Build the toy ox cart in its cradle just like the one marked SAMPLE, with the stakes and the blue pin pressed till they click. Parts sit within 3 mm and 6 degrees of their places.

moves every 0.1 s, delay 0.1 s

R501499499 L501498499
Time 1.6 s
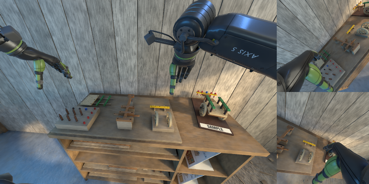C530 R533544334500600500536500593096t515488623i521606624m504606625r487607622l472604602e584519267 L412541339500600499463500407096t515512623i521394624m504394625r487393622l472396602e376544270 E522530

B501503500
B502509500
B504518500
B506527499
L497501501 B509536499
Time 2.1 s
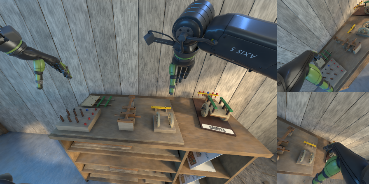C530 R533544335499600500536500593096t515488623i521606624m504606625r487607622l472604602e583519268 L411540339500600500463500407096t515512623i521394624m504394625r487393622l472396602e375544270 E522530

B510543499
B511549499
B512553499
B513556499
B514557499
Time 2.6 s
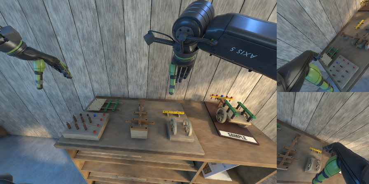C530 R533544335500600500536500593096t515488623i521606624m504606625r487607622l472604602e586519266 L411541339500600499463500407096t515512623i521394624m504394625r487393622l472396602e378544268 E522530

B514556499
B513555499
R502499498 B512552498
B511547499
B509542498
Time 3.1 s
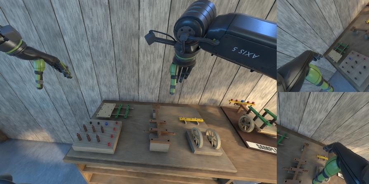C531 R533544334500600499536501593096t515488623i521606624m504606625r487607622l472604602e588519264 L412542338501600499463499407096t515512623i521394624m504394625r487393622l472396602e379544266 E522530

B508535498
B506525500
B503515501
hold
hold
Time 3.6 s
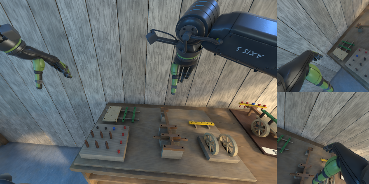C530 R534543334500600500536500593096t515488623i521606624m504606625r487607622l472604602e586519267 L412541338500600500463500407096t515512623i521394624m504394625r487393622l472396602e376543269 E522530

hold
hold
hold
hold
hold
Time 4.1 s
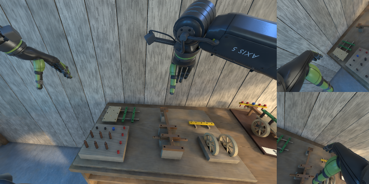C530 R533544334500600500536500593096t515488623i521606624m504606625r487607622l472604602e584519268 L411541339500600499463500407096t515512623i521394624m504394625r487393622l472396602e375544270 E522530

hold
hold
hold
hold
R500495499e498496501 L500495499e500497501
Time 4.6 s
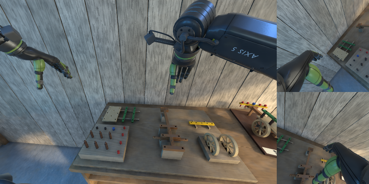C530 R533544334500600500536501593096t515488623i521606624m504606625r487607622l472604602e584519267 L412541339500600499463499407096t515512623i521394624m504394625r487393622l472396602e375544269 E522530

R500488499e498488501 L500487499e500490501
R501479499e498480500 L501479499e500481500
R501474498e497477500 L502473499e501473498
R501474498e497478500 L501474499e501474498
R501477498e497479501 L501476498e500478499
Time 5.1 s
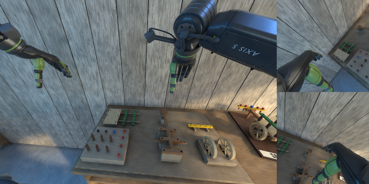C530 R533542334500600499536501593096t515488623i521606624m504606625r487607622l472604602e584520267 L412539339500600499463499407096t515512623i521394624m504394625r487393622l472396602e376543269 E522530

R501479499e498480501 L500479499e500481500
R500480499e499480501 L500479499e500482501
R500481499e499480501 L501480499e499484502
R501485498e501482501 L501484498e499491505
Re501490501
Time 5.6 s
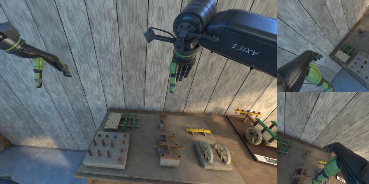C530 R533542334500600500536500593096t515488623i521606624m504606625r487607622l472604602e583520267 L412540339500600499463500407096t515512623i521394624m504394625r487393622l472396602e376543268 E522530

R501498498
hold
hold
hold
E498502
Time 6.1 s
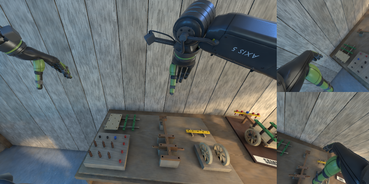C530 R533544334500600500536501593096t515488623i521606624m504606625r487607622l472604602e584519267 L411541338500600499463500407096t515512623i521394624m504394625r487393622l472396602e376544270 E522530

E483519
E458548
E433576
E422588
E432576
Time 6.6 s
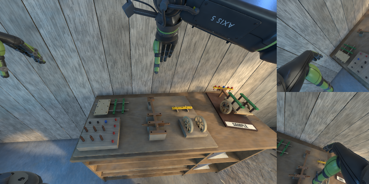C542 R512538340500600499518501598096t515488623i521606624m504606625r487607622l472604602e574513284 L392535323501600499480499402096t515512623i521394624m504394625r487393622l472396602e369539248 E511542

E457548
hold
hold
hold
hold
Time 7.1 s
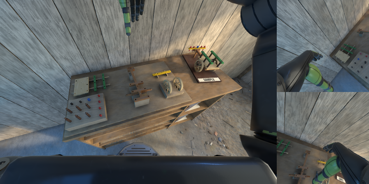C555 R489533344500600499499501600096t515488623i521606624m504606625r487607622l472604602e561508300 L375530303501600499499499400096t515512623i521394624m504394625r487393622l472396602e367533226 E500554

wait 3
L501500500
L501503502500502498500e499503502
L500508504499504497500e499505503
L499513507499505496500e498509506
R501499499 L500518509499506494500e498511506
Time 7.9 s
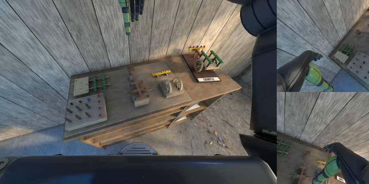C555 R489533344500600499499501600096t515488623i521606624m504606625r487607622l472604602e561508300 L374533305504600498496499400096t515512623i521394624m504394625r487393622l472396602e366534226 E500554

L501520512499507493500e497515509
L503524515498509492500e498516513
L506526518499511491500e497515516
L508531520499512491500
L511531523500513491500
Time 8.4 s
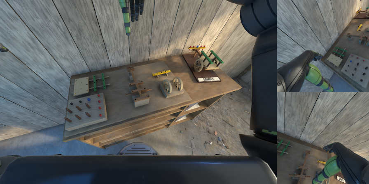C555 R489533344500600499499501600096t515488623i521606624m504606625r487607622l472604602e562508300 L376546313518598494479498402096t515512623i521394624m504394625r487393622l472396602e365542232 E500554

L515532525500513492500e501518524
Re499498500 L519532528500514492500e502515526
L522531529500514493500e503512527
L525528529501514494500e505511528
L527528527502514495500e506508528
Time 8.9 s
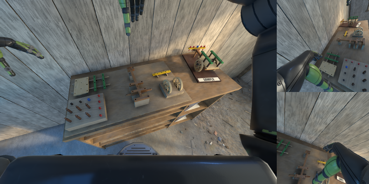C555 R489533344500600499499501600096t515488623i521606624m504606625r487607622l472604602e562508300 L385564327531594487455503411096t515512623i521394624m504394625r487393622l472396602e366551245 E500554

L528525527502513496500e507503528
L528523526502512498500e509502530
L527520524503512499500e510501529
L526518522503511500500e510497527
L523515520503509502500e509492524
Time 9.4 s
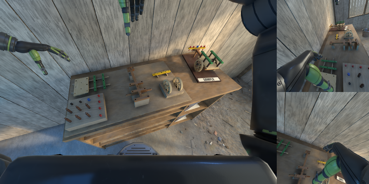C555 R489533344500600499499501600096t515488623i521606624m504606625r487607622l472604602e562508300 L399577342532593483435509425096t515512623i521394624m504394625r487393622l472396602e371553260 E500554

L520511517503508502500e510494523
Re498499500 L517508515503507503500e510494520
L514507513503506503500e509493518
L511506511502505503500e508493515
L508503508502504503500e506494512
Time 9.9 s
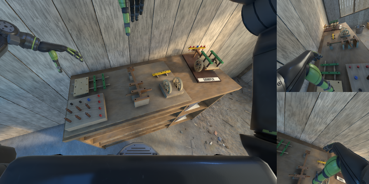C555 R489533344500600499499501600096t515488623i521606624m504606625r487607622l472604602e561508300 L408583351526595484425509435096t515512623i521394624m504394625r487393622l472396602e376550271 E500554

Re498500500 L506502505502503502500e505495508
Re497504501 L504500502
L502499500501501501500
hold
hold
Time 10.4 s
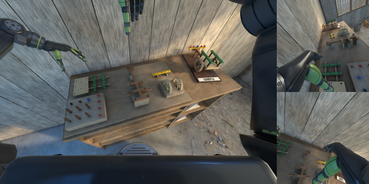C555 R489533343500600499499501600096t515488623i521606624m504606625r487607622l472604602e561508300 L410584354523596485422509438096t515512623i521394624m504394625r487393622l472396602e378547274 E500554

hold
hold
hold
L502498498
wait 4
Ri501500500r500494501l500499500
Ri502500500m501500500r500467498l502482507
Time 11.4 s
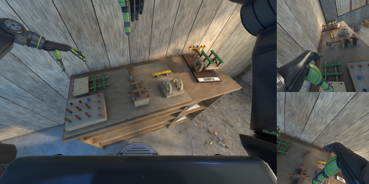C555 R489533344500600499499501600096t515488623i521606624m504606625r487607622l472604602e561508300 L410584354523596485422509438096t515512623i521394624m504394625r487393622l472396602e378547274 E500554

Rm502500500r502438474l505451500
Ri502500500m502500500r502445453l507438474
Rr503469452l505456455
Rl503484459
Rr500499491
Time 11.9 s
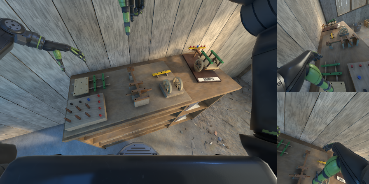C555 R489533344500600499499501600096t515488623i524605624m506606625r490540575l478538572e561508300 L410584354523596485422509438096t515512623i521394624m504394625r487393622l472396602e378547274 E500554

hold
Rr501500498
R499500498499500502500l500500498
R496502497498500505500r500500498
R492504496496499508500r500501497e501504502
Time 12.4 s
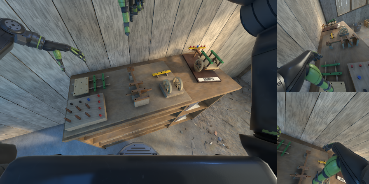C555 R488533343498600498499502600096t515488623i524605624m506606625r490539569l479539560e561508300 L410584354523596485422509438096t515512623i521394624m504394625r487393622l472396602e378547274 E500554

R488506494494499512500e503505503
R483506491491500516500e504507504
R479505489489501520500e505510505
R476503487486501523500e506512505
R474500485483502526500e507514505 L501498498
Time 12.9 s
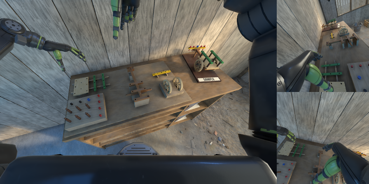C555 R478536339471594483497517599096t515488623i524605624m506606625r490540566l478539559e564512301 L410584354523596485422509438096t515512623i521394624m504394625r487393622l472396602e378547274 E500554

R473494483480504530500e509515506
R474488482476506532500e511518506
R475480483472507534500e510519506
R478473486467509536500e512521505
R484465491463510538500e513522505
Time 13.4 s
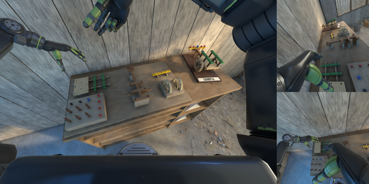C555 R461529329425549456486553583096t515488623i524605624m506606625r490540566l478539559e569520304 L410584353523596485422509438096t515512623i521394624m504394625r487393622l472396602e377547274 E500554

R492458499459511538500e514524504
R501453509454513539500e515525503
R512452520450513539500e515526502
R523455532446513539500e516529501
R534463545444513539500e515529500
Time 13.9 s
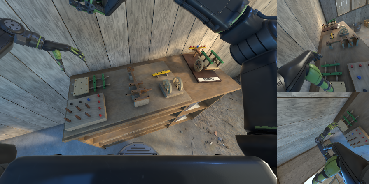C555 R460502335414454476449581529096t515488623i524605624m506606625r490540566l478539559e577531306 L410584353523596485422509438096t515512623i521394624m504394625r487393622l472396602e377547274 E500554

R545474555441512539500e516528498
R553490562440511539500
R559506566439511540500
R563525566438511540500
R566544561439512540500
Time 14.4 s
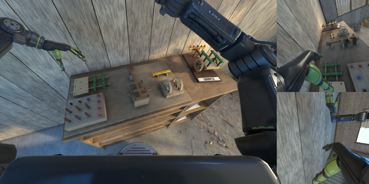C555 R488495371466433566406525478096t515488623i524605624m506606625r490540566l478539559e585545304 L410583353523596485422509438096t515512623i521394624m504394625r487393622l472396602e377547274 E500554

R564560552440513539500
R560573541441514538500
R555582527444515537500
R550586513447516535500 L501499499
R543582502450518531500
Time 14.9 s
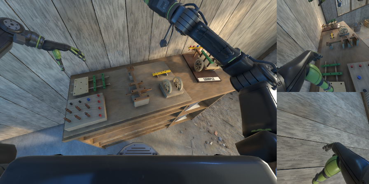C555 R520536395507525596416450519096t515488623i524605624m506606625r490540566l478539559e594558300 L410583353523596485422509438096t515512623i521394624m504394625r487393622l472396602e377547274 E500554

R535570494456518526500
R528556489462518520500
R521542488468516515500e495507501
R515529488473514511500e489507505
R511520489476512508500e486505507
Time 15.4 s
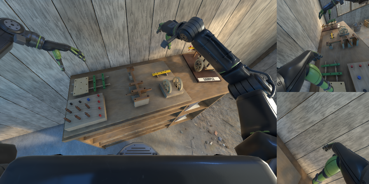C555 R536570390507586551452458577096t515488623i524605624m506606625r490540566l478539559e596566296 L410584353523596485422509438096t515512623i521394624m504394625r487393622l472396602e377547274 E500554

R507514489479509505500e485503508
R504509488481507504500e485501508
R502508487483505503500e486502507
R502506488485504503500e487502506
R501505488487503503500e489502505
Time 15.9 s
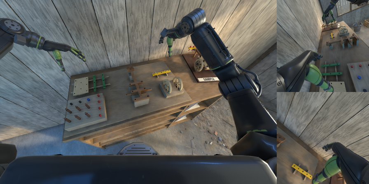C555 R538578383504599516467486593096t515488623i524605624m506606625r490540566l478539559e589568300 L410584353523596485422509438096t515512623i521394624m504394625r487393622l472396602e377547274 E500554

R500504489490502502500e491501504
R500503491492501501500e493500503
R500501494494501501500e493500503
R500500496e496500502
hold
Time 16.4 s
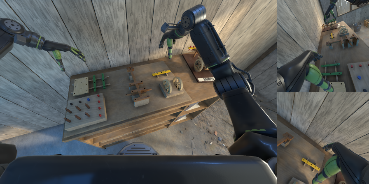C555 R538580378501600500470500595096t515488623i524605624m506606625r490540566l478539559e585569301 L410584353523596485422509438096t515512623i521394624m504394625r487393622l472396602e377547274 E500554

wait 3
R502499499
R502498498
R502498498
hold
hold
R507504503t500505501i500493501m500494500
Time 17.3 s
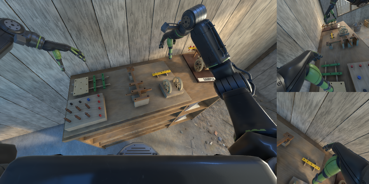C555 R538580378501600500470500595096t515488623i524605624m506606625r490540566l478539559e585569301 L410584353523596485422509438096t515512623i521394624m504394625r487393622l472396602e377547274 E500554

R514511508t500512501i500485501m500488500
R524522514t500512501i500486501m500488500
R532530519t500513500i500489500m500488500
R535536522500500501500t500512500i500489500m500488500
R533539521t500513500i500489500m500488500
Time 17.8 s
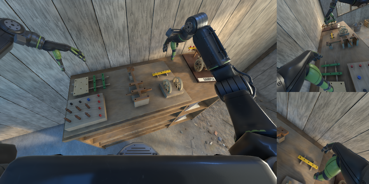C555 R549591385501600500470501595072t515503624i524588626m506591625r490540566l478539559e587572299 L410584353523596485422509438096t515512623i521394624m504394625r487393622l472396602e377547274 E500554

R526544517t500513500i500489500m500488500
R518550512t500511500i500488500m500488500
R509553507t500510500i500495500m500488500
R503550503t500508500i500494500m500495500
R500539501t500502500m500496500
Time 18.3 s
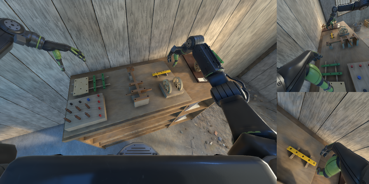C555 R559614393500600499470501595039t515519624i524572626m506574625r490540566l478539559e585578298 L410584353523596485422509438096t515512623i521394624m504394625r487393622l472396602e377547274 E500554

R500525500i500498500m500499500
R500511499t500504499i499496499m500495499r500500499
Rt500502500i500499500m500499500r499500500
R501499499500500500500t500504499i500497499m500498499r500500499
Rt500500501i500501500m500501500r500500501
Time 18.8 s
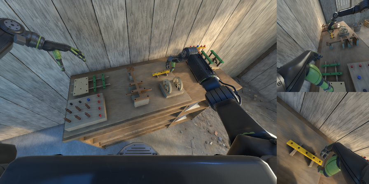C555 R558627393500600500470500595029t515525624i523568625m506568625r490540566l478539559e583583297 L410584353523596485422509438096t515512623i521394624m504394625r487393622l472396602e377547274 E500554

Rt500499500i500501500
hold
hold
R499504500500500499500t500505500i500496500m500496500
R498510501501500499500t500504500 L502497498500499500500
R498513501t500504500i500495500m500496500
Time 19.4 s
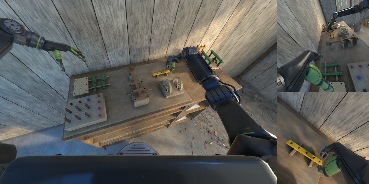C555 R558627394501600499470501595029t515525624i524568625m506568625r490540567l478539559e582582297 L410584353523596485422509438096t515512623i521394624m504394625r487393622l472396602e377547274 E500554

R500512499t500504500i500495500m500496500 L501498499
R501507499i500495500m500496500
Rt500503500i500495500m500496500
Rt500504500i500495500m500496500
Ri500499500m500496500
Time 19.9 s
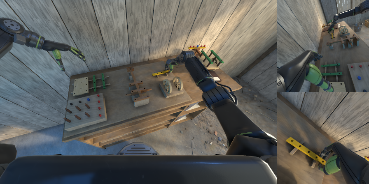C555 R558633394501600500470500595015t515531624i524561625m506561625r490540567l478539559e581584297 L410584353523596485422509438096t515512623i521394624m504394625r487393622l472396602e377547273 E500554

Rt500499500m500496500
Rt500504499i499497499m500499499r500500499
Rt500508497i499494498m500498498r500500497l501501499
R501497498t501514496i499493498m500497498l501501497
R501491499t501512496m500496498r500500497
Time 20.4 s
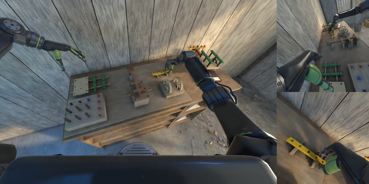C555 R558633394501600500470500595013t515531624i524559625m506559625r490540565l479539559e581584297 L410584353523596485422509438096t515512623i521394624m504394625r487393622l472396602e377547274 E500554

R499482499t501511497r500500497l501500497
R492469499m500495498r500500497
R483461499r500500497l500500498
R469464499
R457473499r500500497l500500498e483488512
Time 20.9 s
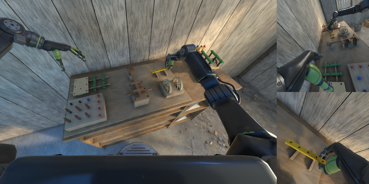C555 R554621394501600500470500595012t515532624i524559626m506560625r490540561l479540555e581581298 L410584353523596485422509438096t515512623i521394624m504394625r487393622l472396602e377547273 E500554

R452479498
R450480498t502511497r500501497l500501498
R449485496
R449489494
R449493492r499501499l500501499
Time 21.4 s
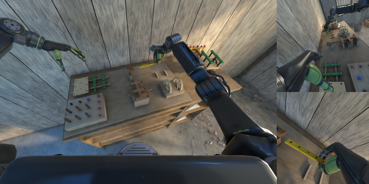C555 R526610393501600500470500595012t515532624i524559626m507559625r491541557l479541552e567576304 L410584353523596485422509438096t515512623i521394624m504394625r487393622l472396602e377547273 E500554

R450496490
R452500490
R458501491r500502499
R469504492
R482505494
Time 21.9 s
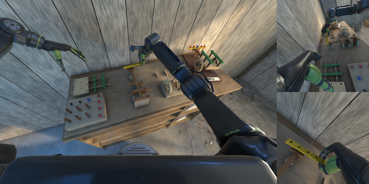C555 R502609389501600500470501595012t515532624i524559626m507559625r490542556l478541551e555576306 L410584353523596485422509438096t515512623i521394624m504394625r487393622l472396602e377547273 E500554

R493504497
hold
R501499498
hold
hold
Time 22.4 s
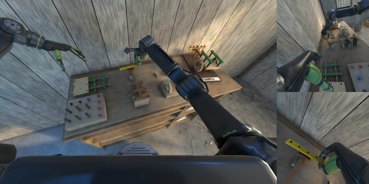C555 R497611388501600500470500595012t515532624i524559626m507559625r490543556l478542551e552576306 L410584353523596485422509438096t515512623i521394624m504394625r487393622l472396602e377547273 E500554

hold
R501499499
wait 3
R501500499500501502500
R502502499500501503500
R502504499499501503500
R502504499499501503500
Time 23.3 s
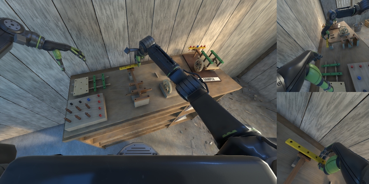C555 R497611388499600500471500596012t515532624i524559626m507559625r490543556l478542551e552577305 L410584353523596485422509438096t515512623i521394624m504394625r487393622l472396602e377547273 E500554

R501502499
R501501499
R501500499
R501501499
R501502499
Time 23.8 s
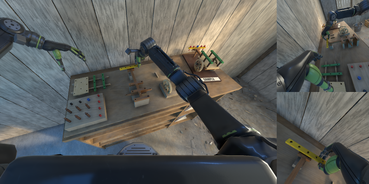C555 R497613388497600499471500596012t515532624i524559626m507559625r490543556l478542551e552578305 L410584353523596485422509438096t515512623i521394624m504394625r487393622l472396602e377547273 E500554

R501503498
R501503498
R501502498
R501501499
hold
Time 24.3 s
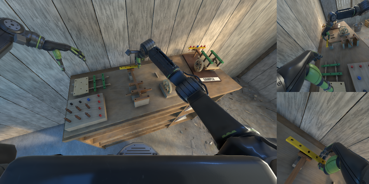C555 R497615388497600499472500596012t515532624i524559626m507559625r490543556l478542551e552579305 L410584353523596485422509438096t515512623i521394624m504394625r487393622l472396602e377547274 E500554

hold
hold
hold
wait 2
R501497498
R501494498
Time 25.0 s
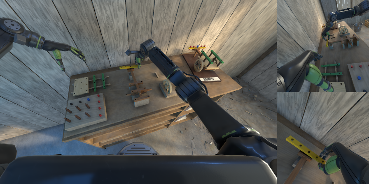C555 R497615388497600499471500596012t515532624i524559626m507559625r490543556l478542551e552579305 L410584353523596485422509438096t515512623i521394624m504394625r487393622l472396602e377547274 E500554

R501492499
R501492499
hold
hold
hold
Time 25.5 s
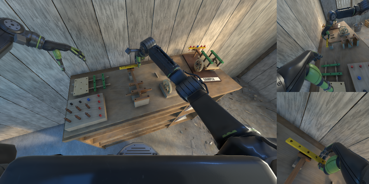C555 R497613388497600499471500596012t515532624i524559626m507559625r490543556l478542551e552578305 L410584353523596485422509438096t515512623i521394624m504394625r487393622l472396602e377547274 E500554

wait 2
R501499498500500498500
R501500498501500497500
hold
R501501499500500499500
R501502499
R501503498
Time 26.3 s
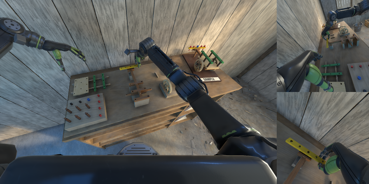C555 R497613388500600499472501596012t515532624i524559626m507559625r490543556l478542551e552578305 L410584353523596485422509438096t515512623i521394624m504394625r487393622l472396602e377547274 E500554

R502503498
R502502499
hold
hold
hold
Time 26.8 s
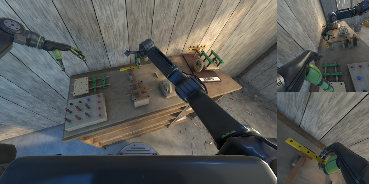C555 R498615388500600499471501596012t515532624i524559626m507559625r490543556l478542551e551578305 L410584353523596485422509438096t515512623i521394624m504394625r487393622l472396602e377547273 E500554

Rt501505499i499497499m500498499 L499506499501502501500
Rt501500500i500499500m500499500 L496515499502504503500
Rt500498500i500502500m500502500 L493523499503506504500
R501497499t500496500i500504500m500505500 L491528499504507504500
R501490499t500494500i500509500m500508500r500499502l500499501e501492503 L491530499504508504500e504508505
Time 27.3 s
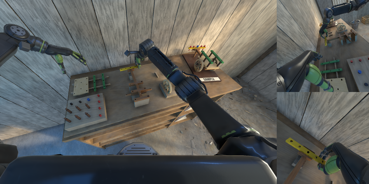C555 R497615388500600499471501596015t516530624i524560626m507560625r490543556l478542551e551578305 L407591354518597487418507443096t515512623i521394624m504394625r487393622l472396602e378549274 E500554

R501482498500499500500i500508500r500496504l500499504 L491530499504508504500e504508505
R505474496500496500500t500498500i500505500r500499505l500499503 L491529500504508504500e506510508
R509471492500492500500r500499503l501499505 L491530499504508504500e506512508
R514478489500487500500r500501505l500500503 L492530499505508504500e505511506
R518492485499483500500l500500503 L491531499504508505500
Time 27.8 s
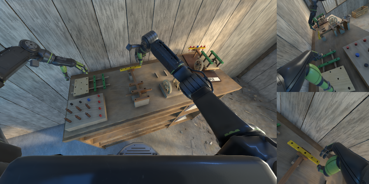C555 R500604386500600500463500593028t516526624i524568626m507568625r490541561l478540556e555574306 L402609354510599492410505456096t515512623i521394624m504394625r487393622l472396602e380554276 E500554

R519496484500482501500t499500500l500500502 L491530499504508505500
R519497484500482501500r500500502 L492528500504508504500
R519498484499481500500 L492525499504506503500
R519498485499481500500r500499501l501500501 L495518499503505503500
R519498484499482500500r500499501 L497509499
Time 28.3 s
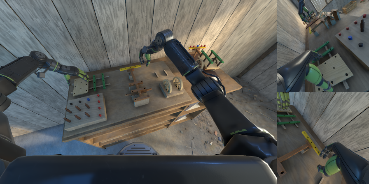C555 R509602378500600500434501575028t515526624i524568626m507568625r490541565l478540558e568577304 L396624355502600499405502469096t515512623i521394624m504394625r487393622l472396602e382560279 E500554

R519498484500482500500l501499501
R519497485500482500500
R519497485499481500500
R519498484499481500500
R519498484499482501500
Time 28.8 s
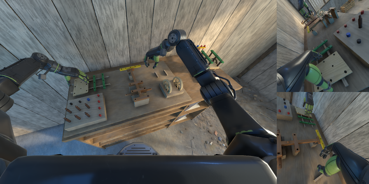C555 R519601371501600500412501548028t515526624i524568626m507568625r490540566l479539560e577578301 L396626355501600500404501470096t515512623i521394624m504394625r487393622l472396602e383561280 E500554

R519497485499482501500
R519498485499482500500
R519498484500482500500
R519498484500481500500
R519497484499481500500 L501499498
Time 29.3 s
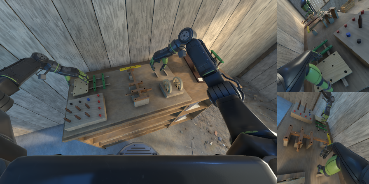C555 R529601363500600500401500516028t515526624i524568626m507568625r490540566l479539560e583578299 L396626355501600500405501470096t515512623i521394624m504394625r487393622l472396602e383561280 E500554

R519497485499482500500
R519498485500482500500
R520500483500482500500 L501498499
R522506480499483500500
R523513479499485500500
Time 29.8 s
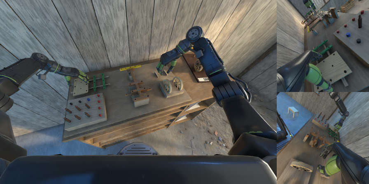C555 R539601355500600500402500482028t515526624i524568626m507568625r490540566l479539560e587577298 L395626355501600499405501470096t515512623i521394624m504394625r487393622l472396602e383561280 E500554

R519515483500490500500
R512513488
R506508493
hold
hold
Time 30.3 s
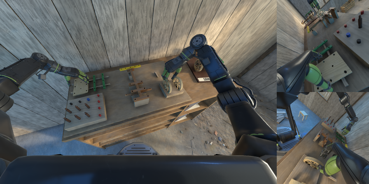C555 R546607348500600500405500470028t515526624i524568626m507568625r490540566l479539560e592581293 L395626355501600500405501470096t515512623i521394624m504394625r487393622l472396602e383561280 E500554

hold
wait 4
L501505500t500496501i500505501m500505500r500505500l500503502
L501510501500500499500
L502513501i500507501m500505500r500505500l500503502
L501512500t500493500i500506500m500505500r500505500l500504502
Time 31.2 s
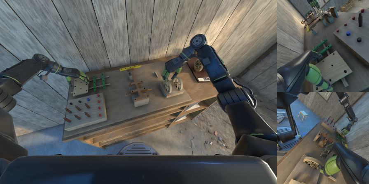C555 R546607348500600500404500470028t515526624i524568626m507568625r490540566l479539560e592580293 L396628355502600499405501470096t515509624i521399625m504398625r488397622l472398604e384563281 E500554

L501507499t500494500i500505500m500505500r500505500
Lt500498500i500500501m500501500r500505500l500503501
L500500498t500492502i500504501m500501500r500501500l500504502
Lt500487503i500508502m500503501r500502500
Lt500481503i500510501m500504500
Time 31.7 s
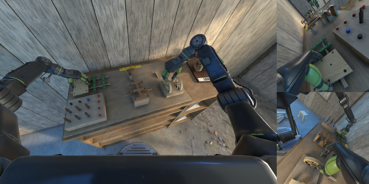C555 R546607348500600500404500470028t515526624i524568626m507568625r490540566l479539560e592580293 L396631356502600500405502470093t515508624i521401625m504400625r487401621l472403606e385565282 E500554

L500498498r500503501
L501492498m500505500
L502483499
L508470498501499500500e491484494
L518461496e488480491
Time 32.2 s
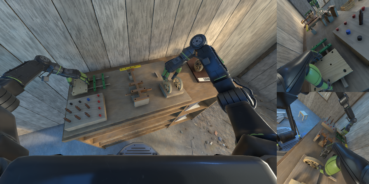C555 R546607348500600499404500470028t515526624i524568626m507568625r490540566l479539560e592580293 L396629355502600499405501470091t515507624i521401625m504400625r487401622l472405607e384563281 E500554

L532465493e489484490
L544476490e492491492
L550483490e495492494
L552487490e498493498
L552487490
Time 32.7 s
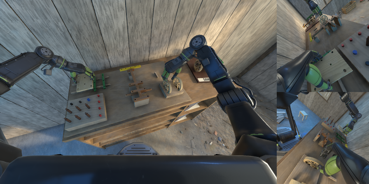C555 R546608348500600500404500470028t515526624i524568626m507568625r490540566l479539560e592581293 L413615352501600500405501470091t515507624i521401625m504401625r487401622l472405607e378556275 E500554

L551487489501501499500
L551487489
L552488489
L552490489e510494514
L552492489e512492516
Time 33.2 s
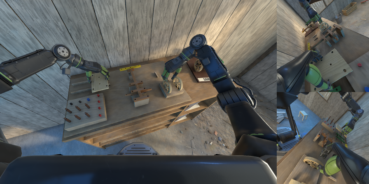C555 R546607348500600500404500470028t515526624i524568626m507568625r490540566l479539560e592581293 L441609347501600500405501470091t515507624i521401625m504401625r487401622l472405607e380553278 E500554

L552493489e515493519
Re500498502 L552495487
L552496487
L552497487501500499500
L552501486
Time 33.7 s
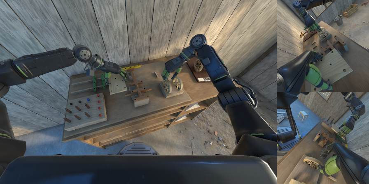C555 R546607349500600500404500470028t515526624i524568626m507568625r490540566l479539560e593580293 L469606341501600500405501470091t515507624i521401625m504401625r487401622l472405607e388549288 E500554

L551499487
L546500489
L540503490
L529506492
L518506495500500499500
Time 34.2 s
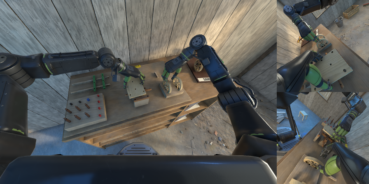C555 R546608348500600500404500470028t515526624i524568626m507568625r490540566l479539560e592580293 L496608335501600500405501470091t515507624i521401625m504401625r487401622l472405607e404549300 E500554

L508503497e507500504
hold
L500499499i499510502r501502500
hold
hold
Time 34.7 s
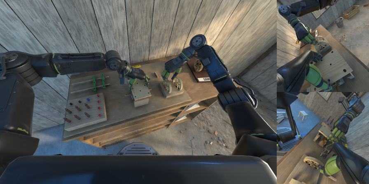C555 R546607348500600500404500470028t515526624i524568626m507568625r490540566l479539560e592580293 L499609334502600500405502470091t515507624i521401625m504401625r487401622l472405607e406549301 E500554

hold
hold
hold
L497499499
hold
hold
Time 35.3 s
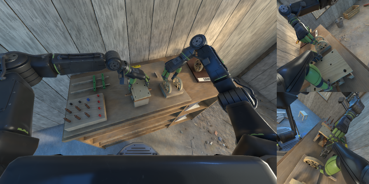C555 R546607348500600500404500470028t515526624i524568626m507568625r490540566l479539560e592580293 L498609334502600500405502470091t515507624i521401625m504401625r488401621l472405607e405549301 E500554

hold
L500501499500501501500
L500503499501501502500
L500504499501501502500
L500504499
L500505499
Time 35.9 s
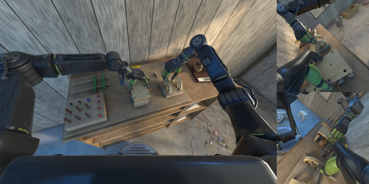C555 R546607348500600500404500470028t515526624i524568626m507568625r490540566l479539560e592580293 L499611334500600500404500471091t515507624i521401625m504401625r488401621l472405607e406549301 E500554

L500505499
L499506499
L499507498
L500505499
L500501499
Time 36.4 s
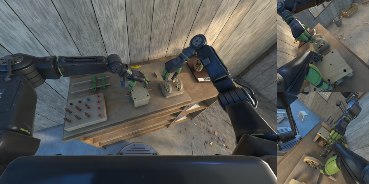C555 R546607348500600500404500470028t515526624i524568626m507568625r490540566l479539560e592580293 L499614334500600501404500472091t515507624i521401625m504401625r488401621l472405607e406551301 E500554

hold
hold
R499505499t500505500i500494500m500496500 L500500499t499491502i500505501m500502501r500501500
R499511499 L500499499t500499500i500500501m500500501r500500501
R500514499i500494499m500496500 Lt500502500i500498500m500498500r500498500l500498499
R500512499t500504500i500493499m500495500 L500497499t500504499i500496499m500496499r500496500l500496498
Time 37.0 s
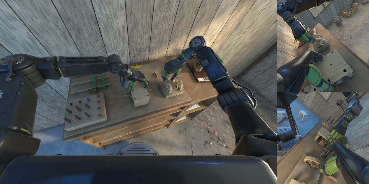C555 R545610349500600500404500470021t515529624i524564626m507565625r490540566l479539560e592581293 L499614334500600501404500471093t515508624i521400626m504400626r488401621l472405607e407551302 E500554

R500508499t500504500 L500490498t500505499i500495498m500493499r500493500l500490495
Rt500504500i500496500m500495500 L498481498i500493498m500495500
Rt500504500i500496500m500495500 L493471497t500501500l500493496
Rt500499500i500501500m500495500 L486466495i500496498e486483492
Rm500498500 L470474490e473485483
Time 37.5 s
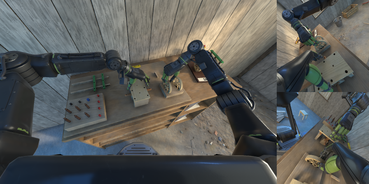C555 R545614348500600500404500470010t515533625i524558625m507558625r490540566l479539560e592583292 L498607334499600501404500472096t515514622i521395625m504394625r488393622l472396602e405548300 E500554

R499498499t501507498i499498499m499499499 L455486485t500499500
R499491499t501513496i499495499m499498498r500500497l500500498 L447493482500499500500
R498481499t501516495i499493498m499495497 L446493482500498500500
R498467498t501513496r500500497l501500497 L446495481500495500500i501496499
R495457497r500500497l501501497e504476509 L447496481500492499500l500501501
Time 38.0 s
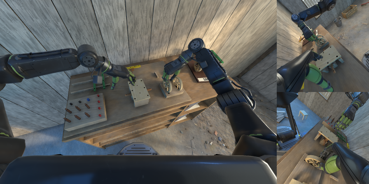C555 R546610349500600500404500471008t515535624i524558625m506558625r490540564l479539558e592581292 L475599327500600501405500470096t515513623i520398625m504394625r488393622l472396602e386545285 E500554

R483455495r500500497e500475511 L448498480500488498500
R470461492r500500497l500500498 L448500480500484498500l499500500
R458471489r500500497l500500498 L448501480500482497500l500499500
R453479487 L449500481501482497500
R451486486i498493498r500501497l500501498 L450500481501482498500
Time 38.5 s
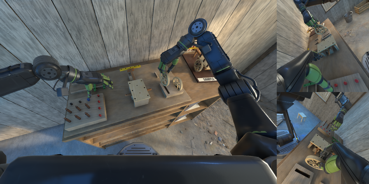C555 R534590346500600500405500470008t515535624i524557625m506558625r490540560l479539554e589573298 L447599317504600503415505448096t515513623i521395624m504394625r488393622l472397603e368548255 E500554

R451491485 L454500481500483498500
R451495484 L466499485500487498500
R451498484r499501499l500501499 L478499491500492499500
R450499484 L490499496
R451499485 L498499499500499500500
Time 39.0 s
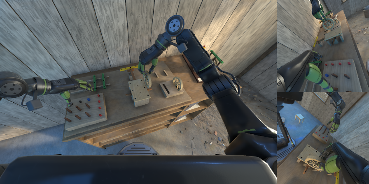C555 R507586338501600499405501470008t515535624i523557626m506558625r490541557l479541552e576573304 L427599309507600506432509427096t515513623i521395624m504394625r488393622l472395602e365549228 E500554

R450499484r500501499l500501499e474493508
R451500483e476488508
R454505484e474494505
R459513486
R472525490
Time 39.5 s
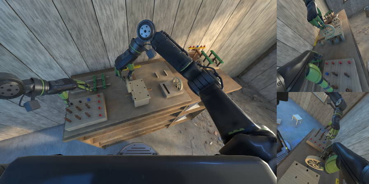C555 R480587330501600499405501470008t515535624i523557626m506558625r490542556l478542551e561570308 L426599309507600506433509427096t515513623i521395624m504394625r488393622l472395602e365549226 E500554

R487535495
R498541498
R503540499
R504531500
R503521500
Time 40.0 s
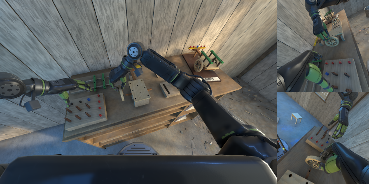C555 R472606327501600499404500470008t515535624i523557626m506558625r490542556l478542551e557580305 L426599309507600505432509427096t515513623i521395624m504394625r488393622l472395602e365549227 E500554

R502510499
R501502499
Rt501511497i499492497r500501500
L501499499
hold
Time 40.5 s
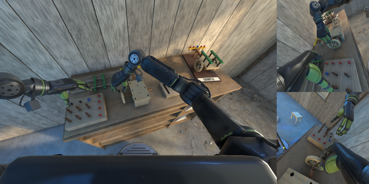C555 R473612327500600499404500470008t515535624i523557625m506558625r490542556l478542551e558583303 L426599309507600506433509427096t515513623i521395624m504394625r488393622l472395602e365549227 E500554

hold
hold
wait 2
R501499499 L502499499
L503499499
hold
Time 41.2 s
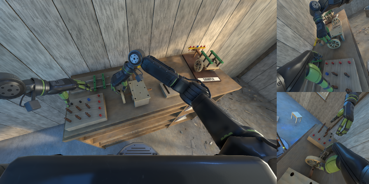C555 R473612327500600499404500470008t514534624i524556625m506558625r490543556l478542551e558583303 L426599309507600506433509427096t515513623i521395624m504394625r488393622l472395602e365549227 E500554

hold
L501498499
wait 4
R503499497501502500500
R504499496501505500500
R503499496
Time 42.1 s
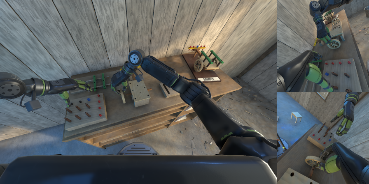C555 R473612327500600500404500472008t514534624i524556625m506558625r490543556l478542551e559583303 L426599309507600505433509427096t515513623i521395624m504394625r488393622l472395602e365549227 E500554

R502499497
R502499499
R504499501
R507499502
R510499501
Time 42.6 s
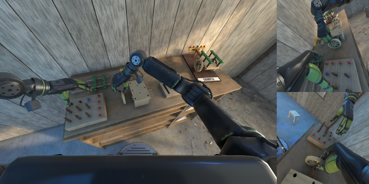C555 R474612327501600500403501475008t514534624i524556625m506558625r490543556l478542551e561584303 L426599309507600506433509427096t515513623i521395624m504394625r488393622l472395602e365549227 E500554

R507499500
hold
hold
hold
hold
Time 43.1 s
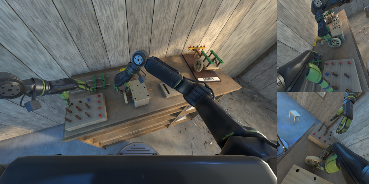C555 R476612327500600500403500475008t514534624i524556625m506558625r490543556l478542551e562584302 L426599309507600506432509427096t515513623i521395624m504394625r488393622l472395602e365549227 E500554

R506499500
R510499502
R514499503
R515499503
R513499503
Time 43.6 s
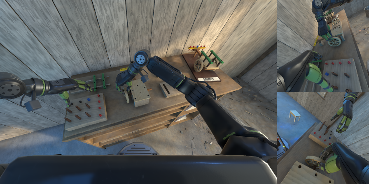C555 R481612329500600500403500475008t514534624i524556625m506558625r490543556l478542551e566584302 L426599309507600506433509427096t515513623i521395624m504394625r488393622l472395602e365549227 E500554

R511498502
R507498501
hold
R501499499
hold
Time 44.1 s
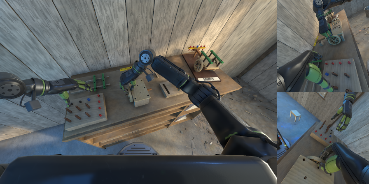C555 R484612330500600500403500475008t514534624i524556625m506558625r490543556l478542551e568584301 L426599309507600506432509427096t515513623i521395624m504394625r488393622l472395602e365549227 E500554

hold
Lr500502500
Li501500500m501500500r499521501l501508504
Li502500500m502500500r500553486l503535506
Lm502500500r502562456l507561488
Lr502541447l506555459
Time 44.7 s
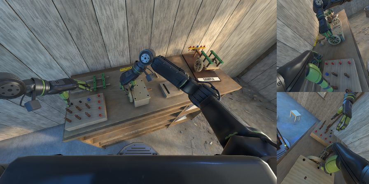C555 R484612330500600500403500475008t514534624i524556625m506558625r490543556l478542551e568584301 L426599309507600506433509427096t515513623i522396625m505394625r487419622l473408607e365549227 E500554

Lr502514463l503528455
Lr501501487l501505472
hold
Rt502509498i499494498m500496499 Lt500491501i501505500m500506500r500499496l501500496
Rt501503499i499498499m500499499 Lt500483501i501511500m500512500
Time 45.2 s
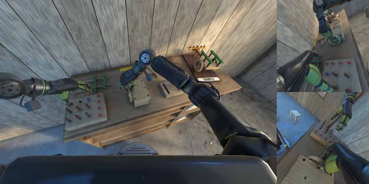C555 R484612330500600500403500475008t514534624i524556625m506558625r490543556l478542551e568584301 L426599309507600506433509427096t515512623i523396625m506394625r490460570l479461563e365549227 E500554

Rt500499500i500501500m500501500 Lt500483501m500512500
Rt500497500i500503500m500503500 Lt500486500i500506498m500512500r500500499l500500499
Rt500495500i500505500m500505500 Lt500486500i500508499m500512500
Rt500492500i500511500m500509500r500498504l501498502 Lt500485500i500512500m500512500
Rt501494500i500509500m500507500r500499504l500499503 Lt500487500i500513500m500512500
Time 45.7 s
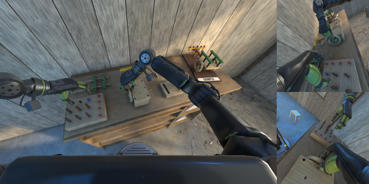C555 R484612330500600500403501475014t514531625i524559625m506561625r490543556l478542551e568584301 L426599309507600506433509427064t515490624i524410625m506411625r490460566l479461560e365549227 E500554

Rt501497500r500498507l501498506 Lt500490500i500512500m500512500
Ri500501500l500499503 Lt500493500i500512500m500512500
Rr500500503l501498503 Lt500499500i500510500m501510500
Rr500500502l500499503 Lt500499500i500505500m501505500
Rr500500502 Li499500500m500501500
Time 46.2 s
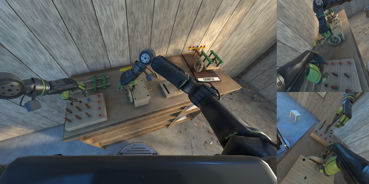C555 R484612330500600500403501475027t515526625i524568625m506568625r490541563l478539556e568584301 L426599309507600506433509427030t515475624i524430625m506430625r490460566l479461560e365549227 E500554

Lt500494499i500502500m500502499r500500499l500500499
Rr500500502l500500501 Lt500499500i500501500m500501500r500501500
Lt500496499i500504499m500504499r500500499
Lt500499500i500501500m500501500r500500501
Lt500501500m500499500l500500501
Lt500502501i500499501m500498501
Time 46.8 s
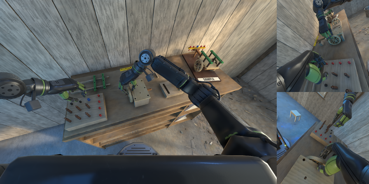C555 R484612330500600500403501475027t515526625i524568625m506568625r490541566l478539559e568584301 L426599309507600506433509427024t515472624i524433625m506433625r490460566l478461559e365549227 E500554

R501498499
R501491499
R502483500
R509476502
R519474504
R535481509
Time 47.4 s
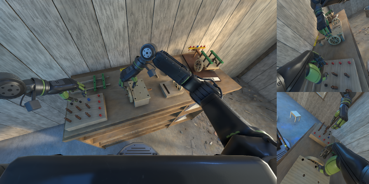C555 R486604331500600500403501475027t515526625i524568625m506568625r490541566l478539559e568582303 L426599309507600506433509427026t515474625i524433626m506432626r490460566l478461560e365549227 E500554

R546492512500499500500
R551498514e531495492
R552499514500499500500e530493492
R551498514500499500500
R550499514500498500500
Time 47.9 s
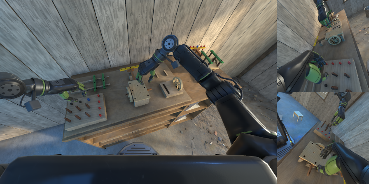C555 R511601338500600501404500473027t515526625i524568625m506568625r490541566l478539559e583578300 L426599309507600506432509427026t515474625i524433626m506432626r490460566l478461560e365549227 E500554

R551499514
R552499514500499500500
R551499514500499500500
R551499514500499500500
R552498514500499500500
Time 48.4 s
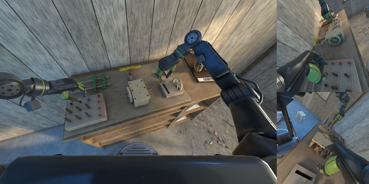C555 R538601346499600501404499471027t515526625i524568625m506568625r490541566l478539559e594575295 L426599309507600506433509427026t515474625i524433626m506432626r490460566l478461560e365549227 E500554

R551500514
R547507513500499500500
R541514512
R530515508
R518513504
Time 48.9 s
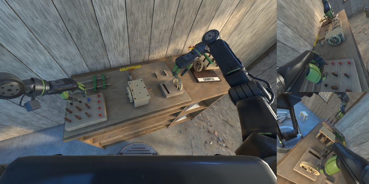C555 R562605354498600500405498470027t515526625i524568625m506568625r490541566l478539559e598571294 L426599309507600506433509427026t515474625i524433626m506432626r490460566l478461560e365549227 E500554

R508507501
hold
hold
hold
hold
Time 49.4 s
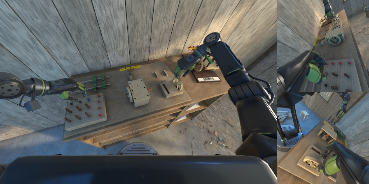C555 R565608355499600501405499470027t515526625i524568625m506568625r490541566l478539559e598571294 L426599309507600506433509427026t515474625i524433626m506432626r490460566l478461560e365549227 E500554

hold
R499506499t500506500i500496500m500495500 L500505499
R498512500501500499500 L500513499
R499515500i500496500m500495500 L500519499
R499514499t500505500i500496500m500495500 L500521499500500501500
R500509499t500505500i500496500m500495500 L500519499
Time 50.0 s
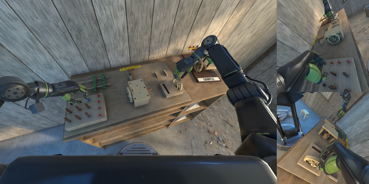C555 R564612355500600501405500470018t515531625i524564625m506563625r490541566l478539559e597573293 L426604309507600505433509427026t515474625i524433626m506432626r490460566l478461560e365549227 E500554

Rt500505500i500496500m500495500 L500515499
Rt500505500i500495500m500495500 L500508499
Rt500500499i500495500m500500499
Rt500500499i500497500m500501499
R501498499t500508497i499499499m500497498r500500499
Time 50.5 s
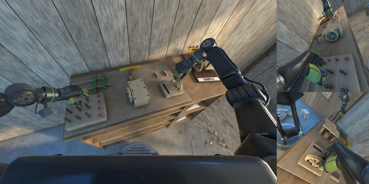C555 R564614355500600501405500470010t515534625i524558626m506558626r490541566l478539559e597574293 L426611309506600505433508427026t515474625i524433626m506432626r490460566l478461560e365549229 E500554

R501492499t501514496i499497498m500494498r500500497l501501498
R500484499t501517495i499495498m500492498e503491501
R496471498t501515496i499494498r500500497l501501497
R490464496t501514496m499492497r500500497
R475473491t501513496i499493498l500500498
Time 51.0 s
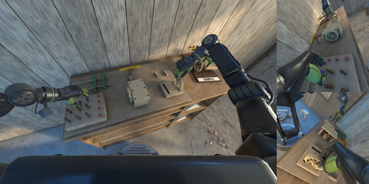C555 R563606355500600502405500470008t515536624i524559625m507558626r490541563l479540557e598570294 L426611309506600505433508427026t515474625i524433626m506432626r490460566l478461560e364549229 E500554

R460489487r500500497l500500498
R452499486
R451501486r500500497l500501498
R452503486
R453507486m500492496r500501497l500501498e487509505
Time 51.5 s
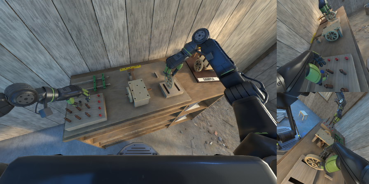C555 R541602348500600501405501470007t515536625i524559626m506558626r490541559l479540554e593575295 L426611309506600505433508427026t515474625i524433626m506432626r490460566l478461560e365549229 E500554

R460514487
R469519490
R481519493r499501499l500501498
R490515495499500501500
R497508498
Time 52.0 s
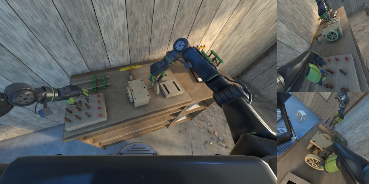C555 R524609344500600501405501469007t515536625i524558626m506558625r490542557l478541552e589579296 L426611309506600505433508427026t515474625i524433626m506432626r490460566l478461560e365549229 E500554

hold
R501499499
hold
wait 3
R500499499500499502500
R500500499500497503500
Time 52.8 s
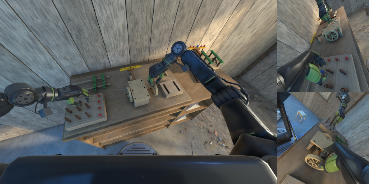C555 R523611343500600500405500470007t515536625i524558626m506558625r490542556l478542551e588580296 L426611309506600505433508427026t515474625i524433626m506432626r490460566l478461560e365549229 E500554

hold
R500499499500499501500
R499499498
R498499498
R495499497
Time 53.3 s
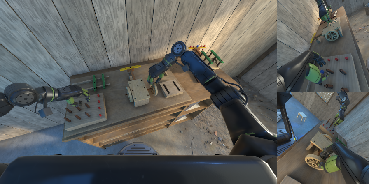C555 R522612343496600500406497467007t515536625i524558626m506558625r490542556l478542551e588581296 L426611309506600505433508427026t515474625i524433626m506432626r490460566l478461560e365549229 E500554

R493499496
R495499497
hold
hold
hold
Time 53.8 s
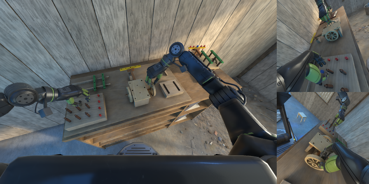C555 R520612342497600500406497467007t515536625i524558626m506558625r490542556l478542551e587582296 L426611309506600505433508427026t515474625i524433626m506432626r490460566l478461560e365549229 E500554

R497499498
R493499496
R489499495
R487498495
R487498495
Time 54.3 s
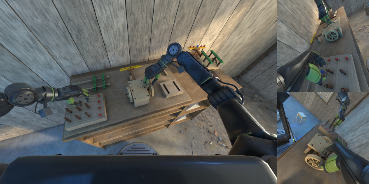C555 R516612341497600500406497467007t515536625i524558626m506558625r490542556l478542551e586582296 L426611309506600505433508427026t515474625i524433626m506432626r490460566l478461560e365549229 E500554

R490498496t501513496m499491495r500501499
R495499497
hold
hold
hold
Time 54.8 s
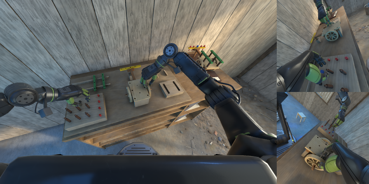C555 R512612340497600500406497467007t515535625i524558626m506557625r490543556l478542550e583583297 L426611309506600505433508427026t515474625i524433626m506432626r490460566l478461560e365549229 E500554

Rt500507498i499497499m500496498 L502507498t500494500i500506500m500506500
Rt501500500i500499500m500499500 L502515498
Rt500498500i500502500m500502500 L502518498t500494500i500507500m500506500
R501497499t500496500i500504500m500504500 L501517498500501500500t500495500i500507500m500506500
R501492499t500492500i500509500m500509500r500499502l500499501 L501510499t500495500i500507500m500506500
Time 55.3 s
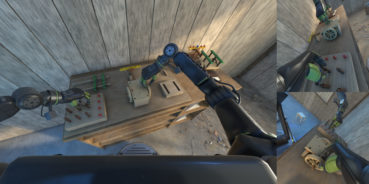C555 R512612340497600500406497467011t516533625i524559626m506559625r490543556l478542550e583583297 L426617309506600505433508427013t515468625i524440626m506438626r490460566l478461560e365549230 E500554

R502484500t500493499i500507500r500498506l501498505 L501503499t500495500i500507500m500506500
R507474501500502500500t500496499i500504500m500504500r500499504l500498504 Lt500495499i500507499m500506499
R514468504499505501500r500497504l501498506 Lt500497499i500503499m500502499
R527472510497509501500t499501500r500499505 Lt501492497i499503498m500503498r500500498l501500498
R540479516495513501500m501500500l501500504 Lt501487496i498504498m499505497r500500497
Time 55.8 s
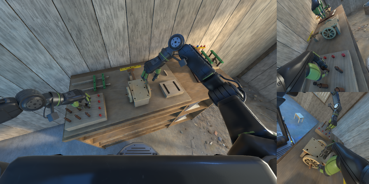C555 R518599342496600498404496474025t515527624i524567626m506566625r490539562l479539557e587577298 L426619309506600505432508427004t515464625i524446626m507444626r490460566l479461560e365549231 E500554

R545483518494515501500l500500502 Lt501486495i498506497m499506496l501500497
R546484518494515501500r500500502e519485495 L501497500m499507497r500500497l501500497
R546484518494515502500r500500501l500500501 L501490500r500500497
R546483518495515502500 L502481500r500500497l501500497
R546483518495515501500 L510471505500503500500t501493498i499504499m500506497r500500497
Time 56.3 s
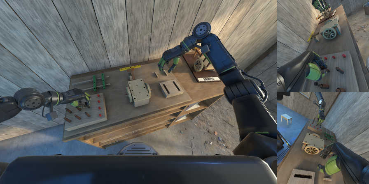C555 R540591351492599490400491500024t515528624i524567626m507566625r490540566l478539559e595572296 L426617309506600505432508427002t515462624i524447625m506443626r490460562l479461556e365549231 E500554

R546483518495515500500 L520465513500508500500r500500497l500500498
R546484518494515501500 L533470522501513500500l500500498
R545485518494515501500 L541479527501517499500r500499498l500499498
R544485517495514501500 L546484529500518499500
R540485515496513500500 L546485528500518499500t501491497r499499498l500499499
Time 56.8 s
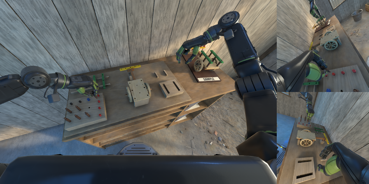C555 R563583362485597482404491528024t515528624i524567626m507566625r490540566l478539560e598563296 L441603319508600504418509443002t515463624i524447625m506444625r491460558l479460552e366550246 E500554

R531488511497510500500 L546484528501517499500t501489496m500506497r499499499l500499499
R519492506498506500500 L546485527501516499500t501488496i499505498m500507497
R508496501e495493504 L547489526501512500500r500498499l500499499e532481553
R502498499500501499500e499496501 L549492525501508500500e536479548
R500499499e500497500 L549493524502504500500e536489543
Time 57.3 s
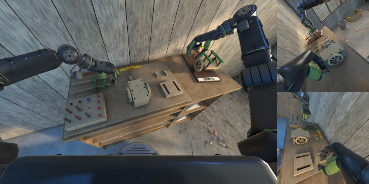C555 R575579366482596480409492540024t515528624i524567626m507566625r490540566l478539560e596555298 L466596334510599502406510468002t515462624i524448625m506444625r490458556l478459551e379548277 E500554

L551497522e540498540
L551498522e543497537
L549499521e543497532
L545501519
L539505516
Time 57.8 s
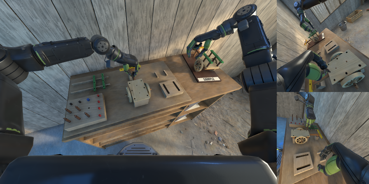C555 R575579366483596480409492541024t515528624i524567626m507566625r490540566l478539560e597554298 L493595346510599502405510471002t515462624i524448625m506444625r490457556l478459551e400543297 E500554

L527509511
L515512505
L505508501
hold
hold
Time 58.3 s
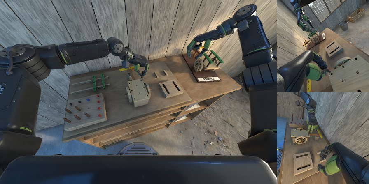C555 R575579366483596480409492541024t515528624i524567626m507566625r490540566l478539560e597554297 L504600351510599503405510470002t515462624i524448625m506444625r490457556l478459551e412546304 E500554

hold
hold
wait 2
R497498498 L497499499
R496498498
hold
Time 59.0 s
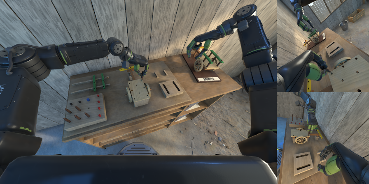C555 R575579366483596480409492541024t515528624i524567626m507566625r490540566l478539560e597554297 L503600351510599503405511470002t515462624i524448625m506444625r490457556l478459551e412546304 E500554

hold
hold
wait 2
L497500498499501500500
L496501497
L497502498499500499500
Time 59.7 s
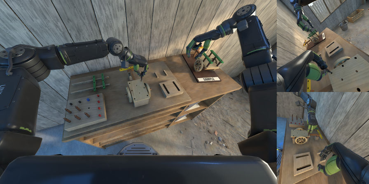C555 R574579366483596480409492541024t515528624i524567626m507566625r490540566l478539560e597554297 L503600351510599502405510471002t515462624i524448625m506444625r490457556l478459551e412547304 E500554

L498502498t500488496m500508496
L499502499
L499502499
L499503498
L499505498
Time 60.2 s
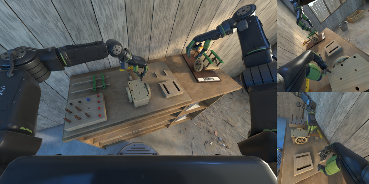C555 R574579366483596480409492541024t515528624i524567626m507566625r490540566l478539560e597554297 L502602350511599501405511471002t515462624i524448625m507444625r490457556l478459551e411548304 E500554

hold
hold
hold
L499502499
L499505499
L499507498
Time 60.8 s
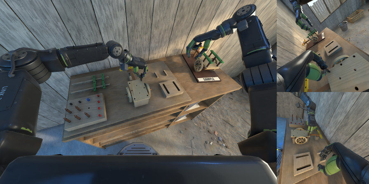C555 R574579366483596480409492541024t515528624i524567626m507566625r490540566l478539560e597554297 L503603350511599501405511471002t515462624i524448625m507444625r490457556l478459551e411549304 E500554

L499508498e502500501
L499505499e502500501
hold
hold
hold
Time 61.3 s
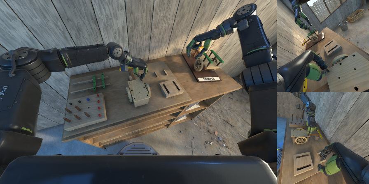C555 R574579366483596480409492541024t515528624i524567626m507566625r490540566l478539560e596554298 L503605351511599502405511471001t515462624i524448625m507444625r490457556l478459551e411548304 E500554

L499501498t501491497i499503499m499506497
L499499498t500497499i500501500m500502499
Lt500501500i500499500m500499500
L499498499t500503500i500497500m500497500
L499493499t500505500i500495500m500495500
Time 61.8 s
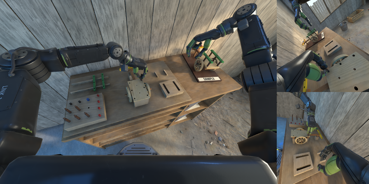C555 R574579366483596480409492541024t515528624i524567626m507566625r490540566l478539560e596554298 L503605350511599501405511471004t515464624i524447625m507442625r490457556l478459551e411548304 E500554

L499485499t500512500i500485500m500489500r500501502l500500503
L495476500t500509500m500491500r500502506l500501503
L491473501t500505500i500491500m500495500r500500505l501502506
L486483501r500501503l500501504
L485494502r500500502l500500503
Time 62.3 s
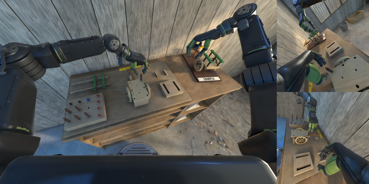C555 R574578366483596480409492541024t515528624i524567626m507566625r490540566l478539560e596554298 L500595351511599502405511471027t515474624i524432625m507432625r490459561l479460555e410545303 E500554

L490500501r500500502l500500502
L496499500r500500502
Lr500500502l500500502
Lr500500502
Lr500500502l501500501
hold
Lr500501501
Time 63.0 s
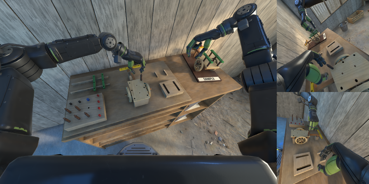C555 R574578366483596480409492541024t515528624i524567626m507566625r490540566l478539560e597554298 L497595351511599501405511471026t515474624i524432625m507432625r490459566l479460559e407545302 E500554

Ll500501500
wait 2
L499504498
L499508498
L499512499e502502501
L499512499e503503502
L498511498e502504501
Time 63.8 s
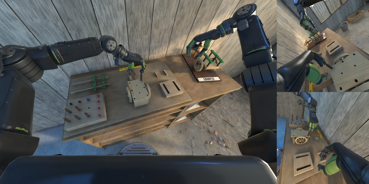C555 R574579366483596480409492541024t515528624i524567626m507566625r490540566l478539560e597554298 L498599352512599502405512471026t515474624i524433625m507432625r490460566l479461559e407546302 E500554

Li499500501e501507501
hold
L498506499499500502500
hold
hold
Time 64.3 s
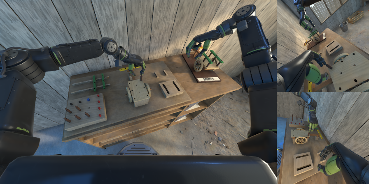C555 R574579366483596480409492541024t515528624i524567626m507566625r490540566l478539560e597554298 L498599352512599502405512471026t515474624i523433625m507432625r490460566l479461559e408548302 E500554

L497499499
L495490498
L487482492
L477479483
L464487474e467492479
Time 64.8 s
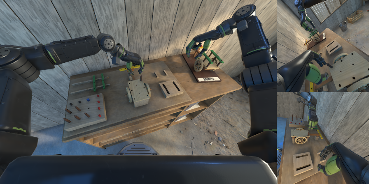C555 R574579366483596480409492541024t515528624i524567626m507566625r490540566l478539560e596554297 L494595349511599501405510471026t515474624i523433626m507432625r490460566l479461559e405545300 E500554

L457496470e461497472
L454502467500498500500e460501467
L456504467499496500500e461502463
L458506466499492500500
L459508463499489501500
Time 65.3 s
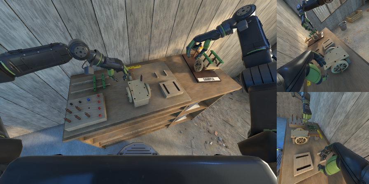C555 R574579366483596480409492541024t515528624i524567626m507566625r490540566l478539560e597554298 L472594333511599502406511466026t515474624i523433626m507432625r490460566l479461559e385544284 E500554

L461508462499488501500
L461508462499487501500
L461509462499486501500
L461510462499485501500
L461510463499486501500
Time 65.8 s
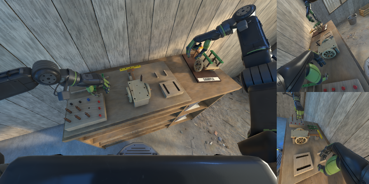C555 R574579366483596480409492541024t515528624i524567626m507566625r490540566l478539560e597554298 L451599314508600504418509444026t515474624i523433626m507432625r490460566l479461559e368547256 E500554

L462510463500486501500
L464513466500488501500
L468517471499490501500e504506444
L477518481499494501500
L487515492
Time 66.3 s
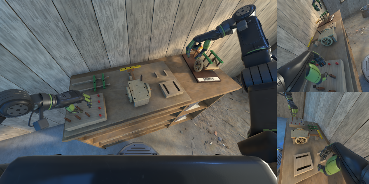C555 R574579366483596480409492541024t515528624i524567626m507566625r490540566l478539560e597554299 L432607297506600505432508427026t515474624i523433626m507432625r490460566l479461559e365550221 E500554

L494510497
L498503499
hold
hold
hold
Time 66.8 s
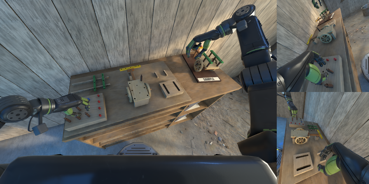C555 R574579366483596480409492541024t515528624i524567626m507566625r490540566l478539560e597554298 L429611296506600505432507427026t515474624i523433626m507432625r490460566l479461559e366550217 E500554

hold
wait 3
L502499499
hold
hold
hold
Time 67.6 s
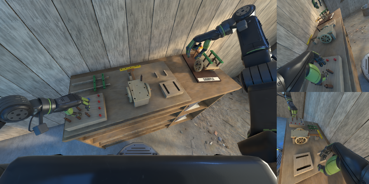C555 R574579366483596480409492541024t515528624i524567626m507566625r490540566l478539560e597554298 L430611296506600505432507427026t515474624i523433626m507432625r490460566l479461559e366550217 E500554

L501508499t500496500i501506499m500505500
L502517499
L502520499t500496500i500506500m500505500
L501518499t500497500i500504500m500505500
L500511499t500497500i500504500m500505500
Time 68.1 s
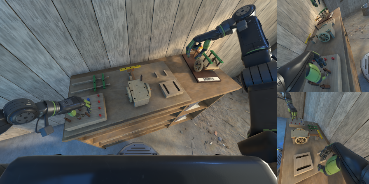C555 R574579366483596480409492541024t515528624i524567626m507566625r490540566l478539560e597554298 L430617296506600504432507427017t515470624i524438625m507437625r490460566l479461559e365550220 E500554

Lt500497500i500505500m500505500
Lt500496500i500505500m500505500
Lt500496500i500505500m500505500
Lt500496500i500506500m500506500
Lt500498499i499501499m499502499
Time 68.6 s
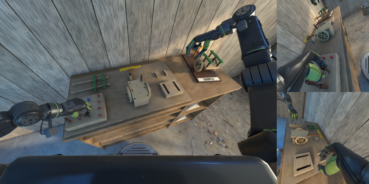C555 R574579366483596480409492541024t515528624i524567626m507566625r490540566l478539560e597554298 L430620296506600505433507427006t515466624i524446626m507444626r490460566l479461559e365550221 E500554

Lt500493498i499502499m499503498r500500498l500500499
L501498499t501488496i498503498m499504497r500500497l501500497
L500491499t501487496i499505498m500505497
L502481500i499506498m500507497r500500497l501499497
L509471505500503500500t500492498i499504499m500505498r500500497l501499497
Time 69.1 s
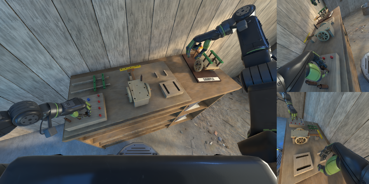C555 R574579366483596480409492541024t515528624i524567626m507566625r490540566l478539560e597554298 L430618296506600505433507427003t515464624i523446625m506445625r490460564l479461557e365550220 E500554

L519465512500508499500r500500497
L532470520500513499500r500500497l500500498
L541480526500517499500r500500497l500500498
L545484529500519499500
Re500500500 L545484528501519499500e513490569
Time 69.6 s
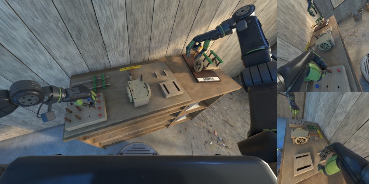C555 R574579366483596480409492541024t515528624i524567626m507566625r490540566l478539560e597554299 L443604304508600503421508440003t515464624i523447626m507445626r491460559l479460553e365549238 E500554

L546485526501517499500t500490497i499505498m499506497r499499498l500499499e519489565
L546486526501515499500t501489496e524489561
L548489525501513499500t501488496i499506498m499507497l500499499e531492559
L548491524501509499500i499505498r500498499l500499499e534493553
L549495523e535494547
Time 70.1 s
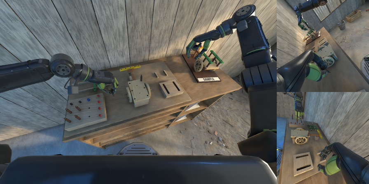C555 R574579366483596480409492541024t515528624i524567626m507566625r490540566l478539560e597554298 L467597319510600501406510467003t515464624i523447625m506445625r490459557l479459552e376544272 E500554

L550496522501501499500e540494544
L551498521e542496540
L550498521e544498536
L545502518e541499529
L538506515
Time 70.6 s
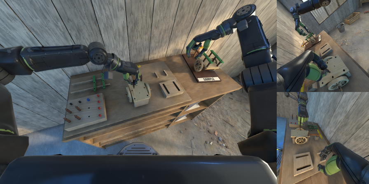C555 R574579366483596480409492541024t515528624i524567626m507566625r490540566l478539560e597555298 L497596332510599501405510471002t515464624i523447625m506445626r490458556l478458551e402541298 E500554

L526510510
L514511505
L504508502t500491497i499504498m500506497r500499499
L500503500t499493498i499503499m500505498
hold
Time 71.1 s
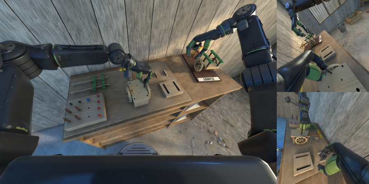C555 R574579366483596480409492541024t515528624i524567626m507566625r490540566l478539560e596554297 L507600336510599501405510470002t515464624i523447625m506445626r490458556l478458551e409543302 E500554

hold
hold
hold
L498499498
L497498498
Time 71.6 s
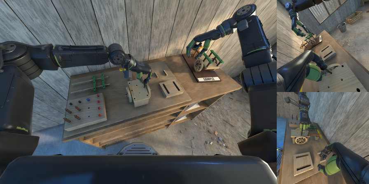C555 R574579366483596480409492541024t515528624i524567626m507566625r490540566l478539560e596554297 L507600336511599501405510470003t514464624i523447625m506445626r490457556l478458551e409543303 E500554

hold
L499499499
hold
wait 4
L499500499499500501500
L500501499
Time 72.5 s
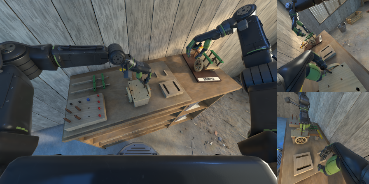C555 R574579366483596480409492541024t515528624i524567626m507566625r490540566l478539560e597554298 L507600336510599501405510470003t514464624i523447625m506445626r490457556l478458551e409543302 E500554

L500502499500500501500
L499504499
L499505499
L499505498
L499503498
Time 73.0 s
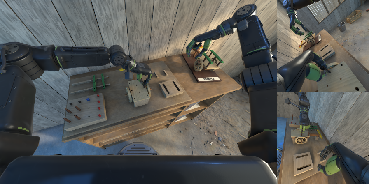C555 R574579366483596480409492541024t515528624i524567626m507566625r490540566l478539560e596554298 L507603336509600501405509470003t514464624i523447625m506445626r490457556l478458551e410543303 E500554

L499501499
hold
hold
L499502498
L499505498
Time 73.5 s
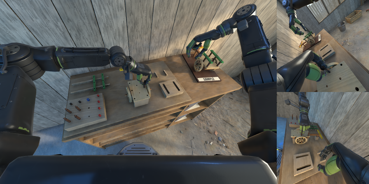C555 R574579366483596480409492541024t515528624i524567626m507566625r490540566l478539560e597554298 L507603336509600501405509470003t514464624i523447625m506445626r490457556l478458551e410544303 E500554

L498507498t500491497m500506497
L498508499t500490497m500507497
L498505499t500489496i499504498m500507496
Lt500488496
hold
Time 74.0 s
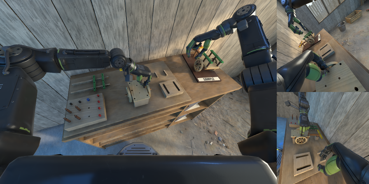C555 R574579366483596480409492541024t515528624i524567626m507566625r490540566l478539560e596554298 L507605336509600501405509470002t515464624i523447625m506445625r490457556l478458551e410545303 E500554

hold
L499501499t500492498i499503499m500506498
L499499499t500497499i500501499m500502499
Lt500501500i500499500m500499500
L499498499t500503500i500497500m500497500
L499492499t500505500i500495500m500495500
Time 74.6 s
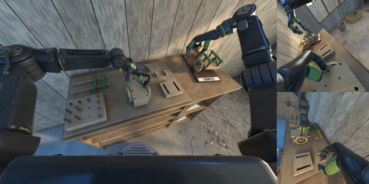C555 R574579366483596480409492541024t515528624i524567626m507566625r490540566l478539560e596554298 L507605336509600501405509470005t515465624i524446625m506444625r490457556l478458551e410545303 E500554

L498485499t500511500i500487500m500488500r500502504l500501504
L495477499t500508500r500501503l500501503e495488497
L490474500t500504500m500494500r500502507l501502506e494487496
L486482502r500501504l500500503
L485494502l500500503
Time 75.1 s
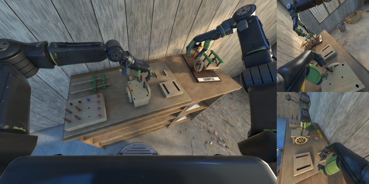C555 R574579366483596480409492541024t515528624i524567626m507566625r490540566l478539560e596554298 L504596337509600501405509470026t515474624i523433625m506432625r490459561l479460556e408541302 E500554

L490499501r500500502l500500502
hold
Lr500500502
Lr500500502l500500501
hold
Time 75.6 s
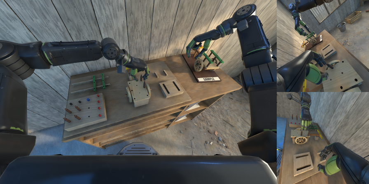C555 R574579366483596480409492541024t515528624i524567626m507566625r490540566l478539560e597554298 L501596337509600501405509470026t515474624i524433625m506432625r490460564l478460558e405541300 E500554

L499499499
Lr500500501l501501501
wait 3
L499503498
L499508498
L499511499
L499512499
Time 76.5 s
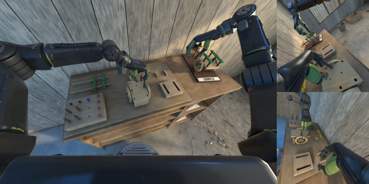C555 R574579366483596480409492541024t515528624i524567626m507566625r490540566l478539560e597554298 L501598337509600501405509470026t515474624i523433625m506432625r490460566l479461560e405542300 E500554

L498512499i500499501
hold
hold
hold
L498499499
L496491498i501497502
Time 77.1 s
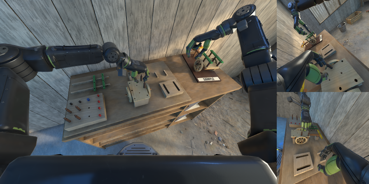C555 R574579366483596480409492541024t515528624i524567626m507566625r490540566l478539560e596554298 L502599338511599501405510470025t515474624i523434625m506432625r490460566l479461560e405544301 E500554

L488483495
L477479491i501500500e482488488
L464486485i500501499
L454495482
L449502481499499500500
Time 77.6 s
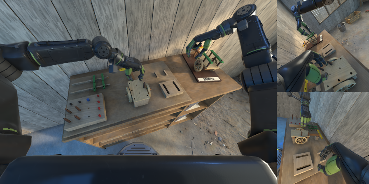C555 R574579366483596480409492541024t515528624i524567626m507566625r490540566l478539560e596554297 L492593334509600501405509470026t515474624i524432626m506432625r490460566l479461560e397540295 E500554

L450504482499497500500
L451505482499494500500e467503462
L452506482500491501500
L452506481500489501500
L452507481499489501500
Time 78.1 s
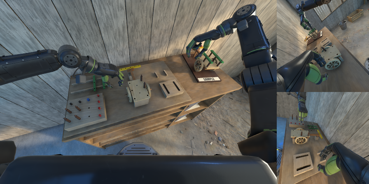C555 R574579366483596480409492541024t515528624i524567626m507566625r490540566l478539560e597554298 L466595325509600502408509462026t515474624i524432625m506432625r490460566l479461560e377543274 E500554

L452508481499488500500
L452508481500488500500
L452508481500488501500
L453508481500488501500
L453508481499488501500
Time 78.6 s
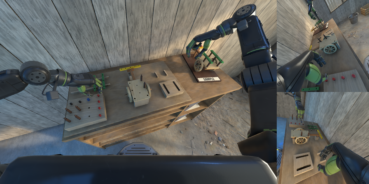C555 R574579366483596480409492541024t515528624i524567626m507566625r490540566l478539560e597554298 L441600315508600504418509443026t515474624i524432625m506432625r490460566l479461560e366548246 E500554

L454508481499489501500
L457512483500490501500
L463517486500492500500
L475517490500495500500e503503479
L486514495e502503492
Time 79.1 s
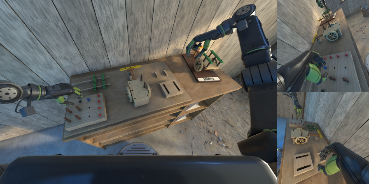C555 R574579366483596480409492541024t515528624i524567626m507566625r490540566l478539560e597554299 L416607306507600505432508427026t515474624i524432625m506432625r490460566l479461560e366550219 E500554

L495508498e501502500
Le500500501
hold
hold
hold
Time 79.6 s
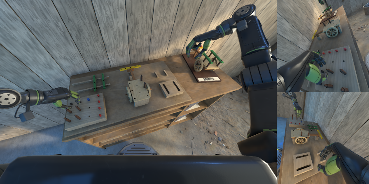C555 R574579366483596480409492541024t515528624i524567626m507566625r490540566l478539560e597554298 L413611305507600505432508427026t515474624i524432625m506432625r490460566l479461560e366551218 E500554

hold
hold
L501499499
L502499499
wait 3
L501507499t500496500i500505500m500505500
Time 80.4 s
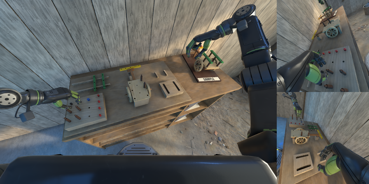C555 R574579366483596480409492541024t515528624i524567626m507566625r490540566l478539560e597554298 L414610305507600505432508427026t515474624i524432625m506432625r490460566l479461560e366551218 E500554

L502516499
L502520499i500506500m500505500
L501518498t500497500i500506500m500505500
L500511498t500497500i500506500m500505500
Lt500497500i499506500m500505500
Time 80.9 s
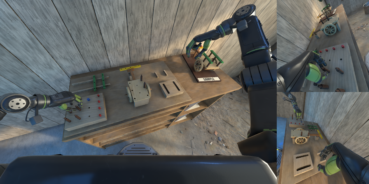C555 R574579366483596480409492541024t515528624i524567626m507566625r490540566l478539560e597554298 L414619305507600505433508427014t515469624i524440626m506439625r490460566l479461560e365550221 E500554

Lt500496500i499506500m500505500
Lt500496500i500506500m500505500
Li500505500m500505500
Lt500498499i500502499m500501499
Lt501493498i499503498m500503498r500500498l500500498
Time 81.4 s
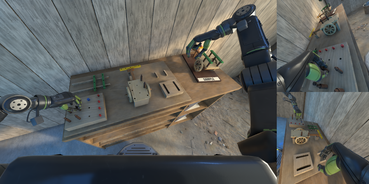C555 R574579366483596480409492541024t515528624i524567626m507566625r490540566l478539560e597554298 L414619305507600505433508427005t515466625i524447626m506445626r490460566l479461560e365550221 E500554

L500497500t501488496i499504498m500504497r500500497l500500497
L500491500t502487496i498505498m500506497l501500497
L502482500i498506498m500507497r500500497l501499497
L511472500500503500500r500500497
L523466502500506500500l500500498
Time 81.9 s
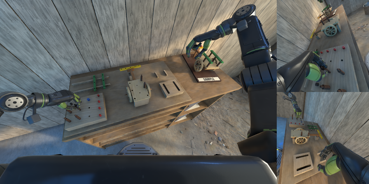C555 R574579366483596480409492541024t515528624i524567626m507566625r490540566l478539560e597554298 L415614305507600505432508427003t515464624i523447625m507445625r491460562l479461556e365550220 E500554

L538472505500510500500r500500497l500500498
L549482507500514500500
L553487507500515500500r499500497l500499498
L554487507500515499500
Re500500500 L554487506500515499500e508492556
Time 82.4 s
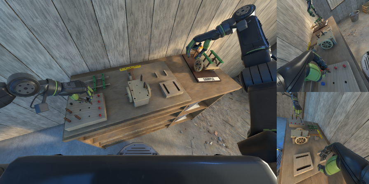C555 R574579366483596480409492541024t515528624i524567626m507566625r490540566l478539560e597554298 L440602309508600503416508446003t515464624i523448625m507445625r490460558l479460553e365549241 E500554

L554487506500515499500r500499499l500499498
L553488507501513499500
L554489507500512499500
L554491508500510499500r500499499e528489555
L554493509501507499500
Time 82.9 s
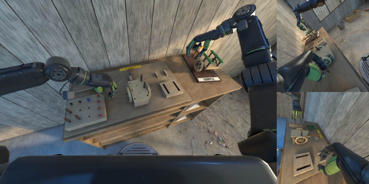C555 R574579366483596480409492541024t515528624i524567626m507566625r490540566l478539560e597554298 L466597313509600500406509466003t515464624i523448625m507445625r490459557l478459551e372545266 E500554

L554495509
L554497509500501500500t501488497r500498499l500499500
L554498510
L553498510501500499500e546495537
L548501509e544495530
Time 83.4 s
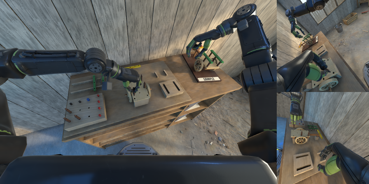C555 R574579366483596480409492541024t515528624i524567626m507566625r490540566l478539560e597554298 L495595318508600500405508471003t515464624i523448626m507445625r490457556l478458551e393540292 E500554

L540505508
L527510506
L514511504
L504508501
L500502499
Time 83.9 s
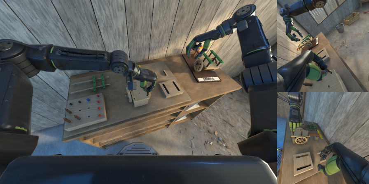C555 R574579366483596480409492541024t515528624i524567626m507566625r490540566l478539560e596554297 L511600322509600500405509471003t515464624i523447626m507445625r490457556l478458551e409541303 E500554

L499499499
hold
hold
hold
hold
L497499499
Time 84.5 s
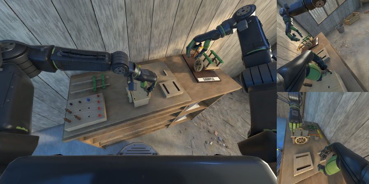C555 R574579366483596480409492541024t515528624i524567626m507566625r490540566l478539560e596555298 L512600322509600501405509471003t515464624i523447626m507445625r490457556l478458551e410541303 E500554

hold
Lt500488495i499505498
hold
hold
hold
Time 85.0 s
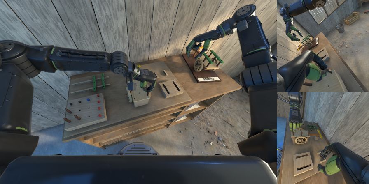C555 R574579366483596480409492541024t515528624i524567626m507566625r490540566l478539560e597554298 L511600322509600501405509471003t515464624i524448625m507445625r490457556l478458551e410541303 E500554

hold
hold
L499500499
L500501499500500501500
L500503499
L499504499
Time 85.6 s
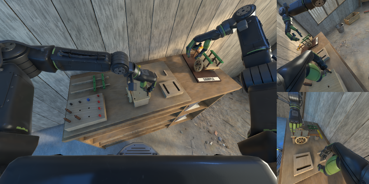C555 R574579366483596480409492541024t515528624i524567626m507566625r490540566l478539560e597554298 L512601322508600501405508471002t515464624i524448625m507445625r490457556l478458551e410541303 E500554

L499505498
L499505498
L499504499
L499501499t501489496m499508496
hold
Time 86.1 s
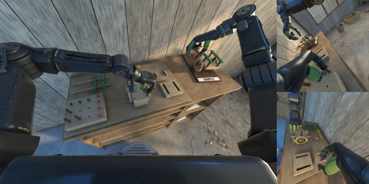C555 R574579366483596480409492541024t515528624i524567626m507566625r490540566l478539560e597554298 L511604322508600501405508471002t515464624i524448625m507445625r490457556l478458551e411543303 E500554

hold
L499502499
L499505499
L498507498
L498508498
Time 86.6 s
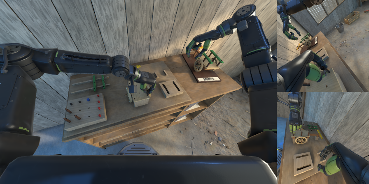C555 R574579366483596480409492541024t515528624i524567626m507566625r490540566l478539560e597555298 L512605322509600501405509471002t515464623i524448625m506446625r490457556l478458551e411544303 E500554

hold
L498503499
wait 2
L499501499500500500500t500494498i500502499m500503498
L499499499t500501500i500501500m500501500
Lt500502500i500498500m500498500
L499498499t500504500i500496500m500496500
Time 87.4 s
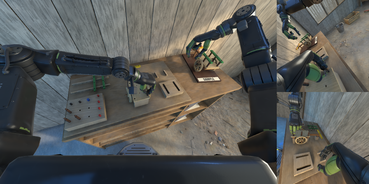C555 R574579366483596480409492541024t515528624i524567626m507566625r490540566l478539560e596554298 L511606322509600501405509471004t515465624i524448625m506445625r490457556l478458551e410544303 E500554

L499492498t500510500i501483501m500487500r500501502l500501501
L499484499t500510501i499484500m500486500r500504504l501503503e499490499
L495477500t500504500i499490499m500492500r500501505l500502504e497484497
L490474501i499498499r500501503l501502506e493487495
L486482501t500499500i500501500r500499505e487493493
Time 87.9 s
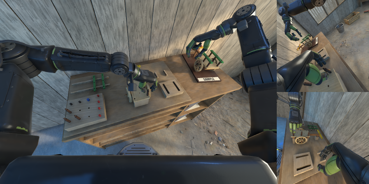C555 R574579366483596480409492541024t515528624i524567626m507566625r490540566l478539560e596554298 L511600322509600501405508471028t515475624i523432625m506431625r490460559l478460553e410540303 E500554

L485494501l501500504
L490500501l500500502
Lr500500502
Ll500500501
L499499499r500501501
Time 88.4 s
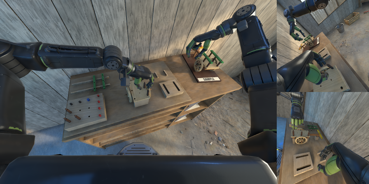C555 R574579366483596480409492541024t515528624i524567626m507566625r490540566l478539560e597554298 L506596323509600501405509471027t515474624i523433625m506432625r490459564l479461559e405539300 E500554

L499499499r500501501
hold
hold
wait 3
L499503498
L498508497
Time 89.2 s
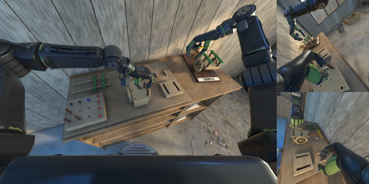C555 R574579366483596480409492541024t515528624i524567626m507566625r490540566l478539560e596554298 L506596323509600501405509471027t515474624i523433625m506432625r490460566l479461560e405539300 E500554

L498512498
L499512499
L498512499
hold
hold
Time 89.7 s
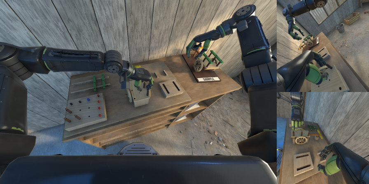C555 R574579366483596480409492541024t515528624i524567626m507566625r490540566l478539560e596555298 L506600323510599501405510471026t515474624i523434625m506432625r490460566l479461560e405542301 E500554

Li501498501
L498505498
L498498498
L496489498
L484482494i500499501
L469481488i500501500
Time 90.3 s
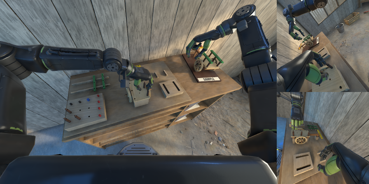C555 R574579366483596480409492541024t515528624i524567626m507566625r490540566l478539560e596554298 L505597323509600501405509471027t515474624i524432626m506432625r490460566l479461560e404541300 E500554

L456488483e462495472
L449496481
L446502481500497500500
L445505481500494501500
L446507480499491501500
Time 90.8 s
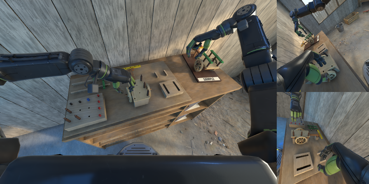C555 R574579366483596480409492541024t515528624i524567626m507566625r490540566l478539560e597554298 L480594314509600502406509468027t515474624i524433626m506432625r490460566l479461560e385540284 E500554

L447508480499489501500
L447509480499487501500
L447509480500487500500
L447509480500487500500
L447509480499486501500
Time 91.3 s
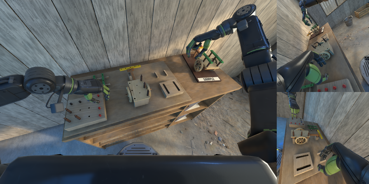C555 R574579366483596480409492541024t515528624i524567626m507566625r490540566l478539560e597554298 L452598304508600504415509448027t515474624i524433626m506432625r490460566l479461560e367547250 E500554

L448509480499486501500
L448509481500487501500e505511431
L451513481500489501500e510511439
L457516483499490501500e512509453
L470518488499494501500e509504472
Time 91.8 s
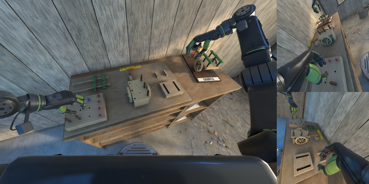C555 R574579366483596480409492541024t515528624i524567626m507566625r490540566l478539560e597554299 L425605294507600506430509430027t515474624i524433626m506432625r490460566l479461560e367553213 E500554

L483516494e504501487
L493509498500499500500e501498496
L498503499
hold
hold
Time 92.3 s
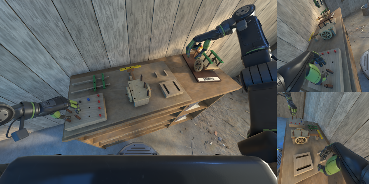C555 R574579366483596480409492541024t515528624i524567626m507566625r490540566l478539560e596554298 L418610292507600505433508426027t515474624i524433626m506432625r490460566l479461560e369553204 E500554

hold
hold
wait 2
L502499499
hold
hold
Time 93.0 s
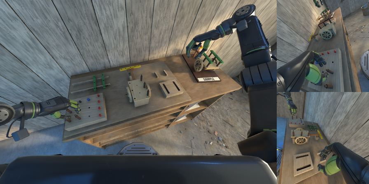C555 R574579366483596480409492541024t515528624i524567626m507566625r490540566l478539560e597554298 L418610292506600505433508426027t515474624i524433626m506432625r490460566l479461560e369553205 E500554

hold
L501508499t500496500i499506499m500504500
L501517499
L501520499t500496500i500506500m500504500
L501518499t500496500i500504500m500504500
L501511499i500504500m500504500
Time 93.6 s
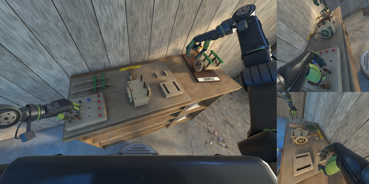C555 R574579366483596480409492541024t515528624i524567626m507566625r490540566l478539560e596554299 L418616292506600505433508426018t515470624i523438625m506436625r490460566l479461560e369552207 E500554

Lt500497500i500505500m500504500
Lt500496500i500504500m500505500
Li500505500m500505500
Lt500496500i500505500m500505500
L500499499t500501500i500505500m499500500
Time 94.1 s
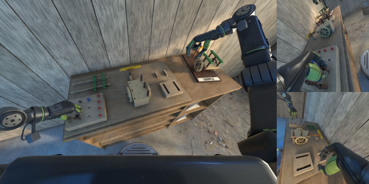C555 R574579366483596480409492541024t515528624i524567626m507566625r490540566l478539560e597554298 L419619292506600505433508426007t515466624i524445625m506442625r490460566l479461560e368552208 E500554

Lt500496499i499501499m500501499
L500498499t500491497i499501498m500503498r500500497l500500498
L500491499t501489497i499502498m500505498l501500497
L502482500500501500500t500493498
L508472506500503500500r500500497l501499497e499504507
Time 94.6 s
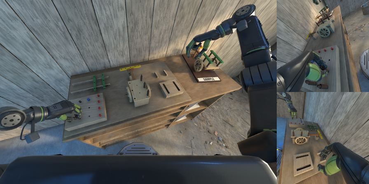C555 R574579366483596480409492541024t515528624i524567626m507566625r490540566l478539560e597554298 L418618292506600505433508426003t516464624i523447624m506443625r490460564l479461558e368552207 E500554

L517467514500506500500t500494498m500506497
L528473523500509500500t500493498r500500497l500500498
L537483529500512500500t500492498r500500497l500500498
L541487533500514499500l500500498
L542488533501514499500t500491497r499499497l500499498
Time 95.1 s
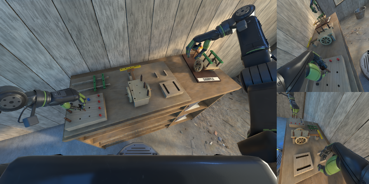C555 R574579366483596480409492541024t515528624i524567626m507566625r490540566l478539560e597554299 L429605301507600504424508436003t516464624i523448624m507444625r491460560l479460554e365551224 E500554

L542488533501514500500i499503499m499506497l500499498
L541488531501514500500t500489496m499507497
L541488531501513499500r500499499l500499499e520488562
L541489532500513499500i499504499l500499499e525489560
L541490533500511499500r500499499e529490556
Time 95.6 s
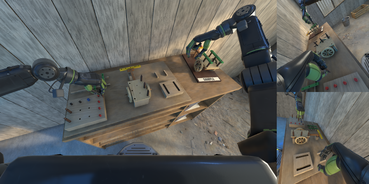C555 R574579366483596480409492541024t515528624i524567626m507566625r490540566l478539560e597554298 L452599319509600502410509458002t516463624i523448624m506443625r490459557l478459552e370545260 E500554

L541492533501508499500
L541494533501505500500
L540496532501503500500
L537500528
L532505523e530500527
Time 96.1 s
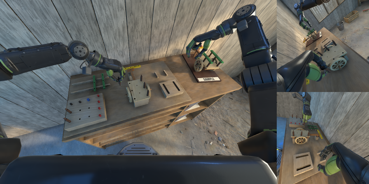C555 R574579366483596480409492541024t515528624i524567626m507566625r490540566l478539560e597554298 L474596337509600500405509472002t516463624i523449625m506443625r490458556l478458551e387541286 E500554

L522510515
L512511507
L504507501
hold
L499499499
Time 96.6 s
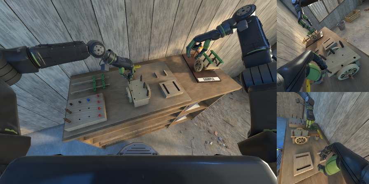C555 R574579366483596480409492541024t515528624i524567626m507566625r490540566l478539560e597555297 L484600345509600501405509472002t516463624i523449625m506443625r490458556l478458551e397543295 E500554

hold
hold
hold
Lt499490497i500502499m500508497r500499500
L499499498
L498499498
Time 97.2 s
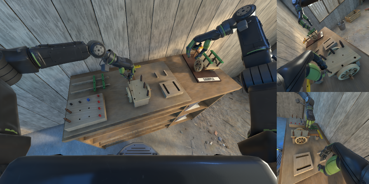C555 R574579366483596480409492541024t515528624i524567626m507566625r490540566l478539560e597555297 L484600345509600501405509471002t516463624i523449625m506443625r490458556l478458551e397543295 E500554

hold
hold
hold
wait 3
L500500498502500500500m499509495
L500501497503500500500
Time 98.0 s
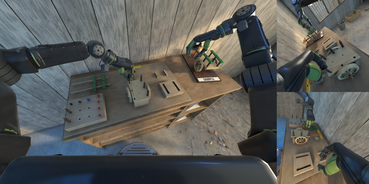C555 R574579366483596480409492541024t515528624i524567626m507566625r490540566l478539560e597555297 L484601345509600501405509471002t515463624i523449624m507443625r490457556l478458551e397543295 E500554

L500502498
L500503499
L499505499
L499506499
hold
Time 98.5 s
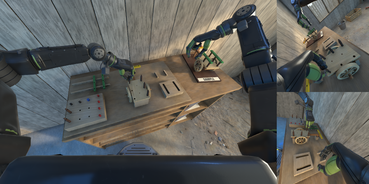C555 R574579366483596480409492541024t515528624i524567626m507566625r490540566l478539560e597555297 L484603345509599504405510472002t515463624i523449624m506444625r490457556l478458551e396543295 E500554

L500500498
hold
hold
L499502499
L499505499i500501500m499508497
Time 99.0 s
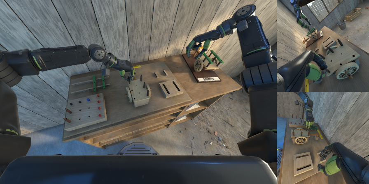C555 R574579366483596480409492541024t515528624i524567626m507566625r490540566l478539560e597555298 L484604345509599504405510472002t515463624i523449624m506444625r490457556l478458551e396544295 E500554

L499507499
L499508499
hold
L499503498
hold
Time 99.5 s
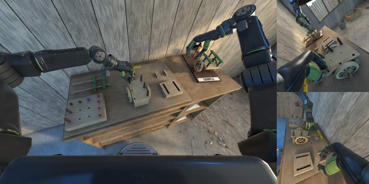C555 R574579366483596480409492541024t515528624i524567626m507566625r490540566l478539560e597555298 L484606345509599504405510472001t516462624i524448625m505444625r490457556l478458551e396545295 E500554

hold
L499501498t499493498m500506497
L499499498t500498499i500501500m500502499
Lt500501500i500499500m500499500
L500498499t500503500i500497500m500497500
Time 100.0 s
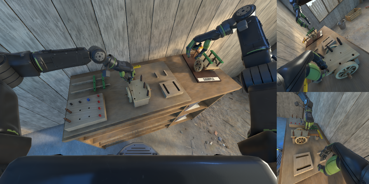C555 R574579366483596480409492541024t515528624i524567626m507566625r490540566l478539560e597554298 L484606344509599504405510472002t516463624i524448625m505443625r490457556l478458551e396545295 E500554

L500492499t500505500i500494500m500495500
L499485499t499512500i500485500m500489500r500501502l501502502
L495477500t499509500m501491500r500502506l501503503e497490497
L491473501t500505500m501495500r500501504l501502506e496489496
L487482502i500497500r500501503l500501505e493494494
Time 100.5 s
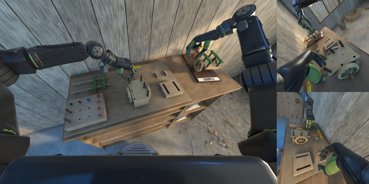C555 R574579366483596480409492541024t515528624i524567626m507566625r490540566l478539560e597555297 L483599345509599504405510472025t515474624i524434625m505433625r490459560l479461553e395543294 E500554

L485494503r500500502
L490500502l500500502
Lr500500502l500500502
Lr500500502
Lr500500502
Lr500500502
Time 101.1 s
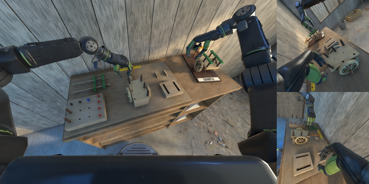C555 R574580366483596480409492541024t515528624i524567626m507566625r490540566l478539560e597555297 L479596346510599504405510472026t515473624i524432625m506433625r490459564l478461559e393542292 E500554

hold
hold
L499499499
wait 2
L499503498
L499507498
L500511499
L500512499
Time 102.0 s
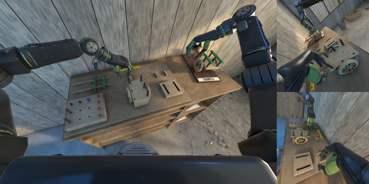C555 R574579366483596480409492541024t515528624i524567626m507566625r490540566l478539560e597555297 L479598346509599504405510472026t515473624i524432625m506433625r490459565l478461559e393542292 E500554

L499512498
Li500499501
Li500498502
hold
L498505498
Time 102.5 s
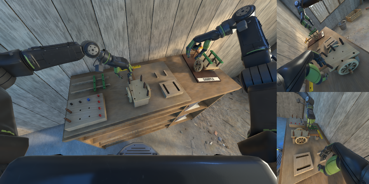C555 R574580366483596480409492541024t515528624i524567626m507566625r490540566l478539560e596555298 L479600346511599504405512472025t515473624i524435625m506433625r490459565l478461559e393544293 E500554

L498499498i500496501
L496491498
L487484492500497501500
L476482484500494500500i500501500e480487480
L464491476500492500500
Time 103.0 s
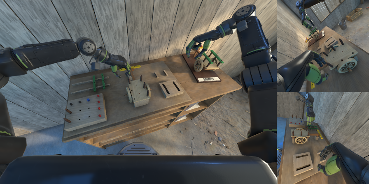C555 R574580366483596480409492541024t515528624i524567626m507566625r490540566l478539560e596554297 L475596344509599504406510469027t515473624i524431626m506433625r490459565l478461559e391542290 E500554

L456500472500491500500
L452506471499491500500
L453507472499491500500
L454508472499491501500
L454507472499490501500
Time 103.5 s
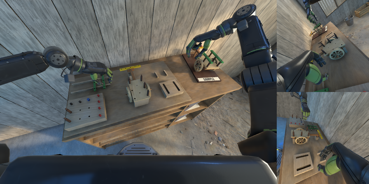C555 R574579366483596480409492541024t515528624i524567626m507566625r490540566l478539560e597554298 L452596330509599505412510453026t515473624i524433626m506433625r490459565l478461559e374542268 E500554

L454506472499490500500
L454506471499491500500
L453507471499491500500
L453507472499490500500
L454507472499490501500
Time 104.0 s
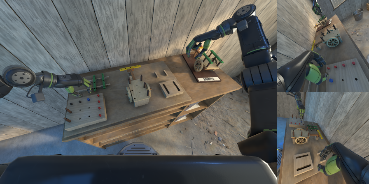C555 R574579366483596480409492541024t515528624i524567626m507566625r490540566l478539560e597554298 L424601314508600506423510436026t515473624i524433626m506433625r490459565l478461559e365549232 E500554

Re499499500 L455507472499491501500e504512450
L458511474499492500500e507513456
L462515478499493500500e508511465
L473517485499496501500e505503480
L486515493e502501494
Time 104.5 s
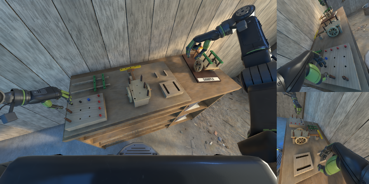C555 R574579366483596480409492541024t515528624i524567626m507566625r490540566l478539560e597555298 L404608303507600506433509427026t515473624i524433626m506433625r490459565l478461559e367555212 E500554

L495509497
L499501499
hold
hold
hold
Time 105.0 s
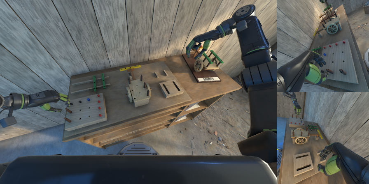C555 R574579366483596480409492541024t515528624i524567626m507566625r490540566l478539560e597554298 L402611301506600506433508427026t515473624i524433626m506433625r490459565l478461559e368555210 E500554

hold
hold
hold
L501499500
L502499500
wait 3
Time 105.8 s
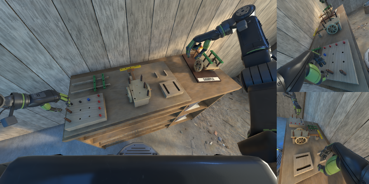C555 R574579366483596480409492541024t515528624i524567626m507566625r490540566l478539560e597554298 L402611302506600505433508427026t515473624i524433626m506433625r490459565l478461559e368555210 E500554

L501507498t500497500i500507499m500505500
L501516498
L501520499t500497501i500506500m500505500
L500519499t499497500i500504500m500505500
L500511499t499497500i500504500m500505500
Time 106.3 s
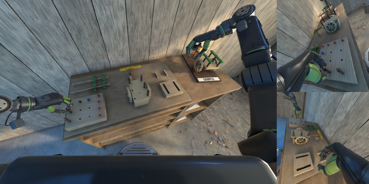C555 R574579366483596480409492541024t515528624i524567626m507566625r490540566l478539560e597554298 L403617302506600505433508427017t516471624i524439625m506438625r490459565l478461559e367554211 E500554

Lt500495500i500505500m500505500
Li500505500m500505500
Lt500496500i500505500m500505500
L501499499t500495500i500506500m500505500
Lt500498499i500501499m500501499
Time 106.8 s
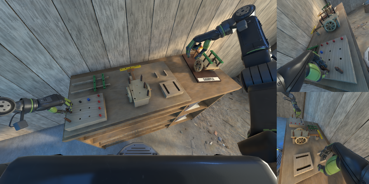C555 R574579366483596480409492541024t515528624i524567626m507566625r490540566l478539560e597554298 L402619302506600506433508426006t515466625i524446626m506445626r490459565l478461559e367554212 E500554

Lt501493498i499502498m500502498
L500498499t501488496i498503498m500504497r500500497l501500497
L500490499t501487496i498505498m500506497
L502481500i499506498
L513472503500503500500i499507497m500507497r500500497l501499497
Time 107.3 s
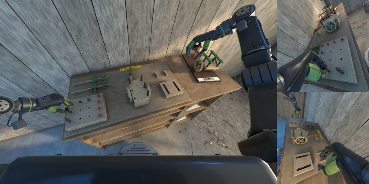C555 R574579366483596480409492541024t515528624i524567626m507566625r490540566l478539560e597554298 L402617301506600506433508426003t515464624i523446625m506445625r490459563l479461557e367554212 E500554

L525467508500506500500
L539473513500509500500i498506498r500500497
L549483516500511500500t501488496i498505498r500500497l500500498
L554489518500513499500
L554489517501513499500
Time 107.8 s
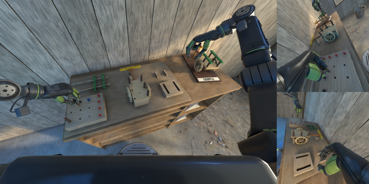C555 R574579366483596480409492541024t515528624i524567626m507566625r490540566l478539560e597554298 L421605308507600504422508437003t515464624i524447625m507445625r491459559l479460553e365551223 E500554

L553488516501513499500r499499498l500499498
L554489516501513500500
L554489517501513500500e514485561
L554489517501512499500e519484560
L553489517501511499500r500498499l500499500e524486557
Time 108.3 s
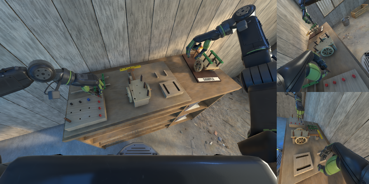C555 R574579366483596480409492541024t515528624i524567626m507566625r490540566l478539560e597555298 L449600317508600503409509458003t515464624i523447625m507445625r490459557l479459551e368546253 E500554

L553491517500510499500e529488555
L553493517500507500500e532488551
L553494516501503499500e535490546
L549499515501501499500e535493540
L542504513e533496533
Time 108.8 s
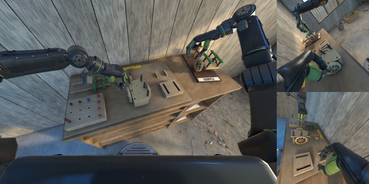C555 R574579366483596480409492541024t515528624i524567626m507566625r490540566l478539560e597554298 L478596327509600502405509470003t515464624i523447625m507445625r490457556l478458551e383538282 E500554

L529509509
L516512505
L505508501
hold
hold
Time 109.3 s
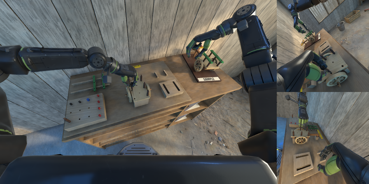C555 R574579366483596480409492541024t515528624i524567626m507566625r490540566l478539560e597554297 L489600330509600502405509470003t515464624i523447625m507445625r490457556l478458551e394538293 E500554

L499499499
hold
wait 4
L498499498
hold
hold
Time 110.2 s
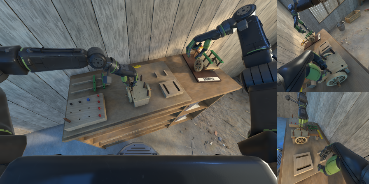C555 R574579366483596480409492541024t515528624i524567626m507566625r490540566l478539560e597554298 L489600330509600502405510470003t515464624i523447625m507445625r490457556l478458551e394538292 E500554

hold
hold
Li499505498
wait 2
L500500500500500501500
L500501501500500502500
L500502500500500502500
L499503499
L499504499
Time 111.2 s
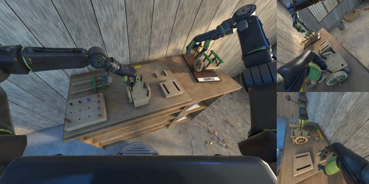C555 R574579366483596480409492541024t515528624i524567626m507566625r490540566l478539560e597554298 L489601331507600502405508470003t515464624i524447625m507445625r490457556l478458551e395538293 E500554

L499505499
L499504498
hold
hold
L500499499
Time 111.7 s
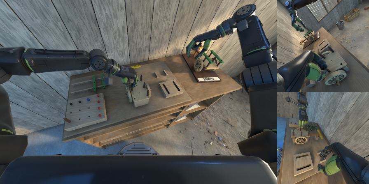C555 R574579366483596480409492541024t515528624i524567626m507566625r490540566l478539560e597554298 L489603331507600502405507470003t515464624i524447625m507445625r490457556l478458551e395539293 E500554

hold
L499502499
L499505499t502488496i499504499m499508496
L499507499
L499508498
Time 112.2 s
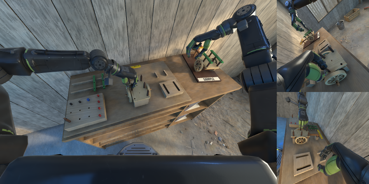C555 R574579366483596480409492541024t515528624i524567626m507566625r490540566l478539560e597554298 L489604331507600502405508470003t515464624i524447625m507445625r490457556l478458551e395539294 E500554

hold
hold
Lt499489496i499506498m499506497
hold
Lt499492497i499504498m500505498
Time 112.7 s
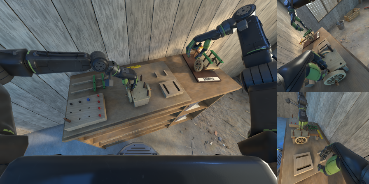C555 R574579366483596480409492541024t515528624i524567626m507566625r490540566l478539560e597554298 L489605331507600502405508470001t517463624i524447626m506446625r490457556l478458551e395540294 E500554

L499500499t500498500i499501500m500502500
L500499500t500502500i500498500m501499500
Lt500504500i500496500m500497500
L499498499t500505500i500494500m500495500
L499492499t499511500i500486500m500486500r500502503l501502502
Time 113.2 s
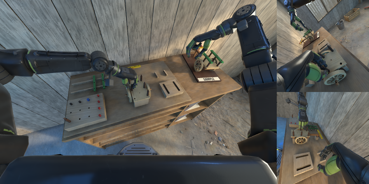C555 R574579366483596480409492541024t515528624i524567626m507566625r490540566l478539560e597554298 L489605331507600502405507470007t516466624i525444625m506444625r490457556l478458551e396540294 E500554

L499484499t499508500i499489500m500489500r500503504l501503503
L496476499t499504500i499493500r500501505l500502505e497489496
L491473499r500501503e494488493
L487482500l500500503
L485494500i500501500r500500502
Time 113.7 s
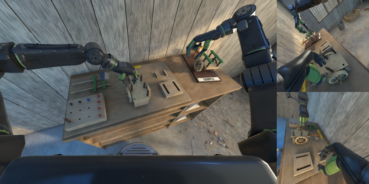C555 R574579366483596480409492541024t515528624i524567626m507566625r490540566l478539560e597554298 L486596331507600502405508470027t515474624i524432626m506432625r490459561l478461556e394536292 E500554

L490500500r500500502l501500502
Lr500500502
Lr500500502l501500502
L500499499r500500502
Lr500500502l500500501
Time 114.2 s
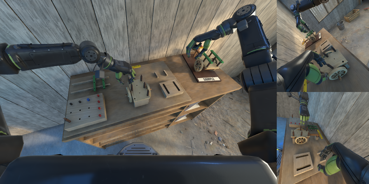C555 R574579366483596480409492541024t515528624i524567626m507566625r490540566l478539560e597554298 L483596331507600502405508470026t515474624i524433626m506432625r490460564l479461559e391536289 E500554

hold
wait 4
L500503499
L500508499
L499512498
L499512498
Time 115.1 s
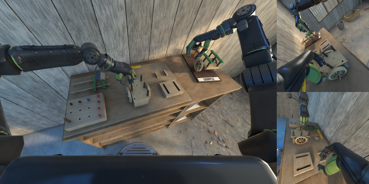C555 R574579366483596480409492541024t515528624i524567626m507566625r490540566l478539560e597554298 L483598332507600502405508470026t515474624i523433625m506432625r490460566l479461560e391537290 E500554

L498512498i500499500m500501500
hold
Li501497501
hold
L498505498i501496501
L498498498
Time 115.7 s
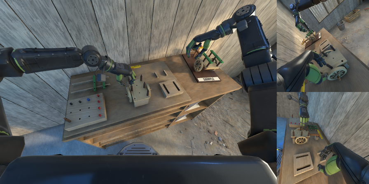C555 R574579366483596480409492541024t515528624i524567626m507566625r490540566l478539560e596554298 L483599332509600503405509470025t515474624i524435625m506433625r490460566l479461560e391539290 E500554

L496490497
L487483492500498501500i500498501e490490489
L475482484500495500500i499501500e479490477
L463491477500493500500e470497466
L456501473500491500500e466506458
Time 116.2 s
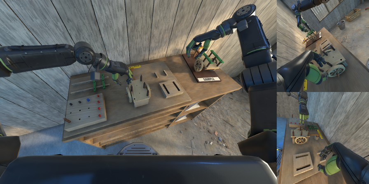C555 R574579366483596480409492541024t515528624i524567626m507566625r490540566l478539560e597554297 L478594328507600502406508467027t515474624i524431626m506433625r490460566l479461560e386536284 E500554

L453506473500491500500i500501500e467511453
L453507473500491500500e469515448
L453508473499490500500e473515443
L453507472499490500500
L453507472500491500500
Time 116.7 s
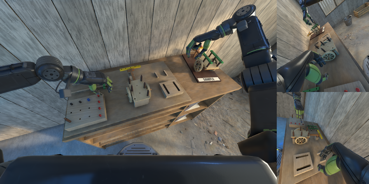C555 R574579366483596480409492541024t515528624i524567626m507566625r490540566l478539560e597554298 L451597313507600504414508450026t515473624i524433625m506433625r490460566l479461560e367544250 E500554

L453506472500491500500
L453507472499491500500
L453507473499491501500
L453507473499491501500
L454507473499491500500
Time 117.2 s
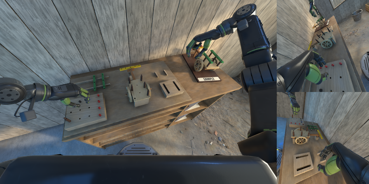C555 R574579366483596480409492541024t515528624i524567626m507566625r490540566l478539560e597554298 L429601300507600505423509437026t515473624i524433625m506433625r490460566l479461560e365554221 E500554

L457511475499491500500
L461516478499493501500e517512462
L473517486499496501500e511507477
L485515493e505503490
L494509497
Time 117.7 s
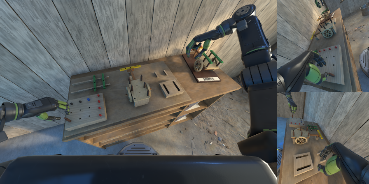C555 R574579366483596480409492541024t515528624i524567626m507566625r490540566l478539560e597554299 L408608289507600506432509427026t515473624i524433625m506433625r490460566l479461560e374561197 E500554

hold
hold
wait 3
L501499499
L502499499
hold
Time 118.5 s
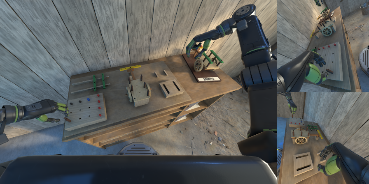C555 R574579366483596480409492541024t515528624i524567626m507566625r490540566l478539560e597554299 L406610288506600505432508427026t515473624i524433625m506433625r490460566l479461560e374561196 E500554

hold
hold
L501508500t500496500i500505500m500504500
L501517500
L500520500i500506500m500504500
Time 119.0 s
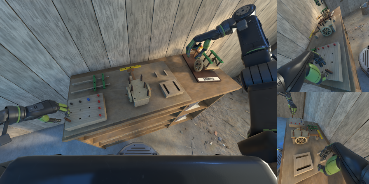C555 R574579366483596480409492541024t515528624i524567626m507566625r490540566l478539560e596554299 L407613289506600505433508427022t515472624i524435626m506435625r490460566l479461560e374561197 E500554

L500518499t500497501i500506500m500504501
L501511499i500506500m500504501
Lt500496500i500506500m500505500
Lt500494500i500506500m500506500
Lt500494500i500506500m500506500
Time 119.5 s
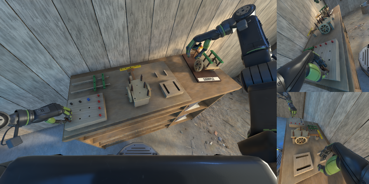C555 R574579366483596480409492541024t515528624i524567626m507566625r490540566l478539560e597554299 L407619289506600505433508427009t515467625i524444626m506442626r490460566l479461560e373560198 E500554

L500499499t500495500i500505500m500506500
Lt500496499i499503499m500502499
Lt500491497i499504498m500503497r500500499l500500499
L500498499t501486495i498505497m500505496r500500497l501500497
L500490499t502487495i499502498
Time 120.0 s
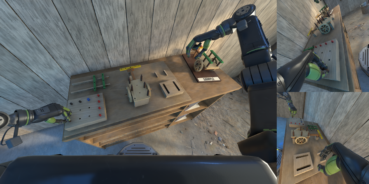C555 R574579366483596480409492541024t515528624i524567626m507566625r490540566l478539560e597554299 L407619289506600505433508427002t515465625i523450625m506445626r490460565l479461559e373560198 E500554

L502481500t502490496i500499499r500500497e501501498
L513471503500503500500r500500497l501500497e498502506
L525467508500506500500t502490497i500499499m500505498
L539474512501509500500i500499499r500500497
L549484515501512500500i500499499r500499497l500500498
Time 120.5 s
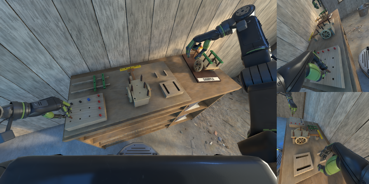C555 R574579366483596480409492541024t515528624i524567626m507566625r490540566l478539560e597554299 L416607292506600505427508432002t515464624i523451625m507444625r490460560l480461555e370559205 E500554

L554488517500513500500
L554489517500513499500
L554489516501512499500t502488496i500500499m499506497r499499498l500499499
L554489516501512500500t503487496i500500499m499507497l500499499
L554488516501513500500t503486496i500501499l500499499
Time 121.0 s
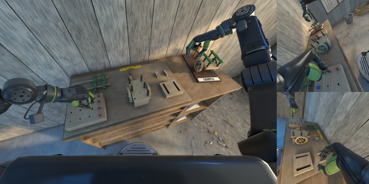C555 R574579366483596480409492541024t515528624i524567626m507566625r490540566l478539560e597554298 L445601301507600503413508452001t515464624i523451625m506445625r490459557l479460552e365548239 E500554

L554488516501513499500i500501499r500499499l500499499e515475570
L554490516501511499500i499501499e524474568
L554491517501509500500r500498499l500499499e530477565
R500499498 L553493516501507499500e537481559
L553494516501504499500e539485553
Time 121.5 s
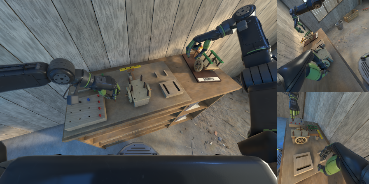C555 R574579366483596480409492541024t515528624i524567626m507566625r490540566l478539560e597554298 L471597309507600502405508468001t515463624i523451625m506445626r490457556l478459551e374538268 E500554

L548499515e539490545
L542503513e537495537
L529509509e527500525
L516511505501500499500
L505509501
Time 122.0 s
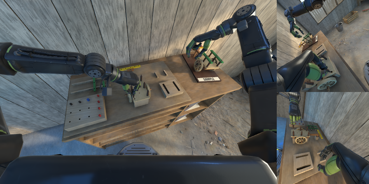C555 R574579366483596480409492541024t515528624i524567626m507566625r490540566l478539560e596554297 L492599316508600502405508471001t515463624i523451625m506444626r490457556l478459551e393532291 E500554

L500502500t501491497i501499499m500505497
Li501498499
hold
Li499500499
hold
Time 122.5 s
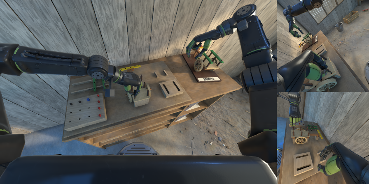C555 R574579366483596480409492541024t515528624i524567626m507566625r490540566l478539560e597554298 L493600317508600503405509471002t516462624i524448625m506444625r490457556l478459551e395533292 E500554

hold
Li499503498m500507497
L498499498
Li499503499
L498500499
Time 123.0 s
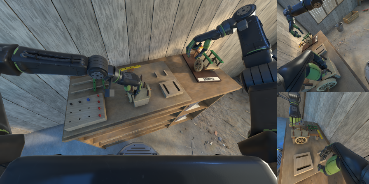C555 R574579366483596480409492541024t515528624i524567626m507566625r490540566l478539560e597554298 L493600316508600503405509471002t516462624i523448625m506444625r490457556l478459551e395533292 E500554

Lt500491497
hold
Lm500508497
Li499504499
hold
Lt500490496
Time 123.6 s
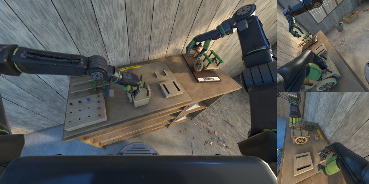C555 R574579366483596480409492541024t515528624i524567626m507566625r490540566l478539560e597554298 L493601317508600503405509471002t516462624i523448625m506444626r490457556l478459551e395534292 E500554

Lm499508496
Lt500489496
hold
Li499503498
L499499498501500499500
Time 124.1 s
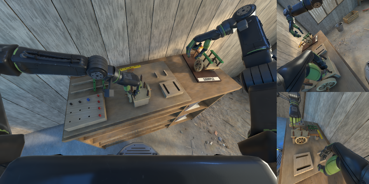C555 R574579366483596480409492541024t515528624i524567626m507566625r490540566l478539560e597554298 L493601317508600503405509471001t516462624i523448626m506444625r490457556l478459551e395534292 E500554

L499500497503500496500
L499502496504500496500
L499502497
L499502498501500499500
hold
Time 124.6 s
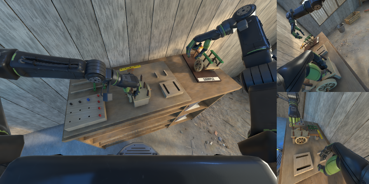C555 R574579366483596480409492541024t515528624i524567626m507566625r490540566l478539560e597554298 L493601316512599507405514471001t516462624i523448625m506444625r490457556l478459551e393536291 E500554

L500502499
L500505499
L499505499
L499502499t499489497m500508496
hold
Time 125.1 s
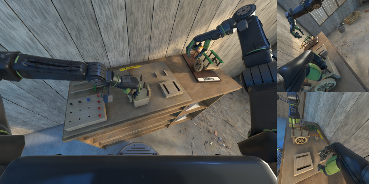C555 R574579366483596480409492541024t515528624i524567626m507566625r490540566l478539560e597554298 L493603316513599507405514471001t516462624i523448625m506444625r490457556l478459551e393537291 E500554

hold
hold
hold
hold
L501499499
hold
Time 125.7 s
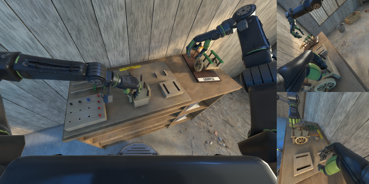C555 R574579366483596480409492541024t515528624i524567626m507566625r490540566l478539560e597554298 L493604316513599507405514471001t516462624i523448625m506444625r490457556l478459551e393537291 E500554

hold
hold
L499502499
L499505498
L499506498
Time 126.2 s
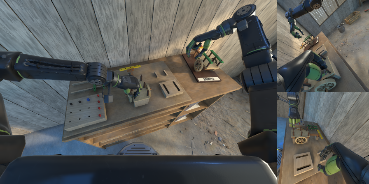C555 R574579366483596480409492541024t515528624i524567626m507566625r490540566l478539560e597554298 L493604316513599507405514471001t516462624i523448625m506444625r490457556l478459551e393538291 E500554

L499507498
L499506499
Lt498490496i500502499
hold
hold
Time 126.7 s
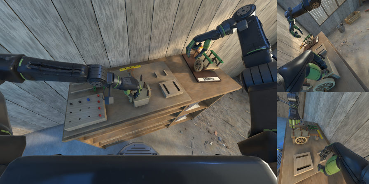C555 R574579366483596480409492541024t515528624i524567626m507566625r490540566l478539560e597554298 L493606316513599507405514471001t515462624i524448625m506444625r490457556l478459551e393539292 E500554

L500500499t499495498i500501500m500504498
L501499499t500500501i499500500m500500501
Lt500502500i500498500m500498500
L500498498t500504500i500495500m500496500
L499492498t500510499i502486500m500490499r500501502l500501501
L499484499t500512500i500484500m500489499r500502505l501503503e501486498
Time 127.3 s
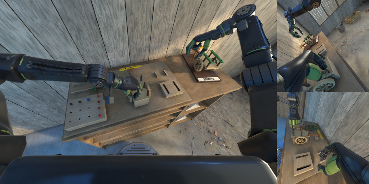C555 R574579366483596480409492541024t515528624i524567626m507566625r490540566l478539560e597554298 L493606316513599507405514471006t515465624i524446625m506441626r490457556l478459551e393539292 E500554

L495477500t500507501i500490501m500493500r500501504l501502505e497482494
L490474501t500502500m500498500r500502506
L486483502t500499500m500501500r500501505
L485494503r500501504l500499503
L489500502
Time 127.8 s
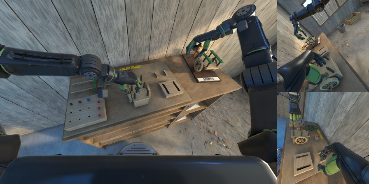C555 R574579366483596480409492541024t515528624i524567626m507566625r490540566l478539560e597554298 L490596317513599507405514471026t515474624i524433626m506432625r490459563l479461556e390533288 E500554

Lr500500502l500500502
hold
Ll500500501
Ll501500501
hold
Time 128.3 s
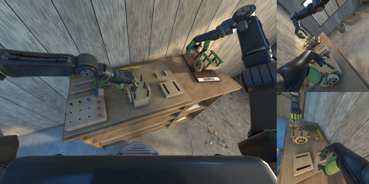C555 R574579366483596480409492541024t515528624i524567626m507566625r490540566l478539560e597554298 L487596317513599507405514471026t515474624i524433626m506432625r490459566l478461559e388533286 E500554

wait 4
L501503498
L501508498
L500508497
L498505498
L497509498
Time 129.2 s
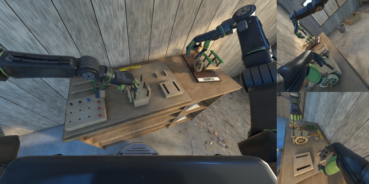C555 R574579366483596480409492541024t515528624i524567626m507566625r490540566l478539560e597554298 L488598317513599507405515471026t515474624i524433625m506432625r490459566l479461559e388534287 E500554

L497512499
L497512499i499501500
hold
hold
hold
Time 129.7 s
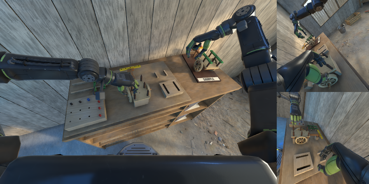C555 R574579366483596480409492541024t515528624i524567626m507566625r490540566l478539560e597554298 L488600317515599508406516471026t515474624i523433625m506432625r490459566l479461559e388536287 E500554

L498498499t500502500i500498500m500499500
L495490499499499502500
L484487501499496502500i501498500
L469490501499493502500e482496478
L456501502498490502500e475503470
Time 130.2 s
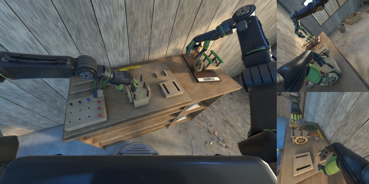C555 R574579366483596480409492541024t515528624i524567626m507566625r490540566l478539560e596554297 L485597317512599506406514469029t515475624i523431625m506431625r490459566l479461559e386534284 E500554

L449511503497488503500e474510467
L446516504497487503500e476512465
L446518505497487503500
L447517505497487502500
L447517504497487503500
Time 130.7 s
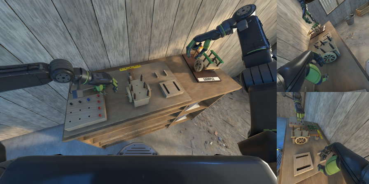C555 R574579366483596480409492541024t515528624i524567626m507566625r490540566l478539560e597554298 L459602320507600504415508449029t515476624i524431625m506431625r490459566l479461559e373539266 E500554

L446517504497487503500
L448517504498487503500
L451519503498489503500
L457522501498491503500
L470521500499494502500
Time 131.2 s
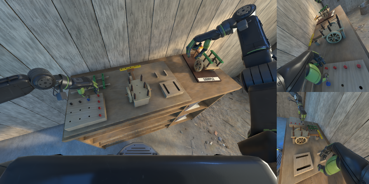C555 R574579366483596480409492541024t515528624i524567626m507566625r490540566l478539560e597554298 L431612322502600500428502430029t515476624i524431625m506431625r490459566l479461559e366546249 E500554

L484517498
L494509498
L499502499500500500500
hold
hold
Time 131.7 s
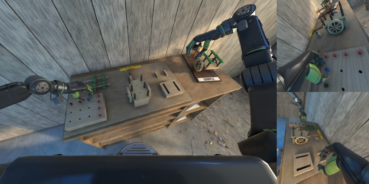C555 R574579366483596480409492541024t515528624i524567626m507566625r490540566l478539560e597554298 L422620322501600499432500426029t515476624i524431625m506431625r490459566l479461559e366548245 E500554

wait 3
L501498499
hold
L501499499
hold
hold
L501503499t500495500i500504500m500505500
L500508499
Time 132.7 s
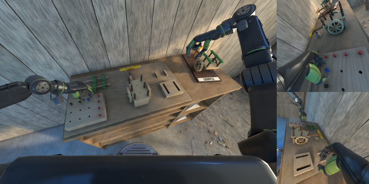C555 R574579366483596480409492541024t515528624i524567626m507566625r490540566l478539560e597554298 L422620322501600499432500426029t515476624i524431625m506431625r490459566l479461559e366548245 E500554

L500510499t500495500i500504500
L500509499t500496500i500504500m500505500
Lt500496500i500504500m500505500
Li500504500m500505500
L501499499t500496500i500504500m500505500
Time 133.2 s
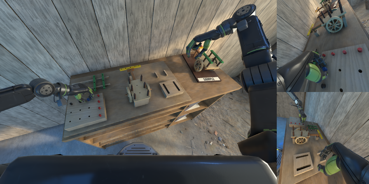C555 R574579366483596480409492541024t515528624i524567626m507566625r490540566l478539560e597554298 L422624322501600499432500426014t515468624i524438625m506440625r490459566l479461559e366548247 E500554

Lt500496500i500504500m500505500
Lt499498500i500505500m500505500
Lt500501500i500505500m500499500
Li500505500
L500498499t500497499i499501500m500502499
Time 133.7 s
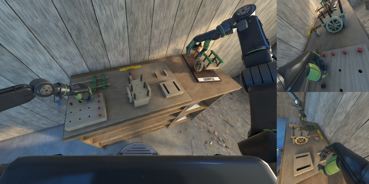C555 R574579366483596480409492541024t515528624i524567626m507566625r490540566l478539560e597554298 L422624322501600499432500426009t515467625i524443625m506443626r490459566l479461559e366548247 E500554

L500490499t500491498i499501499m500505498r500500499
L501481501t501489497i499502499m500506498r500500497l500500497
L508470507500499500500t501489497i499504498m500506498
L517465515500498500500t500489497r500500497e505488517
L529472526500497500500m500507497r500500497l501499498
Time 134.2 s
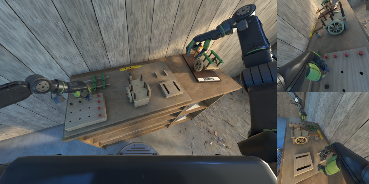C555 R574579366483596480409492541024t515528624i524567626m507566625r490540566l478539560e597554298 L423617323501600499433500426007t516465624i524444625m506443626r490460564l479461557e366548246 E500554

L538483534500497500500l501499498
L542489537500497500500r500500497l501499498
L542489537501497500500t501488496i499505498m499508496r500500497l500500498
L541489536502496500500t501486495l500500498
L541489535502496500500i499506498m499509496r500499497l500500498e533487545
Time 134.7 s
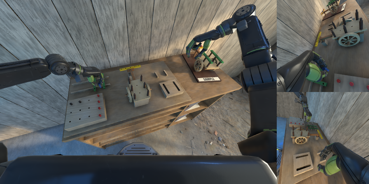C555 R574579366483596480409492541024t515528624i524567626m507566625r490540566l478539560e597554298 L442608341501600499437500422006t515465624i524445625m507443626r490460560l479459554e375540270 E500554

L541489535501496500500l500499498
L541488537501497500500
L541489537501497499500r499499499
L540491536501496499500
L537492534501497500500
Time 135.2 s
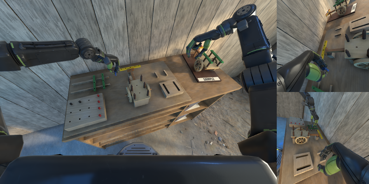C555 R574579366483596480409492541024t515528624i524567626m507566625r490540566l478539560e597554297 L464602361501600499442500419006t516465624i524445625m506444626r490459557l478459551e394535292 E500554

L532495531501497500500i498505498r500499499e540502524
L525500529e537505520
L520505526
L514507521
L509506516
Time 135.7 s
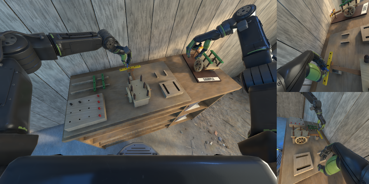C555 R574579366483596480409492541024t515528624i524567626m507566625r490540566l478539560e597555297 L480602378501600500446500416006t516465624i523445625m506444626r490457556l478459551e414538304 E500554

L503503508
hold
hold
L499498498501500500500
L499499499
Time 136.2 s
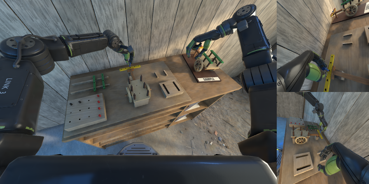C555 R574579366483596480409492541024t515528624i524567626m507566625r490540566l478539560e597555297 L483604383502600500445501416006t516465624i523445625m506444626r490457556l478459551e419541306 E500554

L499499499
Lt500487496m500509495
hold
L498499498
L497499498
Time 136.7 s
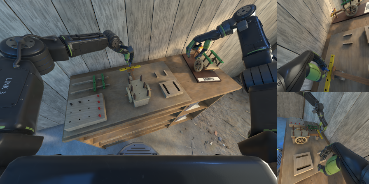C555 R574579366483596480409492541024t515528624i524567626m507566625r490540566l478539560e597555297 L483604383501600501445501416006t515465624i523445625m506444625r490457556l478459551e419541306 E500554

hold
hold
hold
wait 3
L502499498503500502500
L503500497505500504500
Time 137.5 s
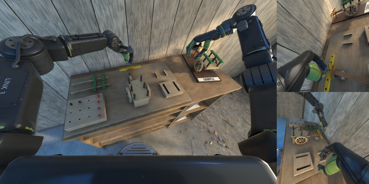C555 R574579366483596480409492541024t515528624i524567626m507566625r490540566l478539560e597555297 L483604383500600502446502416006t515465624i523445625m506444625r490457556l478459551e419540306 E500554

L503502498504500503500
L500503498t499486496i500504499
L499502499
L498502499
L499503499
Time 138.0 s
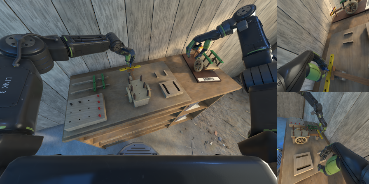C555 R574579366483596480409492541024t515528624i524567626m507566625r490540566l478539560e597555297 L484605383498600505446503416006t515465624i524445625m507443625r490457556l478459551e420539306 E500554

L499505498
hold
L499501498
hold
hold
L499502499
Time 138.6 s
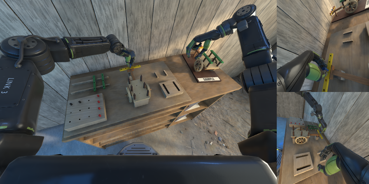C555 R574579366483596480409492541024t515528624i524567626m507566625r490540566l478539560e597555297 L484607382498600505446503416006t515465625i524445625m507443625r490457556l478459551e420540306 E500554

L499505499
L499507499
L499506498e504503502
L499506498e505501502
Le503503501
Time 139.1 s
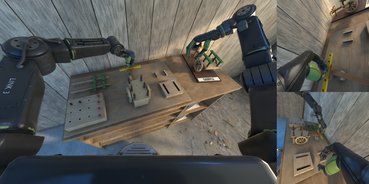C555 R574579366483596480409492541024t515528624i524567626m507566625r490540566l478539560e597555298 L484609383498600506446504416006t515465624i524445625m507443625r490457556l478459551e420541307 E500554

hold
Lt501486496m499510496
Lt501490497i499502499m499508497
L499502498t500496499i500501500m500503499
L500499498t500501500i500499500m500499500
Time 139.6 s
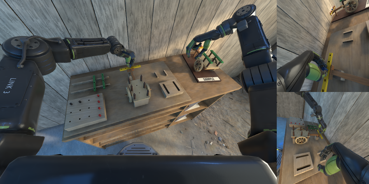C555 R574579366483596480409492541024t515528624i524567626m507566625r490540566l478539560e597554298 L484609383498600506446504416006t515465625i524445625m506444625r490457556l478459551e421541307 E500554

L500498498t500503500i500497500m501496500
L500498498t500505500i500495500m500495500
L499494498t500511500i501488500m500488500r500500503l500501502
L498489498t500508500i500488500r500501504l500502505
L493487495t500504500i499492500m500494500r500502507l500501504
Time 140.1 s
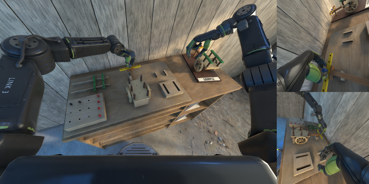C555 R574579366483596480409492541024t515528624i524567626m507566625r490540566l478539560e597554297 L484608382498600505446503416023t515474625i525437625m506434625r490458558l478459552e420540306 E500554

L488488491
L487492491r500499503l500500502
L490497492r500500502
L494503495r500500502
L497506498r500501502l501500502
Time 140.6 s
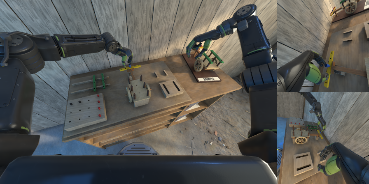C555 R574579366483596480409492541024t515528624i524567626m507566625r490540566l478539560e597554297 L479604379498600506446503416029t515476625i524431625m507431625r490459564l478460557e415537304 E500554

L499512499
L499516498e505506503
L498517497l500500501e504506502
L495516498i501496502l500501501
Li501493503
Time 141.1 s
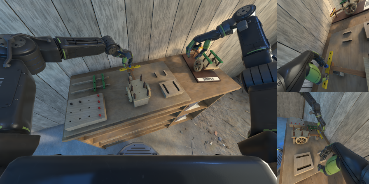C554 R574579366483596480409492541024t515528624i524567626m507566625r490540566l478539560e596555299 L480606380499600508445506416026t515476625i523437623m507431625r490460566l478460559e414539306 E500554

Li501491504
Li501489504
Li501487504
L495517497i501486504
L496518497i502485504
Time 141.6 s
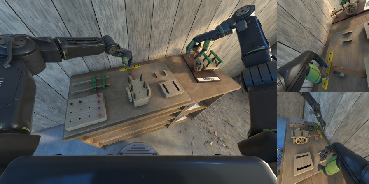C554 R574579366483596480409492541024t515528624i524567626m507566625r490540566l478539560e596554299 L480606381500600508445506416026t515476625i523437624m507431625r490460566l478461560e414539306 E500554

Li502484504
L495519497i502484503
hold
Li500494501
Li500496500
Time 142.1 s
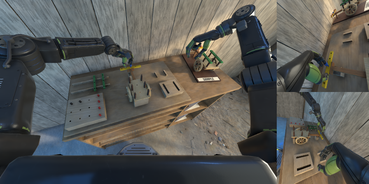C554 R574579367483596480409492541024t515528624i524567626m507566625r490540566l478539560e596554299 L480606381501600509446508417032t515476625i525426627m507431625r490460566l478461560e414539306 E500554

L496520497i500497500
L495522496i500498500
Li500499501
Li500500501
Li500502501
hold
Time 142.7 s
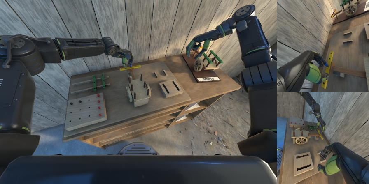C554 R574579367483596480409492541024t515528624i524567626m507566625r490540566l478539560e596554299 L480606381501600509446509417032t515476625i524426626m507431625r490460566l478461560e414539306 E500554

L495520496i500503501
L495515496i500504501
L495508496
L496500496i499505500
L498493498i499505499
L504492503496500501500i499505499
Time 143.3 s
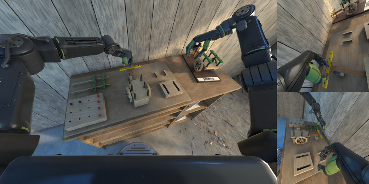C555 R574579366483596480409492541024t515528624i524567626m507566625r490540566l478539560e596554298 L480605380499600507446506416031t515476625i524428627m507431625r490460566l478461560e414538304 E500554

L511494508496500499500i500501499
L513497509496500499500i500499500
L510498508497500499500
L505499504
hold
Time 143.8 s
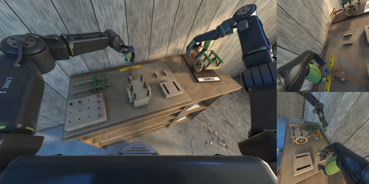C555 R574579366483596480409492541024t515528624i524567626m507566625r490540566l478539560e597554297 L484603383500600500445500416029t515476625i523432626m507431625r490460566l478461560e421540307 E500554

hold
hold
hold
hold
hold
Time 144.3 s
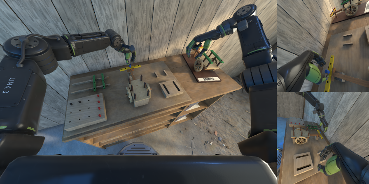C555 R574579366483596480409492541024t515528624i524567626m507566625r490540566l478539560e597554297 L485604383500600500445500416029t515476625i523432626m507431625r490460566l478461560e422540307 E500554

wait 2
L496503498499499499500
L494507497499498499500
L495510497
L498510498e503503501
L499507498
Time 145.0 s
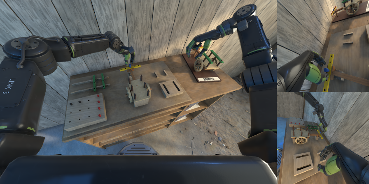C555 R574579366483596480409492541024t515528624i524567626m507566625r490540566l478539560e597554297 L484606383501600499447500415029t515476625i523432626m507431625r490460566l478461560e421542307 E500554

hold
hold
hold
Lt500493500i500506500m500505500
hold
Lt500493500i500507500m500505500
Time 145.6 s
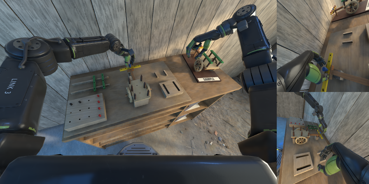C555 R574579366483596480409492541024t515528624i524567626m507566625r490540566l478539560e597555297 L484609383501600499447500415023t515472625i523434626m507433625r490460566l478461560e421542307 E500554

Lt500494500i500507500m500505500
Lt500494500i500507500m500505500
Lt500494500i500507500m500505500
Li500507500m500505500
Lt500495498i500503499m500502499
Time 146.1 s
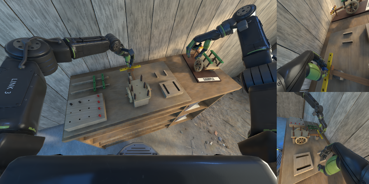C555 R574579366483596480409492541024t515528624i524567626m507566625r490540566l478539560e597555297 L484609383501600499447500415009t515465625i524443626m507440626r490460566l478461560e421542307 E500554

Lt501489496i499504497m499504497r500500498l501499498
Lt502484494i498506496m499506496r500500497
Lt502484494i498506496l501500497
Lt503485495i498507497m500508497r500500497l501500498
Lr500500497l500500498
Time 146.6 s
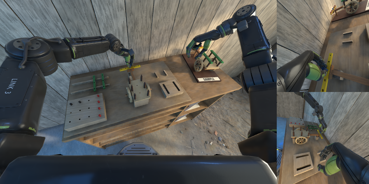C555 R574579366483596480409492541024t515528624i524567626m507566625r490540566l478539560e597555297 L483609383501600499447500415005t514463624i524445625m506440625r490460563l479460557e421542307 E500554

Ll500500498
Lt502486495r500500497l500500498
hold
Lr500499497l500499498
L499498499
hold
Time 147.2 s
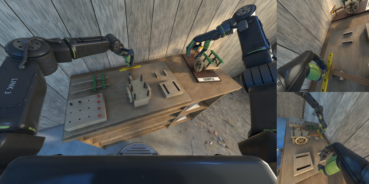C555 R574579366483596480409492541024t515528624i524567626m507566625r490540566l478539560e597555297 L484609383501600499447500415005t515463624i524445626m506440625r490460559l479460554e421542307 E500554

L498498498r500499498l500499498
hold
hold
Lm500509496r499498499
hold
hold
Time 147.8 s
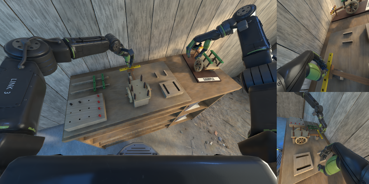C555 R574579366483596480409492541024t515528624i524567626m507566625r490540566l478539560e597555297 L483609383501600499447500415005t515463624i524445626m506440625r490458556l478459551e421542307 E500554

hold
hold
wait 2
L500498496505500502500
L500498494509500503500
L500498495507500502500
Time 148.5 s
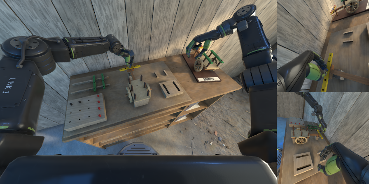C555 R574579366483596480409492541024t515528624i524567626m507566625r490540566l478539560e597555297 L483608382498600506447504415005t515463624i524445626m507440625r490457556l478459551e420539306 E500554

L500500497
L499502498
L499503498
L499504498
L499505498
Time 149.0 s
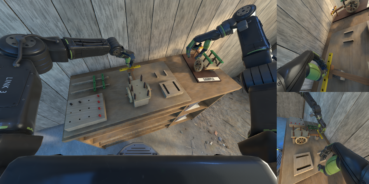C555 R574579366483596480409492541024t515528624i524567626m507566625r490540566l478539560e597555297 L483609382498600508447506415005t515463624i524445626m507440625r490457556l478459551e419539306 E500554

hold
hold
L499500498t502489497i499506498m499507497
L499498498t501496499i500502499m500502499
Lt500501500i500499500m500499500
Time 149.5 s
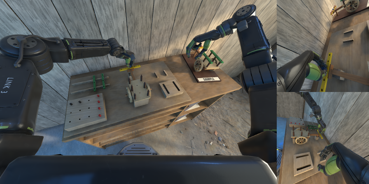C555 R574579366483596480409492541024t515528624i524567626m507566625r490540566l478539560e597555297 L483610382498600508447505415005t515463624i524445626m506440625r490457556l478459551e419540306 E500554

L499498499t500503500i500496500m501497500
L499494499t500505500i500495500m500495500
L498490498t500512500i499486500m500488500r500502504l500500503
L493487495t500509500m500492500l500501503
L488488493i500492500m500497500r500502507l501502506
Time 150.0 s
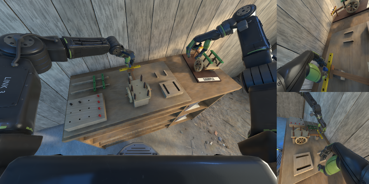C555 R574579366483596480409492541024t515528624i524567626m507566625r490540566l478539560e597555297 L483607381498600508447505415024t515472625i524435626m507431625r490458558l478459552e419539306 E500554

L487492492r500500504l501501503
L490497493r500500504l500500503
L494499496i500501500l500500502
Lr500500502
Lr500500502
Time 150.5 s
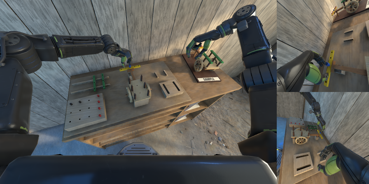C555 R574579366483596480409492541024t515528624i524567626m507566625r490540566l478539560e597555297 L478605379498600508447505415030t515475624i524431626m507431625r490459564l478460558e414537304 E500554

Ll501500501
Lr500501501
Lr500501501
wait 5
L500500498
L500503498
L499506498e503501501
L499512499
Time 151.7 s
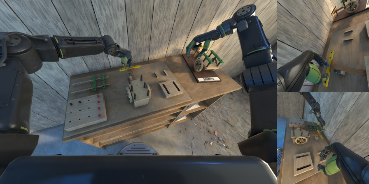C555 R574579366483596480409492541024t515528624i524567626m507566625r490540566l478539560e597555297 L479606379498600508447505415029t515475624i524432626m507431625r490460566l479460559e414537304 E500554

L499516499
L497516498i500499500
Li500498501
Li501497501
L495514498498500502500
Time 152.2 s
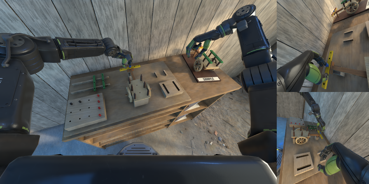C555 R574579366483596480409492541024t515528624i524567626m507566625r490540566l478539560e596554299 L479607380500600510447508416028t515475624i523433624m507431625r490460566l479460559e414538305 E500554

Li501496502
hold
L496514496i500495502
L496516496
L496517496i500495502
Li501495502
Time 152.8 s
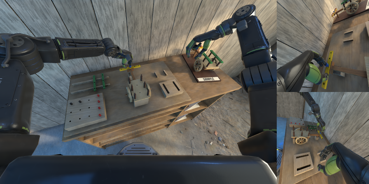C555 R574579366483596480409492541024t515528624i524567626m507566625r490540566l478539560e596554299 L480607381500599511447509416029t515476624i523433625m507431625r490460566l479460559e414538305 E500554

Li501494502
hold
hold
Li501494502
L496518497
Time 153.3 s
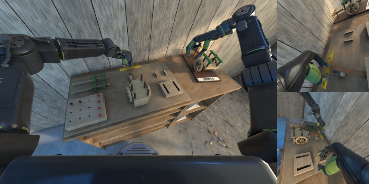C554 R574579366483596480409492541024t515528624i524567626m507566625r490540566l478539560e596554299 L480607381501599511447510416029t515476624i523432625m507431625r490460566l479460559e414538305 E500554

L496519496
L495520496
L495520496
Li501493502
hold
Li502493502
L495517496
L494512497i502493502
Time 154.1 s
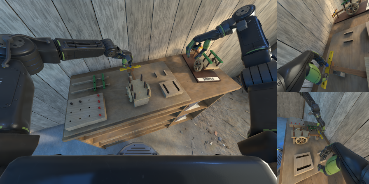C554 R574579366483596480409492541024t515528624i524567626m507566625r490540566l478539560e596554299 L480607381501599511447510416029t515476624i523432625m507431625r490460566l479460559e414539305 E500554

L494510497
hold
L496512497
L496515496i500495500
L495517496i500496500
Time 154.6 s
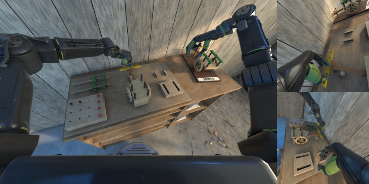C555 R574579366483596480409492541024t515528624i524567626m507566625r490540566l478539560e596554298 L479607380500599510447509416030t515476624i525430626m507431625r490460566l479460559e413538305 E500554

L495519496i499497500
L495520497
Li499498501
L494519497i500499501
Li500499502
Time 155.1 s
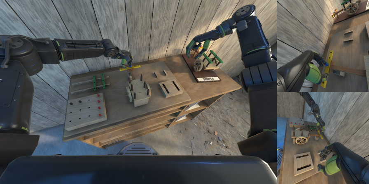C554 R574579366483596480409492541024t515528624i524567626m507566625r490540566l478539560e596554299 L479608380501599511447510416030t515476624i524429625m507431625r490460566l479460559e413539305 E500554

hold
L493518496i500499502
L492518495
L492518495
L492518495
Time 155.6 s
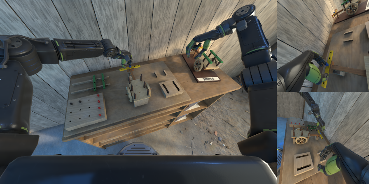C554 R574579366483596480409492541024t515528624i524567626m507566625r490540566l478539560e596554299 L479607380501599511447510416030t515476624i524430626m507431625r490460566l479460559e412539305 E500554

L492518495
L491518495i500501500
Li500502500
Li500504500
L493518496i499505500
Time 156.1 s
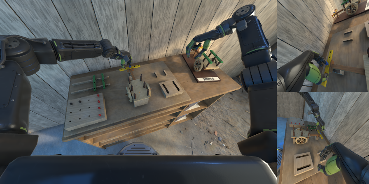C554 R574579366483596480409492541024t515528624i524567626m507566625r490540566l478539560e596554299 L478607379502599511447510416032t515476624i524427626m507431625r490460566l479460559e411539304 E500554

Li499506499
hold
Li499506499
hold
L495514496i499506500
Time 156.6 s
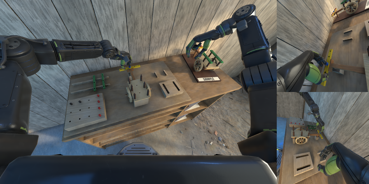C555 R574579366483596480409492541024t515528624i524567626m507566625r490540566l478539560e596554298 L478608379501599511447509416030t515475624i524429625m507431625r490460566l479460559e411539304 E500554

L495515496
L495516496i499507499
L495517496
Li499507499
L494517495
hold
Li499507500
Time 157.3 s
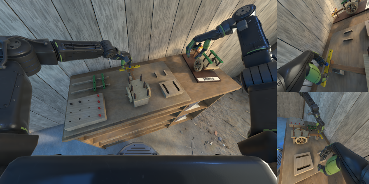C555 R574579366483596480409492541024t515528624i524567626m507566625r490540566l478539560e596554298 L478609379501599511447510416030t515476624i524430625m507431625r490460566l479460559e411539304 E500554

hold
L495517496
L496518497
L497519497
L496520496
Li500504499
L495520495
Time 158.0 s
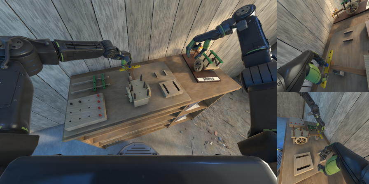C555 R574579366483596480409492541024t515528624i524567626m507566625r490540566l478539560e596554299 L479609380501599511447510416028t514476624i523434625m507431625r490460566l479460559e412539305 E500554

Li500502500
Li501502501
L495518495i501501501
L496513495i501500501e505501502
L498506497e508496503
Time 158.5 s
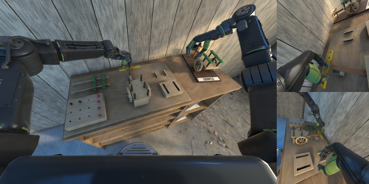C555 R574579366483596480409492541024t515528624i524567626m507566625r490540566l478539560e596554299 L479609380501599511447510416028t515475624i523434625m507431625r490460566l479460559e413540305 E500554

L501498500495500503500i500499501
L506492504495501501500
L511495507495501500500i500498501
L512503508495502499500i500498500
L507510504496501499500
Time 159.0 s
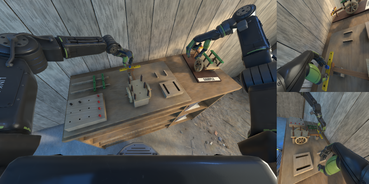C555 R574579366483596480409492541024t515528624i524567626m507566625r490540566l478539560e597554297 L482607381500600504446503416028t515475624i524433626m507431625r490460566l479460559e418539305 E500554

L501511501
L499506499
hold
hold
L499499499
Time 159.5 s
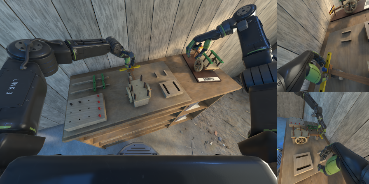C555 R574579366483596480409492541024t515528624i524567626m507566625r490540566l478539560e597555297 L484611382501600500445501416029t515475624i524431626m507431625r490460566l479460559e421543307 E500554

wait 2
L498499499t500494500i500506500m500505500
hold
Li500506500m500505500
L498498498t500495500i500506500m500505500
Lt500495500i500506500m500505500
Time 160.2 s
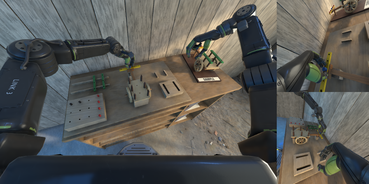C555 R574579366483596480409492541024t515528624i524567626m507566625r490540566l478539560e597555297 L483611383501600500446501416019t515470625i524437626m507436625r490460566l479460559e421543307 E500554

L499499499t500495500i500506500m500505500
Lt500497500i500507500m500505500
Lt500500499i500502500m500505500
Lm500505500
Lt501494498i499505498m500501499
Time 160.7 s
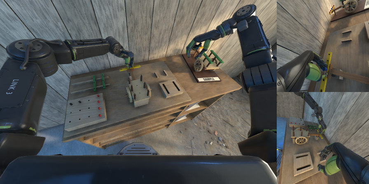C555 R574579366483596480409492541024t515528624i524567626m507566625r490540566l478539560e597555297 L483611383501600501446501416009t514467625i524444627m507443626r490460566l479460559e421543307 E500554

L499498498t501488498i499507498m499502498r500500498l500500499
L499497498t501486497i498508498m499503498r500500497l500500497
L499496499i498507498m499504498
L499496499m500505497r500500497
L499496499t502488496i498508497m500506497r500500497l501499498
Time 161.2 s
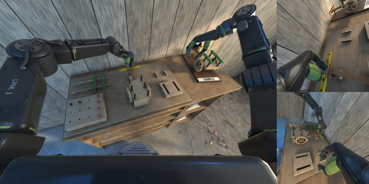C555 R574579366483596480409492541024t515528624i524567626m507566625r490540566l478539560e597555297 L483611383501600500445501416006t514465625i524445626m506443625r490460564l479460557e421543307 E500554

Lt502486496l501499498
Lt502485495i498509496m500506497r500500497l501499498
Lt502484495l500500498
Lr500499497l500500498
Li498508497l500500498
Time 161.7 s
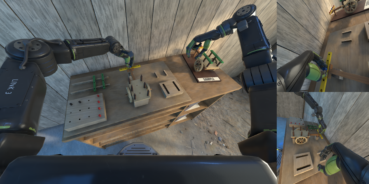C555 R574579366483596480409492541024t515528624i524567626m507566625r490540566l478539560e597555297 L483611383501600500446501416006t514465625i524446626m506443625r490460560l479459554e420543307 E500554

hold
Lm499507497r500499498l500499499
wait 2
L499498498r500499499
L499497497
hold
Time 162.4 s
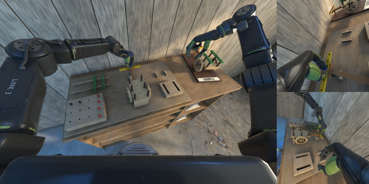C555 R574579366483596480409492541024t515528624i524567626m507566625r490540566l478539560e597555297 L483610382501600500446501416005t515465625i525446626m506444625r490458556l478458551e420542307 E500554

L500498498
Lt502487496m500505498r499499500l500500499
Lt501489497i498507498m500504498
L499499499
hold
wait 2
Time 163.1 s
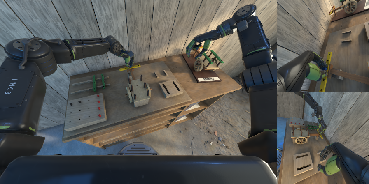C555 R574579366483596480409492541024t515528624i524567626m507566625r490540566l478539560e597555297 L483610382501600500446501416006t514465625i525446626m506443625r489457556l478458551e420542307 E500554

L499500498
L499501498
L498503499
L498503499
L499502498
Lt502487496i497507497m500505498
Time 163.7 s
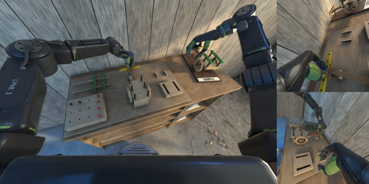C555 R574579366483596480409492541024t515528624i524567626m507566625r490540566l478539560e597555297 L483611383501600501446501416005t514465625i525446626m506443625r489457556l478458551e420543307 E500554

Lt502486495i497508497m500506497
Lt502484495m500507497
Lt502488496i498506498m500505498
L498500498t501496499i500502499m500502499
L499498498t500501500i500499500m500499500
Lt500503500i500497500m500497500
L499497498t500505500i500495500m500495500
L499491498t501511500i500487500m500488500r500502503l500501503
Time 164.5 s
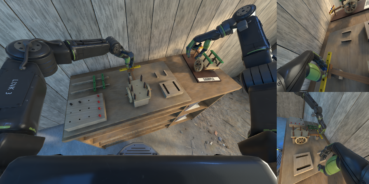C555 R574579366483596480409492541024t515528624i524567626m507566625r490540566l478539560e597554297 L483611382501600500446501416009t514467625i524444626m506441625r489457556l478458551e420543307 E500554

L497485497t501507500i499486499m500490500r501503504
L489484488500501499500t501503500i499492499m500496500r500502507l501502506e486488494
L479487477500502499500i500498499r500501505l501501503
L471495467500503500500i500502500r500501503
L467503462499504500500r500500502l500500502
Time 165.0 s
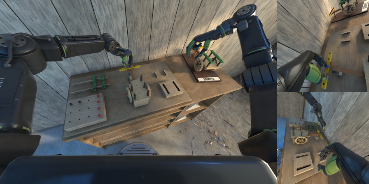C555 R574579366483596480409492541024t515528624i524567626m507566625r490540566l478539560e597554297 L479605378501600501444501417028t515474625i524431625m506432625r490460563l478461556e413538304 E500554

L466507461499504500500r500500502
L466508461499503500500
L466507461499503499500r500500502l501500502e463502472
L466507461499504499500e466501470
L467507461499504500500
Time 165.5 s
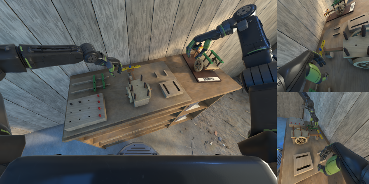C555 R574579366483596480409492541024t515528624i524567626m507566625r490540566l478539560e597554297 L462609358501600500439501421026t515474625i524433625m506433625r490460565l478461558e392537290 E500554

L467508461499504500500
L466507461499503500500
L466508462499503500500
L468512466499503500500
L472517472499503500500
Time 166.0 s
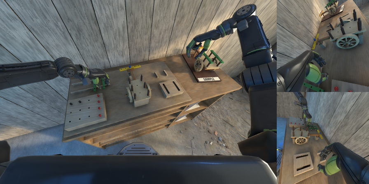C555 R574579366483596480409492541024t515528624i524567626m507566625r490540566l478539560e597554298 L444612337502600500434501425026t515474625i524433625m506433625r490460566l479461559e375541270 E500554

L481517482
L489514491
L496508497
hold
hold
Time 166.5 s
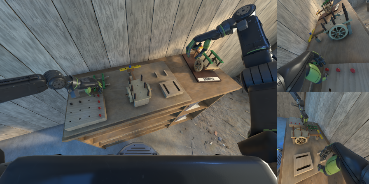C555 R574579366483596480409492541024t515528624i524567626m507566625r490540566l478539560e597554298 L435620329502600499432501426026t515474625i524433625m506433625r490460566l479461559e370545260 E500554

hold
hold
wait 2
L501499500
hold
hold
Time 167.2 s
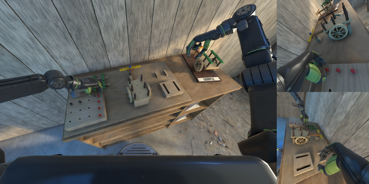C555 R574579366483596480409492541024t515528624i524567626m507566625r490540566l478539560e597554298 L435620329502600499432501426026t515474625i524433625m506433625r490460566l479461559e370545260 E500554

hold
L501504499t500494500i500505500m500505500
L501508499
L501510499t500494500i500505500m500505500
L500508499t500494500i500505500m500505500
L500505499t500495500i500505500m500505500
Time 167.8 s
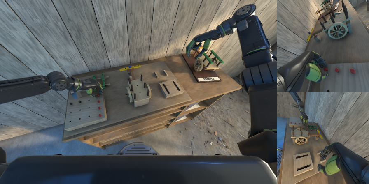C555 R574579366483596480409492541024t515528624i524567626m507566625r490540566l478539560e597554298 L435623329502600499432501426016t515469625i524438625m506437625r490460566l479461559e370546261 E500554

Lt500494500i500505500m500505500
Lt500494499i500505500m500505500
Lt500493499i500505500m500505500
Lt500498499i500506500m501500500
Lt500494498i500502499m500501499
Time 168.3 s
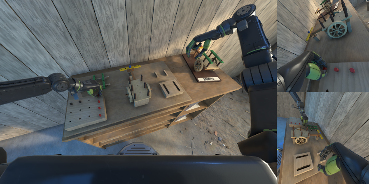C555 R574579366483596480409492541024t515528624i524567626m507566625r490540566l478539560e597554298 L435625330502600499432501426005t515464625i524445626m506444626r490460566l479461559e370546262 E500554

Lt501490497i499502498m500503498r500500498l500500499
L500498499t501485495i498503497m499506497r500500497l500500497
L500491499
L501481500500500500500i499505498r500500497
L503466504t501488496m500506497r500500497l501499498
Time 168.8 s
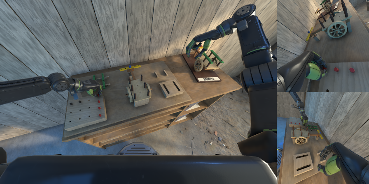C555 R574579366483596480409492541024t515528624i524567626m507566625r490540566l478539560e597554298 L435624329502600499432500426003t515462624i523445625m506444625r490460564l479461557e370546261 E500554

L506456510501499500500l501499498
L514463523502497499500m500507497r500500497l501499498
L523476537502496498500l500500498
L528483545502495498500r500499497l500500498
L528485546503495499500
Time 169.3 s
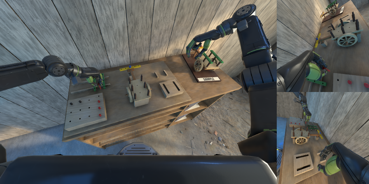C555 R574579366483596480409492541024t515528624i524567626m507566625r490540566l478539560e597554298 L441607340503600501435503424002t515462624i524446625m506443625r490460560l479459554e373541268 E500554

L527485545503495499500r500499498l500499498e528490538
L527485544504494498500e531492537
L527487543504495498500e532495534
L527490540503496499500r500499499e533498531
L526496533503497499500e531502527
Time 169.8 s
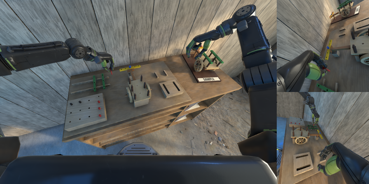C555 R574579366483596480409492541024t515528624i524567626m507566625r490540566l478539560e597555297 L456600364506600505443508418002t515462624i524446625m506443625r490459557l478459551e388537287 E500554

L524503525502497499500e528503522
L519506517r499499499
L514506510
L508504504
L502500501
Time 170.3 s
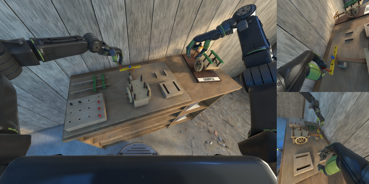C555 R574579366483596480409492541024t515528624i524567626m507566625r490540566l478539560e597554297 L467601377507599507446510416002t515462624i524446625m506443625r490458556l478459551e401538297 E500554

L499499499501500500500
hold
hold
hold
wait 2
L498499498
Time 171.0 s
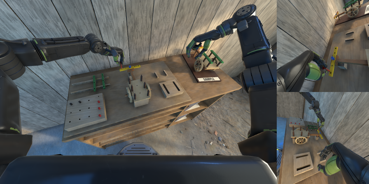C555 R574579366483596480409492541024t515528624i524567626m507566625r490540566l478539560e597554297 L468602378507599508446511417002t515462624i524446625m506443625r490458556l478459551e402538298 E500554

hold
hold
Lt500489497i499504499m500508496r500499500
hold
hold
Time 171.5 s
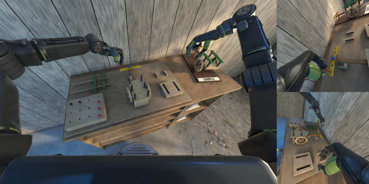C555 R574579366483596480409492541024t515528624i524567626m507566625r490540566l478539560e597554297 L468602378507599508446511417002t515462624i524446625m506443625r490457556l478459551e402538298 E500554

hold
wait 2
L499500498499500501500
L499501497498500502500
L499501498
L500501498500500501500
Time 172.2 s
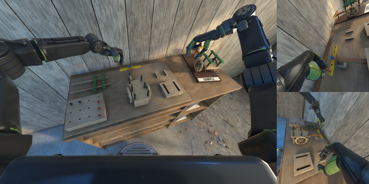C555 R574579366483596480409492541024t515528624i524567626m507566625r490540566l478539560e597554297 L468602377505600507446509416002t515462625i524446625m506443625r490457556l478459551e402538298 E500554

L500502498
hold
L499503499
L499505499
L499504499
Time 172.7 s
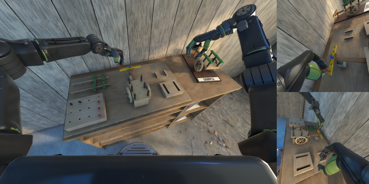C555 R574579366483596480409492541024t515528624i524567626m507566625r490540566l478539560e597554297 L468603377504600507446508416002t515462625i524446625m506443625r490457556l478459551e403539298 E500554

hold
hold
hold
L500506498
L500512499
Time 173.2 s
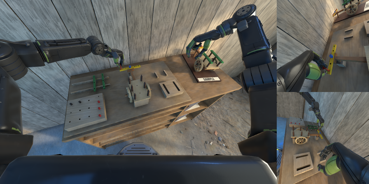C555 R574579366483596480409492541024t515528624i524567626m507566625r490540566l478539560e597554297 L467605377504600507446508416002t515462625i524446625m506443625r490457556l478459551e403539299 E500554

L500516499
L500514499
L500509498
hold
hold
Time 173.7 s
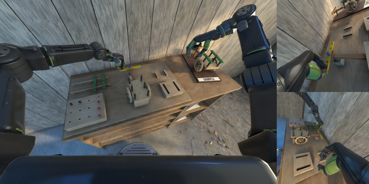C555 R574579366483596480409492541024t515528624i524567626m507566625r490540566l478539560e597554297 L468612377504600507446508416002t515462625i524446625m506443625r490457556l478459551e404543299 E500554

Lt500494498i499502499m500504498
L499500499t500501500i500501500m500501500
Lt500502500i500498500m500498500
Lt500504500i500496500m500496500
Lt500511500i500489500m500490500r500501502l500501501
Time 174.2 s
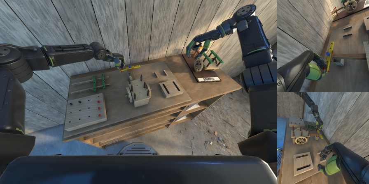C555 R574579366483596480409492541024t515528624i524567626m507566625r490540566l478539560e597554297 L468612377504600507446508416006t515463625i524444625m506441626r490457556l478459551e403543299 E500554

Lt500514499i500487500m500487499r500500504l500501504
Li500491500m500494500r500502506l500501503
Lt500504500r500501503l501501506
Lt500499500m500502500r500500502l501501504
Li500501500r500500502l501501504
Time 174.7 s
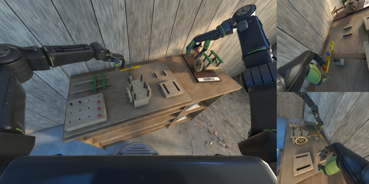C555 R574579366483596480409492541024t515528624i524567626m507566625r490540566l478539560e597554297 L468612377504600507446508416029t515476624i524432625m506432625r490459562l478460556e404543299 E500554

Lt500498500l500500502
Lr500500502
L499494499r500500502l500500501
L499487499
L496483490500501500500r500501501
L489486475499502500500r500501501e482487487
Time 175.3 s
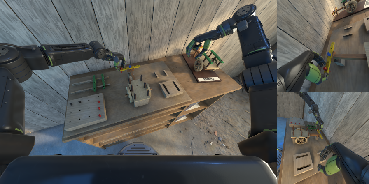C555 R574579366483596480409492541024t515528624i524567626m507566625r490540566l478539560e597554297 L467610377504600507446508416026t515474624i524433625m506432625r490459565l478461560e403542299 E500554

L482493461498503500500
L479501454498504501500
L477507452498504501500
L477508451498504501500
L478508450498504501500e471502468
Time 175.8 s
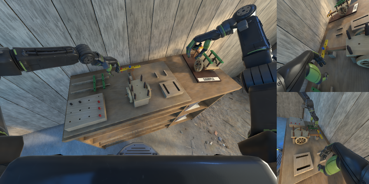C555 R574579366483596480409492541024t515528624i524567626m507566625r490540566l478539560e597555297 L459607358503600505441506419026t515474624i524433625m506432625r490460566l478461560e388539287 E500554

L478508451497504501500e474501467
L478508451497504501500
L478509451497504501500
L478511453498504501500
L478516458498504501500
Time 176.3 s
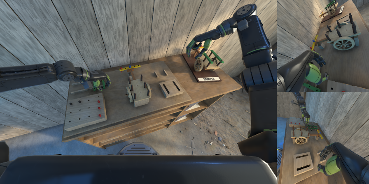C555 R574579366483596480409492541024t515528624i524567626m507566625r490540566l478539560e597554298 L447612332502600501435502424026t515474624i524433625m506432625r490460566l478461560e374541268 E500554

L481518468
L487517483499501500500
L492512493
L497505498
hold
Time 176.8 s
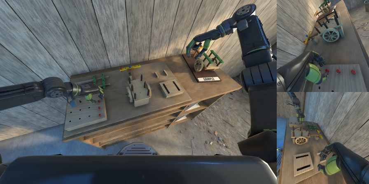C555 R574579366483596480409492541024t515528624i524567626m507566625r490540566l478539560e597554298 L439620319501600499433500426026t515474624i524433625m506432625r490460566l478461560e368546254 E500554

hold
hold
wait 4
L501499500
hold
hold
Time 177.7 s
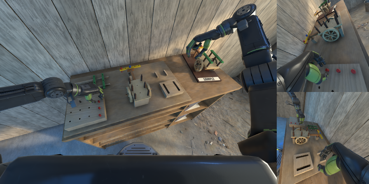C555 R574579366483596480409492541024t515528624i524567626m507566625r490540566l478539560e597554298 L439620319501600499433500426026t515474624i524433625m506432625r490460566l478461560e368546254 E500554

hold
L500504498t500496500i500505500m500505500
L500508498
L501509498t500496500i500505500m500505500
L501508499t500496500i500505500m500505500
Lt500496500i500505500m500505500
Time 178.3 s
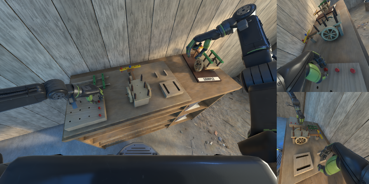C555 R574579366483596480409492541024t515528624i524567626m507566625r490540566l478539560e597554298 L439623319501600499433500426018t515470624i524438625m506437625r490460566l478461560e368547255 E500554

L500501499t500496500i499505500m500505500
Lt500496500i499505500m500505500
Lt499496500i500505500m500505500
Lt499495500i500505500m500505500
Lt500498499i500501499m500501499
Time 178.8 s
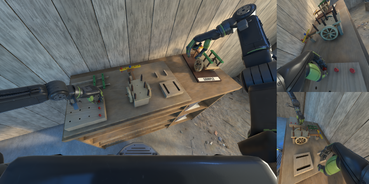C555 R574579366483596480409492541024t515528624i524567626m507566625r490540566l478539560e597554298 L439624319501600499433500426006t515466625i524445626m507444626r490460566l478461560e368547256 E500554

Lt500493498i499502499m499503498r500500499l500500499
L500499499t501489496i499503498m499504497r500500497l501500497
L500491499t501488496i499504498m499505497
L500480500i499505498m500506497r500500497l501499497
L502466504r500500497l501500497
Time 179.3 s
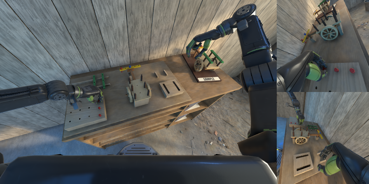C555 R574579366483596480409492541024t515528624i524567626m507566625r490540566l478539560e597554298 L439623318501600499433500426003t516463624i524446625m506445625r490460563l479461557e368547255 E500554

L506457510500499500500l501500498
L515464525501498499500m500507497r500500497l500500498
L524478539501497499500e518482543
L529486546502496499500t500490497r500499497l500500498
L529487547502495499500
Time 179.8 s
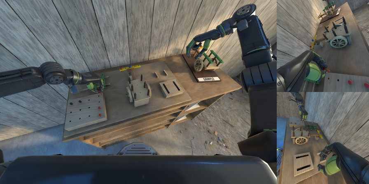C555 R574579366483596480409492541024t515528624i524567626m507566625r490540566l478539560e597554298 L445607329502600500435501424002t516463624i524447625m507445625r490460559l479460554e371541263 E500554

L529488546502495499500r500499498l500499498
L529486545503495499500
L528487544503496499500e533493537
L527488545503496499500r500499499l500499499e536493535
L525491543503496499500e535498531
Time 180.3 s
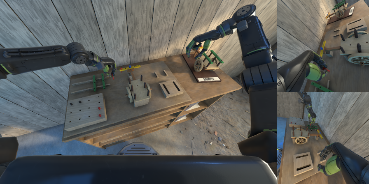C555 R574579366483596480409492541024t515528624i524567626m507566625r490540566l478539560e597555297 L460601354504600503441505419003t516463624i524447625m507445625r490459557l478459552e387537285 E500554

L523495539502496499500e533503527
L520500533r499499499e531505523
L517504528502499500500e529507520
L513506522
L510506516
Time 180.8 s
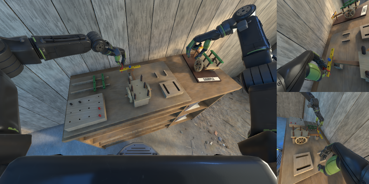C555 R574579366483596480409492541024t515528624i524567626m507566625r490540566l478539560e597555297 L472600375505600505445507417003t516463624i524447625m507445625r490458556l478459551e404537299 E500554

L504503508
hold
hold
L499499499
hold
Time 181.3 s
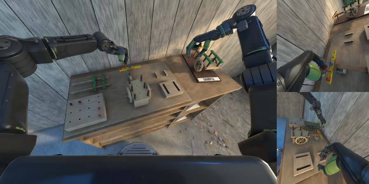C555 R574579366483596480409492541024t515528624i524567626m507566625r490540566l478539560e597555297 L475602379505600506445508417003t516463624i524447625m507445625r490457556l478459551e408539301 E500554

hold
hold
L499499498
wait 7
L498499498
hold
hold
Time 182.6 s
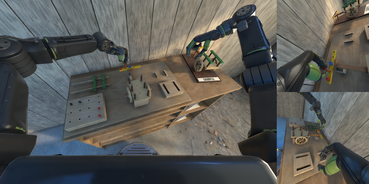C555 R574579366483596480409492541024t515528624i524567626m507566625r490540566l478539560e597555297 L475602379504600506446508416003t516463624i524447625m507445625r490457556l478459551e408539301 E500554

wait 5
L500501499500500501500
L500502499
L499503499
L499505499
L499506499
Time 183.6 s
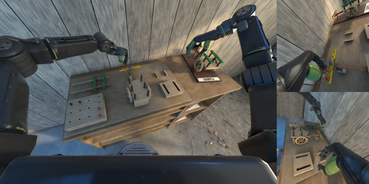C555 R574579366483596480409492541024t515528624i524567626m507566625r490540566l478539560e597555297 L475603379504600506445507417003t516463624i524447625m507445625r490457556l478459551e408540302 E500554

hold
Li499503499r500499500
hold
hold
L500506498
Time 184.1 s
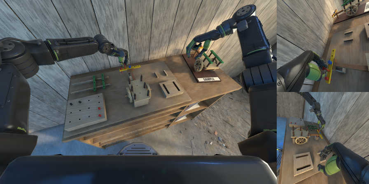C555 R574579366483596480409492541024t515528624i524567626m507566625r490540566l478539560e597555297 L475605379504600506445507416003t516463624i524447625m507445625r490457556l478459551e409541302 E500554

L500513499
L499517499
L499514499
L500509498
hold
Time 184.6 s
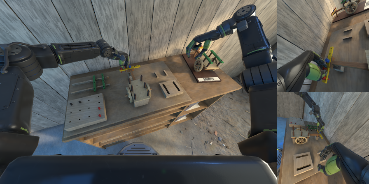C555 R574579366483596480409492541024t515528624i524567626m507566625r490540566l478539560e597555297 L475611379503600506446507416003t516463624i524446625m507445625r490457556l478459551e409544302 E500554

hold
hold
L499499499t499492497i499503499m499506497
Lt500497499i500501500m500502499
Lt500501500i500499500m500499500
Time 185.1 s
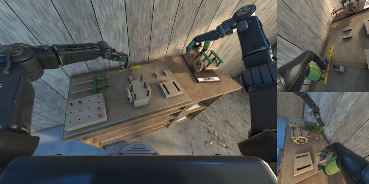C555 R574579366483596480409492541024t515528624i524567626m507566625r490540566l478539560e597555297 L475612380504600506445507416003t516463624i524446625m506445625r490457556l478459551e409544303 E500554

Lt500503500i500497500m500497500
Lt500505500i500494500m500495500
Lt500512500i500486500m500488500r500502503l500500503
Lt500512500i500489500m500490500l500501503
Lt499511500m500494500r500502507l501502506
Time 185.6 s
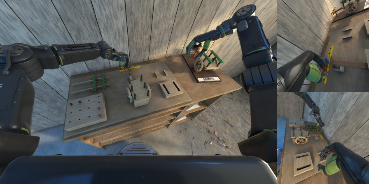C555 R574579366483596480409492541024t515528624i524567626m507566625r490540566l478539560e597555297 L475612380503600506446507416025t516474624i524435625m507433625r490458558l478459553e409544303 E500554

Lt499501500m500499500r500500504
Lt500497500r500500503l500500503
Li500498500r500500502l500500502
Lr500500502
L500497499i500498501r500500502
L500491499i500498501r500500502l501500501
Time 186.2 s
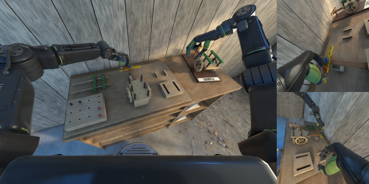C555 R574579366483596480409492541024t515528624i524567626m507566625r490540566l478539560e597555297 L475612380504600506446507416026t515474624i523433625m507432625r490459564l478460558e409545303 E500554

L498484496e499490499
L492483481500501500500r500501501
L485488466499502501500i500501500
L479497455499503501500
L478504450498503500500e466496476
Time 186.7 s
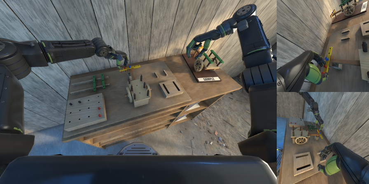C555 R574579366483596480409492541024t515528624i524567626m507566625r490540566l478539560e597554297 L472606372503600506444507417027t515474624i523432626m507432625r490460566l479461559e403539298 E500554

L478507448498503500500e466498473
L478506449498504500500e467501471
L478507449498504501500e470502470
L478507449498503501500
L478508448497503501500
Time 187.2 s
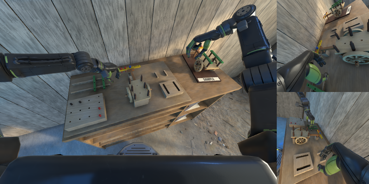C555 R574579366483596480409492541024t515528624i524567626m507566625r490540566l478539560e597554297 L461609346503600504439505421027t515474624i523433626m507432625r490460566l479461559e385538283 E500554

L478507449497503501500
L478507449498503501500
L478508450498504500500
L478512453498503500500
L479515460498503501500
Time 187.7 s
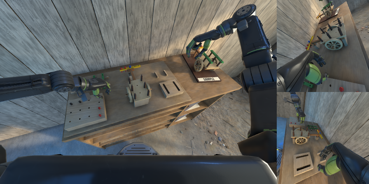C555 R574579366483596480409492541024t515528624i524567626m507566625r490540566l478539560e597554298 L449613319502600501435502424027t515474624i523433626m507432625r490460566l479461559e370544261 E500554

L484517474
L490516488
L495510495
hold
hold
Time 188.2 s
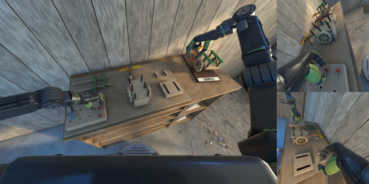C555 R574579366483596480409492541024t515528624i524567626m507566625r490540566l478539560e597554298 L442621307501600499433500426027t515474624i523433626m507432625r490460566l479461559e366548248 E500554

hold
hold
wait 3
L501499500
hold
hold
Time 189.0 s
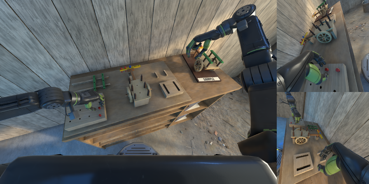C555 R574579366483596480409492541024t515528624i524567626m507566625r490540566l478539560e597554298 L442621307501600499433500426027t515474624i523433626m507432625r490460566l479461559e366548248 E500554

hold
L501503500t500496501i500506500m500505500
L501507500
L501509500t500496500i500507500m500505500
L500508499t500494500i500507500m500505500
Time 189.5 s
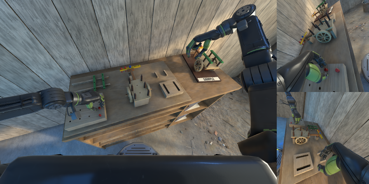C555 R574579366483596480409492541024t515528624i524567626m507566625r490540566l478539560e597554298 L442623308501600499433500426019t515471625i523438626m507437625r490460566l479461559e366548249 E500554

L500505498t500494500i500507500m500505500
L500501499i500507500m500505500
Lt500494500i500507500m500505500
Lt500493499m500505500
Lt500498499i500503499m500506500
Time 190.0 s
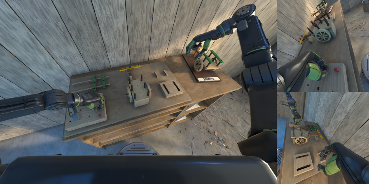C555 R574579366483596480409492541024t515528624i524567626m507566625r490540566l478539560e597554298 L442625308501600499433500426005t515465625i524447626m507443626r490460566l479461559e367549250 E500554

Lt500494498i499504499m500502499
Lt501489497i499506498m499503498r500500498l500500499
L500499499t501484495i498507497m499504496r500500497l500500497
L500491499m499505497l501500497
L500481501m500506497r500500497
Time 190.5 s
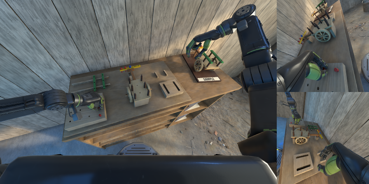C555 R574579366483596480409492541024t515528624i524567626m507566625r490540566l478539560e597554298 L442624308501600498433499426001t515463625i524450625m506444625r490460564l479460557e367549250 E500554

L502467504t501488496m500507497r500500497l501499498
L506458509500499500500l500500498
L515466523501498499500r500500497l500500498
L525480536501498499500l500500498
L530488544501497500500r500499497l500499498
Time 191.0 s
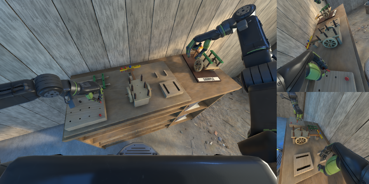C555 R574579366483596480409492541024t515528624i524567626m507566625r490540566l478539560e597554298 L446609315502600500434501425001t515462624i524450625m506444626r490460560l479460554e367545253 E500554

L531490545502497500500e526486553
L530490544502497499500e528487547
L529490543502497499500r500499499l500499498
L529490543502496499500
L529491543502496499500
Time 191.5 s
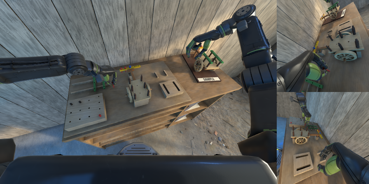C555 R574579366483596480409492541024t515528624i524567626m507566625r490540566l478539560e597554298 L462604339502600501438503421001t515462624i524450625m506444626r490459557l478459552e381539279 E500554

L529491544502497499500m499508496r499499499e536495534
L529490545502497500500e537496531
L528490545503497500500e539499529
L528491543503497499500e540500526
L526494540502497499500
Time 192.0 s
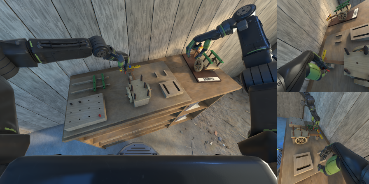C555 R574579366483596480409492541024t515528624i524567626m507566625r490540566l478539560e597554297 L478599364503600504443505418000t515462624i524450625m505444625r490458556l478458551e400537296 E500554

L523497536
L518502531502499500500
L515505527502499500500
L512506522i499504499r500499499
L508505515
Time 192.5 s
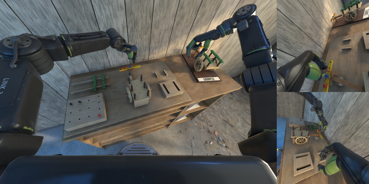C555 R574579366483596480409492541024t515528624i524567626m507566625r490540566l478539560e597554297 L490600382504600505445506416000t515462624i524450625m505444625r490458556l478458551e419540306 E500554

L503503507
L500501502
hold
hold
hold
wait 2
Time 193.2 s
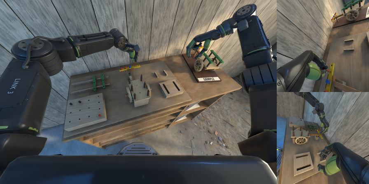C555 R574579366483596480409492541024t515528624i524567626m507566625r490540566l478539560e597554297 L492601385504600506445507416000t515462624i524450626m505444625r490457556l478458551e424543308 E500554

L497498498
hold
hold
hold
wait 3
L499500498499500498500
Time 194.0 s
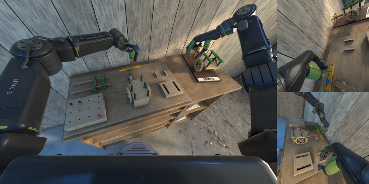C555 R574579366483596480409492541024t515528624i524567626m507566625r490540566l478539560e597554297 L491601385504600506445507416000t515462624i524450626m505444625r490457556l478458551e423543308 E500554

L499501497498500496500
L499503498498500497500
L499503498t500489496m500509495
L499502498
L499501499
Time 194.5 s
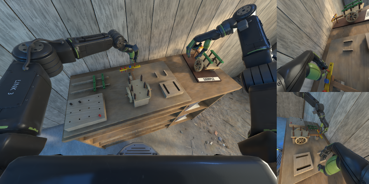C555 R574579366483596480409492541024t515528624i524567626m507566625r490540566l478539560e597554297 L492602385507600503446507416000t515462624i524450626m505444625r490457556l478458551e423545308 E500554

L499503499
L499505499
L499504499
hold
hold
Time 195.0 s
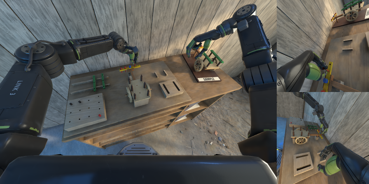C555 R574579366483596480409492541024t515528624i524567626m507566625r490540566l478539560e597554297 L492604385507600503446507416000t515463624i524450625m505444625r490457556l478458551e423546308 E500554

hold
L499505498
L499512498e505505502
L499516498i498504498m500508496
L500514499
L499509499
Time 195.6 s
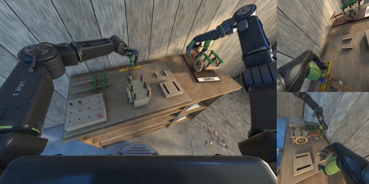C555 R574579366483596480409492541024t515528624i524567626m507566625r490540566l478539560e597554297 L492609385507600503446507416000t515463624i524450625m505444625r490457556l478458551e424547308 E500554

Lm500507497
hold
hold
Lt500494498i500502499m500504498
Lt500501500i500501500m500501500
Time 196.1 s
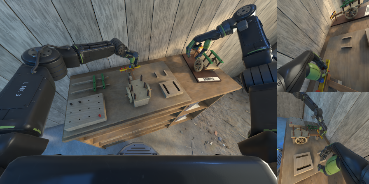C555 R574579366483596480409492541024t515528624i524567626m507566625r490540566l478539560e597555297 L492612385507600503446507416001t515462624i523450625m505444625r490457556l478458551e424549308 E500554

Lt500502500i500498500m500498500
Lt500504500i500496500m500496500
Lt500511500i501486499m500490499r500501502l500501501
Lt500513500i500482499m500488499r501503503l501502505
Lt500513500i500487500m501493500r500502506l500501504
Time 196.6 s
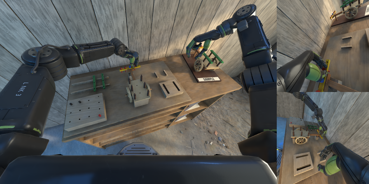C555 R574579366483596480409492541024t515528624i524567626m507566625r490540566l478539560e597554297 L492612385507600503446507416010t515466624i524445625m505439625r490457556l478459551e424549308 E500554

Lt500504500m501498501r500501504l501502504
Lt500499500i500500501l500501504
Lt500496500m500501500r500500502l501501504
L499494498r500500502l500499503
L499487498r500500502l501500502
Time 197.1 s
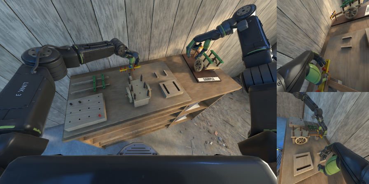C555 R574579366483596480409492541024t515528624i524567626m507566625r490540566l478539560e597554297 L492612385507600503446507416028t515475624i524433625m506432626r490460562l478461558e424549308 E500554

L495483490500502500500r500500502
L488484476500506500500r500500502
L481490463500510501500r500500502
L477498455500513501500e461494484
L475503452499514501500
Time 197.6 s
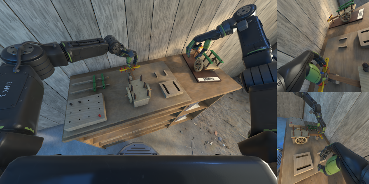C555 R574579366483596480409492541024t515528624i524567626m507566625r490540566l478539560e597555297 L487606376507600503439507421026t515474624i524433625m506432625r490460565l479461560e413545304 E500554

L475505451499514501500
L476505451499513501500
L476506451499513501500e467502476
L476506451499514501500
L476505451499514501500
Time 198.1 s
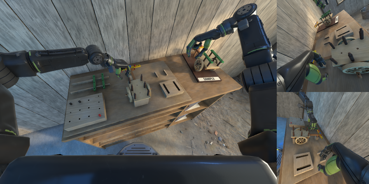C555 R574579366483596480409492541024t515528624i524567626m507566625r490540566l478539560e597554297 L475608351505600502422505438026t515474624i524433625m506432625r490460566l479461560e393544292 E500554

L475506450499514502500
L475505451499514502500
L476506451499514501500
Re498499501 L476506451499514501500e478503466
L476505451499514501500
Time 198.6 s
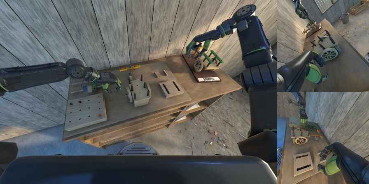C555 R574579366483596480409492541024t515528624i524567626m507566625r490540566l478539560e597554298 L462611325503600501409503460026t515474624i524433625m506432625r490460566l479461560e377547275 E500554

L476505452499514502500
L476509454499513502500
L476513459499511501500
L479516469499508501500
L486516482499504501500
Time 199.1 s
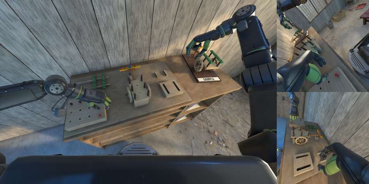C555 R574579366483596480409492541024t515528624i524567626m507566625r490540566l478539560e597554298 L448617299501600500401501484026t515474624i524433625m506432625r490460566l479461560e367550251 E500554

L493512492499502500500
L497506498
hold
hold
hold
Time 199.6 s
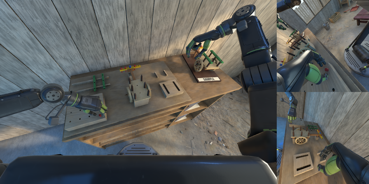C555 R574579366483596480409492541024t515528624i524567626m507566625r490540566l478539560e597554298 L445621296501600499401501486026t515474624i524433625m506432625r490460566l479461560e366551249 E500554

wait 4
L501499500
hold
L501499499
hold
hold
L500503499t500496500i500505500m500505500
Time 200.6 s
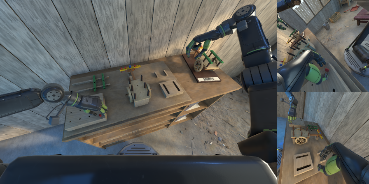C555 R574579366483596480409492541024t515528624i524567626m507566625r490540566l478539560e597554298 L445621296501600499401501486026t515474624i524433625m506432625r490460566l479461560e367551250 E500554

L500507499
L500508499t500496500i500505500m500505500
L500507499t500496500i500506500m500505500
L500504499i500505500m500505500
Lt500497500i500506500m500505500
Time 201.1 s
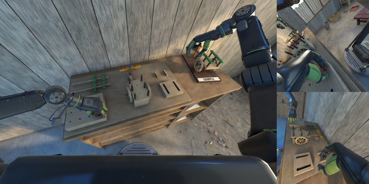C555 R574579366483596480409492541024t515528624i524567626m507566625r490540566l478539560e597554298 L445625296501600499401501486014t515468624i524440626m506439625r490460566l479461560e367552251 E500554

Lt500496500i500506500m500505500
Li500506500m500505500
Lt500496501i500505500m500505500
Lt500499499i499503499m500501499
Lt501494498i499503498m500502498r500500499l500500499
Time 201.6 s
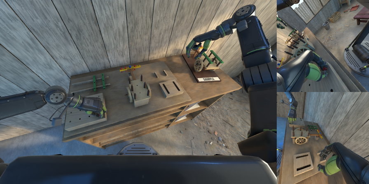C555 R574579366483596480409492541024t515528624i524567626m507566625r490540566l478539560e597554298 L445625297501600499401501486005t515466625i524447626m506446626r490460566l479461560e367552251 E500554

L500498499t501489496i498505497m500503497r500500497l500500497
L500491499t502487496m500504498l501500497
L501481500t501489496r500500497
L502467503500499500500i499506498m499505498r500500497l501499497
L506459510500497500500t501490497
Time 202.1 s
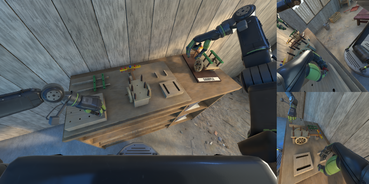C555 R574579366483596480409492541024t515528624i524567626m507566625r490540566l478539560e597554298 L446619297501600499401501486003t515464624i524446625m507445625r490460562l479461557e367551250 E500554

Re499499501 L515467524500492500500i498507498r500500497l500500498e506490522
L524481538500488499500m500505498r500499497l500500498e512491539
L528489546501486499500e518491546
L529491547501485499500
L528491546501485499500r500499498l500499498
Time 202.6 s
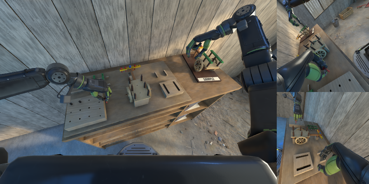C555 R574579366483596480409492541024t515528624i524567626m507566625r490540566l478539560e597554298 L456606314502600499405501468001t515463624i524447626m506446625r490459558l479460553e371546263 E500554

L528491546502485499500
L528492546502485498500
L528492546502485498500r499499499l500499499e531492537
L528492546501485499500
L527492546501486499500
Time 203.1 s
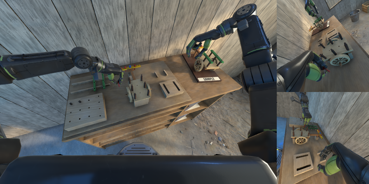C555 R574579366483596480409492541024t515528624i524567626m507566625r490540566l478539560e597554298 L471602340504600501418504443001t515463624i524447626m506446625r490458556l478459551e385542284 E500554

L527492546502486499500
L527492546502485499500
L527492546502485499500e543494527
L527493545502485499500
L525494542502487499500
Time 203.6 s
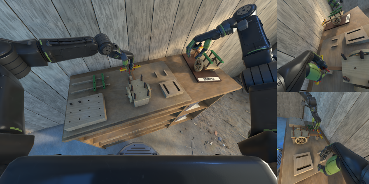C555 R574579366483596480409492541024t515528624i524567626m507566625r490540566l478539560e597554297 L486599365505600503436505424001t515462624i524447626m506446625r490458556l478459551e404539299 E500554

L522498537501490499500
L518503533501494500500
L516506528501497500500
L512507522501498500500
L509507516
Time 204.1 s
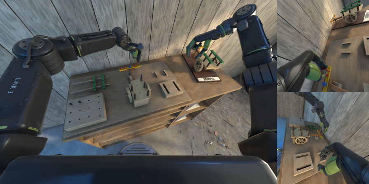C555 R574579366483596480409492541024t515528624i524567626m507566625r490540566l478539560e597554297 L497599383505600504446506416001t515462623i524448626m506446625r490458556l478459551e425542308 E500554

L504504508
hold
hold
L498499498501500500500i498507497m500506497r500499500
hold
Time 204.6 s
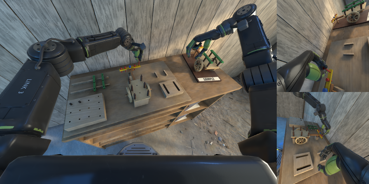C555 R574579366483596480409492541024t515528624i524567626m507566625r490540566l478539560e597554297 L499601387505600504447506416000t515462623i524448626m506446625r490458556l478459551e431545309 E500554

hold
hold
hold
hold
L498499498
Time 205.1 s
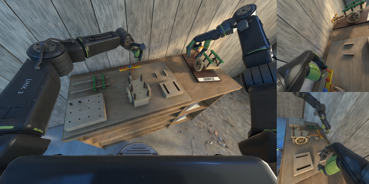C555 R574579366483596480409492541024t515528624i524567626m507566625r490540566l478539560e597554297 L499601387505600505447507416000t514462623i523450625m506445626r490457556l478459551e431545309 E500554

hold
hold
hold
hold
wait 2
L498499497507500499500
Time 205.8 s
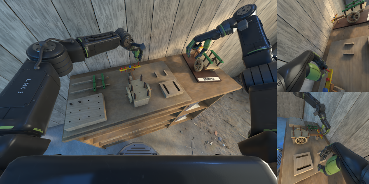C555 R574579366483596480409492541024t515528624i524567626m507566625r490540566l478539560e597554297 L499601387505600505447507416000t514462623i523450625m506445626r490457556l478459551e430545309 E500554

L497501496512500498500e485496497
L497502496509501498500e490497498
L499502497
L500502498500500500500
L500502499
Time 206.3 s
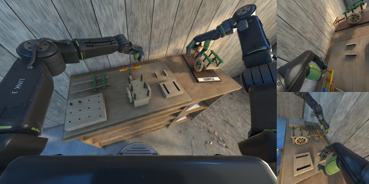C555 R574579366483596480409492541024t515528624i524567626m507566625r490540566l478539560e597554297 L498602387507598516447517417000t514462623i524450625m506445626r490457556l478459551e426544308 E500554

L499503499
L498504498
L498503498
hold
hold
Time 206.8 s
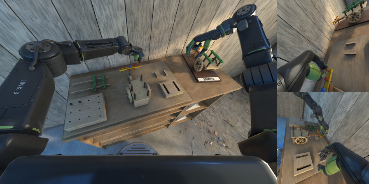C555 R574579366483596480409492541024t515528624i524567626m507566625r490540566l478539560e597554297 L498605387507599516447517417000t514462623i524450625m506445626r490457556l478459551e426545308 E500554

hold
L500506498
L500513498
L499516498
L498514499
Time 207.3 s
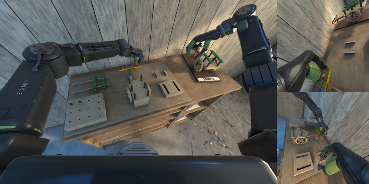C555 R574579366483596480409492541024t515528624i524567626m507566625r490540566l478539560e597554297 L498608386507599516447517417000t514462623i524450625m506445626r490457556l478459551e427547309 E500554

L499508499
hold
L499499498
hold
Lt501494499i499504499m500506498
Lt500498499i500501499m500502499
Lt500501500i500499500m500499500
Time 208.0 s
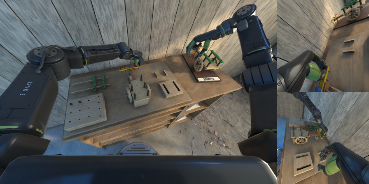C555 R574579366483596480409492541024t515528624i524567626m507566625r490540566l478539560e597554297 L498612386507599516447517417000t514462623i524449625m506444626r490457556l478459551e427549309 E500554

Lt500504500i500497500m500497500
Lt500506500i500495500m500495499
Lt500516501i500480501m500487499r500502503l500500503
Lt501518501i499483500m501487499r500503504l500501503
Lt501517501i499488500m501492500r500502506l501502506
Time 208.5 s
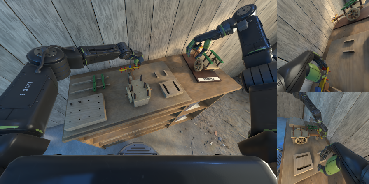C555 R574579366483596480409492541024t515528624i524567626m507566625r490540566l478539560e597554297 L498611387507599516447517417013t514467623i524442625m505437625r490457557l478459551e427549309 E500554

Lt501504500i500498500m501499500l500501503
Lt500496500l500500502
Lr500500502l500500502
Lr500500502
L499497499t500498500r500500502
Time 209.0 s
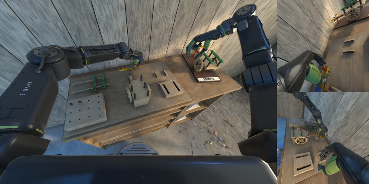C555 R574579366483596480409492541024t515528624i524567626m507566625r490540566l478539560e597554297 L498612386507599516447517417032t515477624i524431626m507430625r490460563l478460557e427549309 E500554

L499490499r500500502l501500501
L496482497r500500502l501500501
L481481491e481486495
L463485486l500500501e466485490
L451492482
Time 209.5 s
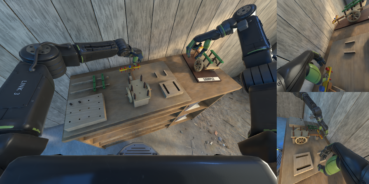C555 R574579366483596480409492541024t515528624i524567626m507566625r490540566l478539560e596554297 L495606385507598516447517417030t515476624i524431626m507430625r490460566l479461559e423545307 E500554

L446498480
L445501480
L447501480499501500500
L448503481498505501500e464499475
L449506483498509502500e470501477
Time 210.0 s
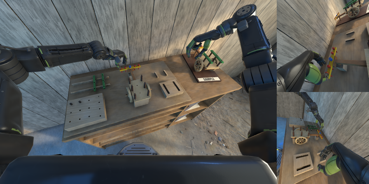C555 R574579366483596480409492541024t515528624i524567626m507566625r490540566l478539560e597554297 L468605376507598516447517417030t515476624i524431626m507430625r490460566l478461559e398543296 E500554

L455510487497513503500e478510482
L463512491495516503500e488516489
L470513494495518504500
L475511496496519503500
L477512495496519503500
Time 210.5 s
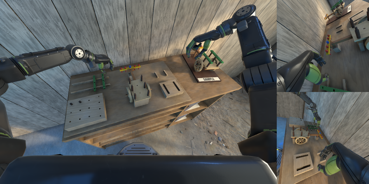C555 R574579366483596480409492541024t515528624i524567626m507566625r490540566l478539560e597554297 L446610370505599509427510432030t515476624i524431626m507430625r490460566l478461559e387548287 E500554

L477514495496519503500
L478520495496518503500
L480526496496517503500
L487526497498511503500
L494521498499505502500
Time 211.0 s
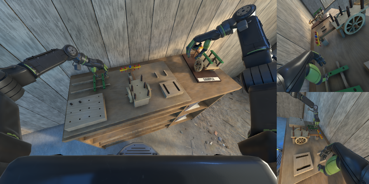C555 R574579366483596480409492541024t515528624i524567626m507566625r490540566l478539560e597554297 L434620368503600500409503460030t515476624i524431626m507430625r490460566l478461559e391558290 E500554

L499510498
L500502499
L500499499
hold
hold
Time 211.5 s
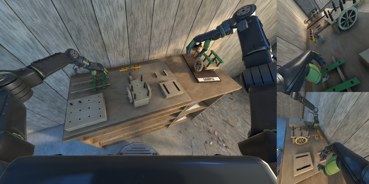C555 R574579366483596480409492541024t515528624i524567626m507566625r490540566l478539560e597554297 L432626367501600500407501464030t515476624i524431626m507430625r490460566l478461559e393561291 E500554

hold
hold
L501498499
hold
L501499499
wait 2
L501504499t500495500i500506500m500505500
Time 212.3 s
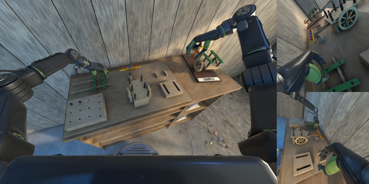C555 R574579366483596480409492541024t515528624i524567626m507566625r490540566l478539560e597554297 L433626367501600500407501464030t515476624i524431626m507430625r490460566l478461559e393561291 E500554

L501510499
L501513499i500506500m500505500
L500512499t500496500i500506500m500506500
L500506499t500496500i500506500m500505500e504502503
Li500507500m500506500e503499503
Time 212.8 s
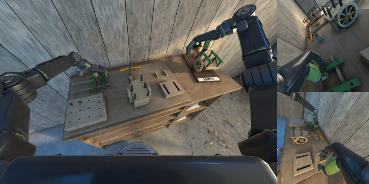C555 R574579366483596480409492541024t515528624i524567626m507566625r490540566l478539560e597554297 L433631368501600499407501464018t515471624i524438626m507436626r490460566l478461559e394564291 E500554

Lt499496500i499507500m500506500
Lt499500500i499502499m500506500
Lt500497499i499503499m500501499
Lt501491497i499504498m499502498r500500499l501500499
Lt502486496i499506498m499503497r500500497l501500497
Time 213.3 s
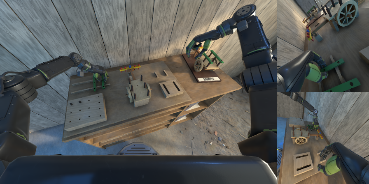C555 R574579366483596480409492541024t515528624i524567626m507566625r490540566l478539560e597554297 L433632368501600500407501464012t515470625i524444626m507443626r490460566l478461559e395563292 E500554

L500498499m499505497
L500490499r500500497
L501480498r500500497l500500498
L504465495l500500498
L508454491r500500497l500499498
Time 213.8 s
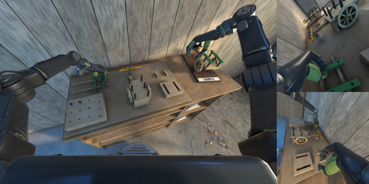C555 R574579366483596480409492541024t515528624i524567626m507566625r490540566l478539560e597554297 L433628368501600500407501464010t515468624i524444626m506442625r490460562l479460556e394561291 E500554

L518453483e487474492
L527459474i499507498r500499497l500499498e487475490
L533468467e487481488
L536474465500500499500e490485489
L538479463r500499498l500499498e493487492
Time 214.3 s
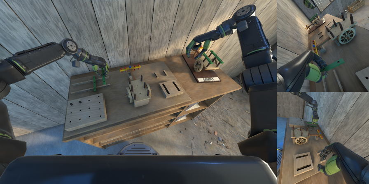C555 R574579366483596480409492541024t515528624i524567626m507566625r490540566l478539560e597555297 L444607357501600500407500464010t515468624i524444626m506442625r490459558l478459553e386549285 E500554

L540477464e498486497
L543480468e505485504
L547484473499501499500r500499499
L552488481
L556493488
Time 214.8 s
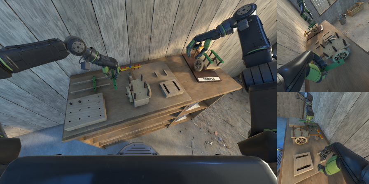C555 R574578366483596480409492541024t515528624i524567626m507566625r490540566l478539560e597554298 L466596340501600499407501464010t515468624i524444626m506442625r490458556l478458551e386540285 E500554

L557497493e536489529
L556498495e540488528
L553499496
L548501497
L535504499
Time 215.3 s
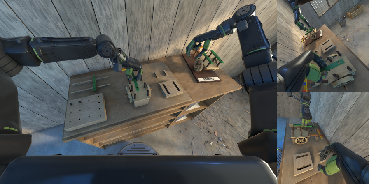C555 R574579366483596480409492541024t515528624i524567626m507566625r490540566l478539560e597554297 L496595336501600498407500464010t515468624i524444626m506442625r490458556l478458551e404536299 E500554

L521506501t501488496m500504499
L508504501
hold
hold
L499499498
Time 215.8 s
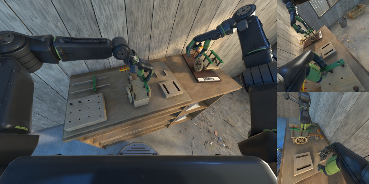C555 R574579366483596480409492541024t515528624i524567626m507566625r490540566l478539560e597554297 L507597337501600498407500464009t515467624i524444626m506442626r490458556l478458551e414537304 E500554

hold
hold
hold
L499499499
L498499499
hold
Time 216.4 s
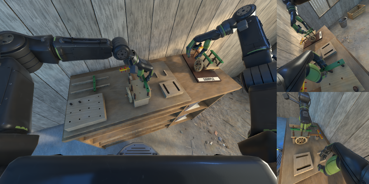C555 R574579366483596480409492541024t515528624i524567626m507566625r490540566l478539560e597554297 L507597337501600499407501464009t515467624i524444626m506442626r490458556l478458551e414537304 E500554

L498499499
hold
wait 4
L500501499501496495500
L501503499501493491500
L501503498500495492500e494504498
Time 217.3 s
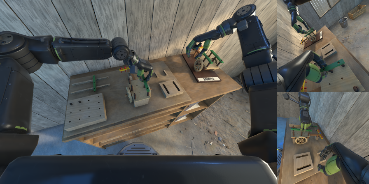C555 R574579366483596480409492541024t515528624i524567626m507566625r490540566l478539560e597554297 L507598337504600499407503462009t515467624i524444626m506442626r490458556l478458551e412537303 E500554

L500501498
L499500499t502489497i498508497m500506497
L499501499
L499503499
L499505499
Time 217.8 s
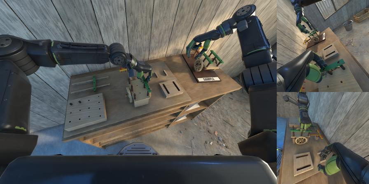C555 R574579366483596480409492541024t515528624i524567626m507566625r490540566l478539560e597554297 L508599337511599499410509458009t515468624i524445626m506442625r490458556l478458551e411538303 E500554

L499504499
hold
hold
hold
L499502498
L499504498
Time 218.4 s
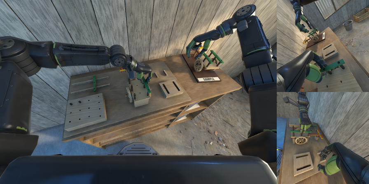C555 R574579366483596480409492541024t515528624i524567626m507566625r490540566l478539560e597554297 L508601337511599499410509458009t515468624i524445626m507442625r490458556l478458551e411539303 E500554

L499504499
L499503499
hold
hold
Lt502491498i499505498m500503499
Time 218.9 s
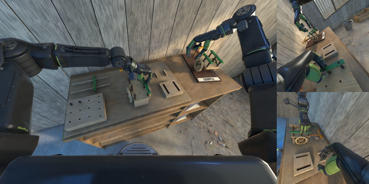C555 R574579366483596480409492541024t515528624i524567626m507566625r490540566l478539560e597554297 L508603337511599499410509458009t515468624i524445626m507442625r490458556l478458551e411540303 E500554

L499499499t501497499i499502499m500501499
L499498499t500501500i500499500m500499500
L499497499t500503500i500497500m500497500
L499490498t500505500i500495500m500495500
L497482498t500510500i500486500m500490500r500500503l501502502
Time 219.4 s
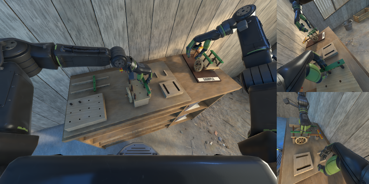C555 R574579366483596480409492541024t515528624i524567626m507566625r490540566l478539560e597554297 L508603337510599499410509458013t515470624i524443626m507440625r490458556l478458551e411540303 E500554

L486476499t500506500i500488500r500501504l500501503
L472476501t500502500i500493499r500502507l500502506
L457484501r500501504
L447494502r499500504l500500502e462504476
L442500502r500500502l501500502
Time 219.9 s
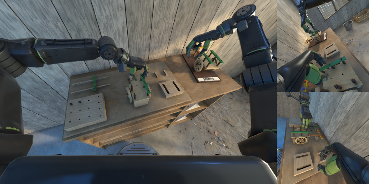C555 R574579366483596480409492541024t515528624i524567626m507566625r490540566l478539560e597554297 L497593337511599500410510458031t515476624i524431625m507430625r490459562l478461557e401538298 E500554

L443502503499500501500r500500502
L445506507r500500502l501501502
L446510511500501502500r500500502
L449515515500501503500r500501501l500500501e485510484
L451518518500501503500e491509490
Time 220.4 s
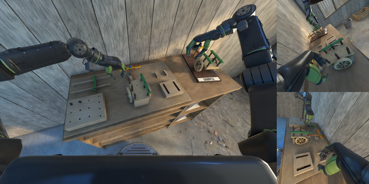C555 R574579366483596480409492541024t515528624i524567626m507566625r490540566l478539560e597554298 L465596342509600500409508459030t515476624i524431625m507430625r490459566l479461559e383544282 E500554

L452520519500501502500e495512495
L452521520500502503500e498513496
L452521520500502503500e500511500
L453521520500502503500
L453520520500501503500
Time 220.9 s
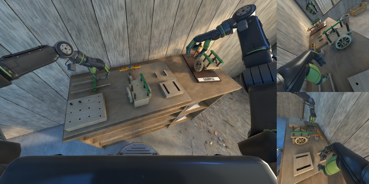C555 R574579366483596480409492541024t515528624i524567626m507566625r490540566l478539560e597554297 L442606352506600499408505461030t515476624i524431625m507430625r490460566l479461559e381549280 E500554

L455521519500501503500
L460526516
L469530513501501502500
L482528507
L493521502500501501500
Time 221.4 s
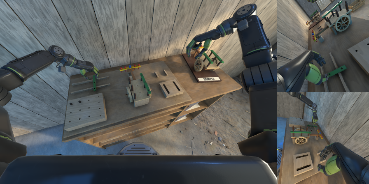C555 R574579366483596480409492541024t515528624i524567626m507566625r490540566l478539560e597554297 L419620362503600499407502463030t515476624i524431625m507430625r490460566l479461559e385557283 E500554

L499511499
Le503498503
hold
hold
hold
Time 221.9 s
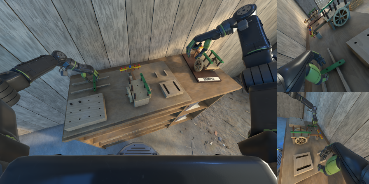C555 R574579366483596480409492541024t515528624i524567626m507566625r490540566l478539560e597554297 L417626362502600499407501464030t515476624i524431625m507430625r490460566l479461559e387559285 E500554

hold
hold
hold
L501498499
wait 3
L501504499t500495500i500504500m500505500
L502510499500500501500
L502512499m500505500
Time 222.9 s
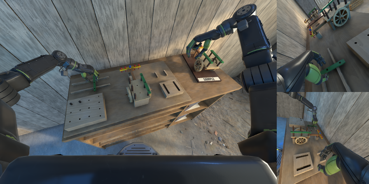C555 R574579366483596480409492541024t515528624i524567626m507566625r490540566l478539560e597554297 L418627363502600499407501463026t515474624i524433625m507433625r490460566l479461559e387560285 E500554

L501511498t500496500i500504500m500505500
L500507498t500496500m500505500
Li500504500m500505500
Lt500496500i500504500m500506500
Lt500496500i500504500m500506499
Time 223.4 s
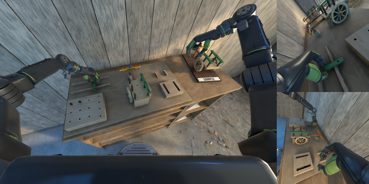C555 R574579366483596480409492541024t515528624i524567626m507566625r490540566l478539560e597554297 L418631362501600499407501463015t515468624i524438625m507440626r490460566l479461559e388562286 E500554

Lt500501500i500504500m500500499
Li499504500
Li499504500
L500498499t500493499i499500500m499504500
L500491499t501488497i499501499m499506499r500499498l500500498
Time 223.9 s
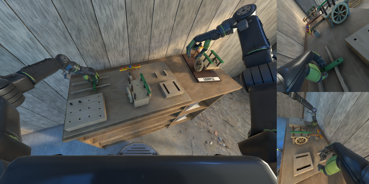C555 R574579366483596480409492541024t515528624i524567626m507566625r490540566l478539560e597554297 L418631362501600499407501463013t515470625i524443625m507441625r490460566l479461559e388562286 E500554

L501482499t501485496i499503498m499507498r500500497
L504468497t501488496i499505498r500500497l501500497
L509457494i499506498m500507497r500500497
L519456489r500500497l501499498e491478494
L530462484r500500497l501500498e492480493
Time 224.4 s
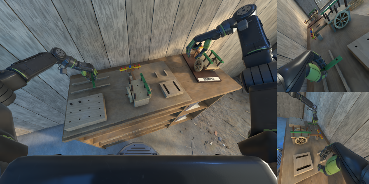C555 R574579366483596480409492541024t515528624i524567626m507566625r490540566l478539560e597554297 L419619361501600499407500463009t515466624i523441625m506442626r490460563l479461556e385556283 E500554

L538471480r500500497l500500498e493484492
L542478477e495489494
L544481476r500499497l500500498e497491498
L545482476500500499500e501490501
L546482476e503487503
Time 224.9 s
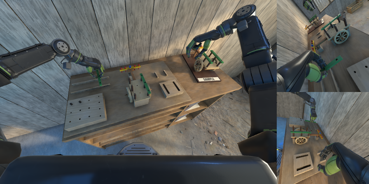C555 R574579366483596480409492541024t515528624i524567626m507566625r490540566l478539560e597554297 L439605351500600499407500463009t515467624i523442625m507442626r490460559l479460554e381548280 E500554

L545482475t500489497i500505498r499499499l500499499
L545484476
L547485477
L548490478r500499499l500499499
L548494479e521489520
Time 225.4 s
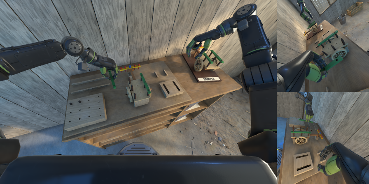C555 R574579366483596480409492541024t515528624i524567626m507566625r490540566l478539560e597554298 L466595337500600499407500464009t515467624i524442625m507442626r490458557l478459552e386541285 E500554

L546498482e522488520
L542500485
L531503492
L519506497500501499500
L508505500
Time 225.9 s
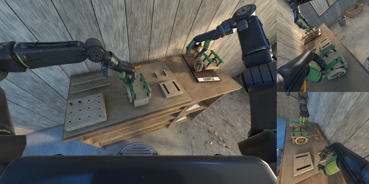C555 R574579366483596480409492541024t515528624i524567626m507566625r490540566l478539560e597554298 L487596331500600499407499464009t515467624i524442625m507442626r490458556l478459551e396538294 E500554

Li499504499m499507496r500499499
hold
hold
hold
hold
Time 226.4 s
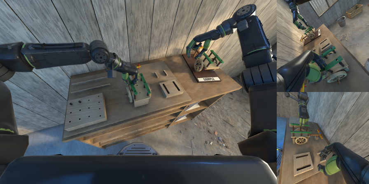C555 R574579366483596480409492541024t515528624i524567626m507566625r490540566l478539560e597554297 L489597331501600498407500464009t515467624i524442625m506443625r490457556l478459551e397538295 E500554

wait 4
L499499499
hold
hold
L500500499503505498500
L501501498504509497500
L501502498503507497500
hold
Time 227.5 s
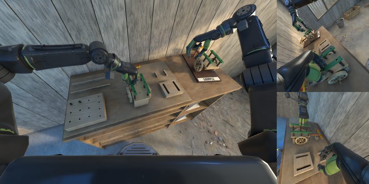C555 R574579366483596480409492541024t515528624i524567626m507566625r490540566l478539560e597554297 L489598331503600501404503471009t515467624i524442625m506443625r490457556l478459551e396540294 E500554

L499501499
L499501499
L500503499
L500505499
L499504499t499489497
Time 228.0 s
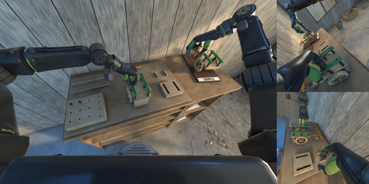C555 R574579366483596480409492541024t515528624i524567626m507566625r490540566l478539560e597554297 L489599331505600502404505473009t515467624i524442625m506443625r490457556l478459551e396541294 E500554

L499501499500500500500
hold
hold
L499502499
L499504499
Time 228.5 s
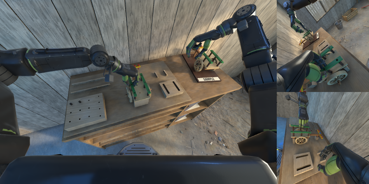C555 R574579366483596480409492541024t515528624i524567626m507566625r490540566l478539560e597554297 L489600331504600502404505473010t515467624i524442625m506443625r490457556l478459551e396542294 E500554

L499504499
L500503499
hold
hold
hold
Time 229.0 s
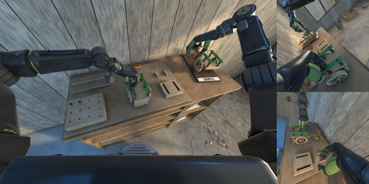C555 R574579366483596480409492541024t515528624i524567626m507566625r490540566l478539560e597554298 L490602331504600502404505473009t515467624i524442625m506443625r490457556l478459551e396543295 E500554

L499499499t499494499i500502500m500504499
Lt501500500i500501500m500501500
L499498499t500502500i500498500m500498500
Lt500504500i500496500m500496500
L499495498t500508500i500491500m500490500r500501502l500501501
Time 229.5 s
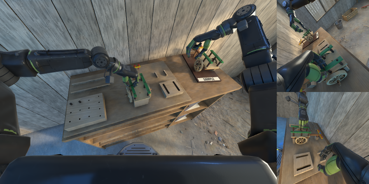C555 R574579366483596480409492541024t515528624i524567626m507566625r490540566l478539560e597554298 L489602331504600502404505473012t515469625i524441625m506442625r490457556l478459551e396543294 E500554

L499489498t500506500i500492500m500491500r500502506l501503503
L500482499t500503500r500501504l501502505e502489500
L500477499r500503504
L500480499r500501505l500500502
L499486499l500500502
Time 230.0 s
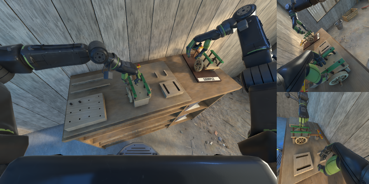C555 R574579366483596480409492541024t515528624i524567626m507566625r490540566l478539560e597554297 L489595331504600502404505473028t515475625i524432625m506432625r490459561l479461555e396539294 E500554

L499493499
Lr500500502l500500502
hold
Ll500500502
hold
L499499499t500504500i499494501m500504498
Lt500515502i497482503m499516486
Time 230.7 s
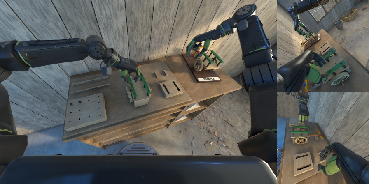C555 R574579366483596480409492541024t515528624i524567626m507566625r490540566l478539560e597554297 L489592331504600502404505473028t515475625i524432625m506432625r490460566l478461559e396538293 E500554

Lt500527501i495471501m499524469
Lt501528499i496470497m500519458
Lt500523496i494480495m501508466
Lt500513497i496491497m501502483
Lm501501494
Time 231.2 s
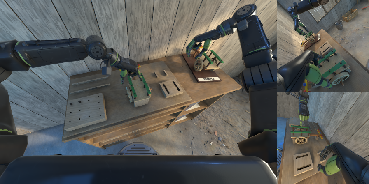C555 R574579366483596480409492541024t515528624i524567626m507566625r490540566l478539560e597554297 L489592331504600502404505473062t515505625i518399626m506457582r490460566l478461559e396538293 E500554

Lm500500497
hold
L498499499t500495501i499506501
L491499497t500484501i499511501
L481499495i500513501
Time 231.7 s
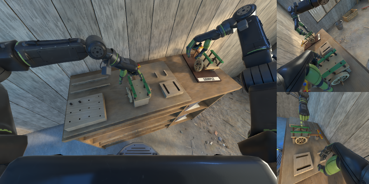C555 R574579366483596480409492541024t515528624i524567626m507566625r490540566l478539560e597554297 L489592331504600502404505473066t515509624i515399625m506457575r490460566l478461559e395538293 E500554

L466499491t500488500i500513500
L453501489501499501500t500488500i500513500
L446504488502496502500t500486500i500513500e466505463
L445507488504493503500t500486500i500513500e468505459
L447511489506490505500t500489500i500512500e471505457
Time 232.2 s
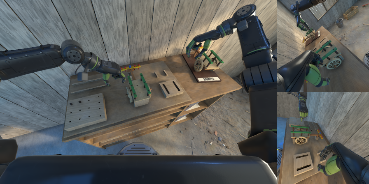C555 R574579366483596480409492541024t515528624i524567626m507566625r490540566l478539560e597554298 L464594326502600506406504468030t515484624i515422625m506457575r490460566l478461559e378541275 E500554

L449514490507487507500t500491500i500511500e475507457
L451515491509486507500t500493500i500505500e479510457
L451516491509486507500t500498500i500504500e482509455
L451516492509485507500t500501500i500501500
L452517492509485508500t501497499i501506499m500500499r500499499l501500499
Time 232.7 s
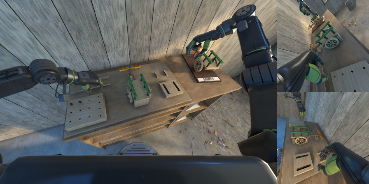C555 R574579366483596480409492541024t515528624i524567626m507566625r490540566l478539560e597554298 L439602323488597519415500447016t515475624i515431625m506457574r490460566l478461559e368544255 E500554

L452517491509485508500t501500500i500501500m500499500r500499500l501500500
L453519491509486507500t500496499i500504499m500500499
L459524492507489506500t500492499i500506499m500500497r500500498l500499498
L468529493505492504500t500501500i500499500m500500501r500501500l500500501
L479526495503496503500t500498500i500502500m500500501l500500501
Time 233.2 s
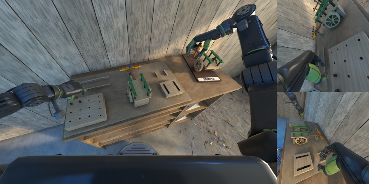C555 R574579366483596480409492541024t515528624i524567626m507566625r490540566l478539560e597554298 L415613319471592528431500428008t515470623i516437624m506457572r490459565l479461558e365550234 E500554

L489520496t500504501i499496501
L496510498
L499502499
hold
Lr500499500
hold
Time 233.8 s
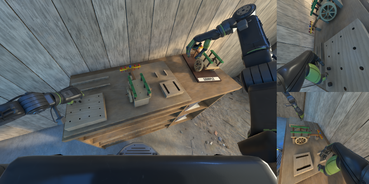C555 R574579366483596480409492541024t515528624i524567626m507566625r490540566l478539560e597554298 L410620318469590529433500426014t515474624i515433625m506457574r490460566l479461560e364550231 E500554

hold
hold
hold
L502499500
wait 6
L500503498t500495500i500505500
L501507497
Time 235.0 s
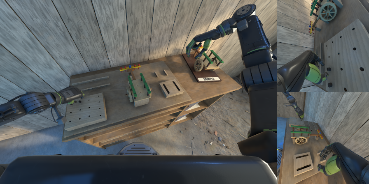C555 R574579366483596480409492541024t515528624i524567626m507566625r490540566l478539560e597554298 L410620318469590529433500426014t515474624i515433625m506457574r491460566l479461560e364550231 E500554

L501508497t500495500i501505500
L500508498t500496500i501505500
Lt500496500i501505500
L501501499t500496500i500505500
Lt500495500i500505500
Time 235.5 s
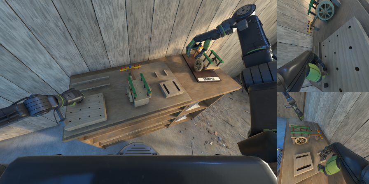C555 R574579366483596480409492541024t515528624i524567626m507566625r490540566l478539560e597554298 L410624318468590529433500426003t515467624i516441626m506457574r491460566l479461560e364551232 E500554

Lt500498499i500502499
Lt501494498i501506498m500500499r500500499l500500499
Lt501492497i502508497m500500497r500500497l500500497
Ll501500497
Lt500491497i501509497m500500497r500500497
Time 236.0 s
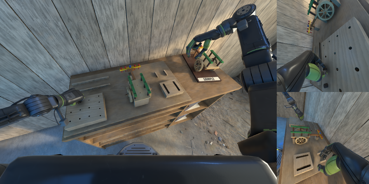C555 R574579366483596480409492541024t515528624i524567626m507566625r490540566l478539560e597554298 L410625318468590529433500426000t515465624i516443626m506457573r491460565l479461559e364551233 E500554

Lm500500497r499500497l501499498
Lm500500497l500500498
Lt501491498m500500497r500500497l500500498
Li502510497m500500497r500499497l500500498
Lm500500497l500499498
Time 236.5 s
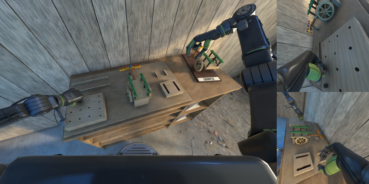C555 R574579366483596480409492541024t515528624i524567626m507566625r490540566l478539560e597554298 L410625318468590529433500426000t515465624i516443625m506456568r490460560l479461555e364551233 E500554

Lt502490497m500500497r500499497l500499498
Li501510496m500500497l500499498
Lm500499498r500499498l500499498
hold
Lt501489496m500499499r499498499l500499499
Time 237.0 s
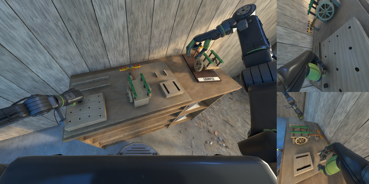C555 R574579366483596480409492541024t515528624i524567626m507566625r490540566l478539560e597554298 L410624318468590529433500426000t515465624i516444625m506456564r490459557l478459552e364551233 E500554

Li502511496
L500498499
L500491500
L500481501
L506468502500497500500
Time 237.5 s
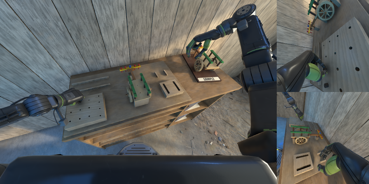C555 R574579366483596480409492541024t515528624i524567626m507566625r490540566l478539560e597554298 L410623318468590529433500426000t515465624i516444625m506455563r490457556l478458551e364550232 E500554

L514460503500493500500
L527466505500489500500
L537475508500484500500
Re499500500 L542481509500482500500e512489570
L543484509500481500500
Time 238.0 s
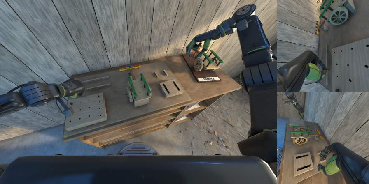C555 R574579366483596480409492541024t515528624i524567626m507566625r490540566l478539560e597554299 L420607320465591523445500416000t515465624i516444625m506455563r490457556l478458551e365549243 E500554

L542485509500481500500
L543485508500481500500
L542484507500481500500e546488568
L542485507500482500500e554487561
L542485508500482501500e556489553
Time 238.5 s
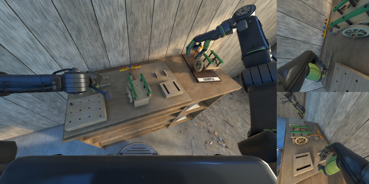C555 R574579366483596480409492541024t515528624i524567626m507566625r490540566l478539560e597555298 L443600324459591509477499403000t515465624i516444625m506455563r490457556l478458551e382543281 E500554

L542486508500482500500e559487544
L544486509500482500500e562473535
L545485510500483500500e566464526
L549487510500485500500e568464518
L551490510500489500500e565474512
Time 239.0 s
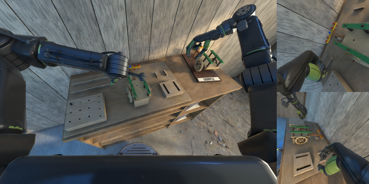C555 R574579366483596480409492541024t515528624i524567626m507566625r490540566l478539560e597555297 L466593329457590494510498401000t515465624i516444625m506455563r490457556l478458551e414531303 E500554

L551494510500494500500e559492509
L551496511e554502506
L551499511e551508504
L552498511501500499500e549519503
L551498511e549525501
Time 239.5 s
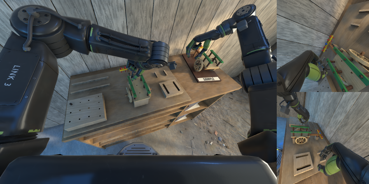C555 R574579366483596480409492541024t515528624i524567626m507566625r490540566l478539560e596555297 L494590335458590489521498402000t515465624i516444625m506455563r490457556l478458551e445526307 E500554

L549500510e550526497
L543505509e545525494
L534513507
L517521504
L503528500e507525500
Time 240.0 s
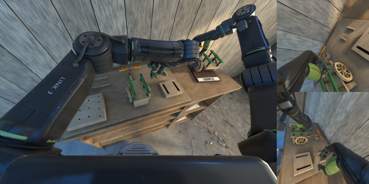C555 R574579366483596480409492541024t515528624i524567626m507566625r490540566l478539560e596555297 L519593341458590489522498402000t515465624i516444625m506455563r490457556l478458551e469539305 E500554

L495532499t503489497e499532503
L493532498e497530502
L494525498e498525501
L496519497e499522500
L497510498e499515499
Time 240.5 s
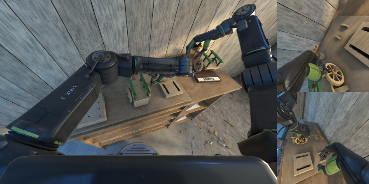C555 R574579366483596480409492541024t515528624i524567626m507566625r490540566l478539560e596554297 L519608341458590489521498402000t516465624i516444625m506455563r490457556l478458551e469552306 E500554

Le500505499
hold
hold
hold
hold
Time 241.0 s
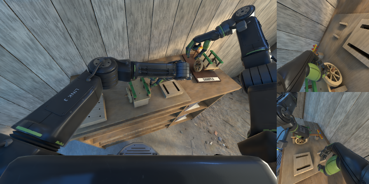C555 R574580366483596480409492541024t515528624i524567626m507566625r490540566l478539560e596555297 L518612341458590490521499402000t516465624i516444625m506455563r490457556l478458551e469556306 E500554

hold
Lt501489497
hold
L498499498
L497499498
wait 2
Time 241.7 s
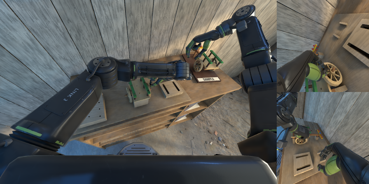C555 R574580366483596480409492541024t515528624i524567626m507566625r490540566l478539560e596555297 L518612341458590490521499402000t516465624i516444625m506455563r490457556l478458551e468556306 E500554

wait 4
L499500498500500502500
L499501497500500503500
L499505497
L499507498500500501500
L499506499
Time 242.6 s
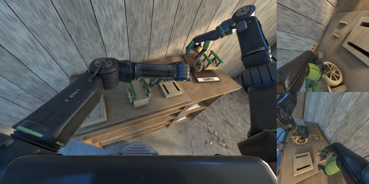C555 R574580366483596480409492541024t515528624i524567626m507566625r490540566l478539560e596555297 L517613340456589489521499402000t516465624i516444625m506455563r490457556l478458551e469557306 E500554

L499503499
L499503499
L499504498
L499503498
hold
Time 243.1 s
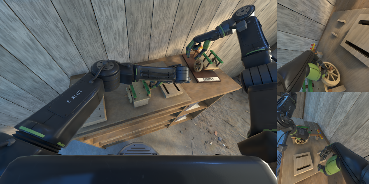C555 R574580366483596480409492541024t515528624i524567626m507566625r490540566l478539560e596555297 L517616340455589489521499402000t516465624i516444625m506455563r490457556l478458551e470559305 E500554

hold
Lt500489496
L499499499
L499502499
L499504499
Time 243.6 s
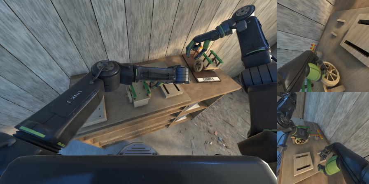C555 R574580366483596480409492541024t515528624i524567626m507566625r490540566l478539560e596555297 L518617340455589489521499402000t515464624i516443625m506455563r490457556l478458551e470559305 E500554

L499506499e501510498
L499506498e502511498
L498503498e502507499
Le501503499
hold
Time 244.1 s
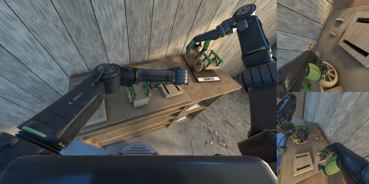C555 R574579366483596480409492541024t515528624i524567626m507566625r490540566l478539560e596555297 L517619340455589489521499402000t515464624i516443625m506455563r490457556l478458551e470562304 E500554

hold
Lt501492498i501509497
Lt500497499i500503499
Lt500501500i500499500
Lt500503500i500497500
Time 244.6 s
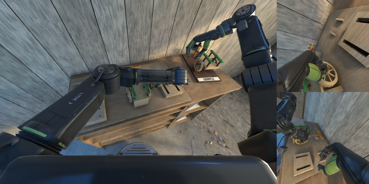C555 R574579366483596480409492541024t515528624i524567626m507566625r490540566l478539560e596555297 L517619340455589489521499402001t515465624i516443625m506455563r490457556l478458551e470562304 E500554

Lt500505500i500495500
Lt500506500i499493500m500502503r500502504l501502503
Lt500504500m500503505r500501504l500501503
Li499497500m500500506r500502507l501502506
Lm500500504r500500504l500501504
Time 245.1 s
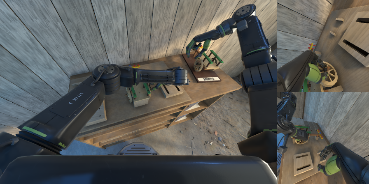C555 R574579366483596480409492541024t515528624i524567626m507566625r490540566l478539560e596555297 L517619340455589489521499402010t515471624i515436626m506457566r490458559l478459553e470562304 E500554

Lr500500504
Lm500500502r500500502l500500502
Lm500500502r500500502
Lm500500502l501500502
Lm500500502r500500501
Lm500500502r500501501
Lm500500502
Lm500500502r500501501
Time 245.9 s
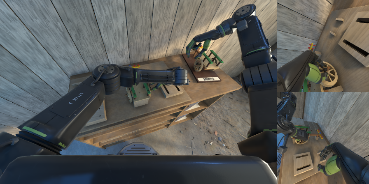C555 R574579366483596480409492541024t515528624i524567626m507566625r490540566l478539560e596555297 L517619340455589489521499402011t515472624i515435626m507457572r490459565l479461559e470562304 E500554

Lm500499502
L498499501
L498499502
L498499503
hold
L499498500
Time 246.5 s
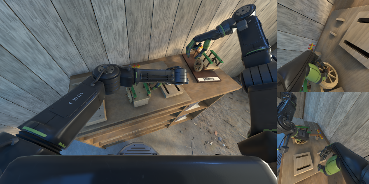C555 R574579366483596480409492541024t515528624i524567626m507566625r490540566l478539560e596555298 L517619341455589489522499402011t515472624i515435626m507456574r490460566l479461559e470562304 E500554

hold
hold
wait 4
L499499496
L499499494
hold
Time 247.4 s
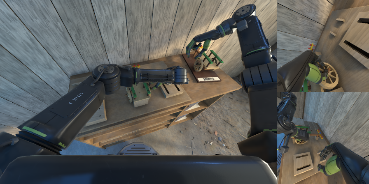C555 R574579366483596480409492541024t515528624i524567626m507566625r490540566l478539560e596555297 L517619341455589489521499402011t515472624i515435626m507456574r490460566l479461559e470562304 E500554

L499499498
hold
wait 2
L501491499t500502500i500498500
L503482500
L505470501
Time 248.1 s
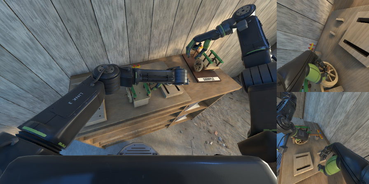C555 R574579366483596480409492541024t515528624i524567626m507566625r490540566l478539560e596555297 L518618340455589489521499402011t515472624i515434626m507456574r490460566l479461559e470562305 E500554

L506460501
L505453500
L499452497e500466502
Re499498501 L480463493e480467508
L461478489e461474511
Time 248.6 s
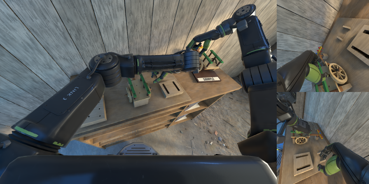C555 R574579366483596480409492541024t515528624i524567626m507566625r490540566l478539560e596555297 L520597340455589489521499402014t515474624i515433626m507456575r490460566l479461559e471550305 E500554

L449491487e451482511
L446496487500500499500e449482508
L446498487e450472502
L446501486e453470497
L446501485498501499500e450480494
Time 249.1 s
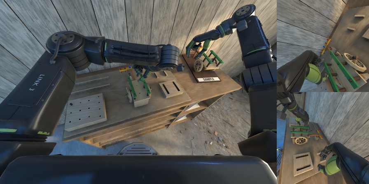C555 R574579366483596480409492541024t515528624i524567626m507566625r490540566l478539560e597554297 L496591334456589491520500402014t515474624i515433626m507456575r490460566l479461559e446536309 E500554

L446502486498503497500e443492492
L445506487498507494500e434501486
L446507489497510492500e427503478
L451508490496512490500
L455508491497513489500
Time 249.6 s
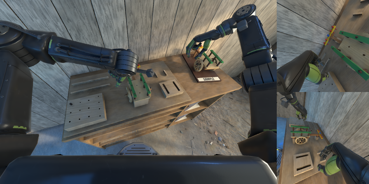C555 R574579366483596480409492541024t515528624i524567626m507566625r490540566l478539560e597554297 L468594328463592492511496401014t515474624i515433626m507456575r490460566l479461559e413531303 E500554

L458509491497514489500
L458509491496514489500
L457509492496514489500
L457510492497514489500
L457510492497514488500
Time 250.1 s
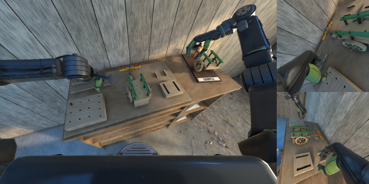C555 R574579366483596480409492541024t515528624i524567626m507566625r490540566l478539560e597554298 L446599324481598493484490402014t515474624i515433626m507456575r490460566l479461559e379540276 E500554

L457510492497514488500
L457509492497513489500
L457510492497513489500
L458510493497514489500
L458510493497514489500
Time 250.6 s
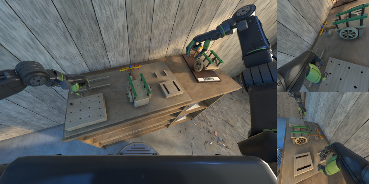C555 R574579366483596480409492541024t515528624i524567626m507566625r490540566l478539560e597554298 L424605320501599490458492410014t515474624i515433626m507456575r490460566l479461559e366548244 E500554

L458511492497514489500
L459514492497514489500
L464520492498512491500
L470526493498509493500
L481524494499505496500
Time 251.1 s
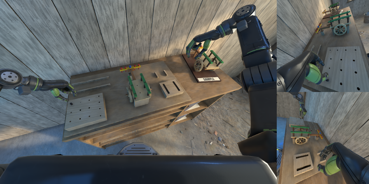C555 R574579366483596480409492541024t515528624i524567626m507566625r490540566l478539560e597554298 L403612317518597483436499423014t515474624i515433626m507456575r490460566l479461559e365549236 E500554

L490518496500502499500
L496509497
hold
hold
hold
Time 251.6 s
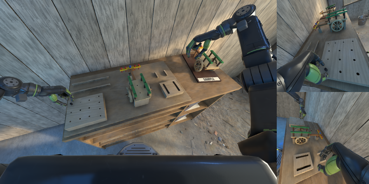C555 R574579366483596480409492541024t515528624i524567626m507566625r490540566l478539560e597554298 L397621315521596482433501426014t515474624i515433626m507456575r490460566l479461559e365550237 E500554

hold
L501499499
hold
L503499499
L503499499
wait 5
L501502500t500495500i500506500
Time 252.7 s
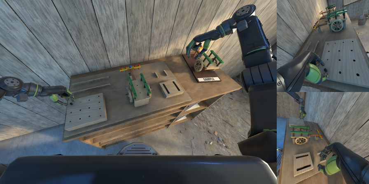C555 R574579366483596480409492541024t515528624i524567626m507566625r490540566l478539560e597554298 L398621315521596482433501426014t515474624i515433626m507456575r490460566l479461559e365550237 E500554

L501506500
L501507500t500495500i500506500
L501506500t500496500i501506500
L501504499t500496500i501506500
Lt500496500i501506500
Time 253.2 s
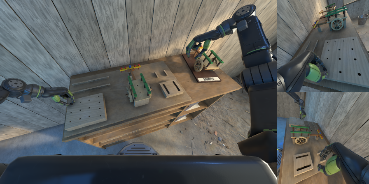C555 R574579366483596480409492541024t515528624i524567626m507566625r490540566l478539560e597554298 L398624315521596482433500426004t515467624i516441626m507456575r490460566l479461559e365550239 E500554

Lt501500500i500502500
Lt501496499i501506498m500500499r500500499
Lt501491497i502510496m500500497r500500497l500500498
Lt501488496i502512495
Lm500500497r500500497l501500497
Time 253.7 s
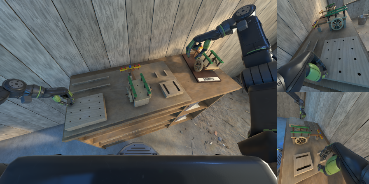C555 R574579366483596480409492541024t515528624i524567626m507566625r490540566l478539560e597554298 L398624315521596482433501426001t515466624i517444626m507456573r490460564l478460558e365550239 E500554

Lt501488496m500500497r500500497
Lm500500497l501499498
Lm500500497r500500497l500500498
hold
Lt500489497i502512496m500500497r500499497l500500498
L501497500
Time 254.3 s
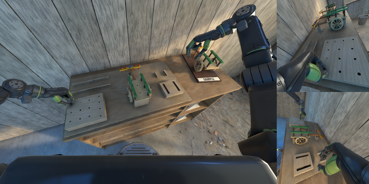C555 R574579366483596480409492541024t515528624i524567626m507566625r490540566l478539560e597554298 L398625315521596482433501426001t515466624i516444625m507456568r490460560l479460555e365550239 E500554

L500490500m500500497r500499498l500499498
L502480500
L509467501500497500500m500500497r500499498l500499498
L517460502500492500500
L529468504500487500500
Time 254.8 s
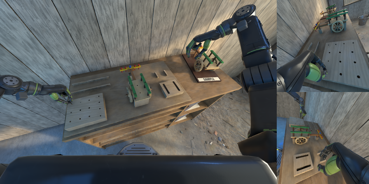C555 R574579366483596480409492541024t515528624i524567626m507566625r490540566l478539560e597554298 L399617316521596482434501425001t515466624i516444625m507456564r490459557l478459552e365550237 E500554

L539481505500483500500m500499499r500498499
L543487506500481500500
L544489506500481500500
L544489506501481500500
L543489506501481500500
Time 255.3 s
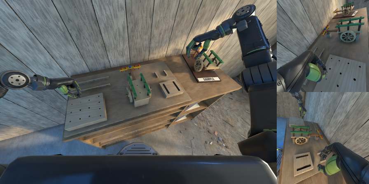C555 R574579366483596480409492541024t515528624i524567626m507566625r490540566l478539560e597554298 L419606319525596488459499409001t515466624i516444625m507455562r490457556l478459551e365549235 E500554

Re500500501 L544489506500480499500e503495529
L544490506500480499500e506492538
L543489507501480500500
L544490506500481500500
L545490506500481499500
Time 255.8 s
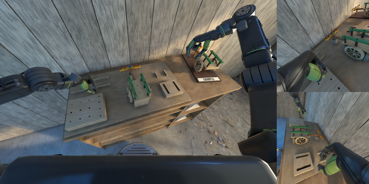C555 R574579366483596480409492541024t515528624i524567626m507566625r490540566l478539560e597554298 L442602323526596497494499400001t515466624i516444625m507455562r490457556l478459551e367547252 E500554

L546490506500482499500e530490562
L543493505500486500500e535490558
L538495504500490500500e535493548
L535498503500494500500e534496540
L533499502500497500500e531497533
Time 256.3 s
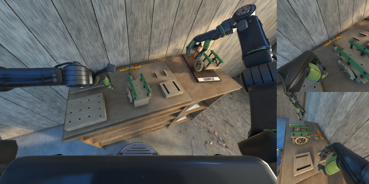C555 R574579366483596480409492541024t515528624i524567626m507566625r490540566l478539560e597554298 L464598326526596504521499402001t515466624i516444625m507455562r490457556l478459551e382542281 E500554

L528500502
L521501501
L511500500
hold
hold
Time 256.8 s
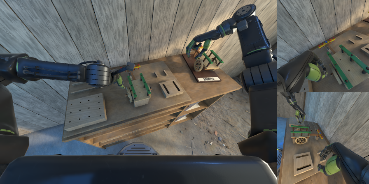C555 R574579366483596480409492541024t515528624i524567626m507566625r490540566l478539560e597554297 L477598328525597505524499403001t515466624i516444625m507455562r490457556l478459551e395542294 E500554

hold
hold
hold
hold
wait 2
L498499499
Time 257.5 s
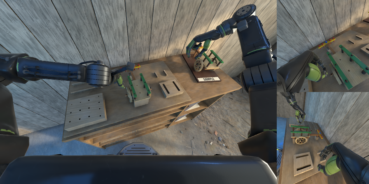C555 R574579366483596480409492541024t515528624i524567626m507566625r490540566l478539560e597554298 L477598328526597505524499403001t515466624i516444625m507455562r490457556l478459551e395542294 E500554

L497499499
hold
hold
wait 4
L502506499501500499500
L504515500
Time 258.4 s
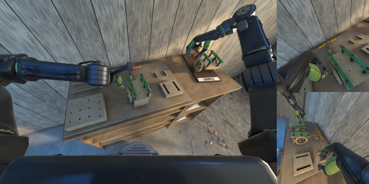C555 R574579366483596480409492541024t515528624i524567626m507566625r490540566l478539560e597554298 L477598328526597505524499403001t515466624i516444625m507455562r490457556l478459551e394542293 E500554

L505526500501500498500
Re498499502 L505532500e506519505
L502529499
L500520499
L499511498
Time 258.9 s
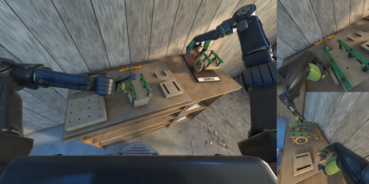C555 R574579366483596480409492541024t515528624i524567626m507566625r490540566l478539560e597554298 L479611328528596506524499403001t515466624i516444625m507455562r490457556l478459551e397550295 E500554

L500504498
L499504499
L499505499
L499503499
hold
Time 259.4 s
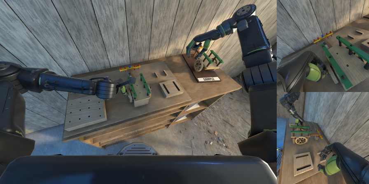C555 R574579366483596480409492541024t515528624i524567626m507566625r490540566l478539560e597554298 L479615328528596507524500403001t515466624i516444625m507455562r490457556l478459551e397553295 E500554

hold
L499497499
L499490499
L498480499
Re498499502 L496473498500500501500t502488496i502511496l500499500e497481498
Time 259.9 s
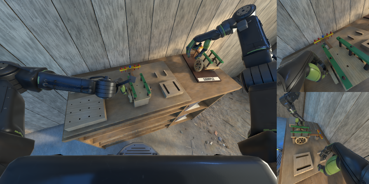C555 R574579366483596480409492541024t515528624i524567626m507566625r490540566l478539560e597554298 L479613328528596506524499403001t515466624i516444625m507455562r490457556l478459551e397552295 E500554

L495471498e496479497
L495472498499500501500e495482496
L496477498e496486496
L497483499499500501500
L498491499
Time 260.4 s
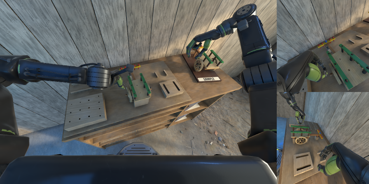C555 R574579366483596480409492541024t515528624i524567626m507566625r490540566l478539560e597554298 L477599328526596505524499403001t515466624i516444626m507455562r490457556l478458551e395542293 E500554

hold
L499499499
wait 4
L502507499501500500500
L504516500502500499500
L505526500502500499500
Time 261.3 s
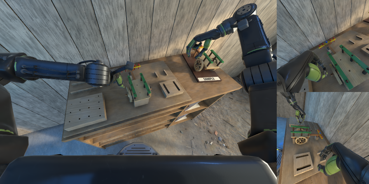C555 R574578366483596480409492541024t515528624i524567626m507566625r490540566l478539560e597554298 L477599328526596505524499403001t515466624i516444626m507455562r490457556l478458551e395541294 E500554

L504531500502500499500
Re498499500 L502529499e505517504
L500521499
L499511499
L499505498
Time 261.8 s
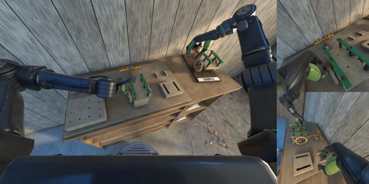C555 R574579366483596480409492541024t515528624i524567626m507566625r490540566l478539560e597555298 L479614328527596508524501403001t515466624i516444626m507455562r490457556l478458551e397551296 E500554

L499503499
L500505499
L500504499
hold
L499499499
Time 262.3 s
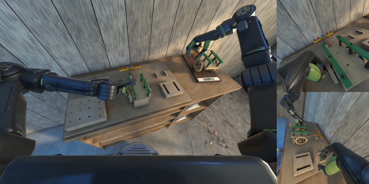C555 R574579366483596480409492541024t515528624i524567626m507566625r490540566l478539560e597555298 L479617328527596508524501403001t515466624i516444626m507455562r490457556l478458551e398553296 E500554

hold
hold
L499502499
L499504499
L499506498
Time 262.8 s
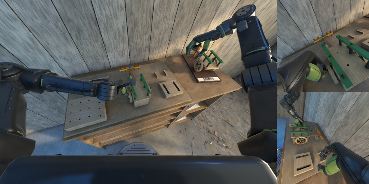C555 R574579366483596480409492541024t515528624i524567626m507566625r490540566l478539560e597555298 L479617328527596508524501403001t515466624i516444626m507455562r490457556l478458551e397554296 E500554

L500506498
hold
hold
hold
hold
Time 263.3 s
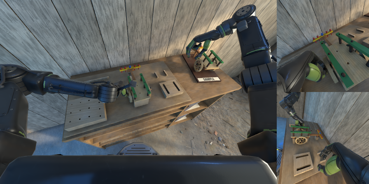C555 R574579366483596480409492541024t515528624i524567626m507566625r490540566l478539560e597555298 L479620328527596508524501403001t515465624i516444626m507455562r490457556l478458551e398555296 E500554

Lt500491497i501508497
Lt500497499i500503499
Lt500501500i500499500
Lt500503500i500497500
Lt501505500i500495500
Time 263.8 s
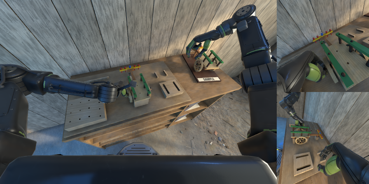C555 R574579366483596480409492541024t515528624i524567626m507566625r490540566l478539560e597555298 L479619328527596508524501403002t515466624i516443626m507455562r490457556l478458551e398555296 E500554

Lt500507500i499492499m500501505r500502504l501502503
Lt500503501i499494500m500501504l501503504
Li499497500m499501508r500502507l500501504
Lt500499500m499500505r500500504l500501502
Lr500500502l500500502
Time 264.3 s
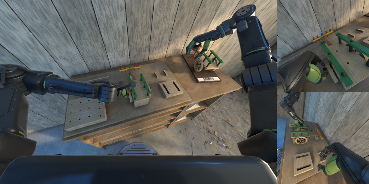C555 R574579366483596480409492541024t515528624i524567626m507566625r490540566l478539560e597555298 L479620328527596508524501403012t515472625i515435625m507456567r490459560l478460555e398555296 E500554

Lm500500502r500500502
Lm500500502l501500502
Lm500500502
Lm500500502r500500502l500500502
Lm500500502l500500502
hold
Lr500501501
L499499500
hold
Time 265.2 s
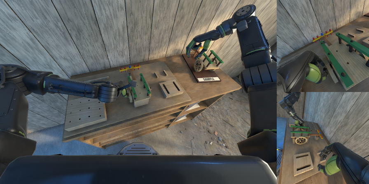C555 R574579366483596480409492541024t515528624i524567626m507566625r490540566l478539560e597555298 L479620328527596508524501403011t515471624i515435625m506457574r490459566l479461559e398555296 E500554

L499499501
L499499501
L499499501
hold
hold
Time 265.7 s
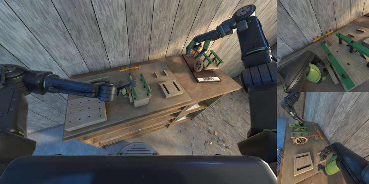C555 R574579366483596480409492541024t515528624i524567626m507566625r490540566l478539560e597555298 L479620329527596508524501403011t515471624i515435625m506457574r490460566l479461559e398555296 E500554

L499499499
hold
hold
hold
hold
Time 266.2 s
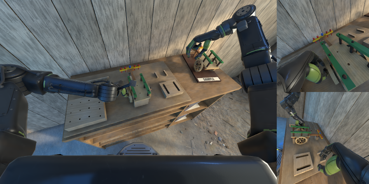C555 R574579366483596480409492541024t515528624i524567626m507566625r490540566l478539560e597555298 L479620329527596508524501403011t515471624i515435625m506457574r490460566l479461559e398555296 E500554

hold
L499499500
hold
hold
hold
hold
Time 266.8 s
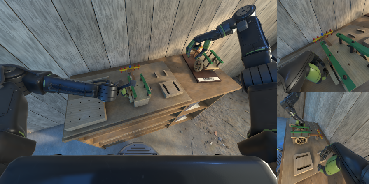C555 R574579366483596480409492541024t515528624i524567626m507566625r490540566l478539560e597555298 L479620329527596508524501403011t515471624i515435625m506457574r490460566l479461559e398555296 E500554

hold
hold
hold
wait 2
L500499497500500501500
L501499495
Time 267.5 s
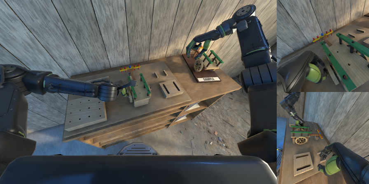C555 R574579366483596480409492541024t515528624i524567626m507566625r490540566l478539560e597555298 L479620329527596508524501403011t515471624i515435625m506457574r490460566l479461559e397555296 E500554

hold
L500499497
hold
L499499499
hold
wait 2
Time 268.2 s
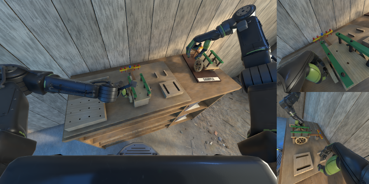C555 R574579366483596480409492541024t515528624i524567626m507566625r490540566l478539560e597555298 L479619328526596508524501403011t515471624i515435625m506457574r490460566l479461559e398555296 E500554

L498491498t500512500i500488500
L495481498e494487497
L491469497500501500500e490477494
L488463497500503501500
L486470496500509504500
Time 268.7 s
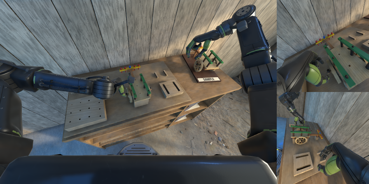C555 R574579366483596480409492541024t515528624i524567626m507566625r490540566l478539560e597554298 L476610327526596507523501403028t515483624i515423626m506456574r490460566l479461559e396550294 E500554

L485480497500515506500
L484489497500517507500
L485492497500518507500
L485493497500518506500
L485493497500517506500
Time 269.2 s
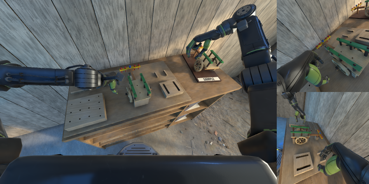C555 R574579366483596480409492541024t515528624i524567626m507566625r490540566l478539560e597555298 L469602326516599501495502400029t515483624i515423626m506456574r490460566l479461559e386542285 E500554

L485493497500517507500
L486493497500517507500
L486493497500517507500e490490485
L487493498501516506500
L490495498500512505500
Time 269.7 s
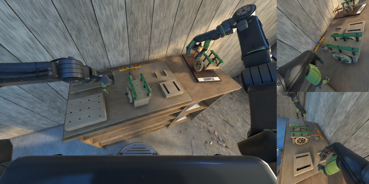C555 R574579366483596480409492541024t515528624i524567626m507566625r490540566l478539560e597555298 L461598325504600498463500407029t515483624i515423626m506456574r490460566l479461559e379538276 E500554

L493497498500508503500
hold
L498498499
hold
L500499499
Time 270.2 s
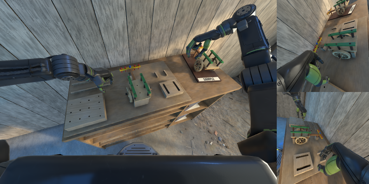C555 R574579366483596480409492541024t515528624i524567626m507566625r490540566l478539560e597555298 L458597324501600498454499411029t515483624i515423626m506456574r490460566l479461559e377537273 E500554

hold
hold
hold
hold
hold
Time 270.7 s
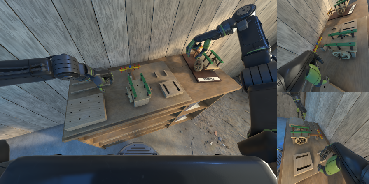C555 R574579366483596480409492541024t515528624i524567626m507566625r490540566l478539560e597555298 L458597324501600498454499411029t515483624i515423626m506456574r490460566l479460559e377537273 E500554

hold
hold
hold
hold
hold
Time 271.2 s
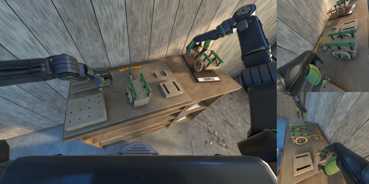C555 R574579366483596480409492541024t515528624i524567626m507566625r490540566l478539560e597555298 L458597324501600498454499411029t515483624i515423626m506456574r490460566l479460559e377537273 E500554

done
